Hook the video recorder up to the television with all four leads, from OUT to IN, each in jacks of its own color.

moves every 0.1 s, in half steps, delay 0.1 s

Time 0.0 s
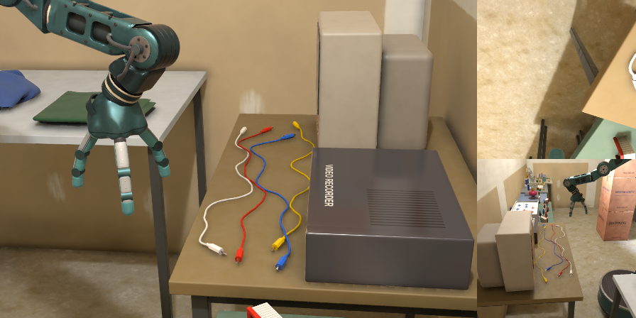C522 R449608487500600500596500473148t500416653i573542653m427542653e411526509

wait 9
R502502501
R503514507500504496500t500506500i495497500m505497500
R505528515504510490500t500512500i490494500m510494500
R506544529505518484500t500511500i490494500m510494500
R504552540508526479500t500509500i491495500m509495500
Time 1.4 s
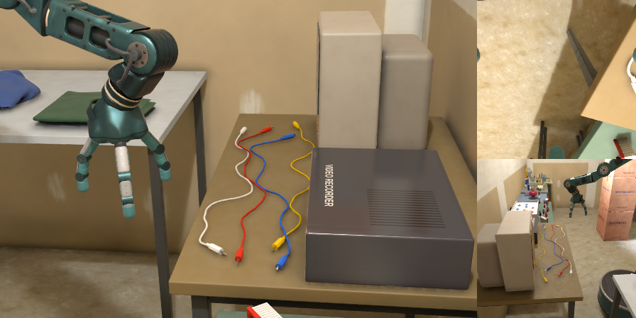C522 R450612489505600501594496467133t500425653i565537653m435538653e408530511

R499552551508530475500t500506500i491495500m509495500
R491544560510532473500t500505500i491495500m509495500
R479532569512532472500t500505500i491495500m509495500
R469518573513534471500t500507500i491495500m509495500
R461500575515534472500t500508500i490494500m510494500
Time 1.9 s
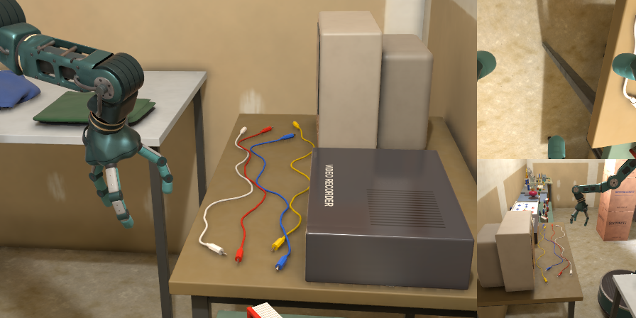C522 R448624506529595505578479440106t500435653i552530653m448530653e384553523

R455486578514534473500t500508500i490494500m510494500
R448478576513534475500t500508500i490494498m510494498
R446472573514530478500t500508500i490494493m510494493
R451470564513526480500t500508500i490494488m510494488
R460472553510522483500t500510498i489494486m511494486
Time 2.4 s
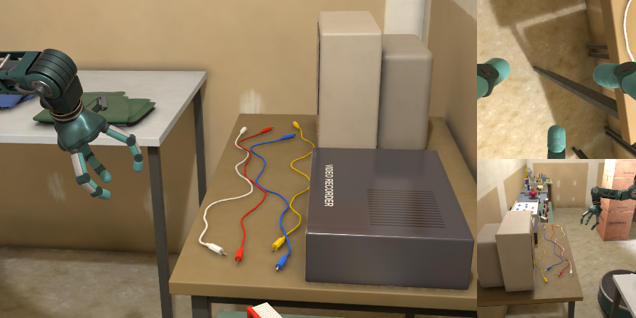C522 R436619524550587504552474419076t500447653i537521650m463521650e357562536

R469478542508518486500t500512492i490494490m510494490
R477484530506512490500t500512488i491495495m509495495
R488492516504506493500t500512487
R497498505t500511491i496497500m504497500
Rt500508495i496498500m504498500
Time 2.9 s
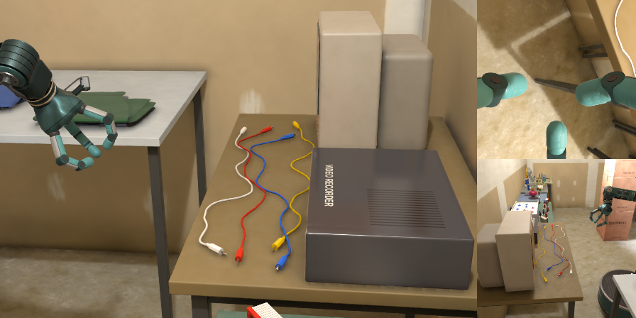C522 R428614535560580502536475410038t500467639i522513636m478513636e340562544

Rt500506498i496498500m504498500
Rt500505500
Rt500505500
Rt500502500
Rt500504498i494497497m506497497
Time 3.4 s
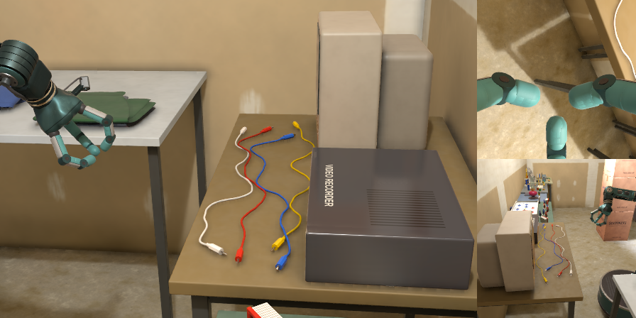C522 R429614535560580502537475410026t500477636i518510636m482510636e340562544

Rt500501500i499500500m501500500 B505500505
Rt500504498i495497497m505497497 B514500514
Rt500501501i502501501m498501501 B524501524
B533501533
Ri503502502m497502502 B541501541
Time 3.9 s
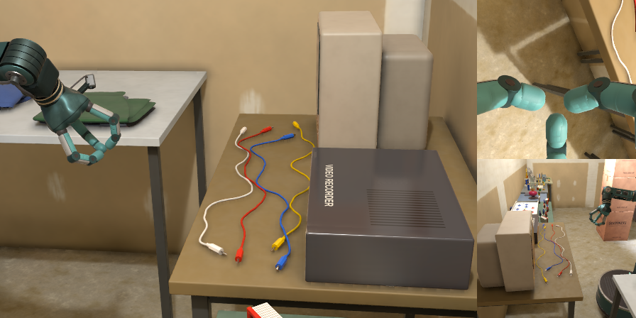C522 R435613538560580505541475412019t500480635i515508635m485508635e349562543

B549502548
B556503556
R501500503 B561503560
B564504563
B566504566
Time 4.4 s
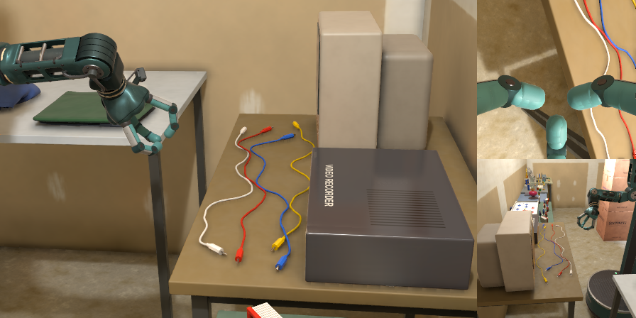C522 R464614555558580517558475422022t500480636i517510636m483510636e380562542

B567504566
B567504565
B565504564
B561504560
B556503555
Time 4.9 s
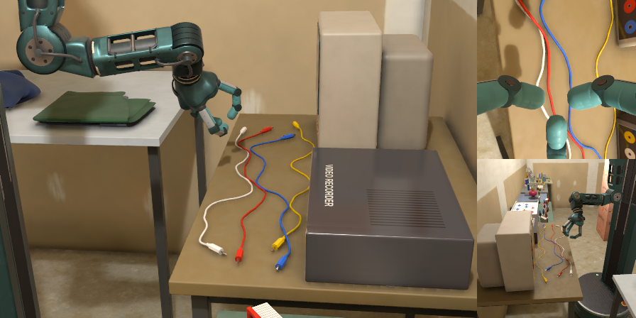C522 R494614584551580531576475440022t500480636i517510636m483510636e415562549

B550503548
B543502542
B535502533
B526501525
R497498498 B517501515
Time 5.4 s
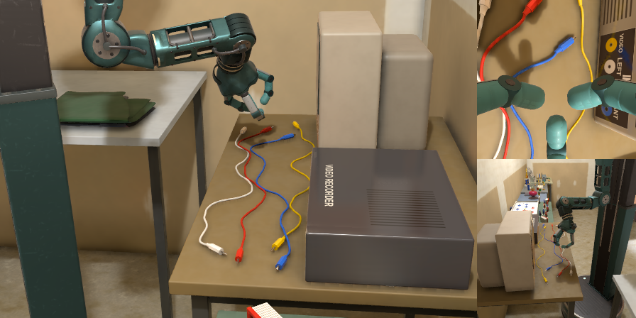C522 R510614606545580539585475453022t500480636i517510636m483510636e435562558

R498498496 B507501506
hold
hold
hold
hold
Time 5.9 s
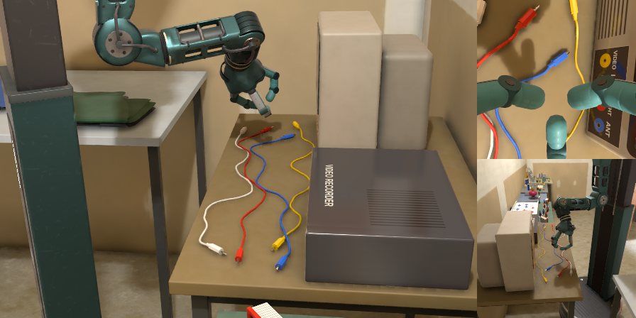C522 R511614608545580540585475454022t500480636i517510636m483510636e437562559

hold
hold
hold
hold
R507510504 B500500500
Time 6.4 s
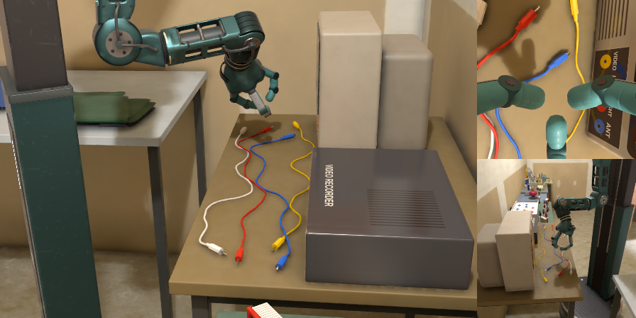C522 R511614609545580540586475455022t500480636i517510636m483510636e437562559

R515522509497502501500
R524534515494502501500
R530542516494502499500
R530542516494502499500
R526538516496502500500
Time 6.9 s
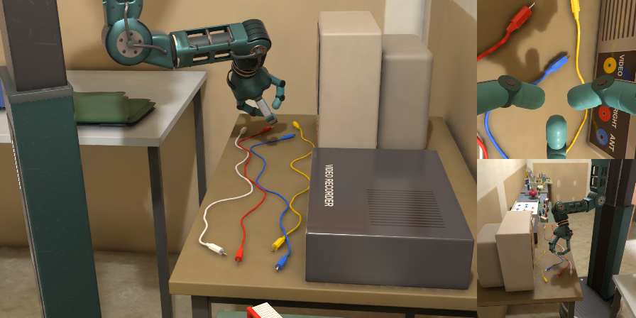C522 R516621611545581537585473454022t500480636i517510636m483510636e443563561

R522532514496502500500
R517526510
R510514506497500501500
hold
hold
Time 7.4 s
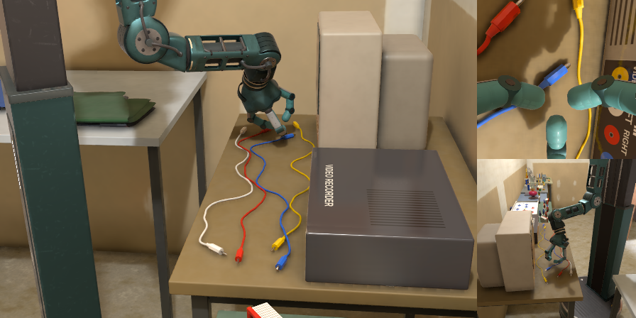C522 R522629615546583533584472454022t500480636i517510636m483510636e450563563

hold
hold
R507510507500502500500
R515522514500504500500
R514526516500506500500
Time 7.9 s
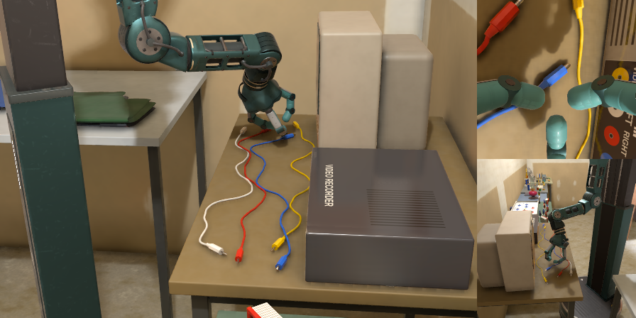C522 R523630615546583533584472454022t500480636i517510636m483510636e452562564

R512526512
R506524509500502500500
R504520505
R502518501
R500516500
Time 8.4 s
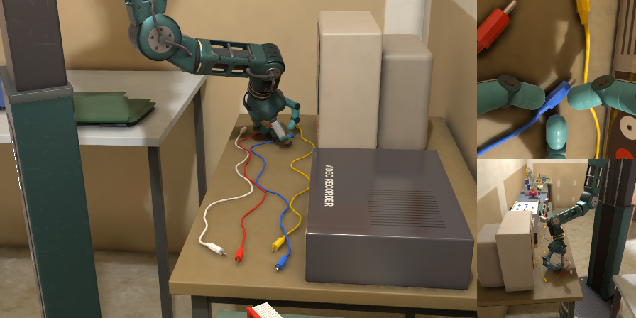C522 R525637618547583531583471451022t500480636i517510636m483510636e456562566

R498514499
hold
Rt500500501m499501501
hold
R498514499t500503501i498499500m501499501
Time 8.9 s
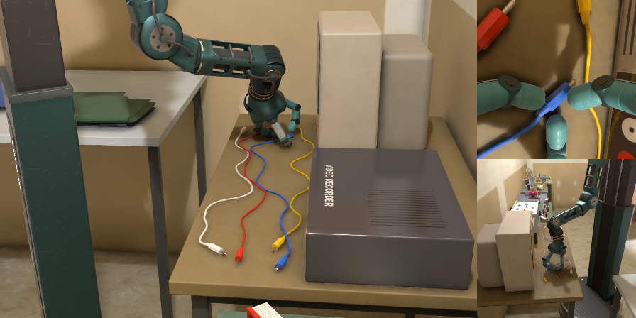C522 R525637618547583531583472451022t500480636i517510636m483510636e456562566

Rt500505500i496498500m503498501
Rt500505500
Rt500504500i496498500m503498500
Rt500504500i496498500m503498500
Ri496498500m503498501
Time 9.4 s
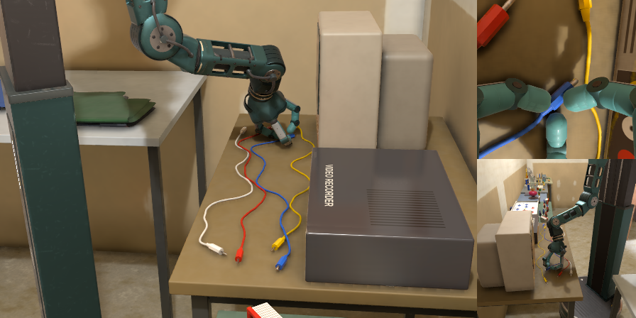C522 R525637617547583531583471452013t500486636i513507636m486508636e456562566

Rt500504501i496498500m503498501
Rt500499500i501500500m503498501
Rt500501499i498499499m501499499
Rt500502497i496498498m503498497
R498510503
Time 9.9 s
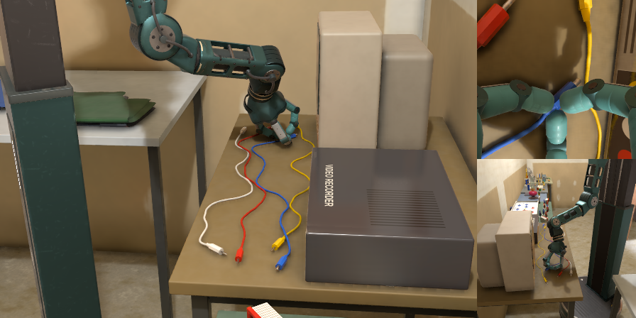C522 R525637618547583531582471452008t500488636i510506635m489507636e456562566

R498500503
R497488501502502501500i499499500
R499478497503504499500t500503498m504498498
R498476492504506498500t500504498i499499500m505497497
R498474485502514497500i496498498
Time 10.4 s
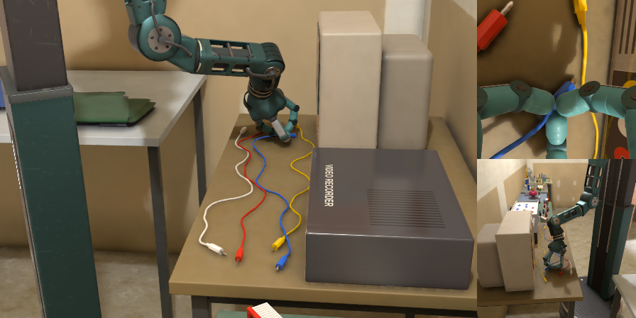C522 R525634618548582531582471450005t500489635i508504634m489506635e453562565

R495474478501522494500t500505497i495497497m506497496
R493474470502530492500
R492476460502536489500m506496496
R490478452502542489500
R487480448503546488500t500505497i496498498
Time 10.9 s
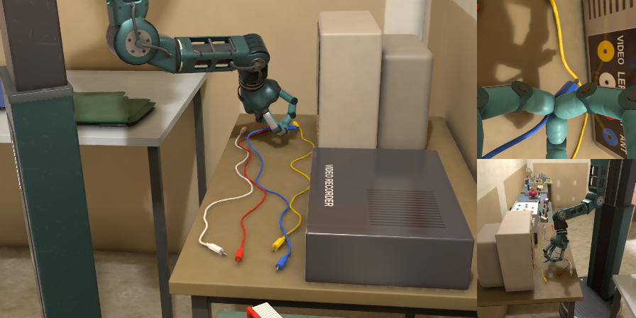C522 R524627609560578518563467430002t500490636i505503633m490506635e440563559

R490486447503544488500i497498498
R494492452502538489500t500506497i496498498
R497500463502530492500
R502508473501522494500
R508516484499514497500m507496496
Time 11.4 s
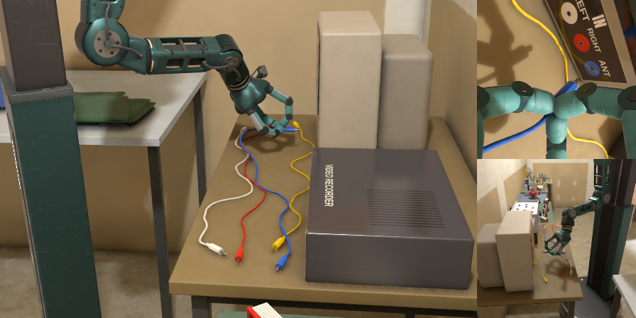C522 R522625596569572497532466412002t500490636i505503634m490506636e430561554

R511518490
R508512495501502498500
R501506498
hold
hold
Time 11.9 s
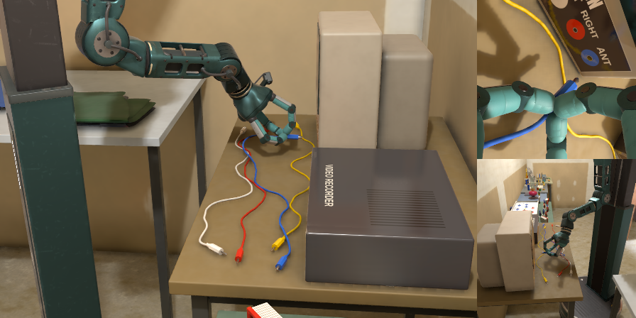C522 R524628594570571494527465410002t500490636i505503634m490506636e431561555

hold
hold
hold
R513504498499498502500
R526510495500498504500
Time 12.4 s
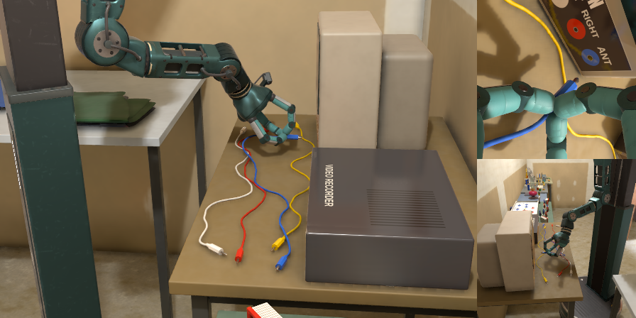C522 R524628594569572494528465411002t500490636i505503634m490506636e432561555

R529512494500498504500
R526510495
R515506498
hold
hold
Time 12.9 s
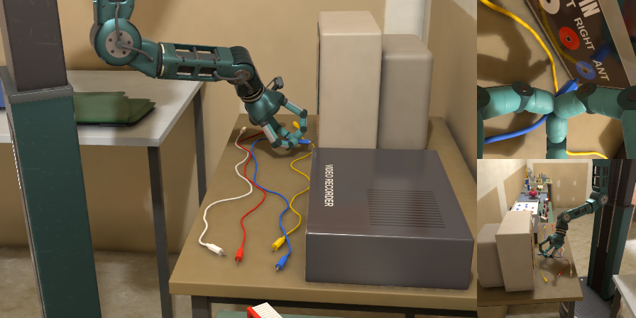C522 R530630593568573494530466411002t500490636i505503634m490506636e436562558

R500498500
hold
R504500500
R509498501
R509498501
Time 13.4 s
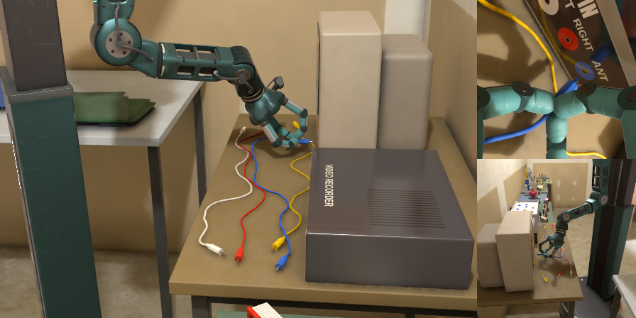C522 R531630593568573494529466411002t500490636i505503634m490506636e437562558

R509498501
R507500500
R506500499
R506500499
R506500499
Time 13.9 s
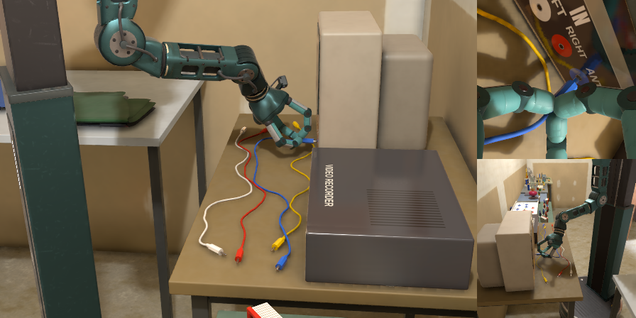C522 R533630593568573494530466411002t500490636i505503634m490506636e439562559

R506500499
R507500500
R509500501t500507496i495497497m508496494
R510498499t500507495i494497496m509495493
Rt500508495i494496496m510494493
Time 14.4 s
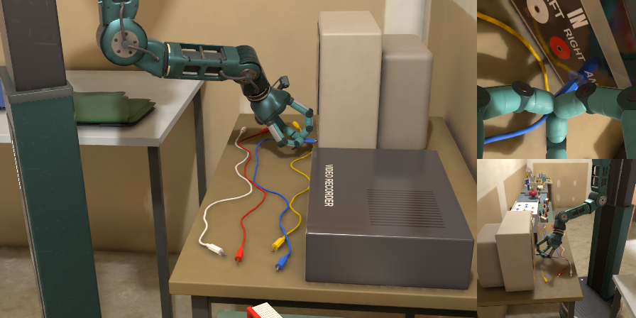C522 R533630593568573494530466411002t500490636i505503634m490506636e440563559

Rt500509494i493496495m510494492
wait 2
R510500499500498496500
R513500498500498493500
R517498499500500493500
R521498501
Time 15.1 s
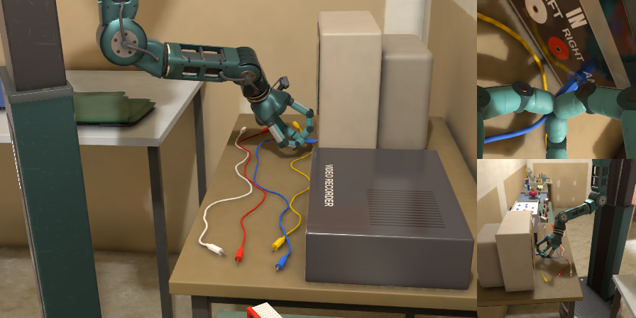C522 R534630592570572495529465411002t500490636i505503634m490506636e440563560

R523496500
R526496500
hold
R519496500
hold
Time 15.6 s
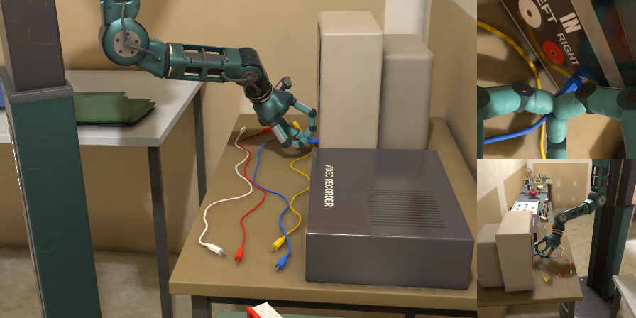C522 R536630592570571495529465411002t500490636i505503633m490506636e441563560

hold
hold
hold
hold
hold
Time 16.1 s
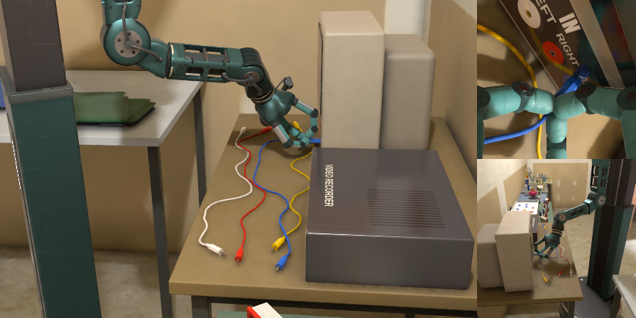C522 R537630592570571495529465411002t500490637i505503633m490506636e441563560

hold
hold
R512498500t500510493i491495494m512493490
R514498499501498498500t500514490i487492489m517490485
R518496502t500515489i486492488m518490484
R521496501
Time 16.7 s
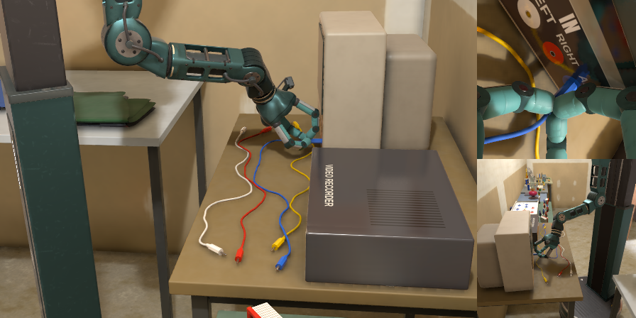C522 R537630592570571496530465411002t500490637i505503633m490506636e442563560

hold
hold
hold
hold
hold
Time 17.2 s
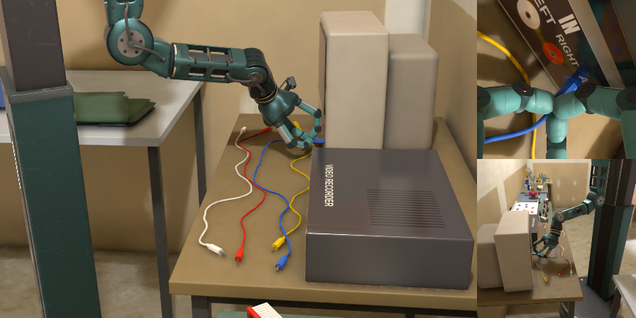C522 R538630592570571496530465411002t500490637i505503634m490506637e443563561

hold
hold
R504498500
R500500500
R496500500
R494502499
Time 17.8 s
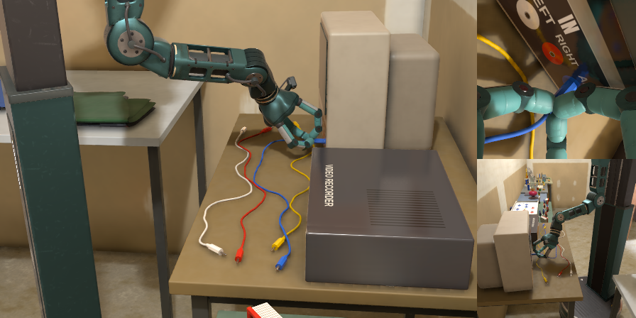C522 R539630591571570496529465411001t500490637i505503634m490506637e442563561

R494502499t500509492i492495492m513493488
Rt500499497i503502499m502499495
Rt500491500i511507502m494504499
Rt500490501i512507503m492505500
R496500500t500491501m491505502
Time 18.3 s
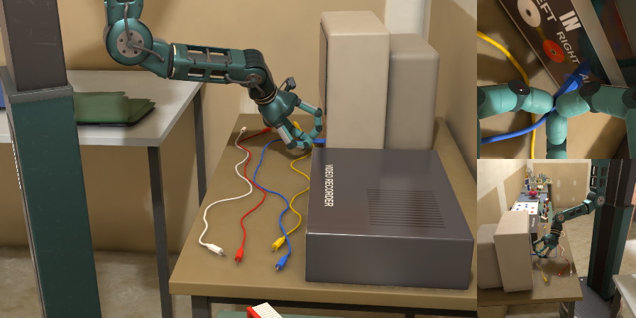C522 R538630591571570496529465411015t500483637i513507635m486508635e442563560

Rt500497500m496502501
hold
hold
R497500501
R494500501
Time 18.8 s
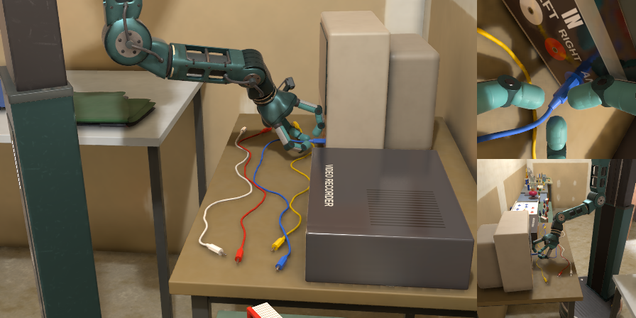C522 R538630591571570496529465411024t500480637i517510636m482510636e441563560

R494500501
hold
hold
hold
R496484500
R488470500
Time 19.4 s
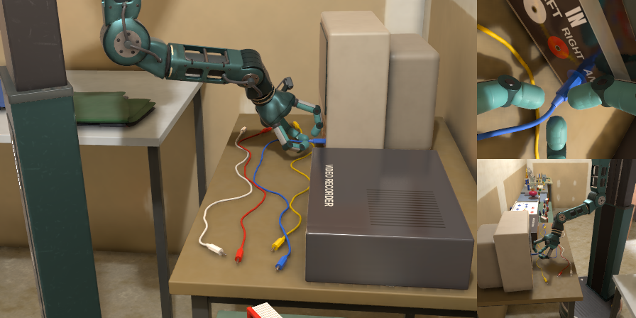C522 R537630591571570496530465411024t500480637i517510636m482510636e440563560

R483466504499498502500
R481470512499492502500
R475482522498482503500
R470492533496472507500
R466500547496462507500
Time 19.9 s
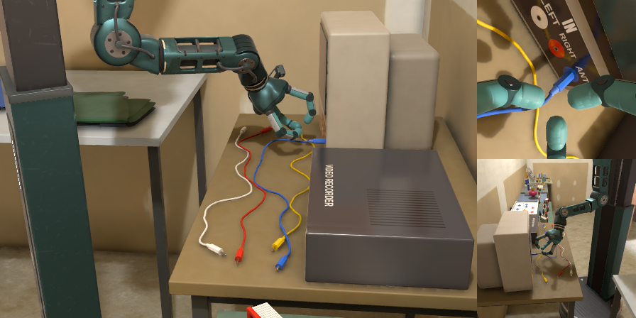C522 R531622595569572501539464415024t500480637i517510636m482510636e436562558

R462508559496454510500
R457512565495450511500
R456512567495446511500
R456514564498446511500
R460512562498448511500
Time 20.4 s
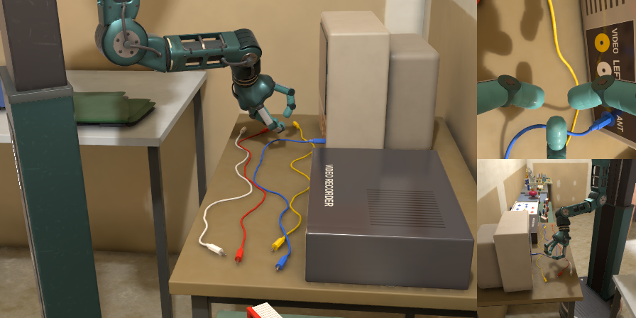C522 R519625613556578527575466443024t500480637i517510636m482510636e442563560

R465510553496454510500
R470508545498462508500
R476508535499470506500
R482506526500478504500
R489502514500488504500
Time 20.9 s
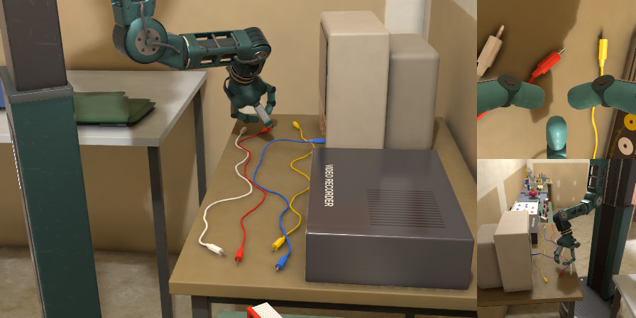C522 R510628626537582543592471475024t500480637i517510636m482510636e449563564

hold
hold
hold
R505512508500502500500
R509522515501504498500
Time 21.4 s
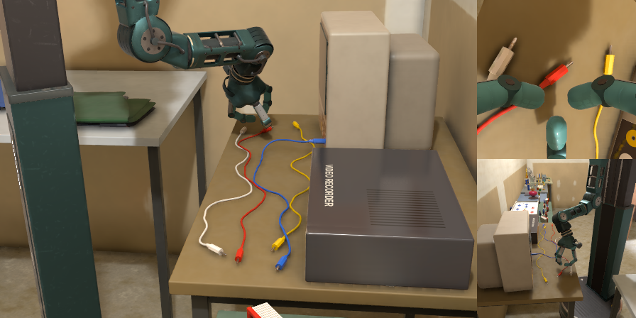C522 R509628627535583544594472478024t500480637i517510636m482510636e450563564

R510526518
R510526518500504500500
R506524513
R503520507
R501518503
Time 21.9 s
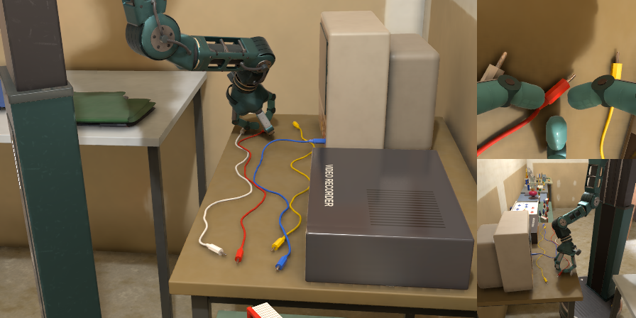C522 R512635631536583543593472475023t500480636i517510636m482510636e455562568

R498518499
R497516498
hold
Rt500496502m501500500
hold
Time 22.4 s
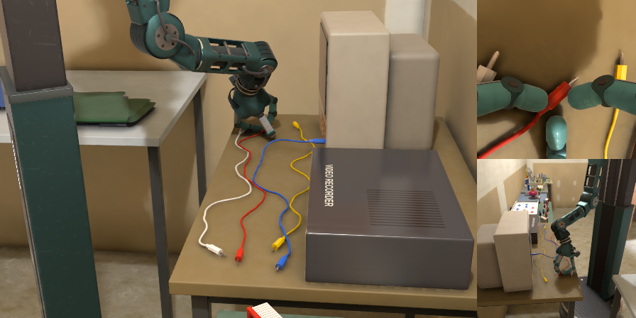C522 R512636631536583544593473475022t500483635i517510636m482510636e456562568

Rt500500502i498499500m502499500
Rt500503501i496498500m504498500
Rt500504501i496498500
Rt500504501i496498500m504498501
Rt500504501i496498500m503498501
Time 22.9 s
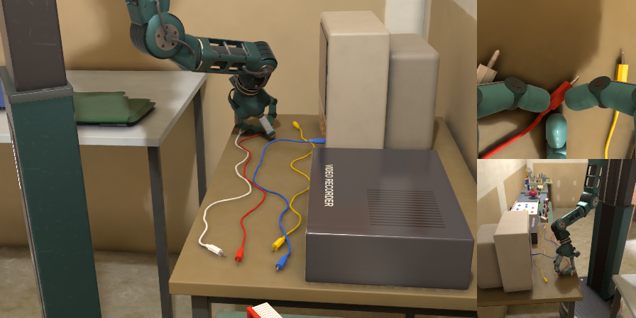C522 R512637631536583543593472475015t500486636i514508636m485509636e456562568

Rt500504500i496498500m503498501
Rt500504500i496497500m504498500
Rt500500499i499500500m501500500
Rt500502497i496498497m504497496
Rt500503497
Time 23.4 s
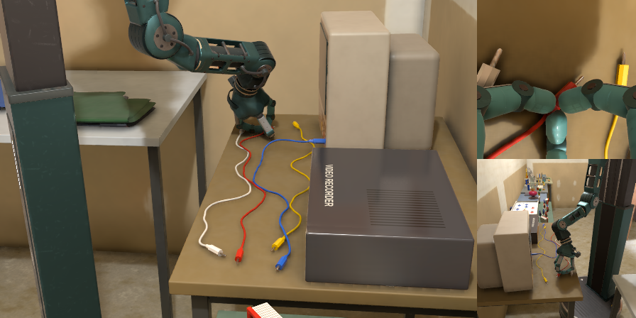C522 R512637631537582543593471476007t500490636i510506636m488507637e455562568

R497506501
R497494501m505497497
R497484501t500504497
R501476498498504499500i498499500m506496496
R505474491498508496500t500505497i496498498m507496496
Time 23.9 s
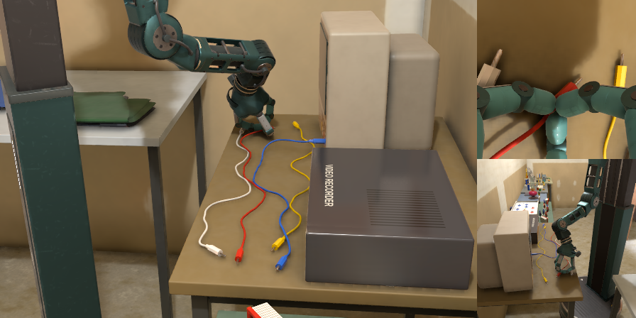C522 R512635631537583543593472475004t500490636i507504634m489507636e454562567

R509476485494514494500i496498498
R514478478491520492500
R518476471487526490500t500506496m507496495
R524476465484532488500
R526480457480538483500
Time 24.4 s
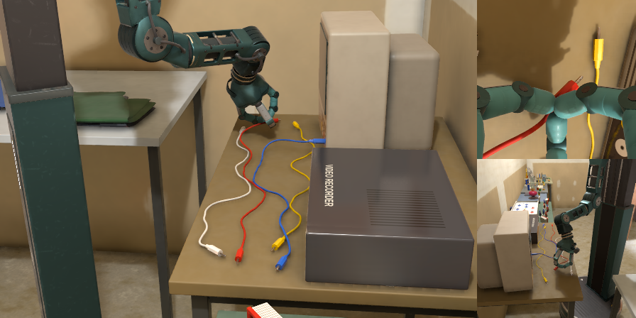C522 R516628625549583528585463462002t500490636i506503633m490506636e449563564

R528484451478544482500
R530486448479546480500
R528490447479544480500
R526494450479542480500i496498498
R524494454481540481500
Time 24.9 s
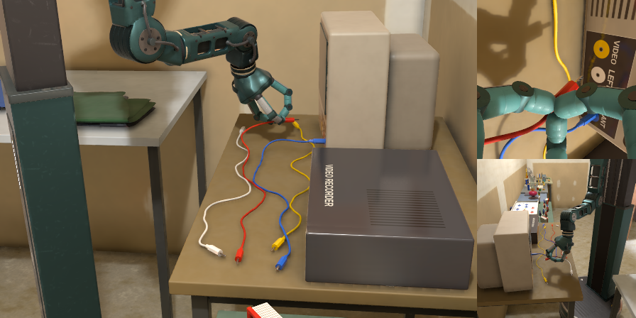C522 R523624612565575492560443444002t500490636i506503633m490506636e447563563

R520498460486534484500
R517502468488526488500
R518512478491518492500
R519522488495510497500
R518528494498504499500
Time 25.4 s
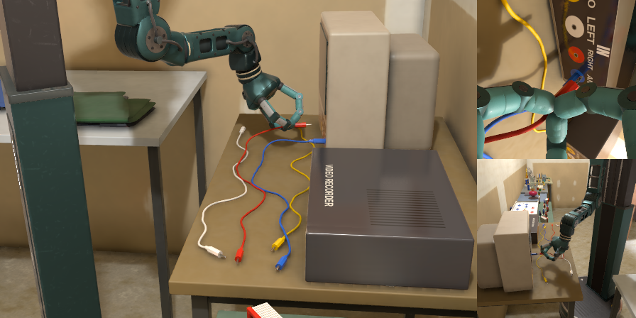C522 R530625601568563463533428439002t500490636i505503634m490506636e451562567

R515526498
R508516498
hold
R500500500
hold
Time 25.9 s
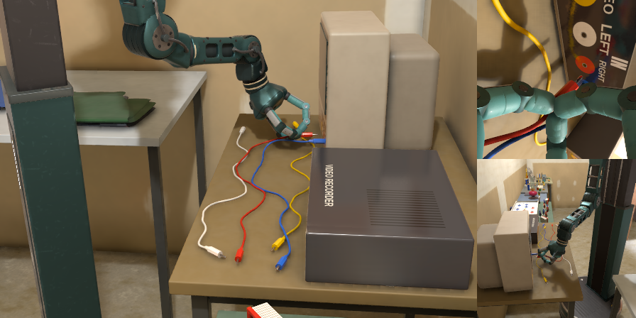C522 R532629600568563462532428439002t500490636i505503634m490506636e452562568

hold
R504500500501500503500
R506502501500500504500
R507502500499500506500
R507502500500500507500
R508500502500500507500
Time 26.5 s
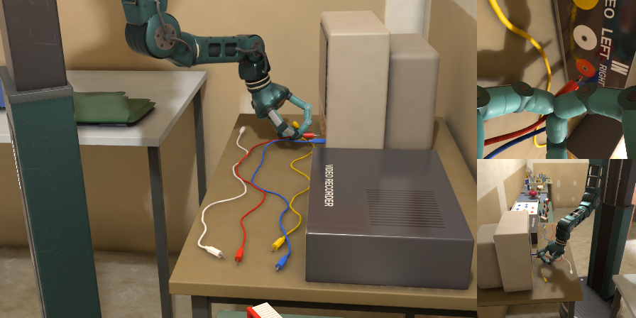C522 R534630600565565462535429439002t500490636i505503634m490506636e455562570

R509500501501500506500
R507500500
R506502499499500502500
R506500499
R507500500
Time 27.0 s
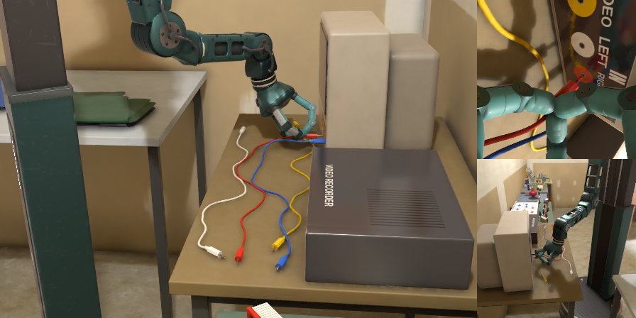C522 R536630600563568462538431439002t500490636i505503634m490506636e457561571

R507500500
R507500500
R507498500
R509498501t500507496i496498497m508495494
R507500500t500508495i495497496m509495493
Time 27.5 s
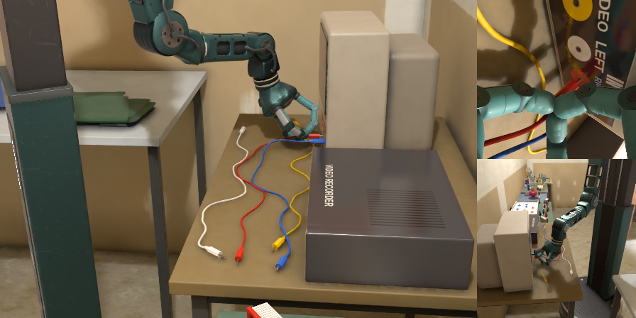C522 R537630600563568462538431439002t500490636i505503633m490506636e458561572

Rt500509494i494496495m510494492
hold
hold
hold
Rt500506496i497498498m507496495
hold
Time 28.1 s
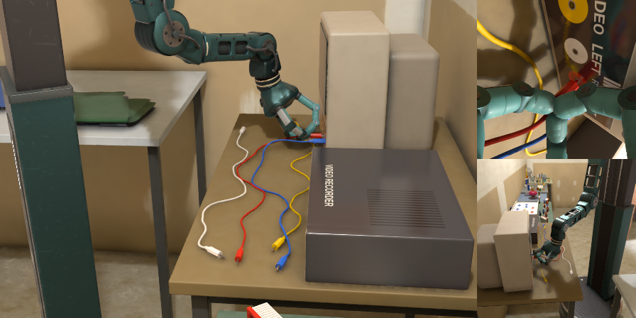C522 R538630600563568462538431439002t500490636i505503633m490506636e458561572

hold
R504500500500494493500
R508500498499490486500
R513498498500494488500t500507495i496498497m508496494
R516498501501498494500t500508495i495497496m509495493
R522498502t500509494i494496495m510494492
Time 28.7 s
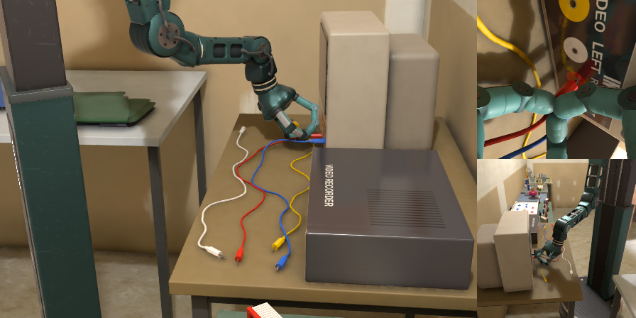C522 R538630600569563464536428440002t500490636i505503633m490506636e456562570

R522498502i494496496
R521498501
R515498502
hold
hold
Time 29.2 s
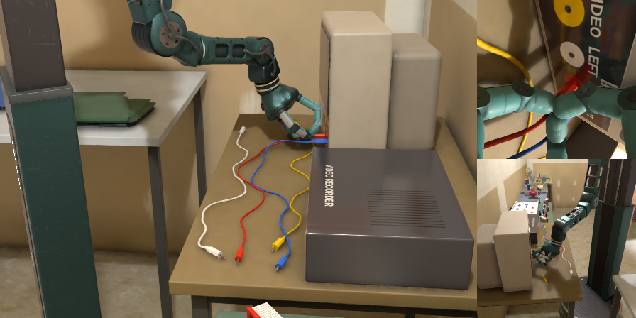C522 R540630600569563465535428440002t500490636i505503633m490506636e457561571

hold
hold
hold
hold
R512498500500498500500
R513496498500496500500
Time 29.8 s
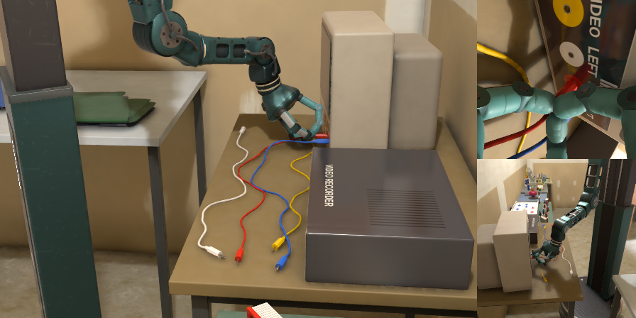C522 R541630600569563465535428440002t500490636i505503633m490506636e457561571

R515496498501496498500
R518498497501496498500
R520498498
R522496499501496498500
R519496500
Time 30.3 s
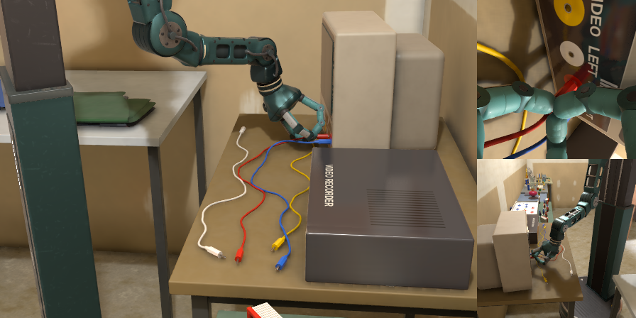C522 R542630599570563467537428442002t500490636i505503633m490506636e457561570

hold
hold
hold
hold
hold
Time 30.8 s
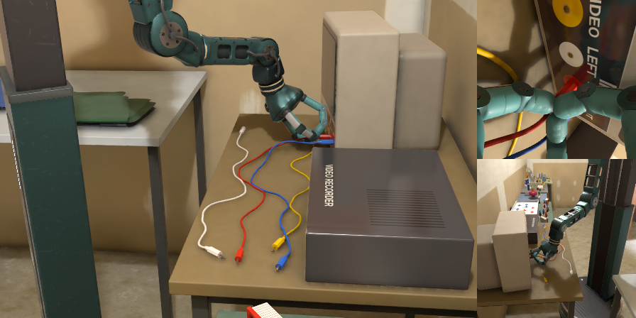C522 R543630598570563468538428442002t500490637i505503633m490506636e458561570

hold
R512498500500498500500
R514498499500496500500
R517496499501496498500
R519496500
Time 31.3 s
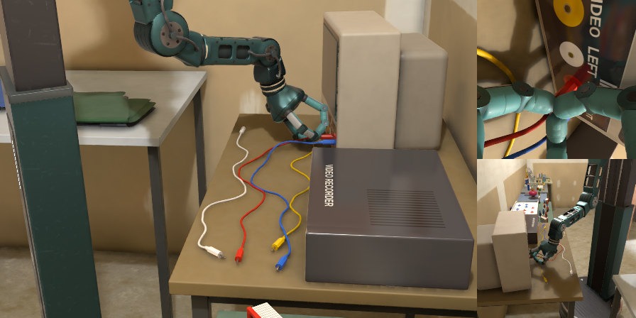C522 R544630598571563469539428443002t500490636i505503633m490506636e458561570

R519496500501498498500
R520496498501496498500
hold
hold
hold
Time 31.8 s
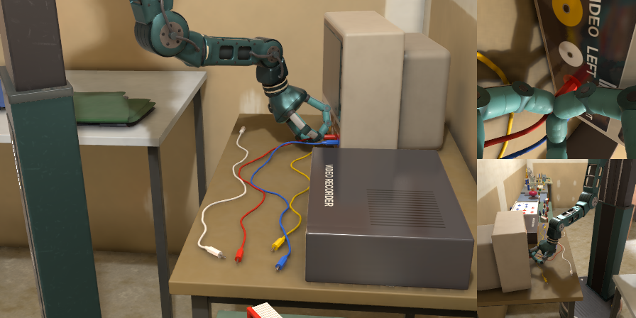C522 R545630597571563470540428443002t500490636i505503633m490506636e458561570

hold
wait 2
R510498504
hold
R504496505
R500496504
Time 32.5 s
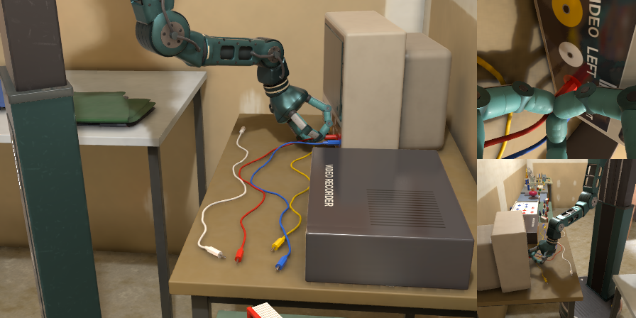C522 R546630597572563470540428443002t500490637i505503633m490506636e459561570

R498498503
hold
hold
hold
hold
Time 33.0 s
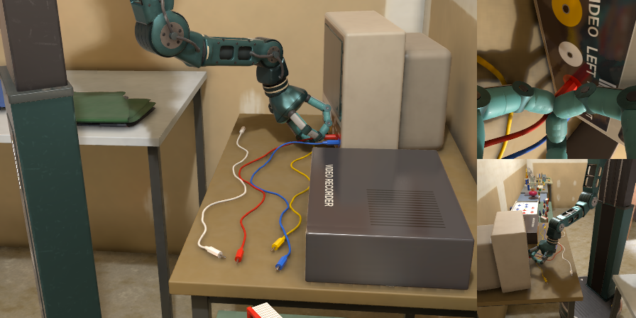C522 R545630597572563471540428443002t500490637i505503634m490506636e458561570

R502498501
R509498501
R524498499500498500500
R527498498
R516498501
R509498501501498498500
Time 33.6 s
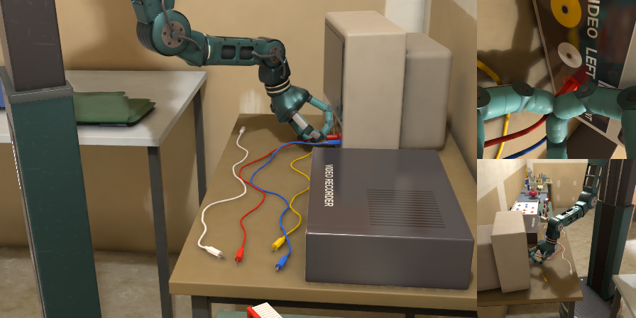C522 R547630597572564471541428444002t500490637i505503633m490506636e460561571

hold
hold
hold
R504498500
R500500500
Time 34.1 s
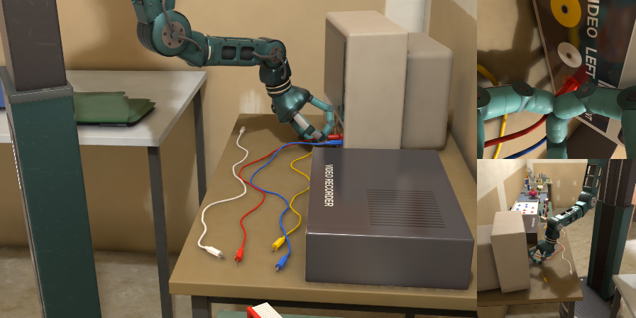C522 R547630597572563472541428444002t500490637i505503634m490506636e459561570

R498500499
R497500498t500509494m510494492
Rt500505496i498499498m506496495
Rt500496498i506503501m499501498
Rt500491501i511507503m494504500
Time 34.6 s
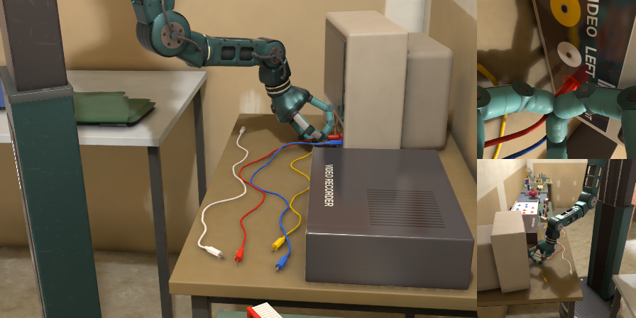C522 R547630597572563472541428444003t500489636i506503634m490506636e459561570

Rt500490501i511507503m492504500
Rt500493501
Rt500498500
Ri503502501
R500500500
R497500501i503502501
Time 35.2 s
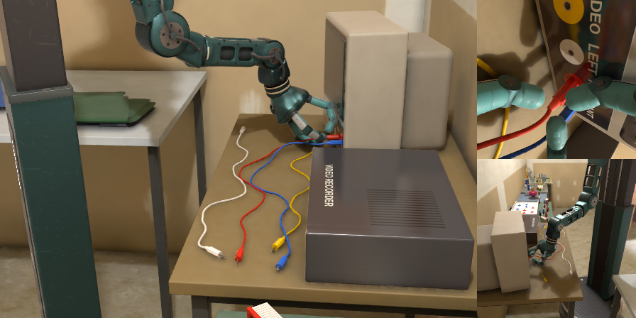C522 R546630597572563472541428444022t500480637i515509636m482510636e458561570

R496500500i503502501m501500500
hold
R498500499i501500500
Ri499500500
hold
R499498502
R494486506
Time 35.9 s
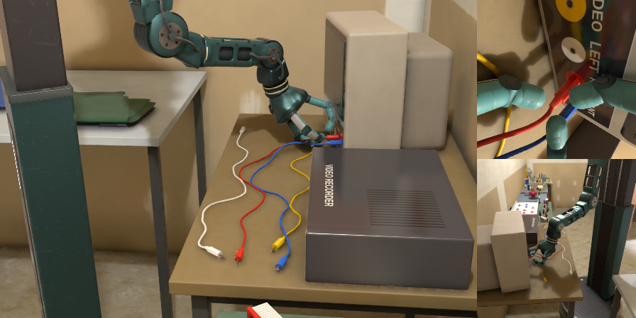C522 R546630597572563472541428444023t500480637i518510637m483510636e458561569

R487472510
R482470515499496502500
R477476519501492503500
R469486523505482508500
R458496526506472513500
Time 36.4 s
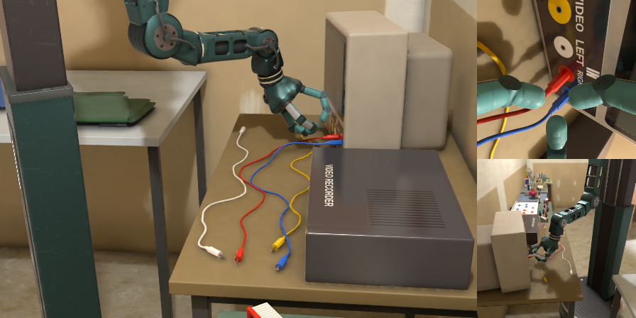C522 R541624601572565476545429445023t500480637i518510637m483510636e453562567

R449502530508464517500
R439506535510456518500
R432508538512450519500
R429508539512448522500
R427508539514446523500
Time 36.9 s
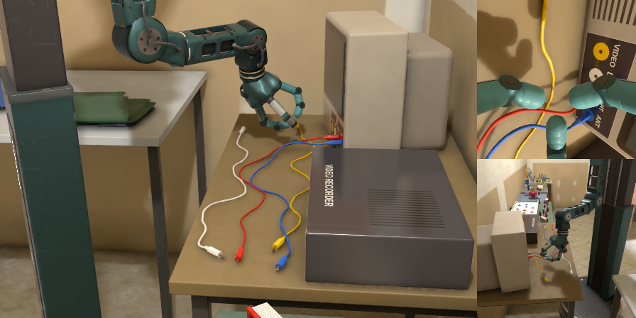C522 R527625610565575506571442461023t500480637i518510637m483510636e447563563

R429508539516446524500
R431508535514448523500
R438506532514450520500
R446504528512456519500
R453504523510464518500
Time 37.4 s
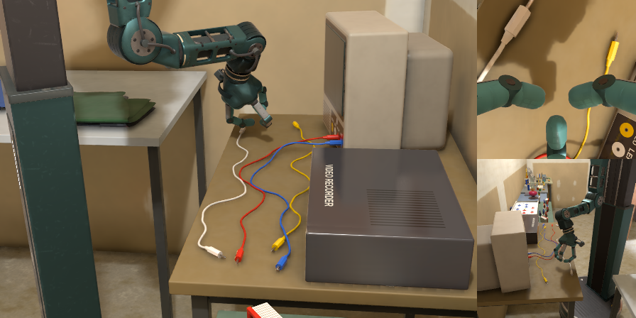C522 R505627622533583545593463499023t500480637i518510637m483510636e447563562

R462504519508472514500
R473504514506480509500
R484504507504488505500
hold
hold
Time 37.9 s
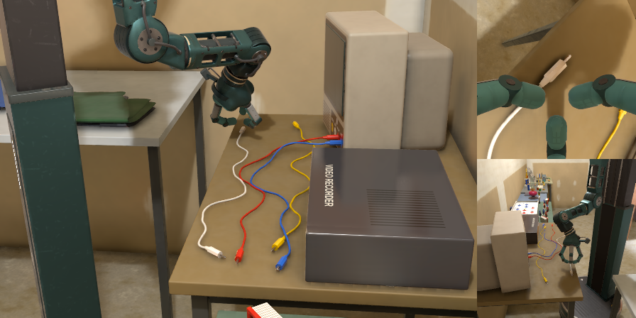C522 R497628626515582555594471516023t500480637i518510637m483510636e449563564

hold
R501510510499496502500
R502520520499494502500
R503526523498492499500
R504526521498492499500
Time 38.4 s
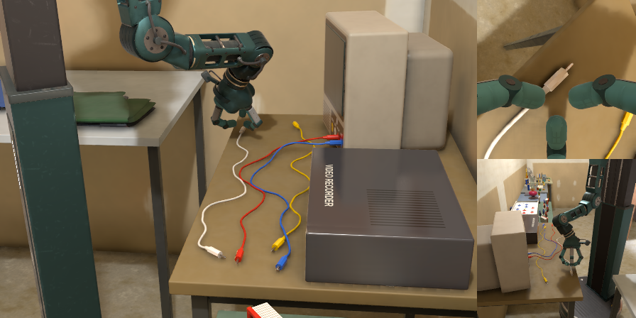C522 R497632629513583555594472520023t500480637i518510637m483510636e452562566

R502524515500494500500
R500522507
R499518502500498500500
R500514500
R502508501
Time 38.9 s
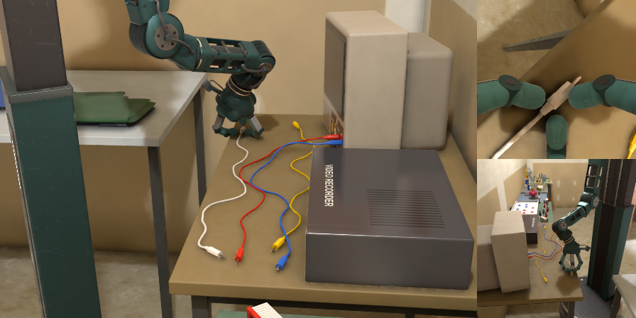C522 R497637631511583555593472524022t500481637i518510637m484509635e456562569

R500508500
Rt500499500m499501502
Rm498501502
Rt500502500i498499500m500500502
Rt500504500i496497500m503498501
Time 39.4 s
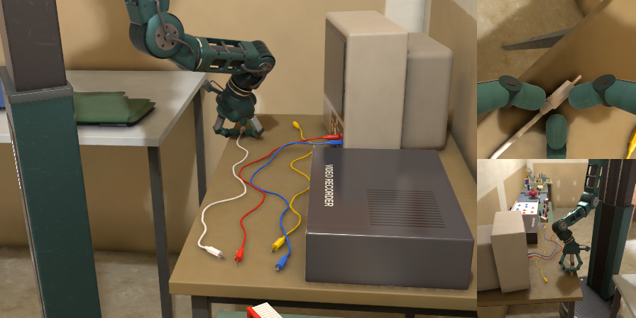C522 R497637631512583555593471523021t500481636i517510637m485509635e456562569

hold
Rt500504501i496497500m503498501
R496506502t500504501i496497500m503498501
Rt500504500i496497500m503498501
Rt500505500i495497500m504498501
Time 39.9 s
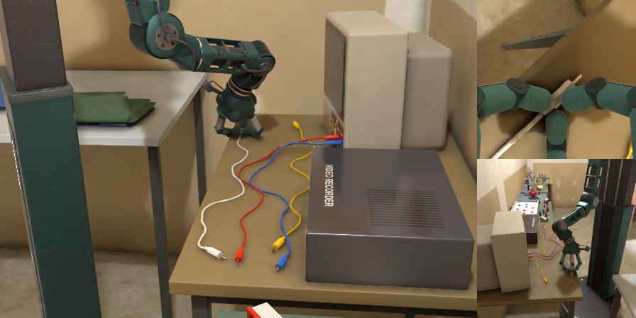C522 R497637631512583555593471524009t500487637i511507637m489506636e456562569

Rt500500499i500500499m504498500
Rt500502498i497498498m504498497
Rt500503496i496498497m504497495
R496504502m504498496
R497492501t500504498i497498500
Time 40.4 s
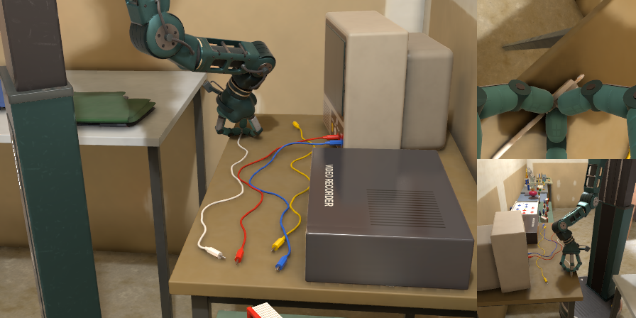C522 R497637631512583555593471524005t500488636i508505634m490506636e456562569

R499480502m505497496
R506474499500504500500t500505498m506496496
R510474495498510496500t500505497i496498498
R520476491497518493500i496498497m507496495
R529476487494524491500t500506497m508496495
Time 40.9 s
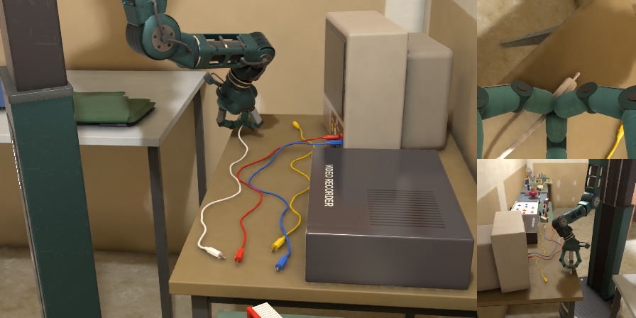C522 R500631630517583553594470517002t500489636i505503634m490506636e453562567

R541476483491532488500
R549478478489540484500
R553480474488546481500
R557482469488550478500
R556488466488552478500
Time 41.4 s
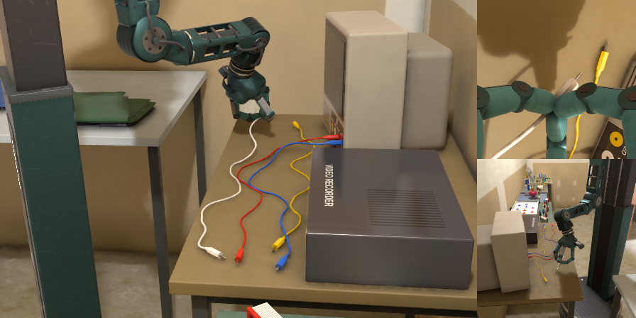C522 R514625623547583531588456485002t500490637i505503634m491505637e449563564

R557492465488552478500
R557494465488552478500
R555496464488552478500
R551496463489550479500t500507495i495497497m509495493
R544498463491546480500i494497496m510494492
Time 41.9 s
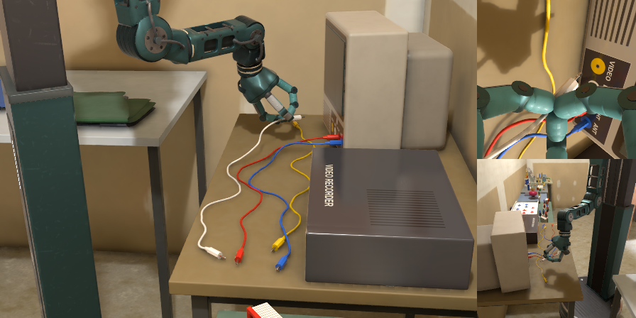C522 R530623612569572493562437453002t500490637i505503634m491505637e451562566

R536500468492540483500t500508494i493496495m511494491
R529504476494532487500t500508495i494497496m510494493
R522512483496522491500t500506496i496498498m508495494
R521522489497512493500
R519528495498506496500
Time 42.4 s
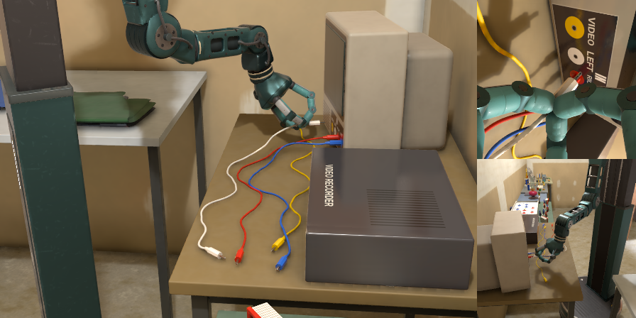C522 R538626605572563471540428444001t500490637i505503634m491505637e455562570

R517528499
R510518499
hold
hold
hold
hold
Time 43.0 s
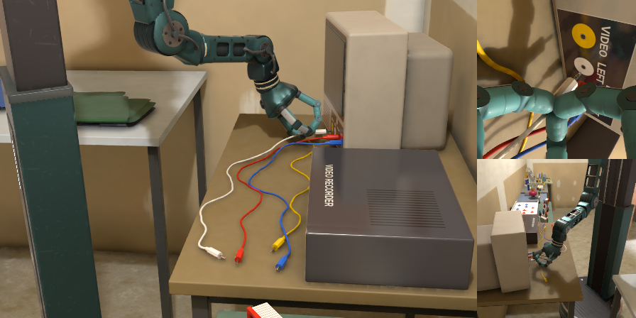C522 R540629605572563470539428443001t500490637i505503634m491505637e457561572

R503502502502502501500
R510502504502506501500
R512502503
R509500501
R507500500
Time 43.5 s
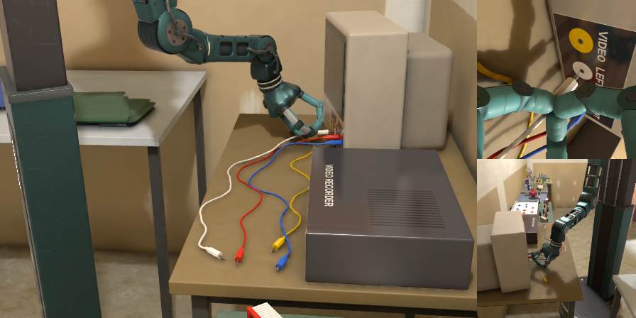C522 R542630605571563468538428442001t500490637i505503634m491505637e460561573

R507500500
R506500501
R506500501
R509498501
R509498501t500507495i495497497m509495493
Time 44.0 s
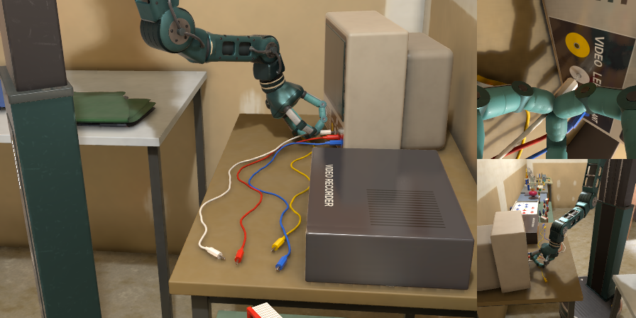C522 R544630605571563468538428442001t500490637i505503634m491505637e461560574

Rt500508495i494497496m510494493
Rt500508494i493496495m511494491
Rt500509494
hold
R508498502
R520498503499498497500
R531498503499496494500
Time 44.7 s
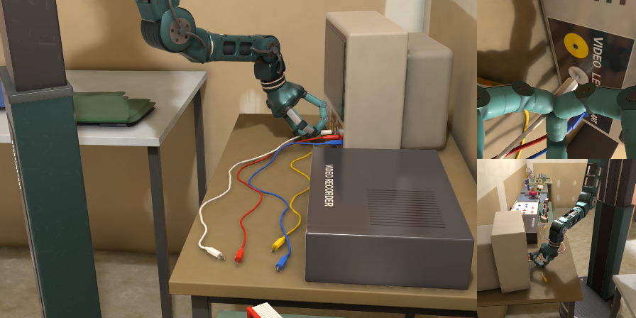C522 R544630606571563468538428442001t500490637i505503634m491505637e462560575

R527498502
hold
R515496502
hold
hold
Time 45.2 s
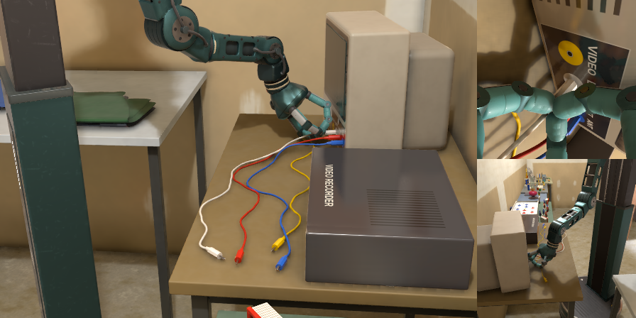C522 R547630605572562469538427443001t500490637i505503633m490506637e463560575

hold
R515496502
R516496501
hold
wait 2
R509496501
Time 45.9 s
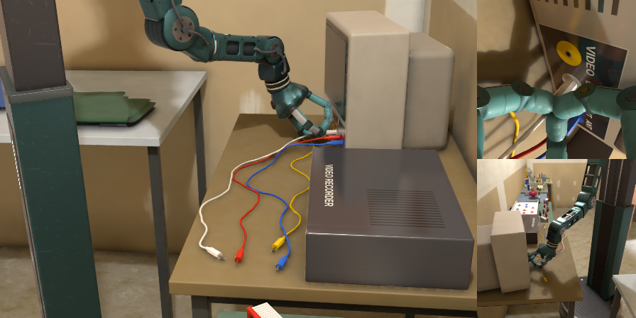C522 R547630605572562469538427443001t500490637i505503633m490506637e463560575

R504498500
R500500500501500498500
R497500498
Rt500504496i498499498m507496494
Rt500497498i506503501m499501497
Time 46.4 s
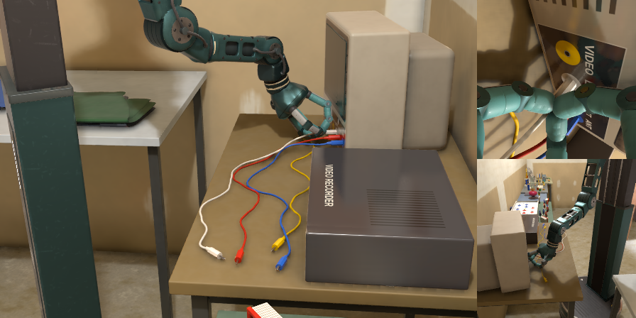C522 R547630605573561469538427443001t500490637i505503634m491505637e462560574

R497500501t500491500i512507502m493504499
R497500501t500490501i511507503m492505500
Rt500493501
Rt500498500
hold
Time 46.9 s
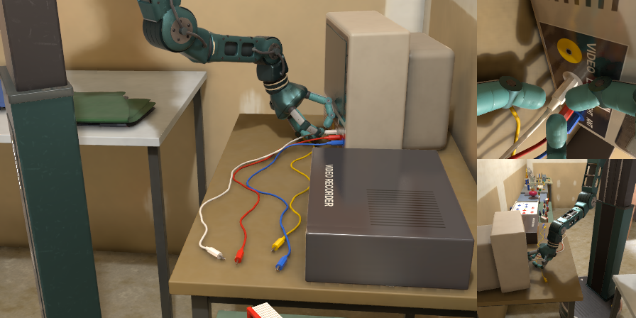C522 R546630605573562469538427443022t500480637i516509636m483510636e462560574

R500500500i502501501
R497500501
R496500500
R496500500
hold
hold
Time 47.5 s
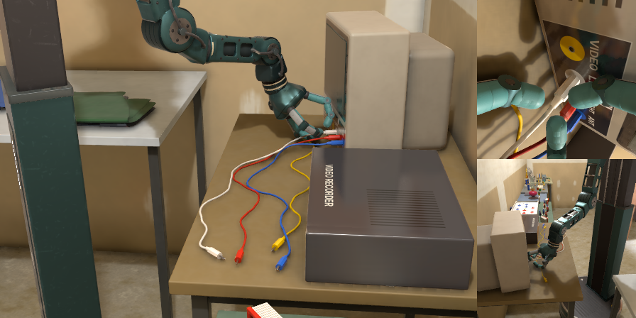C522 R546630605573561469537427443024t500480637i517510637m483510636e461560574

hold
R494486506
R488472512
R485468517502498501500
R484472518502494501500
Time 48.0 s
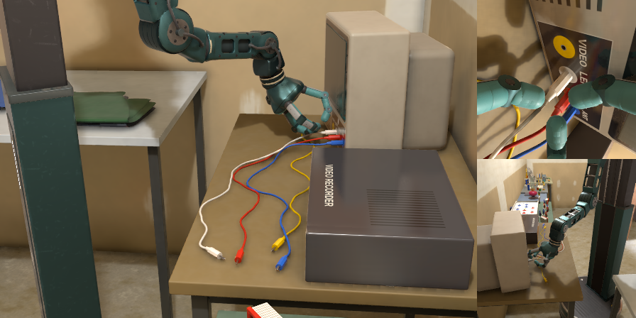C522 R544625607573562470538428442024t500480637i518510637m482510636e459561573

R482480526504484505500
R478490531507474507500
R476498532511466509500
R475504534513460513500
R477508533518456516500
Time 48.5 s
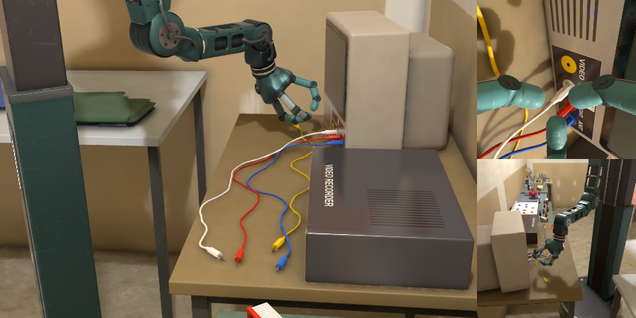C522 R538623615573568491554434448024t500480637i518510637m482510636e456562570

R482510533519452519500
R486510538515448518500
R489510540512448519500
R489508538509450520500
R489508533505454519500
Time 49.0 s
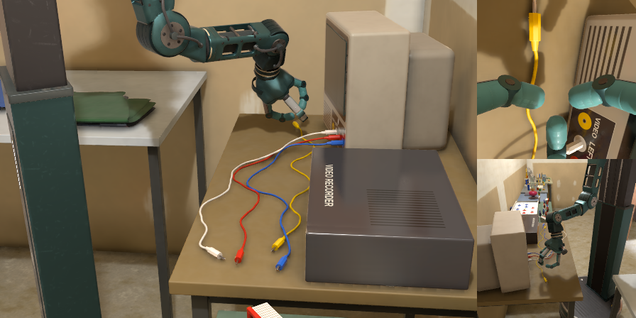C522 R532626628552578534585454476024t500480637i518510637m482510636e461561571

R488506528503460518500
R490506524504466517500
R493506519504474512500
R497506512504480509500
R499504506
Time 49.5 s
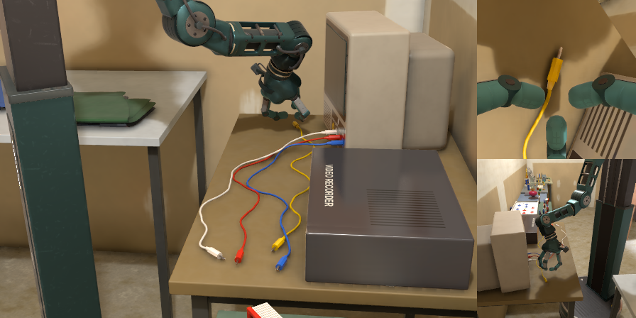C522 R529628634529582549594466502024t500480637i518510637m482510636e473557576

R501502503499496502500
hold
hold
R507510507500498500500
R515520514500496500500
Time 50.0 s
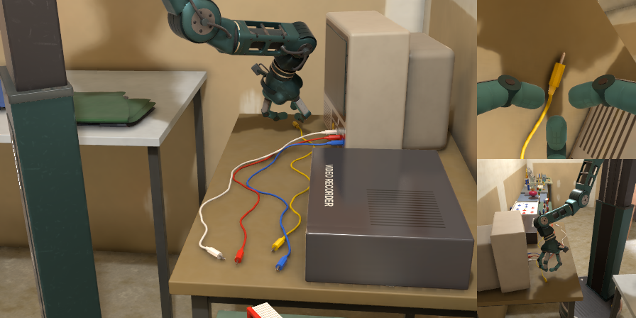C522 R529628635527582550594467504024t500480637i518510637m482510636e474556577

R519524519500496500500
R519526519500494500500
R513524513
R506522506500498500500
R502518501
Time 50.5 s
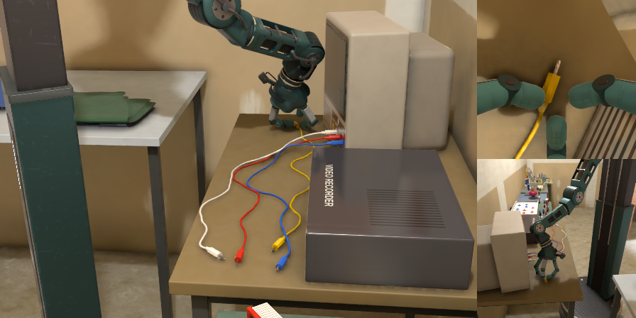C522 R534636639525582551594467508024t500480637i518510637m482510636e486549584

R502514501
R500512500
hold
hold
R503510499t500498502
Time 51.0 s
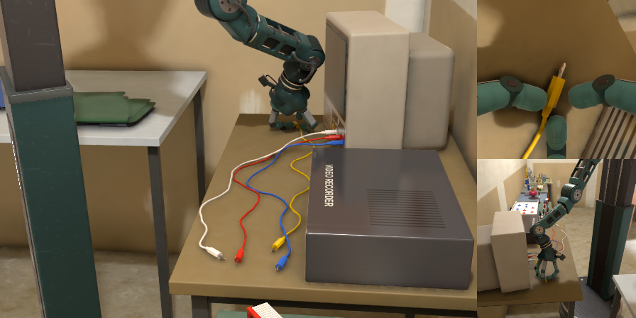C522 R533637639523583551594468508022t500482635i518510637m482510636e488547585

R503510499t500501502i497498500m502499500
Rt500504501i495497499m504498500
Rt500504501m504498500
Rt500504501i495497500m504498500
Rt500503501i496498500m504497500
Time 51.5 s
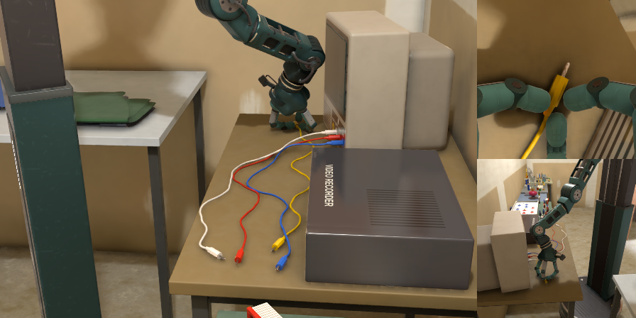C522 R533637639523583551595468508013t500486635i513507636m486508637e489547585

Rt500503501i496498500m504497500
Rt500504501i495497500m505497500
Rt500499501i499500500m501500500
Rt500502498i495497497m505497496
Rt500503498m506497496
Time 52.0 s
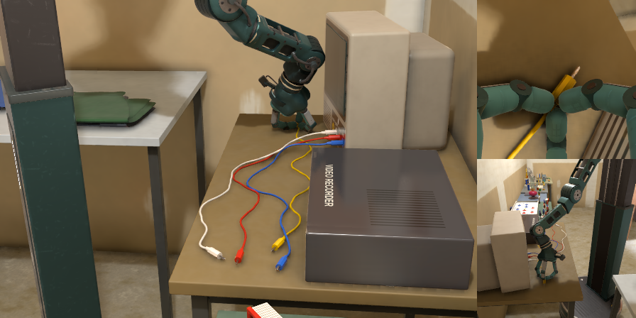C522 R534637639524582551594467508007t500488636i510506636m489506637e488547585

R502506501
R502494501i496498499m506497496
R501482498t500504498i497498499m506497496
R499476497499504497500t500505497m506496495
R500476496498510496500t500506497i496498498m507496495
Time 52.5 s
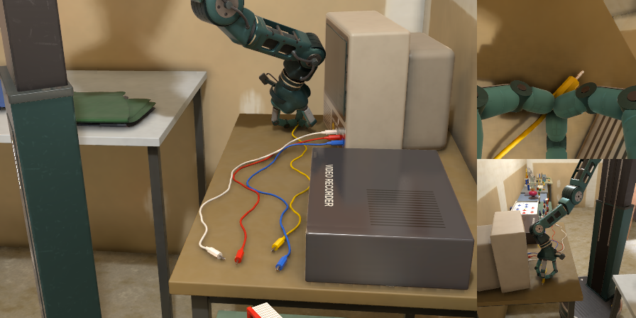C522 R534635639525583551594467508002t500489636i505503634m491505637e486549584

R500478493496518495500m508496494
R498478487495524492500
R497478482490534489500t500506496i496497497
R496476476488542485500
R494478468487548483500
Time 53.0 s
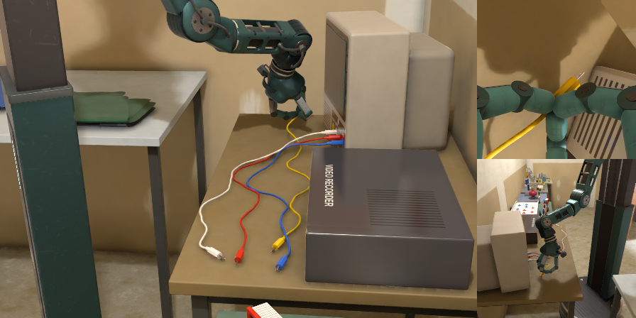C522 R534628635541583537591460488001t500489637i505503634m491505637e474556578

R492484463485552479500i495497497m509495494
R492490460485554479500m508495494
R494492456485552479500
R501494456486552477500
R506496459488548478500
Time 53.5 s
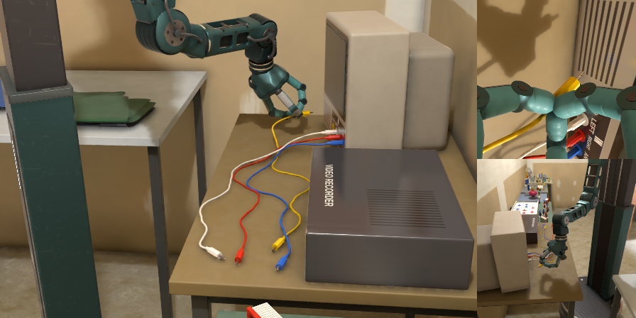C522 R533624622568573495564438453001t500489637i505503634m491505637e457561573

R511498462490542482500
R514502469492534486500
R517510480495524490500
R519520488495514492500
R519526495498506496500
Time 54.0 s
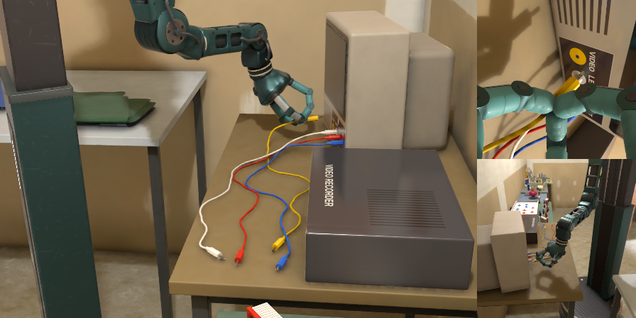C522 R538626614572563471540428443001t500489637i505503634m491505637e459560575

R515526498
R510516499
hold
hold
hold
R500502500501502503500
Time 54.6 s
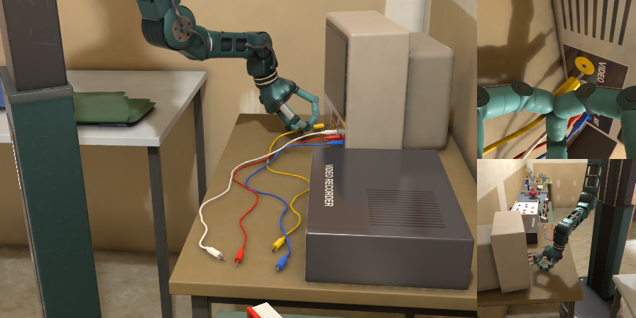C522 R540629614572563470540428443001t500489637i505503634m491505637e461560577

R503502499500506504500
R504500500500506504500
R504500500500506504500
R502500501501506506500
R502500501500504507500
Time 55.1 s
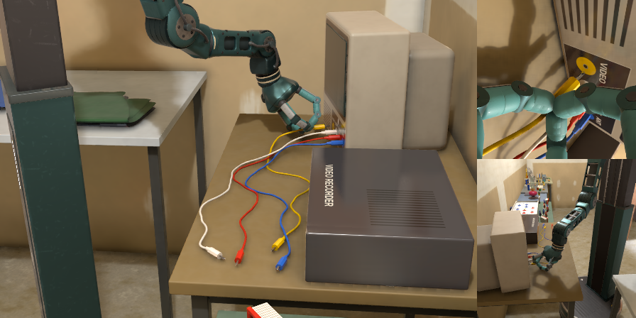C522 R541630614568566467540429441001t500489637i505503634m491505637e463559579

R504500500499504506500
R504500500500506504500
R503500499500506504500
R503500499500506504500
R503500499500506504500
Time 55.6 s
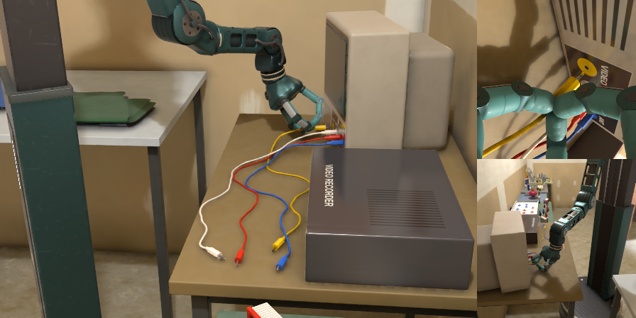C522 R541630614562569463540431439001t500489637i505503634m491505637e467557582

R503500499501504506500
R504500500
R506500501
R508500502
R507500500
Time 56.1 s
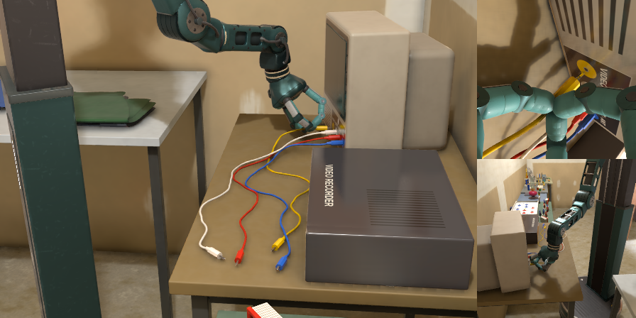C522 R543630614559571462541433438001t500489637i505503634m491505637e469556583

R509500501t500507496
R511500502t500508495i494497496m510494492
R513498501t500508494i493496495m511494491
R514498499t500509494m512493491
R513498501
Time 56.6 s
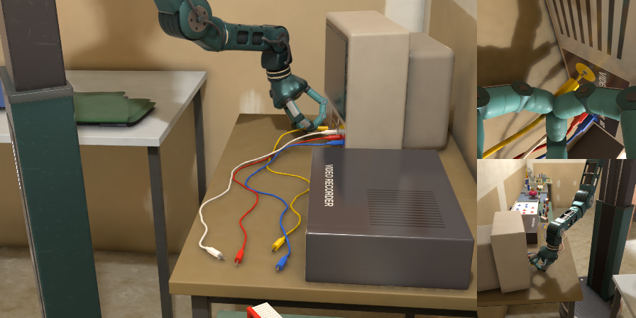C522 R543630614559571462541433438001t500489637i505503634m491505637e470556583

hold
hold
hold
hold
hold
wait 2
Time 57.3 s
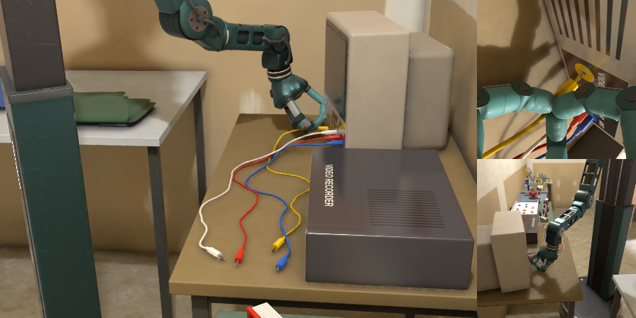C522 R543630614559571462541433438001t500489637i504503634m490505637e470556583

hold
hold
R504498500
R498498499
R491502499
R487502499t500508495i494497496m510494492
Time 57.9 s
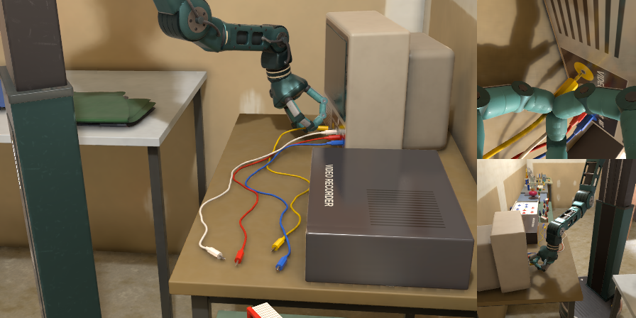C522 R543630614559571462541433438001t500490637i505503634m491505638e469557583

R488500500t500507495i495497497m509495493
hold
hold
hold
R500500500498498499500
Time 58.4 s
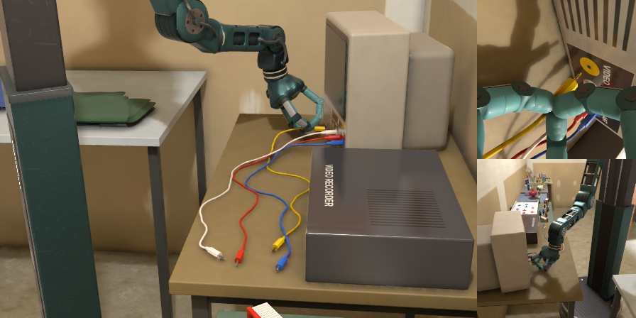C522 R541630614560571462541433438001t500490637i505503634m491505638e467557582

R500500500499496497500
R502498501500496496500
R502498501500496496500
R502500501500494496500
R500500500499494494500
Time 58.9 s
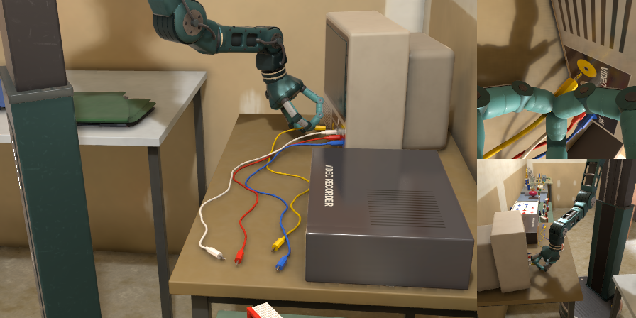C522 R541630614563569464541431440001t500490637i505503634m491505638e466558581

R500500500499494494500
R502500501500494496500
R501500503500494496500
R502500501500496496500
R504500500
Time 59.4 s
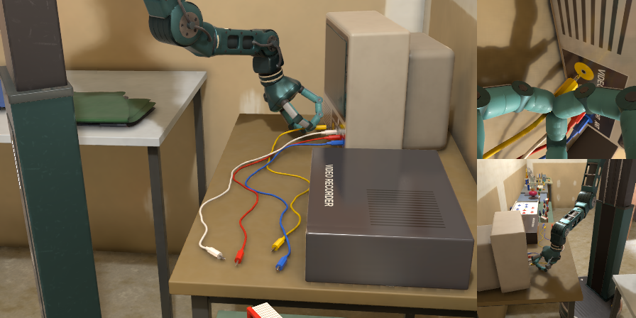C522 R542630614568565468541429442001t500490637i505503634m491505638e464559580

R506500501
R506500501
R507500500
R507500500
R507500500
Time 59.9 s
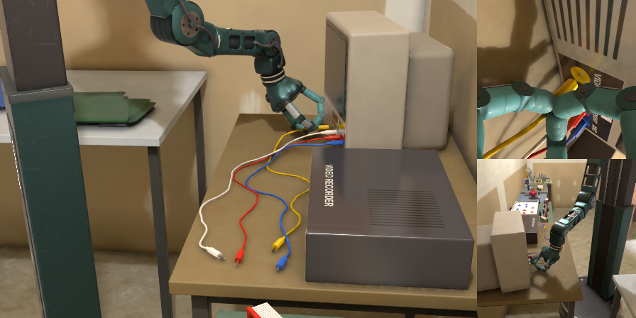C522 R544630614569565468541429442001t500490637i505503634m491505638e465558580

R507498500
R509498501m510494493
Rt500508494i494496495m511494491
Rt500509494i493496495m512493491
Rt500509493i492496494m512493490
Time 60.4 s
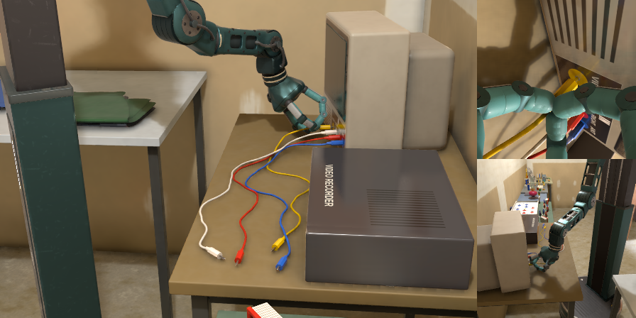C522 R544630614568565468541429442001t500490637i505503634m491505638e466558581

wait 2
R504500498501496494500
R507500497500494488500
R517498499t500508495i494496496m511494492
R528496501t500509494i493496495m512493491
R527496502501498498500m512493490
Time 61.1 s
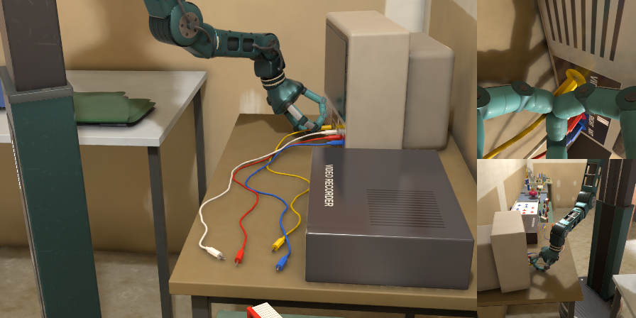C522 R546630614572562470539427443001t500489637i504503634m491505638e466558580

R520498503
hold
hold
hold
hold
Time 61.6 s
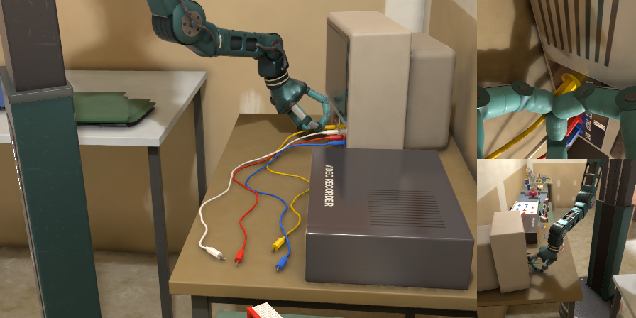C522 R547630614572562470539427444001t500489637i504503634m490505638e466558580

hold
R506498501
R502500501
R498500499
R496502500
R494502499t500505495i497498497m508496493
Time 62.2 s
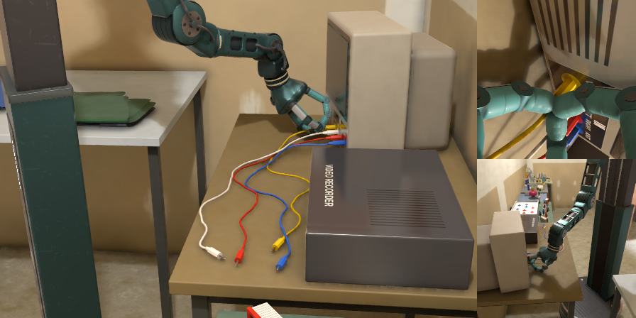C522 R547630614573562470539427443001t500489637i505503634m491505638e466558580

Rt500497498i506503501m499501497
Rt500491499i512507502m493504499
Rt500490500m492505499
Rt500493501m492504501
Rt500498500m497502500
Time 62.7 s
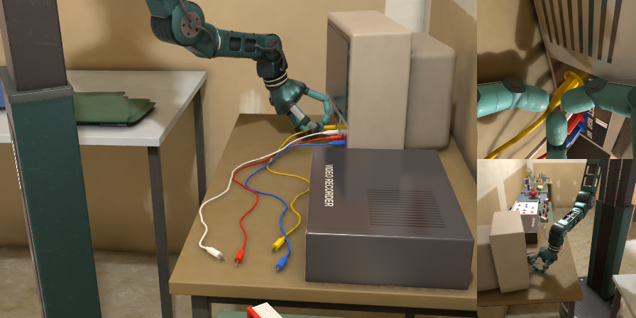C522 R547630614573562470539427443020t500481636i515509636m485509636e465558580

hold
R500500500
R496500500
R493500500
hold
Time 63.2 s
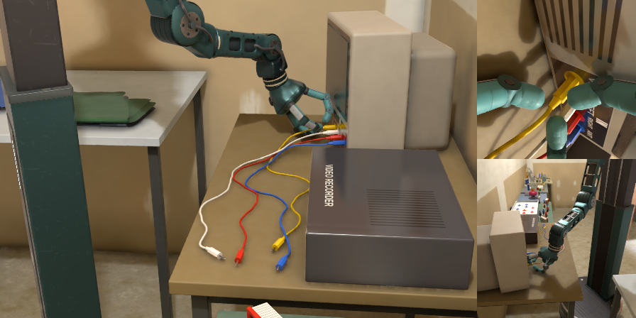C522 R546630614573562470539427444023t500480636i517510636m483510636e465558579

hold
hold
R494486506
R489472510
R484466507502502501500
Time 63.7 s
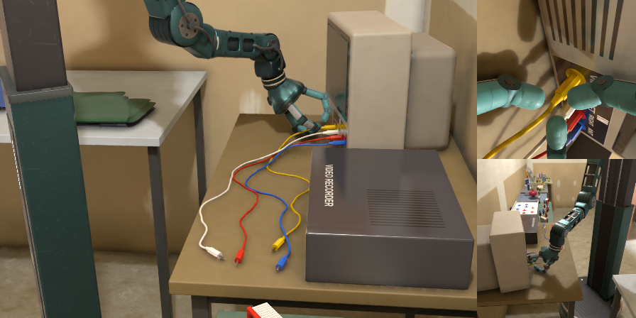C522 R545628615573562470539427443023t500480636i517510636m483510636e463559579

R480468497
R476474478503506502500
R473480455507510504500
R472484431509512508500
R472484412511514509500
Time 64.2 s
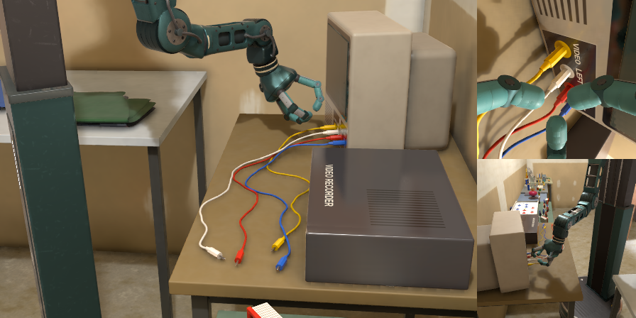C522 R538621609569565469538431438023t500480636i517510636m483510636e455562570

R473484399514518508500
R474484390514522508500
R477484385511522509500
R477484385511522509500
R476486387512524507500
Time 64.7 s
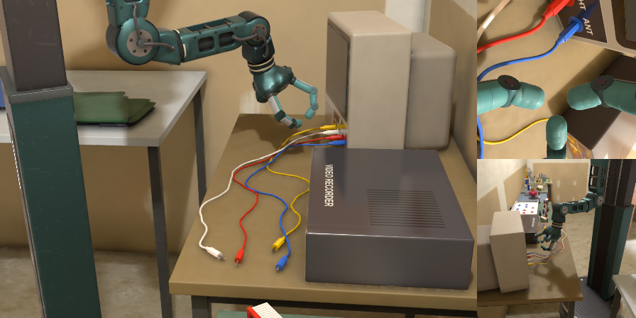C522 R531617579557575467531443424023t500480636i517510636m483510636e441563560

R472488384512524507500
R467492386511524505500
R461498387510524504500
R456504388508524502500
R455508390509524501500
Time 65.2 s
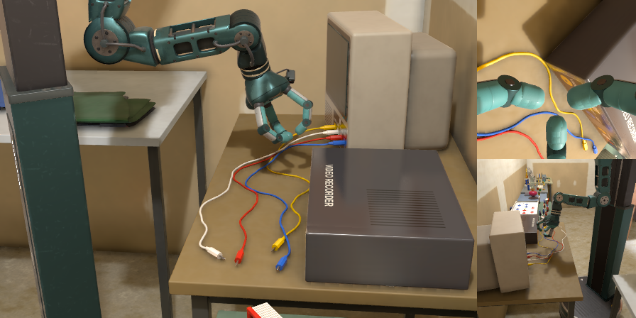C522 R521615548546582466516455412023t500480636i517510636m483510636e432562564

R448516393508524498500
R444522395508526495500
R441524398506526494500
R438526399506526494500
R434526401506526494500
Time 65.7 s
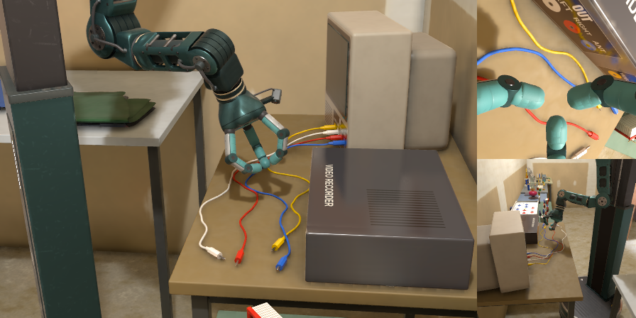C522 R506619519541583464494463407023t500480636i517510636m483510636e436562571

R432526404503524495500
R433524410503524495500
R436520416504522493500
R442518427505518496500
R452514437504516498500
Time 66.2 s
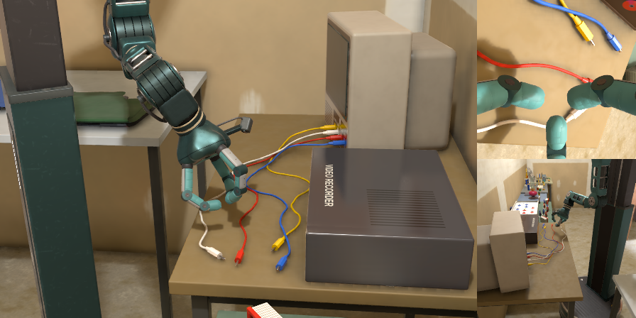C522 R488625495539583460472469409023t500480636i517510636m483510636e444563564

R462510451502512497500
R472508466502510497500
R484506483
R494502494
R500500500
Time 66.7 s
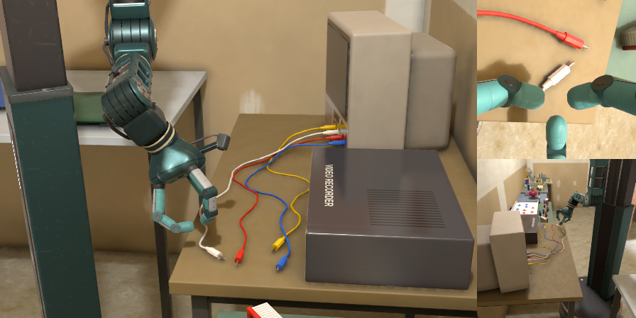C522 R480628485538582458464472411023t500480636i517510636m483510636e445563558

hold
hold
R500500500
R505506496
R511516490500502500500
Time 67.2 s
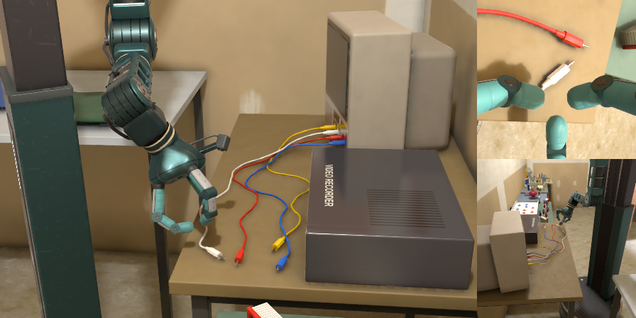C522 R481628485538583458464472411023t500480636i517510636m483510636e445563558

R514524485
R516528482500502500500
R516526486500502500500
R510524492500502500500
R505520496
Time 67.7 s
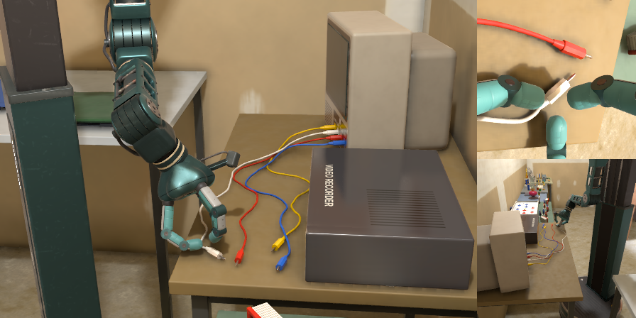C522 R484635481537583457462472412023t500480636i517510636m483510636e446562552

R501518498
R500512500
Rm500500501
hold
Rt500500501
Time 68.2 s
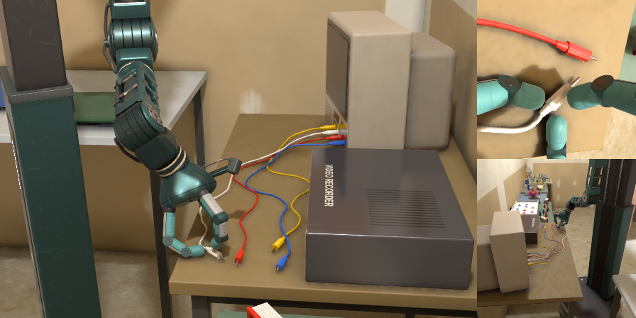C522 R485637481537583457462472412022t500480636i517510636m483510636e447562551

hold
Rt500505501i496498500m503498501
Rt500505500
Rt500505500i496498500m504498500
R502508501t500504500i496497500m504498500
Rt500504500i496497500m504498500
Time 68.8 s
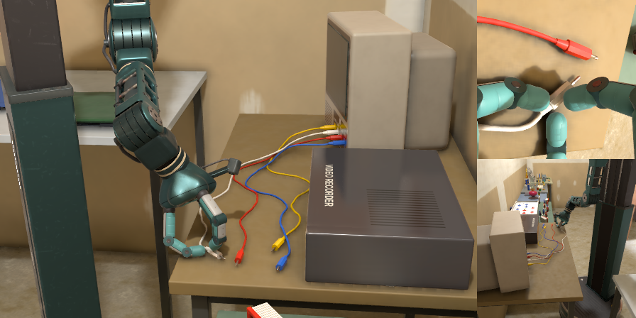C522 R484637481536583457462471412013t500485636i513507637m486508636e447562551

Rt500504500i496497500m504498501
Rt500500499i499499500m501500500
Rt500503497i496498497m504497496
R502500501
R502488501
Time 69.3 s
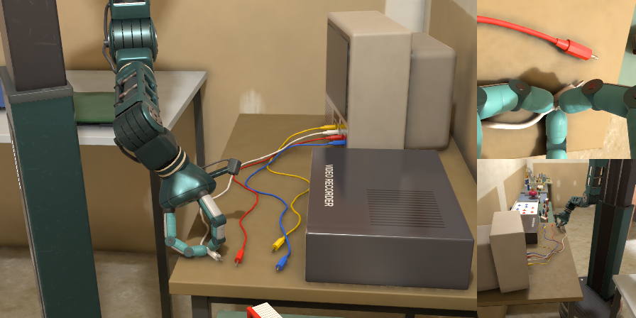C522 R484637481536583457462471412007t500488636i509505635m489507636e447562551

R504476505501498498500t500503498m504497498
R508470514499494497500t500504498i498499500m505497497
R513470529498490496500t500504498i496498498m505497497
R520472543496484495500t500505497i495497497m506496496
R531472561496476495500
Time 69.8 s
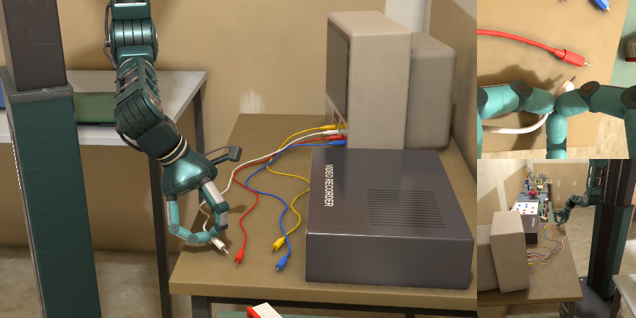C522 R487630485541582459466471410003t500489636i506503633m490506635e446563558

R539474578494468494500t500505497m507496496
R542476592495464492500
R545480603495460492500
R546484605496458491500t500506497i496498498m507496495
R544488604496456491500t500506496i495497497m508495494
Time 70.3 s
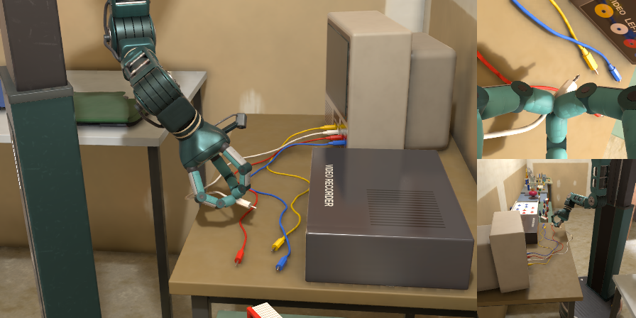C522 R498624510557577471495468405002t500489636i505503633m490506636e441562571

R540490595498460492500t500507495i494496496m510494493
R535494580500466493500t500508494i493496495m510494492
R530502558499474494500
R526514537499482494500t500507496i495497497m509495494
R523524519t500506497i496498498m507496495
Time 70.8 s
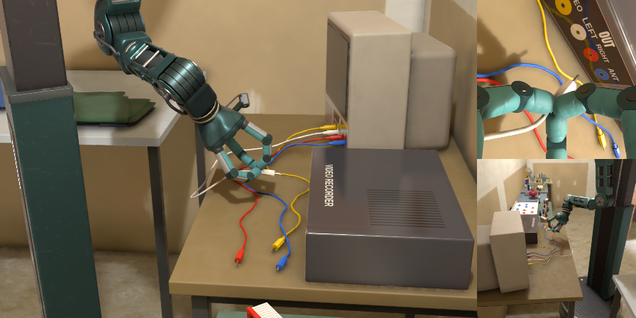C522 R509623532568573489522465409002t500490636i505503633m490506636e435561574

R522528506501496498500
R513522501t500506496m508495494
R506510499i495497497
hold
hold
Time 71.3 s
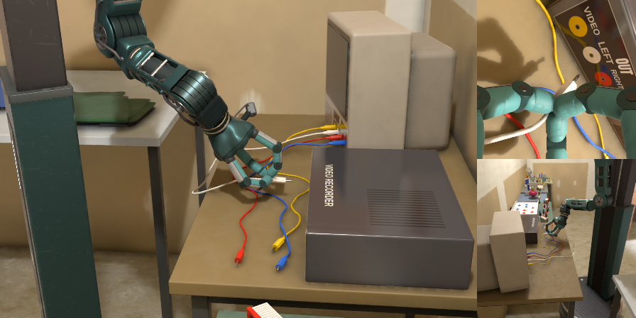C522 R513628533569572491525465410002t500490637i505503634m490506637e437562572

R511506497
R524510496499498497500
R528510496
R524510496499498497500
R514506497
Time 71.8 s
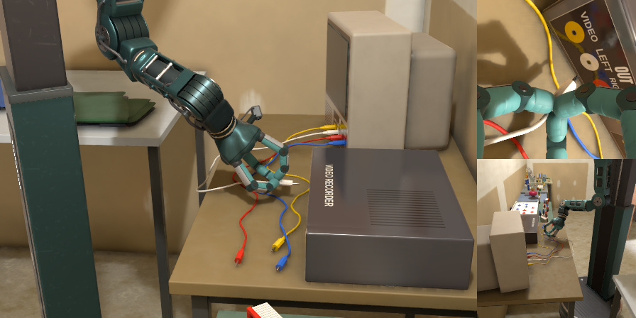C522 R517629533570571492525465410002t500490637i505503634m490506637e438562569

hold
hold
hold
R503500499
R507500500500502500500
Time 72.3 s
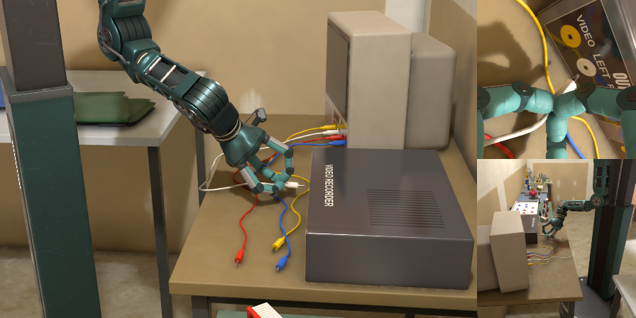C522 R518630532571570492525464410002t500490637i505503634m490506637e440562567

R510500499
R509498501
R509498501
R507500500
R506500499
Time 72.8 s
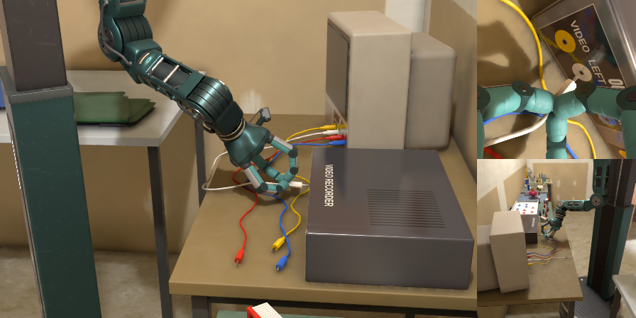C522 R521630532571570491524464410002t500490637i505503634m490506637e440562566

R506500499
R507500500
R508500498
R508500498
R508500498t500507496
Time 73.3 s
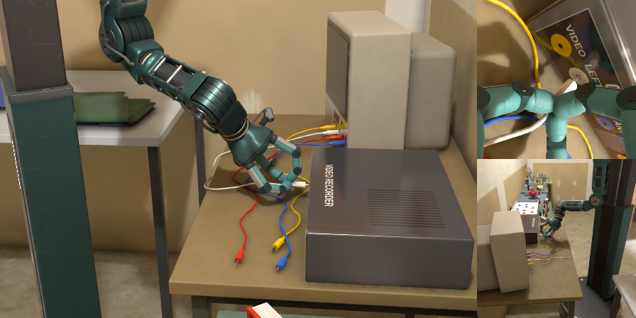C522 R522630532570570491524464410001t500490637i505503634m490506637e441563565

Rt500508495i494497496m510494493
R506500499t500508494i493496495m511494492
Rt500509494m511494491
hold
R506498499
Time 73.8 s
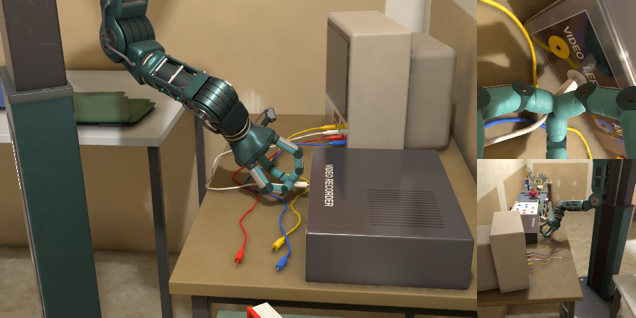C522 R523630532570570491524464410001t500490637i505503634m490506637e441563565

R518498494
R529498492
R526498492
hold
hold
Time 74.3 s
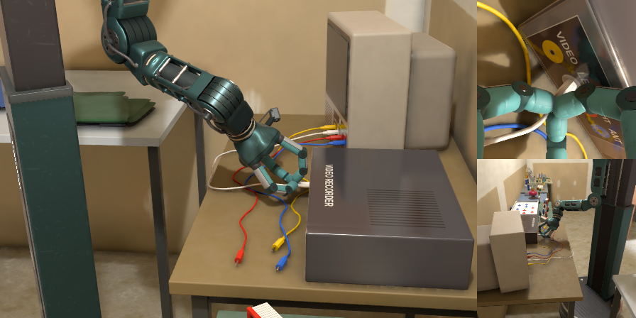C522 R525630532570571492525465410001t500490637i505503634m490506637e443563563

R512500496
R507500497
R501500498
R498500499
R497500501t500505496i497498498m507496494
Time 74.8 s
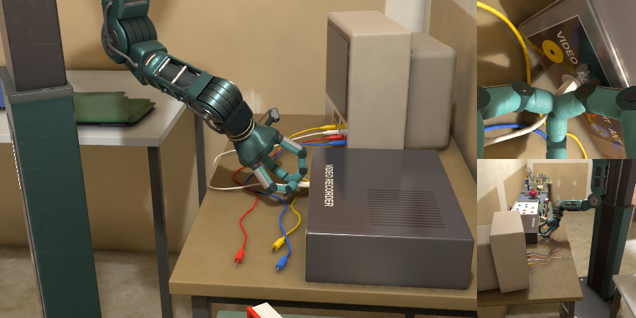C522 R525630532571570491524464410001t500490637i505503634m490506637e442563564

Rt500497498i506503501m499501497
R497502501t500491499i512507502m493504499
Rt500490501m492505500
Rt500493501i508505502m493504501
Rt500498500m497502501
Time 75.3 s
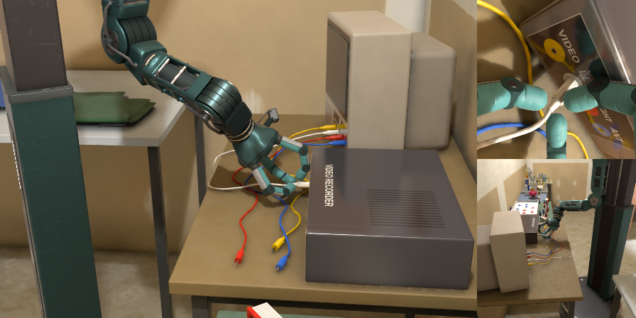C522 R524630532571570491524464410021t500480637i515509636m483510636e442563564

hold
R500498500i502501501
R498498499i502501501
R496500500i503502501m501500500
R494500501
R497500501i501500500
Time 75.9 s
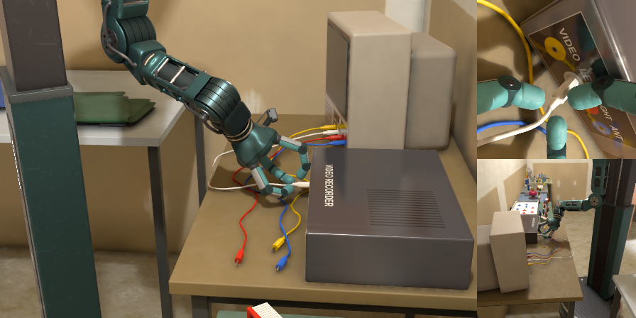C522 R524630532571570491524464410024t500480636i518510637m482510637e442563565

Ri499499500
hold
R500498500
R494484501
R489472503
R484468499502504501500
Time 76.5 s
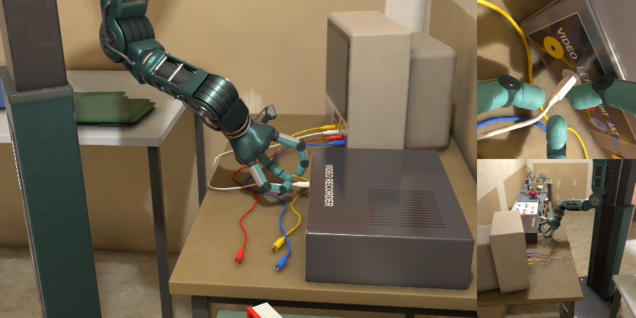C522 R522627532571570491524464410023t500480636i517510637m483510637e440562566

R483468494502508501500
R480476487502518501500
R477486481502528504500
R473492472504538505500
R471496459503546507500
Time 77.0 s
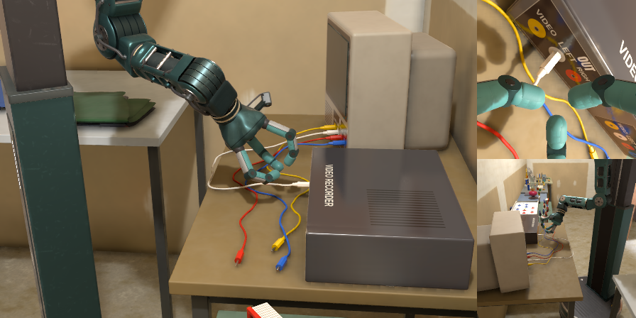C522 R516621527565573479506467406023t500480636i517510637m483510637e436562571

R471502452503552507500
R472504446504556505500
R475508442506558506500
R478508440506558506500
R481510439504558505500
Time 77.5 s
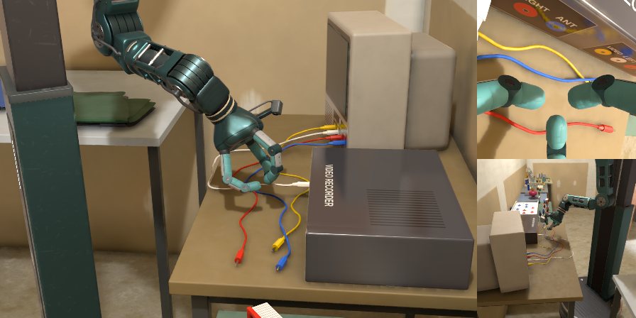C522 R508623511543578453459471414023t500480636i517510637m483510637e435561573

R478512440504558505500
R478512440504558505500
R480510441505558503500
R480510445505556503500
R479510447503552502500
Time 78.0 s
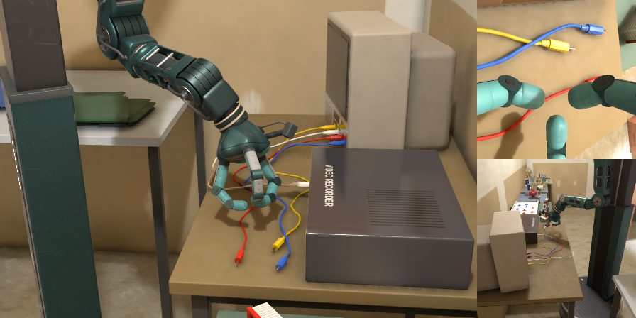C522 R501626494510581443421472446023t500480636i517510637m483510637e440562568

R483510452502546501500
R485508460502538501500
R487506471502530501500
R489506477502522501500
R494502487502512501500
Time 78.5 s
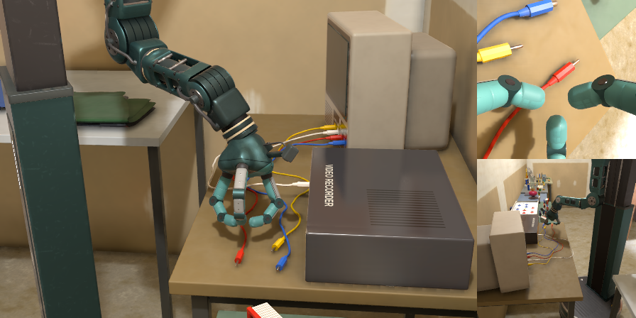C522 R497628484490583444407472474023t500480636i517510637m483510637e445563562

R498500496500504500500
hold
hold
R501510491
R500520481
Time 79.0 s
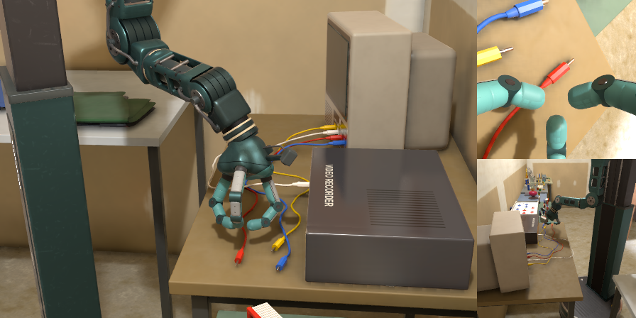C522 R496629483489582444407472476023t500480636i517510637m483510637e445563561

R499524476
R497526477
R499524486
R498520492
R499518497
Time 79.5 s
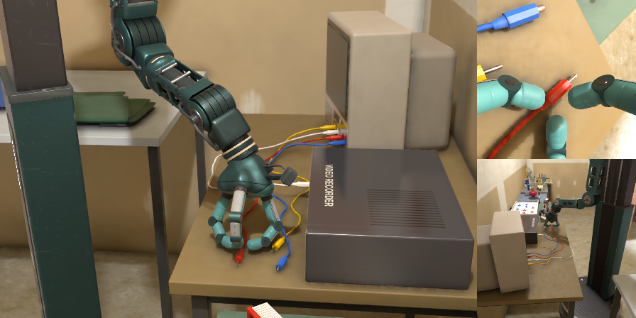C522 R496636478489582445407472476023t500480636i517510637m483510637e449562557

R500516500
R502510501
hold
hold
Rt500504501i496497500m504498501
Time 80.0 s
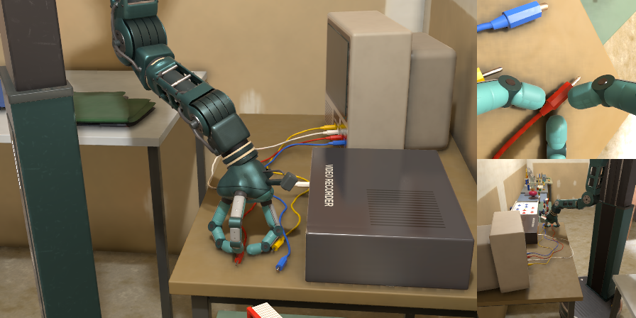C522 R496637478489583445407472476023t500480636i517510637m483510636e449562556

hold
Rt500504500i495497500m504498500
Rt500504500i495497500m504498500
Rt500504500i495497500m504498500
Rt500504500i495497499m504498500
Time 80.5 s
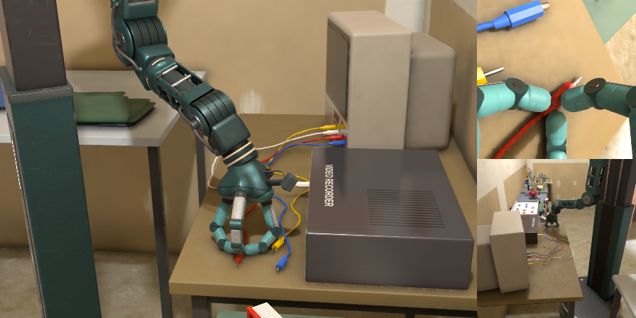C522 R496637478489583445407472476010t500487637i511506637m488507636e449562556

Rt500499500i500500499m504498501
Rt500502498i497498498m502499498
Rt500504497i496497497m504498497
hold
R500500500i497498499
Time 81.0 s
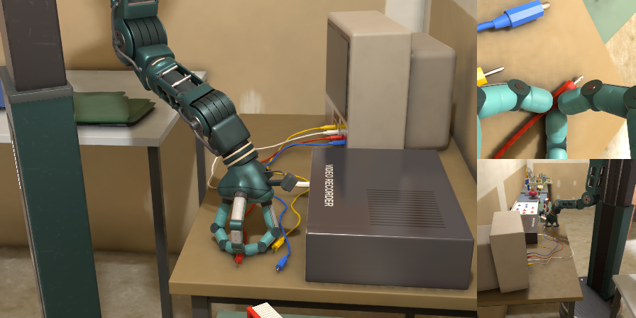C522 R496637478489583445407472476006t500488636i508505634m490506636e449562556

R500486500i499499501m503498498
R501476503500496500500t500504497m504497497
R502476508501492498500t500505497i498499500m506496496
R505478515499486497500i495497497
R510478522500478496500t500505498i495497497m507496496
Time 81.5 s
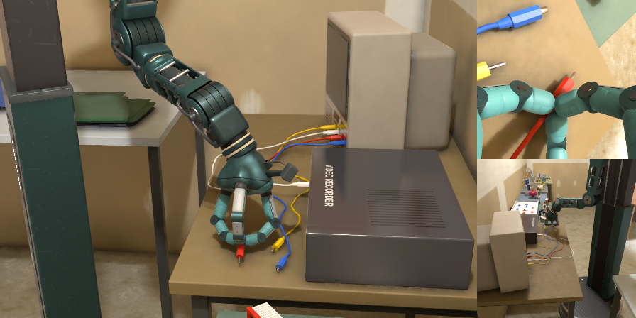C522 R497632480494583444409473470003t500489636i506503634m490505636e447563558

R513480532501468494500t500505497m507496495
R516478538501458494500
R518478546501450491500t500506497
R518480551503446488500t500507496i495497497m508495494
R519484554503444488500t500507495i494496496m510495493
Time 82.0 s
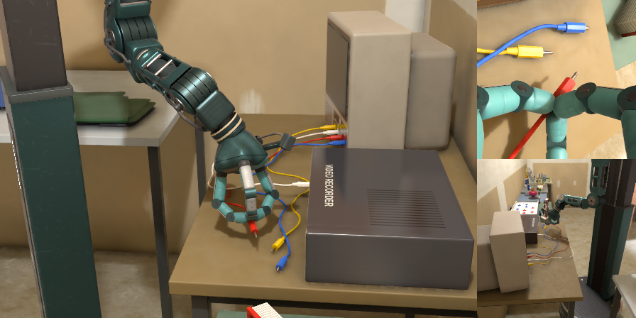C522 R502626491522583449426480435002t500489637i505503634m491505636e443563565

R519490554501444487500t500508494i492496495m511494492
R517496557503442488500
R515498556503442488500
R515500556502442485500t500509494
R513500555502442485500
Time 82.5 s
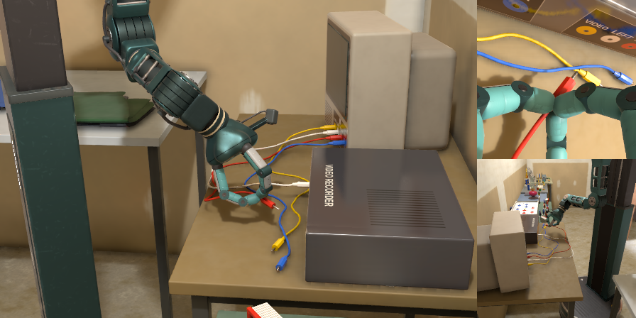C522 R508624508555578472469488406001t500489637i505503634m491505637e443563566

R513498555504444486500
R515496552504448486500
R518496544503454488500
R519500535502460489500
R518506525502470492500t500508495i494496496m510494493
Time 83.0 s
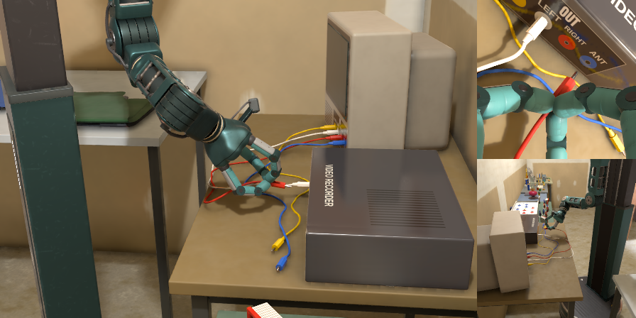C522 R512624522571570504513491401001t500490637i505503634m491505637e446563559

R519514514503480495500t500507496i495497497m508495494
R520524505501488498500
R519528500t500507495m509495493
R513522498
R504510500
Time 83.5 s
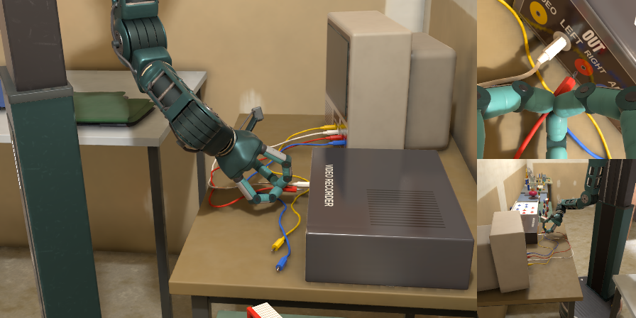C522 R517629524572569512524492403001t500490637i505503635m491505637e450562553

hold
R500500500
hold
hold
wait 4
R500502500501502498500
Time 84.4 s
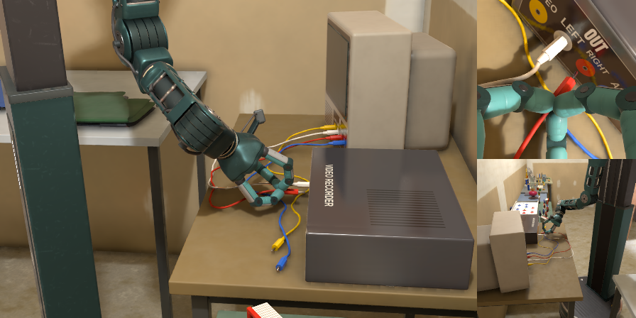C522 R517629524572569512523492403001t500490637i505503635m491505637e450562552

R503502499500506496500
R506502499499508497500
R506500499499508497500
R504500500499506497500
R504502500499506497500
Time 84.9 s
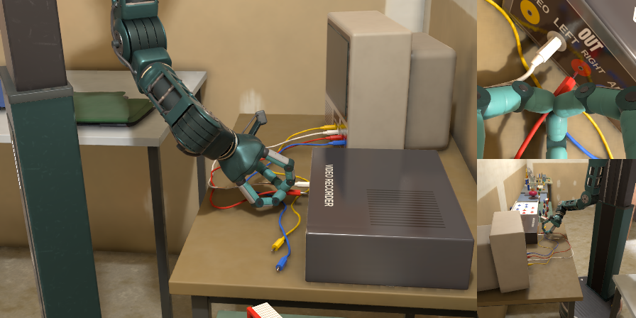C522 R519630523574567507517491402001t500490637i505503635m491505637e449562554

R506502499
R506500499
R507498500
R507500500
R506500499
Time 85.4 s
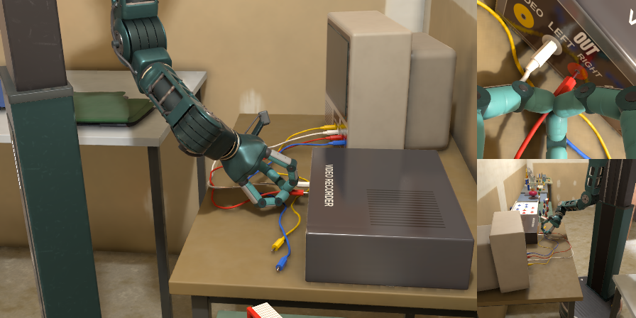C522 R520630523575566506516491402001t500490637i505503635m491505637e449562554

R506500499
R508500498
R508500498i494497496
Rt500508494i493496495m510494492
R506500499t500509493i492496494m511493491
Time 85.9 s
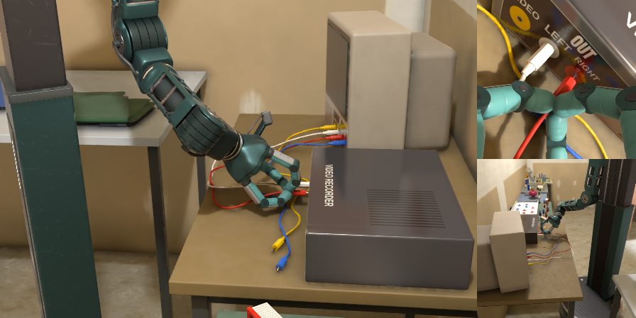C522 R521630523575566506516491402001t500490637i505503634m491505637e450562553

Ri492495494
hold
hold
hold
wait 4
R515500498t500507495i495497496m509495493
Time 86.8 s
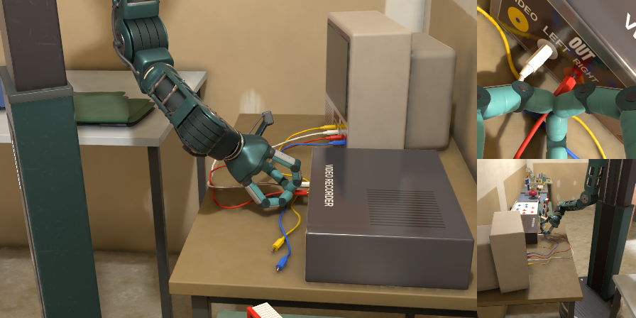C522 R522630523575566506516491402001t500490637i505503634m491505637e450562553

R526500495
R523498493i494496496m510494492
R518500494t500509494i493496495m511493491
Ri492495495m512493491
hold
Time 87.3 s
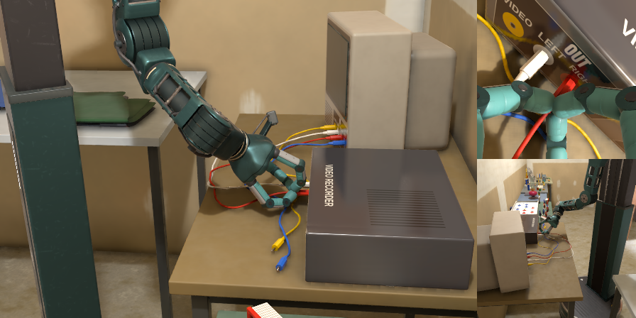C522 R524630523574567506516492402001t500489637i504503634m490506637e451562552

hold
Rm512493490
hold
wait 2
R502502497
R499502497
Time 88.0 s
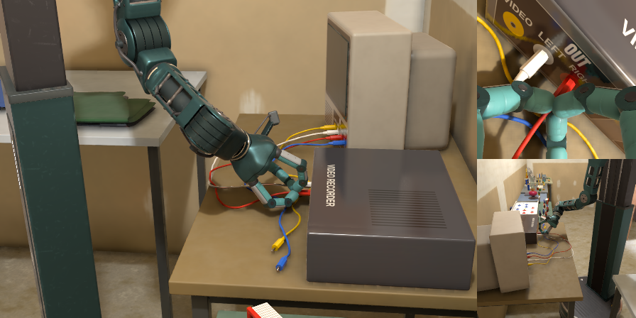C522 R524630523575566506516491402001t500489637i504503634m490506638e452562551

R496502500
R492502502
R492502502t500505496i497498497m508496493
Rt500497498i506503500m499501497
Rt500491500i512507502m493504499
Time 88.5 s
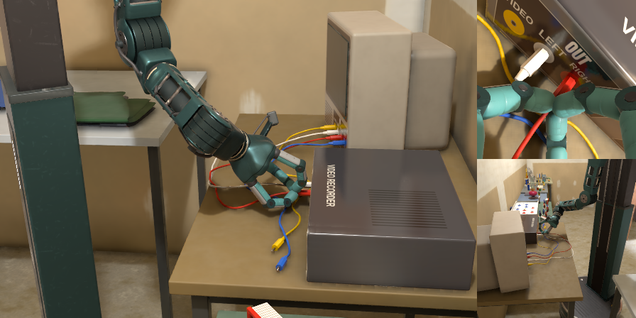C522 R524630522575566506516491402001t500489637i505503635m491505638e451562552

R494500501t500490501m491505500
Rt500491501i508505502m493504501
hold
Rt500497499m499500500
hold
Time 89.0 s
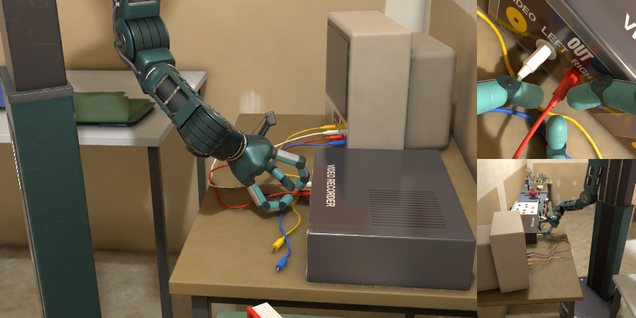C522 R523630522575566506516491402024t500478637i517510637m483510636e451562552

R497500501t500499500
R494500501
R494500501t500501500
Rt500501500
Rt500501500
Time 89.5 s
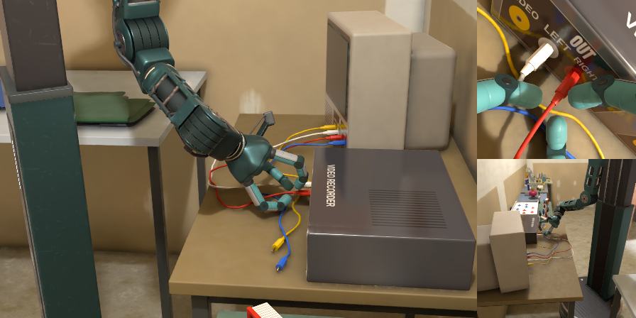C522 R522630523575566506516491402024t500479636i517510637m483510636e450562553

Rt500501501
R500498500t500501501
R495486497t500502500
R490472494
R484466488500504500500
R480468483501508503500
R478476475500518507500
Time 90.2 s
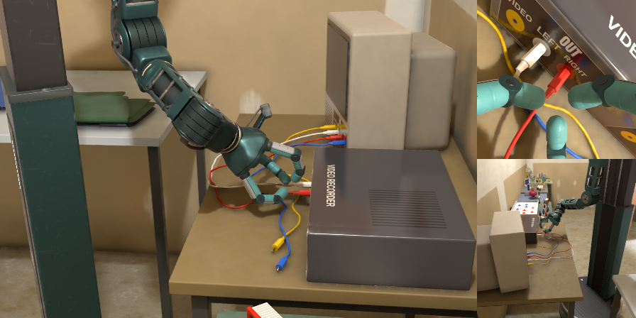C522 R519624521574567504514491401023t500481636i517510637m483510636e448562555

R477484465499528509500
R475492452497536512500
R477500441495544516500
R481510432494550517500
R484516422494552517500
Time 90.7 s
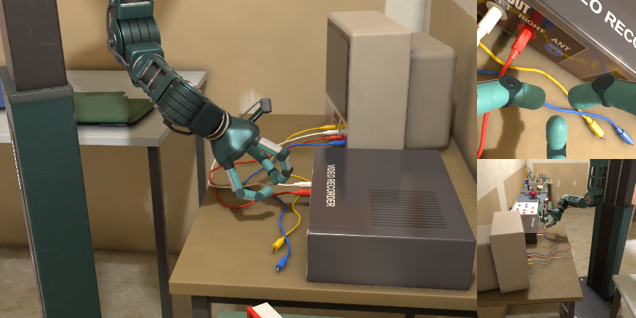C522 R513622507563575480483489402023t500481636i517510637m483510636e446563560

R487516414496552518500
R490514414497550517500
R495514424498544515500
R500514434498538511500
R505512447498530508500
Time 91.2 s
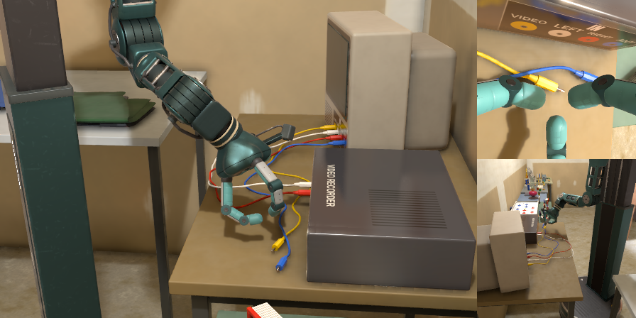C522 R509626486538581456446481418023t500481636i517510637m483510636e448562555

R505510461498522508500
R504506479500512504500
hold
hold
hold
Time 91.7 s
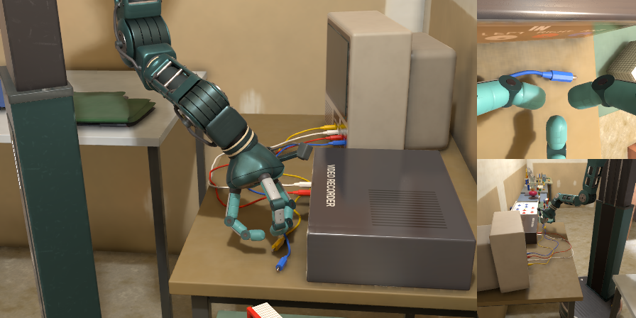C522 R510628477526583450434477428023t500481636i517510637m483510636e452562549

hold
R508508491
R518518483500502500500
R523524479
R521526480
R517524484
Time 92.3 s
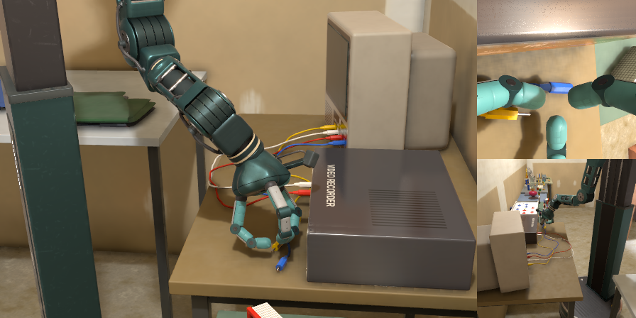C522 R513632474526583450433477429023t500481636i517510637m483510636e455561545

R510522492
R504518498500502500500
R501514498
R500514500500500500500
hold
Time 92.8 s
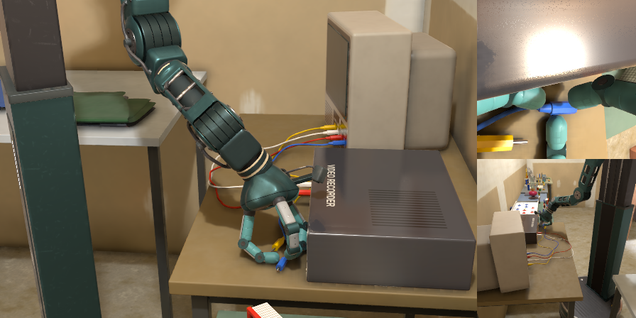C522 R515636471525582449433477430022t500481636i517510637m484509635e458559540

Rm498501503
hold
Rt500499500
Rm498501503
Rt500503500i497499500m500500502
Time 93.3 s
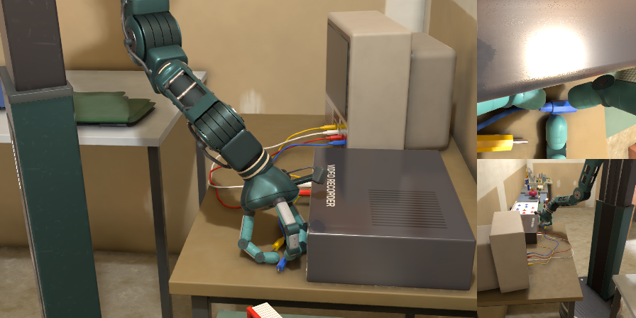C522 R515636471524583449433476430022t500481636i517510637m484509635e458559540

Rt500505500i496497500m502499502
Rt500505500m503499501
Rt500504500i495497500m503498501
Rt500504500i495497500m503498501
R503510502t500504500i495497500
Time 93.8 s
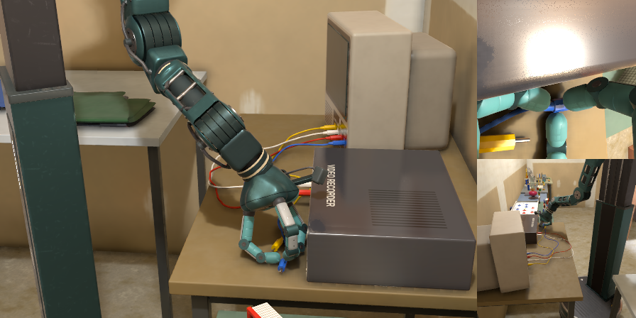C522 R515637471524583449433476430013t500485636i513507637m487508635e458559540

Rt500504500i495497499m503498501
Rt500501499i498499498m501500500
Rt500503497i495497497m504498498
hold
R501508503t500504497i496498498m504498498
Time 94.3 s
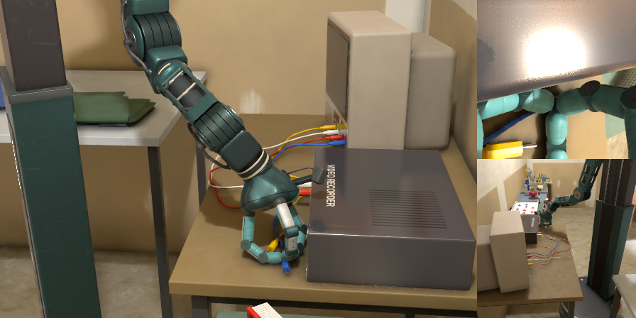C522 R515637471524582449433476430005t500488637i507504635m489506635e458559540

R502498501
R501486503i498499499m505497498
R499476506499496497500t500505496i497498498m506497497
R493474512499492497500t500505497i498499499
R487474525500484496500t500504497i499500500m504498498
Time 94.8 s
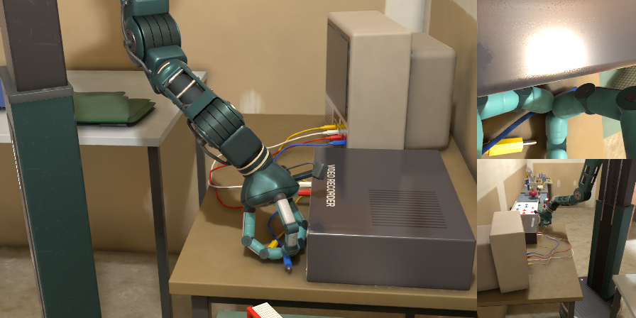C522 R515633472526582450434477428003t500488637i504502634m489506635e456560543

R481476535501476494500
R476476546502466489500t500505497i498499499m504497498
R473478559503458488500i497498498m506497497
R473484570503454488500t500506496i496498497m507496496
R476490577504450486500t500507495i495497496m508495494
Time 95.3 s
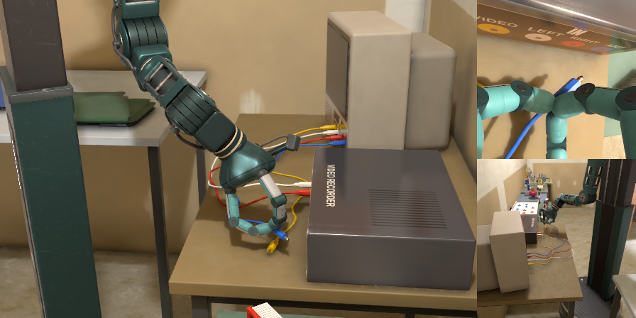C522 R510627485547580462457483411002t500489637i504503634m490506636e449562551

R487494579504448486500t500508494i494496495m509495493
R501496575504448486500t500509494i493496494m510494492
R511498570504448486500
R518496563506452487500
R521494550506460490500
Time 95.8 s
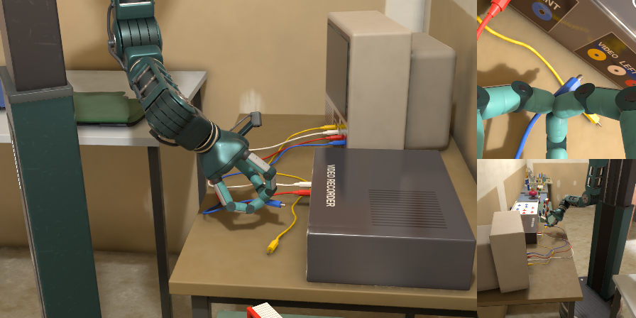C522 R509625507568573493502489401001t500490637i504502634m490506636e449562552

R523496535505468491500t500507495i494497496m508495494
R522506521503478495500t500506496i495497497m507496495
R520518510504488498500
R518524502503494499500
R515526498
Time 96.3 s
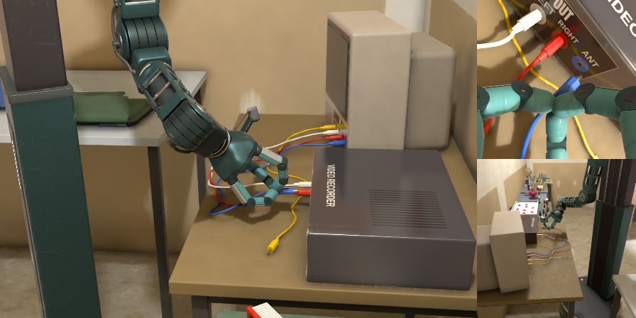C522 R515627515572568512523492403001t500489637i504502634m490506636e453561545

R510518499
hold
hold
hold
R502500501501500503500
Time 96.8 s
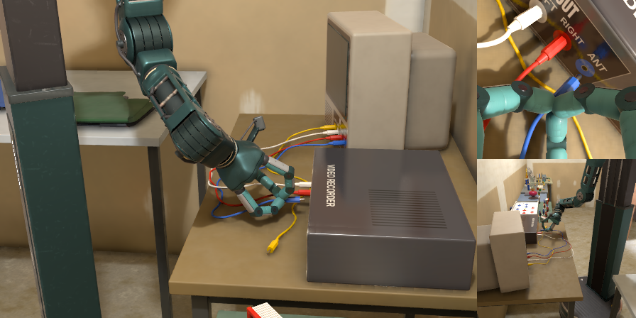C522 R517630514572569512524492403001t500489637i504502634m490506636e454560544

R504500500501502506500
R506500499500502507500
R506500499
R506500499501500506500
R504500500500502507500
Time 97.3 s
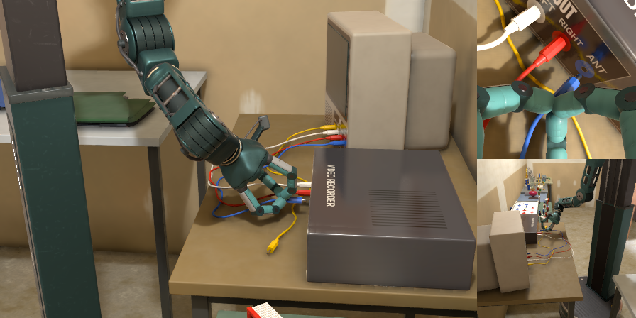C522 R518630514569572512523494403001t500489637i504502634m490506636e455560543

R506500499500502507500
R504500500501500506500
R506500499501500503500
R506500499
R507500500
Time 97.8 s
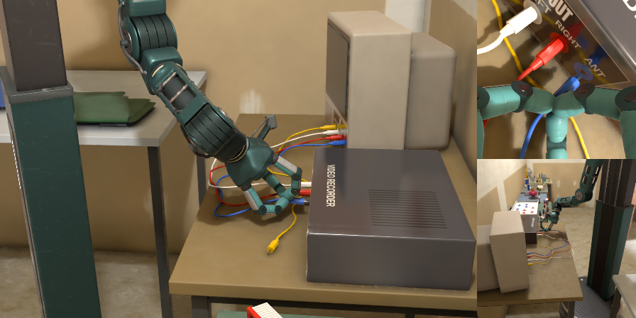C522 R520630514565575512523496403001t500489637i504502634m490506636e456560543

R506500501
R504500500
R506500499
R508500498t500507495i494497496m508495494
R509500496t500508495i493496495m509495493
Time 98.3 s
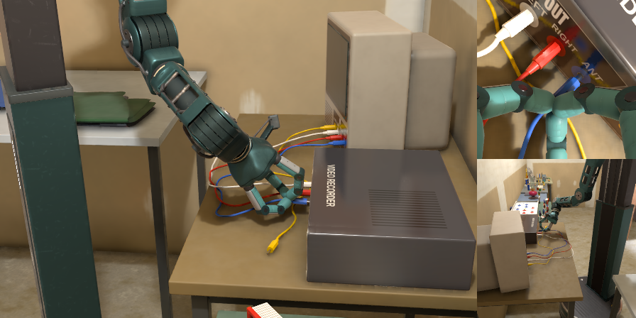C522 R521630514565575512523496403001t500489637i504502634m490506636e456560542

Rt500509494i493496494m510494492
hold
hold
R506500499497504489500
R508500498496506479500
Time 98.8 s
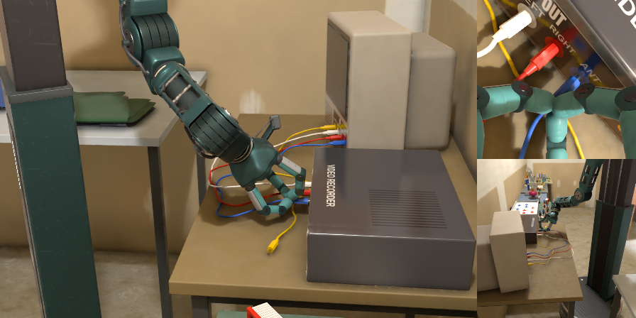C522 R521630514566574512522496403001t500489637i504502634m490506636e457560542

R517500496496506483500
R526500492
R523500493499500497500
R519498493
hold
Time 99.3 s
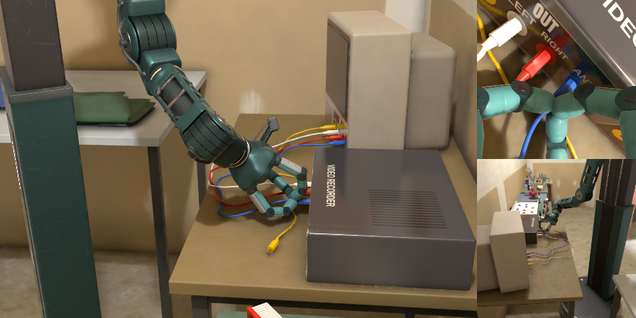C522 R523630514572568509519493402001t500489637i504502633m490506636e456560542

hold
R508500495
R504500498
R501500498
R497500501t500509494i493496495m510494492
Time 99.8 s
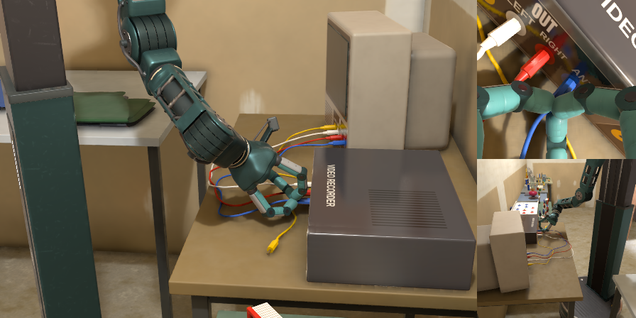C522 R523630514573568509519492402001t500489637i504502633m490506636e456560543

R496502500t500505496i498499498m506496495
Rt500497498i506504501m499501498
R497500501t500491500i512507503m493504500
Rt500490501i512507503m492505501
Rt500494501
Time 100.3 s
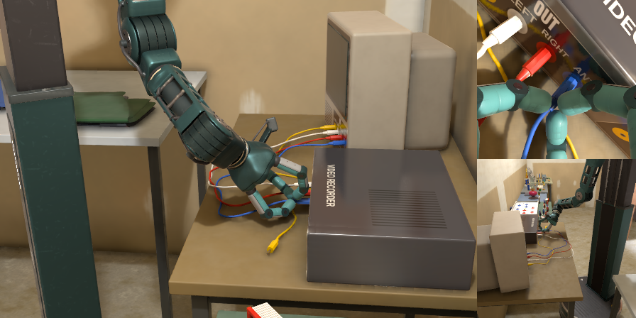C522 R523630513573568509519492402017t500482636i514508636m485509636e455560543

Rt500497500
Rm499500500
R500500500
R497500501i502501501
R494500501
hold
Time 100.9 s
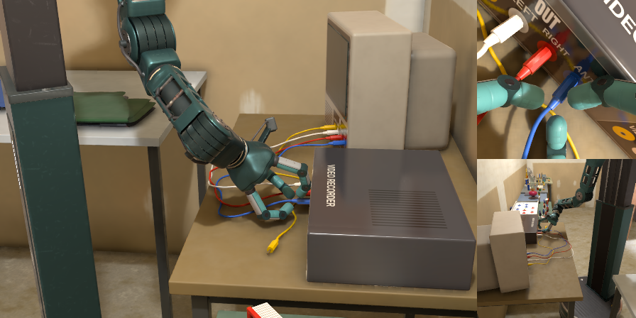C522 R522630514573568509519492402024t500479636i517510637m482510637e455560543

hold
hold
R493486496t500500501
R487470494
R484466492499504502500t500501500
R482470487498508503500
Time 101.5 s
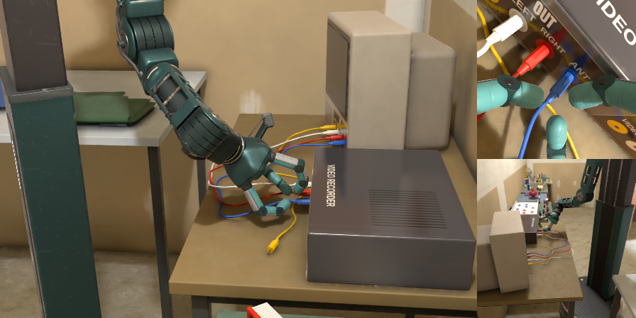C522 R520626513573568508519492402024t500479637i518510637m482510637e453561546

R480476479498516508500
R477486472495524511500
R475492464493534515500
R476496459490542520500
R480500457491546523500
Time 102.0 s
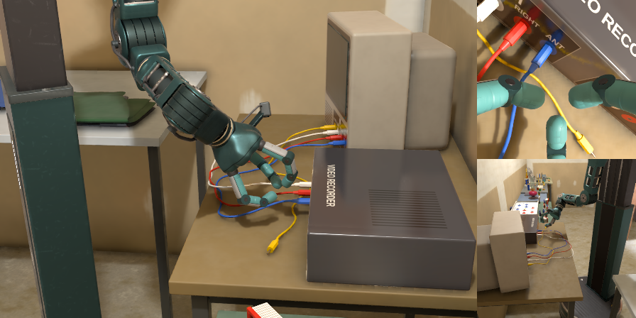C522 R514621504565575489497488401024t500480637i518510637m482510637e449562553

R485504456493550524500
R494506461495554520500
R498506468497556517500
R503504480497556512500
R505502489496556510500
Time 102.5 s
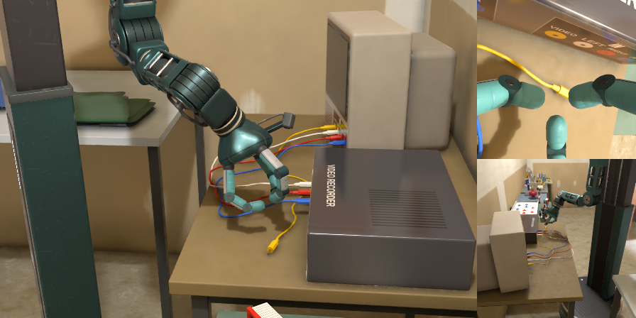C522 R510623493536584460453479414024t500480637i518510637m483510637e447563558

R507500497496556507500
R507498504495552504500
R507496507494542501500
R506498506496534500500
R504498505497526501500
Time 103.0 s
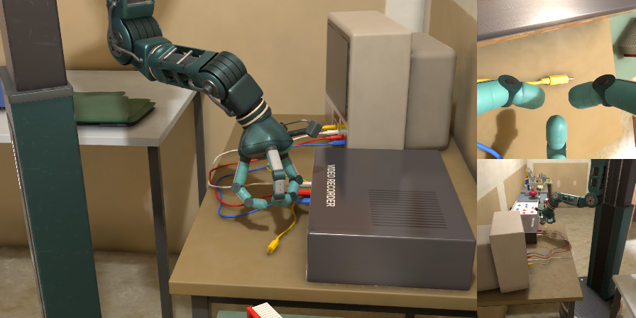C522 R512622493509583446421473445024t500480637i518510637m483510637e446563561

R502498504497520501500
hold
hold
hold
R500510488500502500500
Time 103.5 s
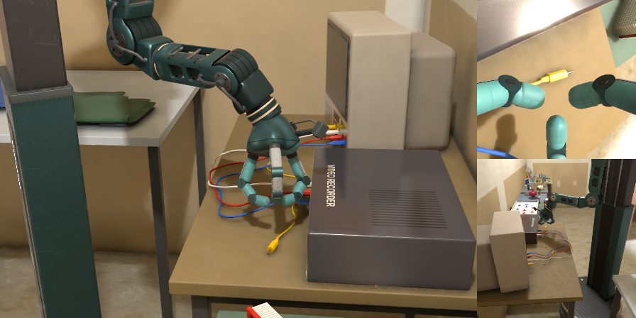C522 R512622493503582444415472455024t500480637i518510637m483510637e446563561

R499518476500504500500
R500522469500504500500
R499526471500504500500
R498526480
R500526488
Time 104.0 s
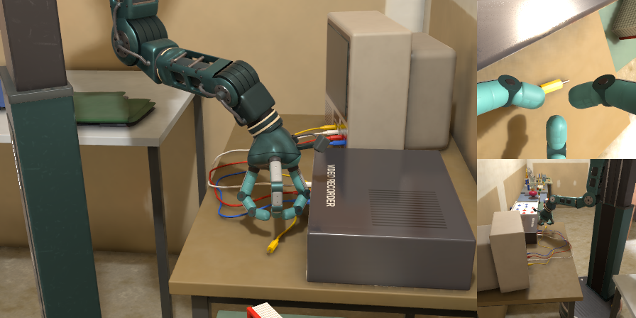C522 R512628487501583444414472458024t500480637i518510637m483510637e450562557

R500526496
R499526497
R500524500
R500522500
R500520500
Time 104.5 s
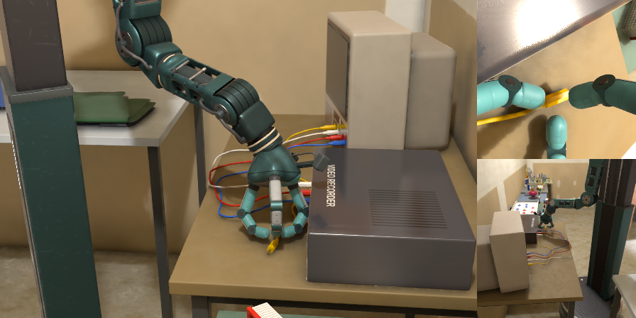C522 R511634486501582443414472458024t500480637i518510637m483510637e451562555

R500518500
hold
hold
hold
Rt500505500i495497499m504498500
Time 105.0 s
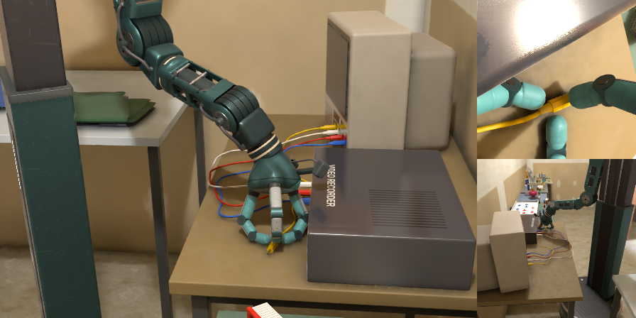C522 R511637485501582443414472458023t500480636i518510637m483510636e452562554

R499508502500502500500
Ri495497500
Rt500504500i496498500m503498500
R502508501500500500500t500504500i496498500m503498501
Rt500504500i496498500m503498501
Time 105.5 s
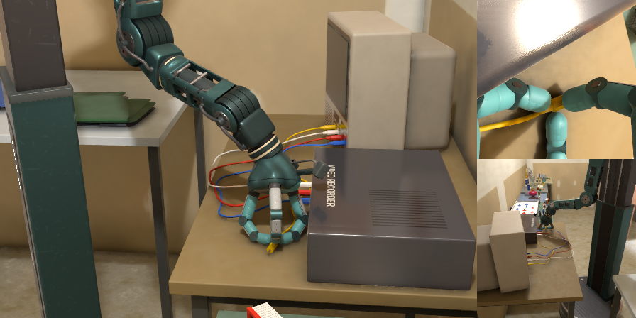C522 R511637486500583444414472458011t500487636i512507636m487507636e452562554

Rt500499500i496498500m499501501
Rt500502498i497498498m503498498
Ri497498497m504498496
Rm504498497
R500500500t500503498m504498497
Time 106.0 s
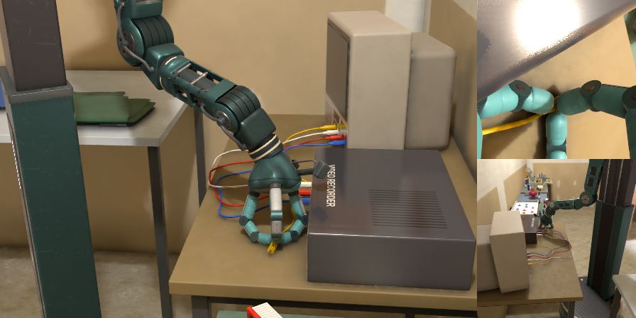C522 R511637486500583444414471458007t500488636i508505634m488507635e452562554

R502488501i499499500m503498499
R501476503498498499500t500503498m503498499
R496470507498494499500t500504498i498499500m504498499
R489468514497488501500t500502499
R485464521496480502500
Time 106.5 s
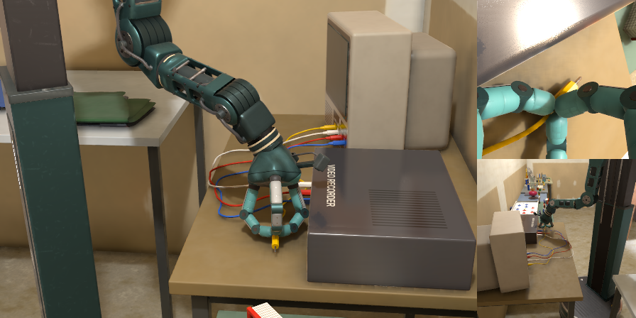C522 R511632487502582443415471456003t500490635i506504634m489506635e449563558

R482462533493470503500t500504498i497499499m505497497
R480456544493462503500i496498498m506497496
R481458554492456505500t500505497i495497497m507496495
R488462565491452504500t500506496i494497496m508495494
R495470572491448504500t500507495i494496495m509495493
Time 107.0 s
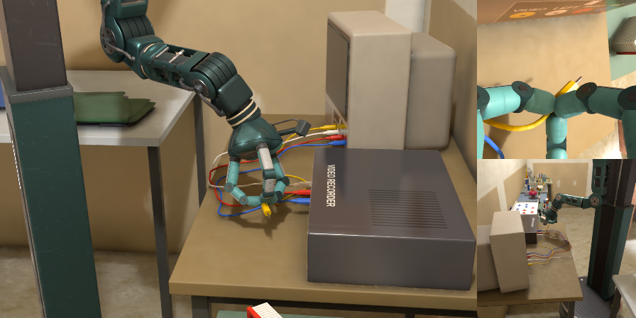C522 R507621498519579441435465432002t500490636i505503634m490506636e438562569

R502480574491444504500t500508495i493496495m510494493
R508488571491444504500
R514494569491444504500
R516496569490444505500
R517498567488446504500
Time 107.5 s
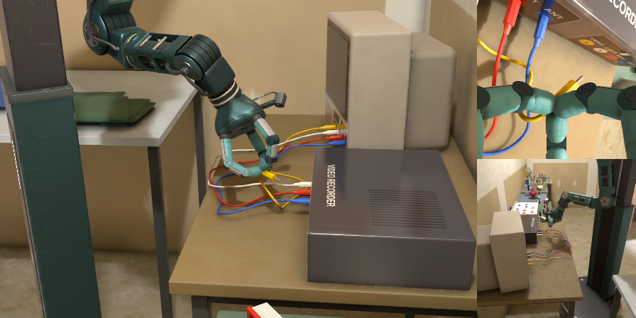C522 R509616519545575452479456413002t500490636i505503634m490506636e429560575

R517504567487448502500
R519510568487452502500
R521520562486458501500
R520530552487466499500
R519536538491476499500
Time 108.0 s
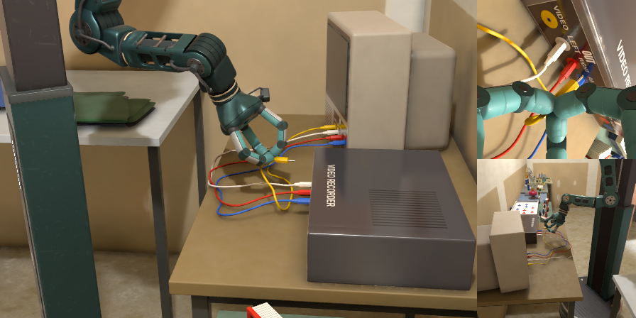C522 R515619537563570466518444419002t500490636i505503634m490506636e424559572

R520538521496486500500t500507495i494497496m509495493
R520538510497494501500t500506496i496497497m507496494
R520534503
R514524499
hold
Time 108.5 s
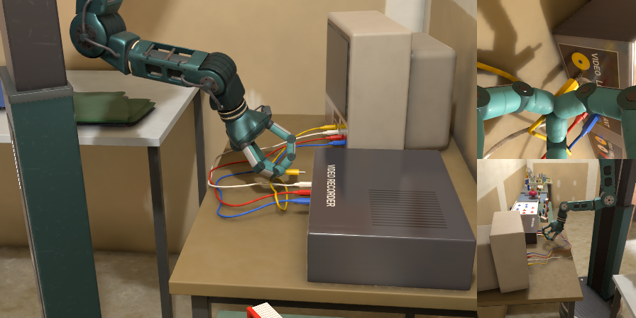C522 R520629541566569469526441423002t500490636i505503634m490506636e428561568

R500502500
hold
hold
R503500499
R507502500500502504500
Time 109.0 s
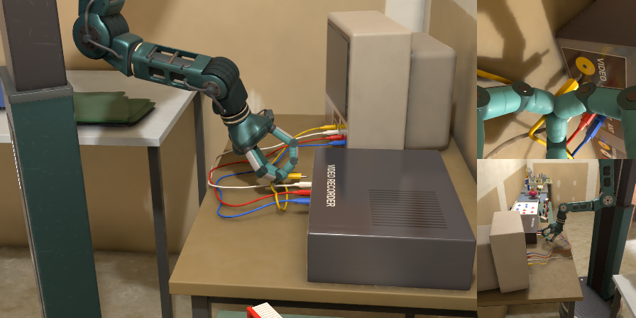C522 R521629541566569469526441423002t500490636i505503634m490506636e428561568

R509502501501502506500
R509502501501502506500
R509502501
R507500500
R506500499
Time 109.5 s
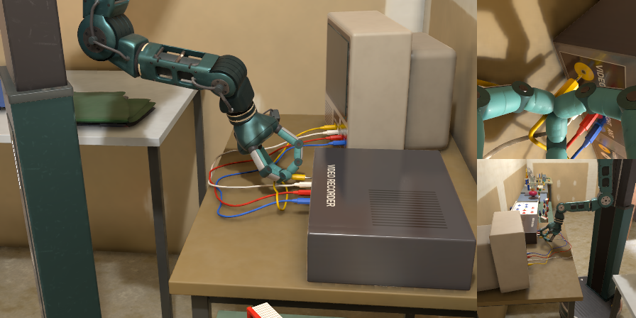C522 R523630541563571469527443423002t500490636i505503634m490506636e431561566

R507500500
R507500500
R508500498
R508500498
R508498498i495497497
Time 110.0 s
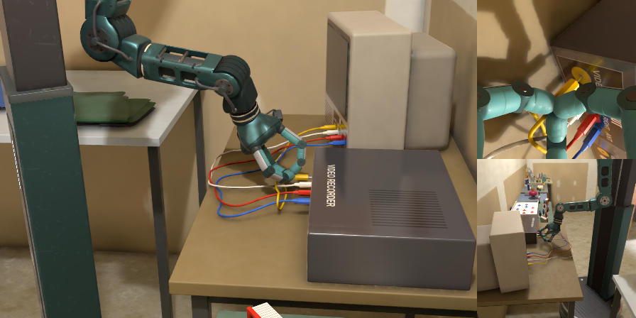C522 R524630541563571469527443423002t500490636i505503634m490506636e432562565

Rt500507495i494497496m509495493
R506500499t500508495i493496496
Ri493496495m510494492
hold
Rt500509494
R504500498500498493500
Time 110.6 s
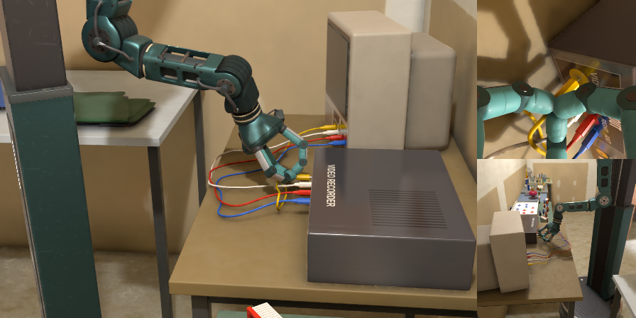C522 R525630541563571469527443423001t500490636i505503634m490506636e433562565

R507500497498496487500
R517498496499498490500
R526496495
R526496495
hold
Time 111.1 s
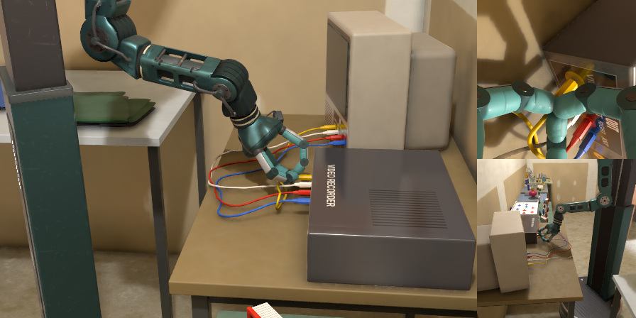C522 R526630541567568470525441423002t500490637i505503634m490506636e433562566

hold
hold
hold
hold
R504498498498500499500
R501500498
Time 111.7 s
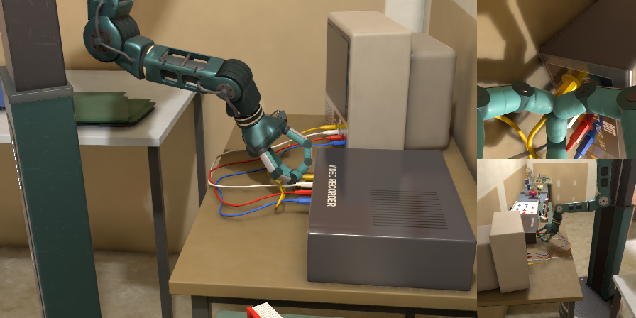C522 R528630541567568470525441423002t500490637i505503634m490506637e434562565

R496500500
R493500500
R493502500t500504496i497498497m506496494
Rt500496499i506503501m499501498
Rt500491500i511507502m493504499
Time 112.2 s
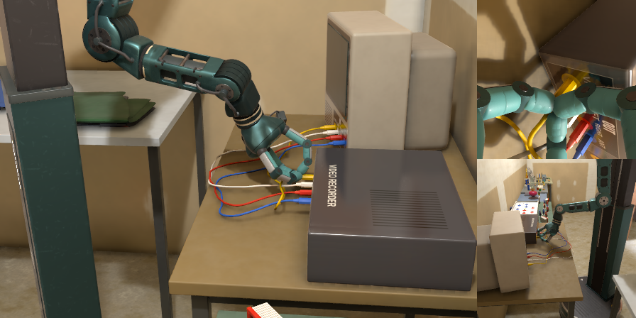C522 R528630540568567469524440424002t500490637i505503634m490506637e433562566

Rt500490501i511507503m492505501
Rm493504502
Rt500498500m497502501
hold
hold
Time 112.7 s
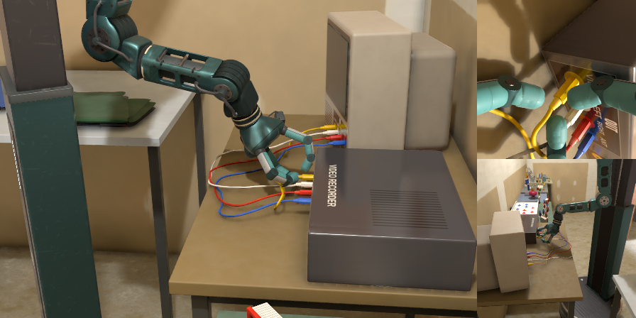C522 R527630541567567469524440424023t500480637i517510637m483510637e433562566

R496500500
R493500500
hold
hold
hold
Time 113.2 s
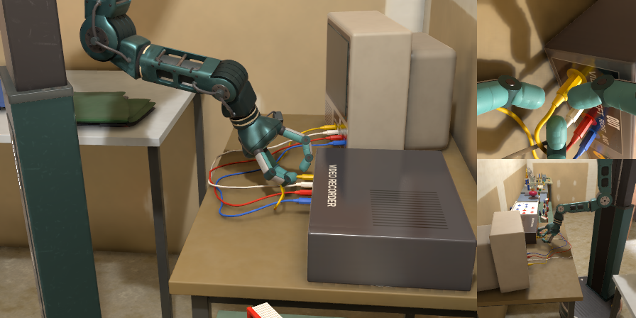C522 R526630541567567469524440424023t500480637i517510637m482510637e432562566

R497486505
R492470509
R489464507503500499500
R487462502506500499500
R489458491509502496500m501500500
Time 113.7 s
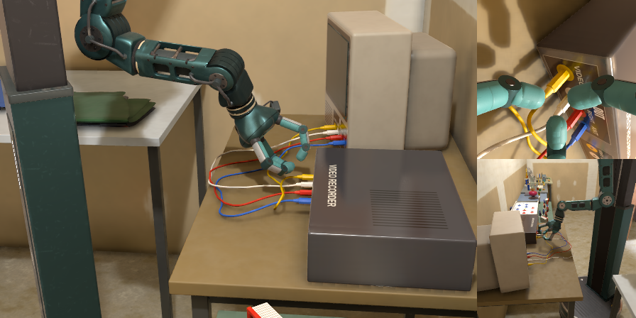C522 R524623542568567470524442422023t500480637i517510637m482510637e428561567

R488454481517504492500t500498500i502501500m499501500
R481448474521508485500t500492500i507504500m494504500
R471440475521512480500t500487501i512507501m489506501
R461434488517516475500
R456432506515518472500
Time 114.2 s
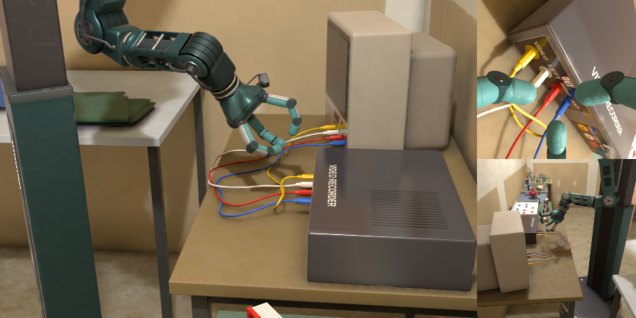C522 R517607537575561476509454412045t500468637i527515637m474515637e425559578

R460436520511520474500
R467446527505518480500
R476458528503514483500
R483468520503512488500
R491484511
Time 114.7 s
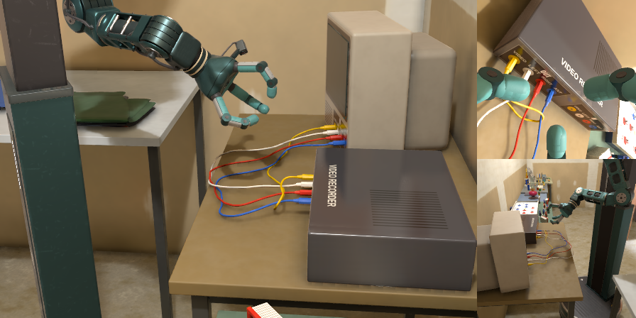C522 R509593543581549468488460409050t500467638i529517638m472516638e415551593

hold
R500500500
hold
hold
hold
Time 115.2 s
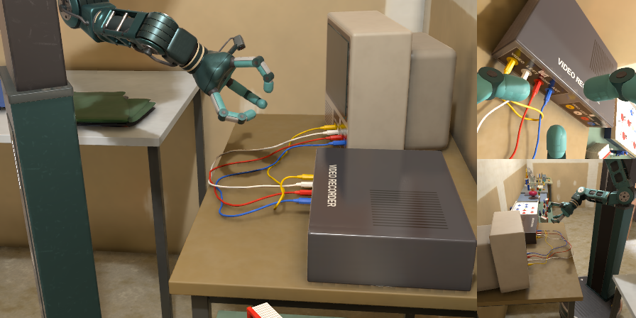C522 R509592543581549467487460409050t500467638i529517638m472516638e414550594

hold
hold
hold
hold
hold
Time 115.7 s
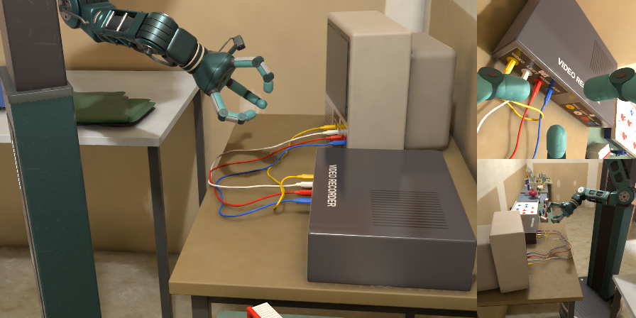C522 R509592543581549467487460409050t500467638i529517638m472516638e414550594

done
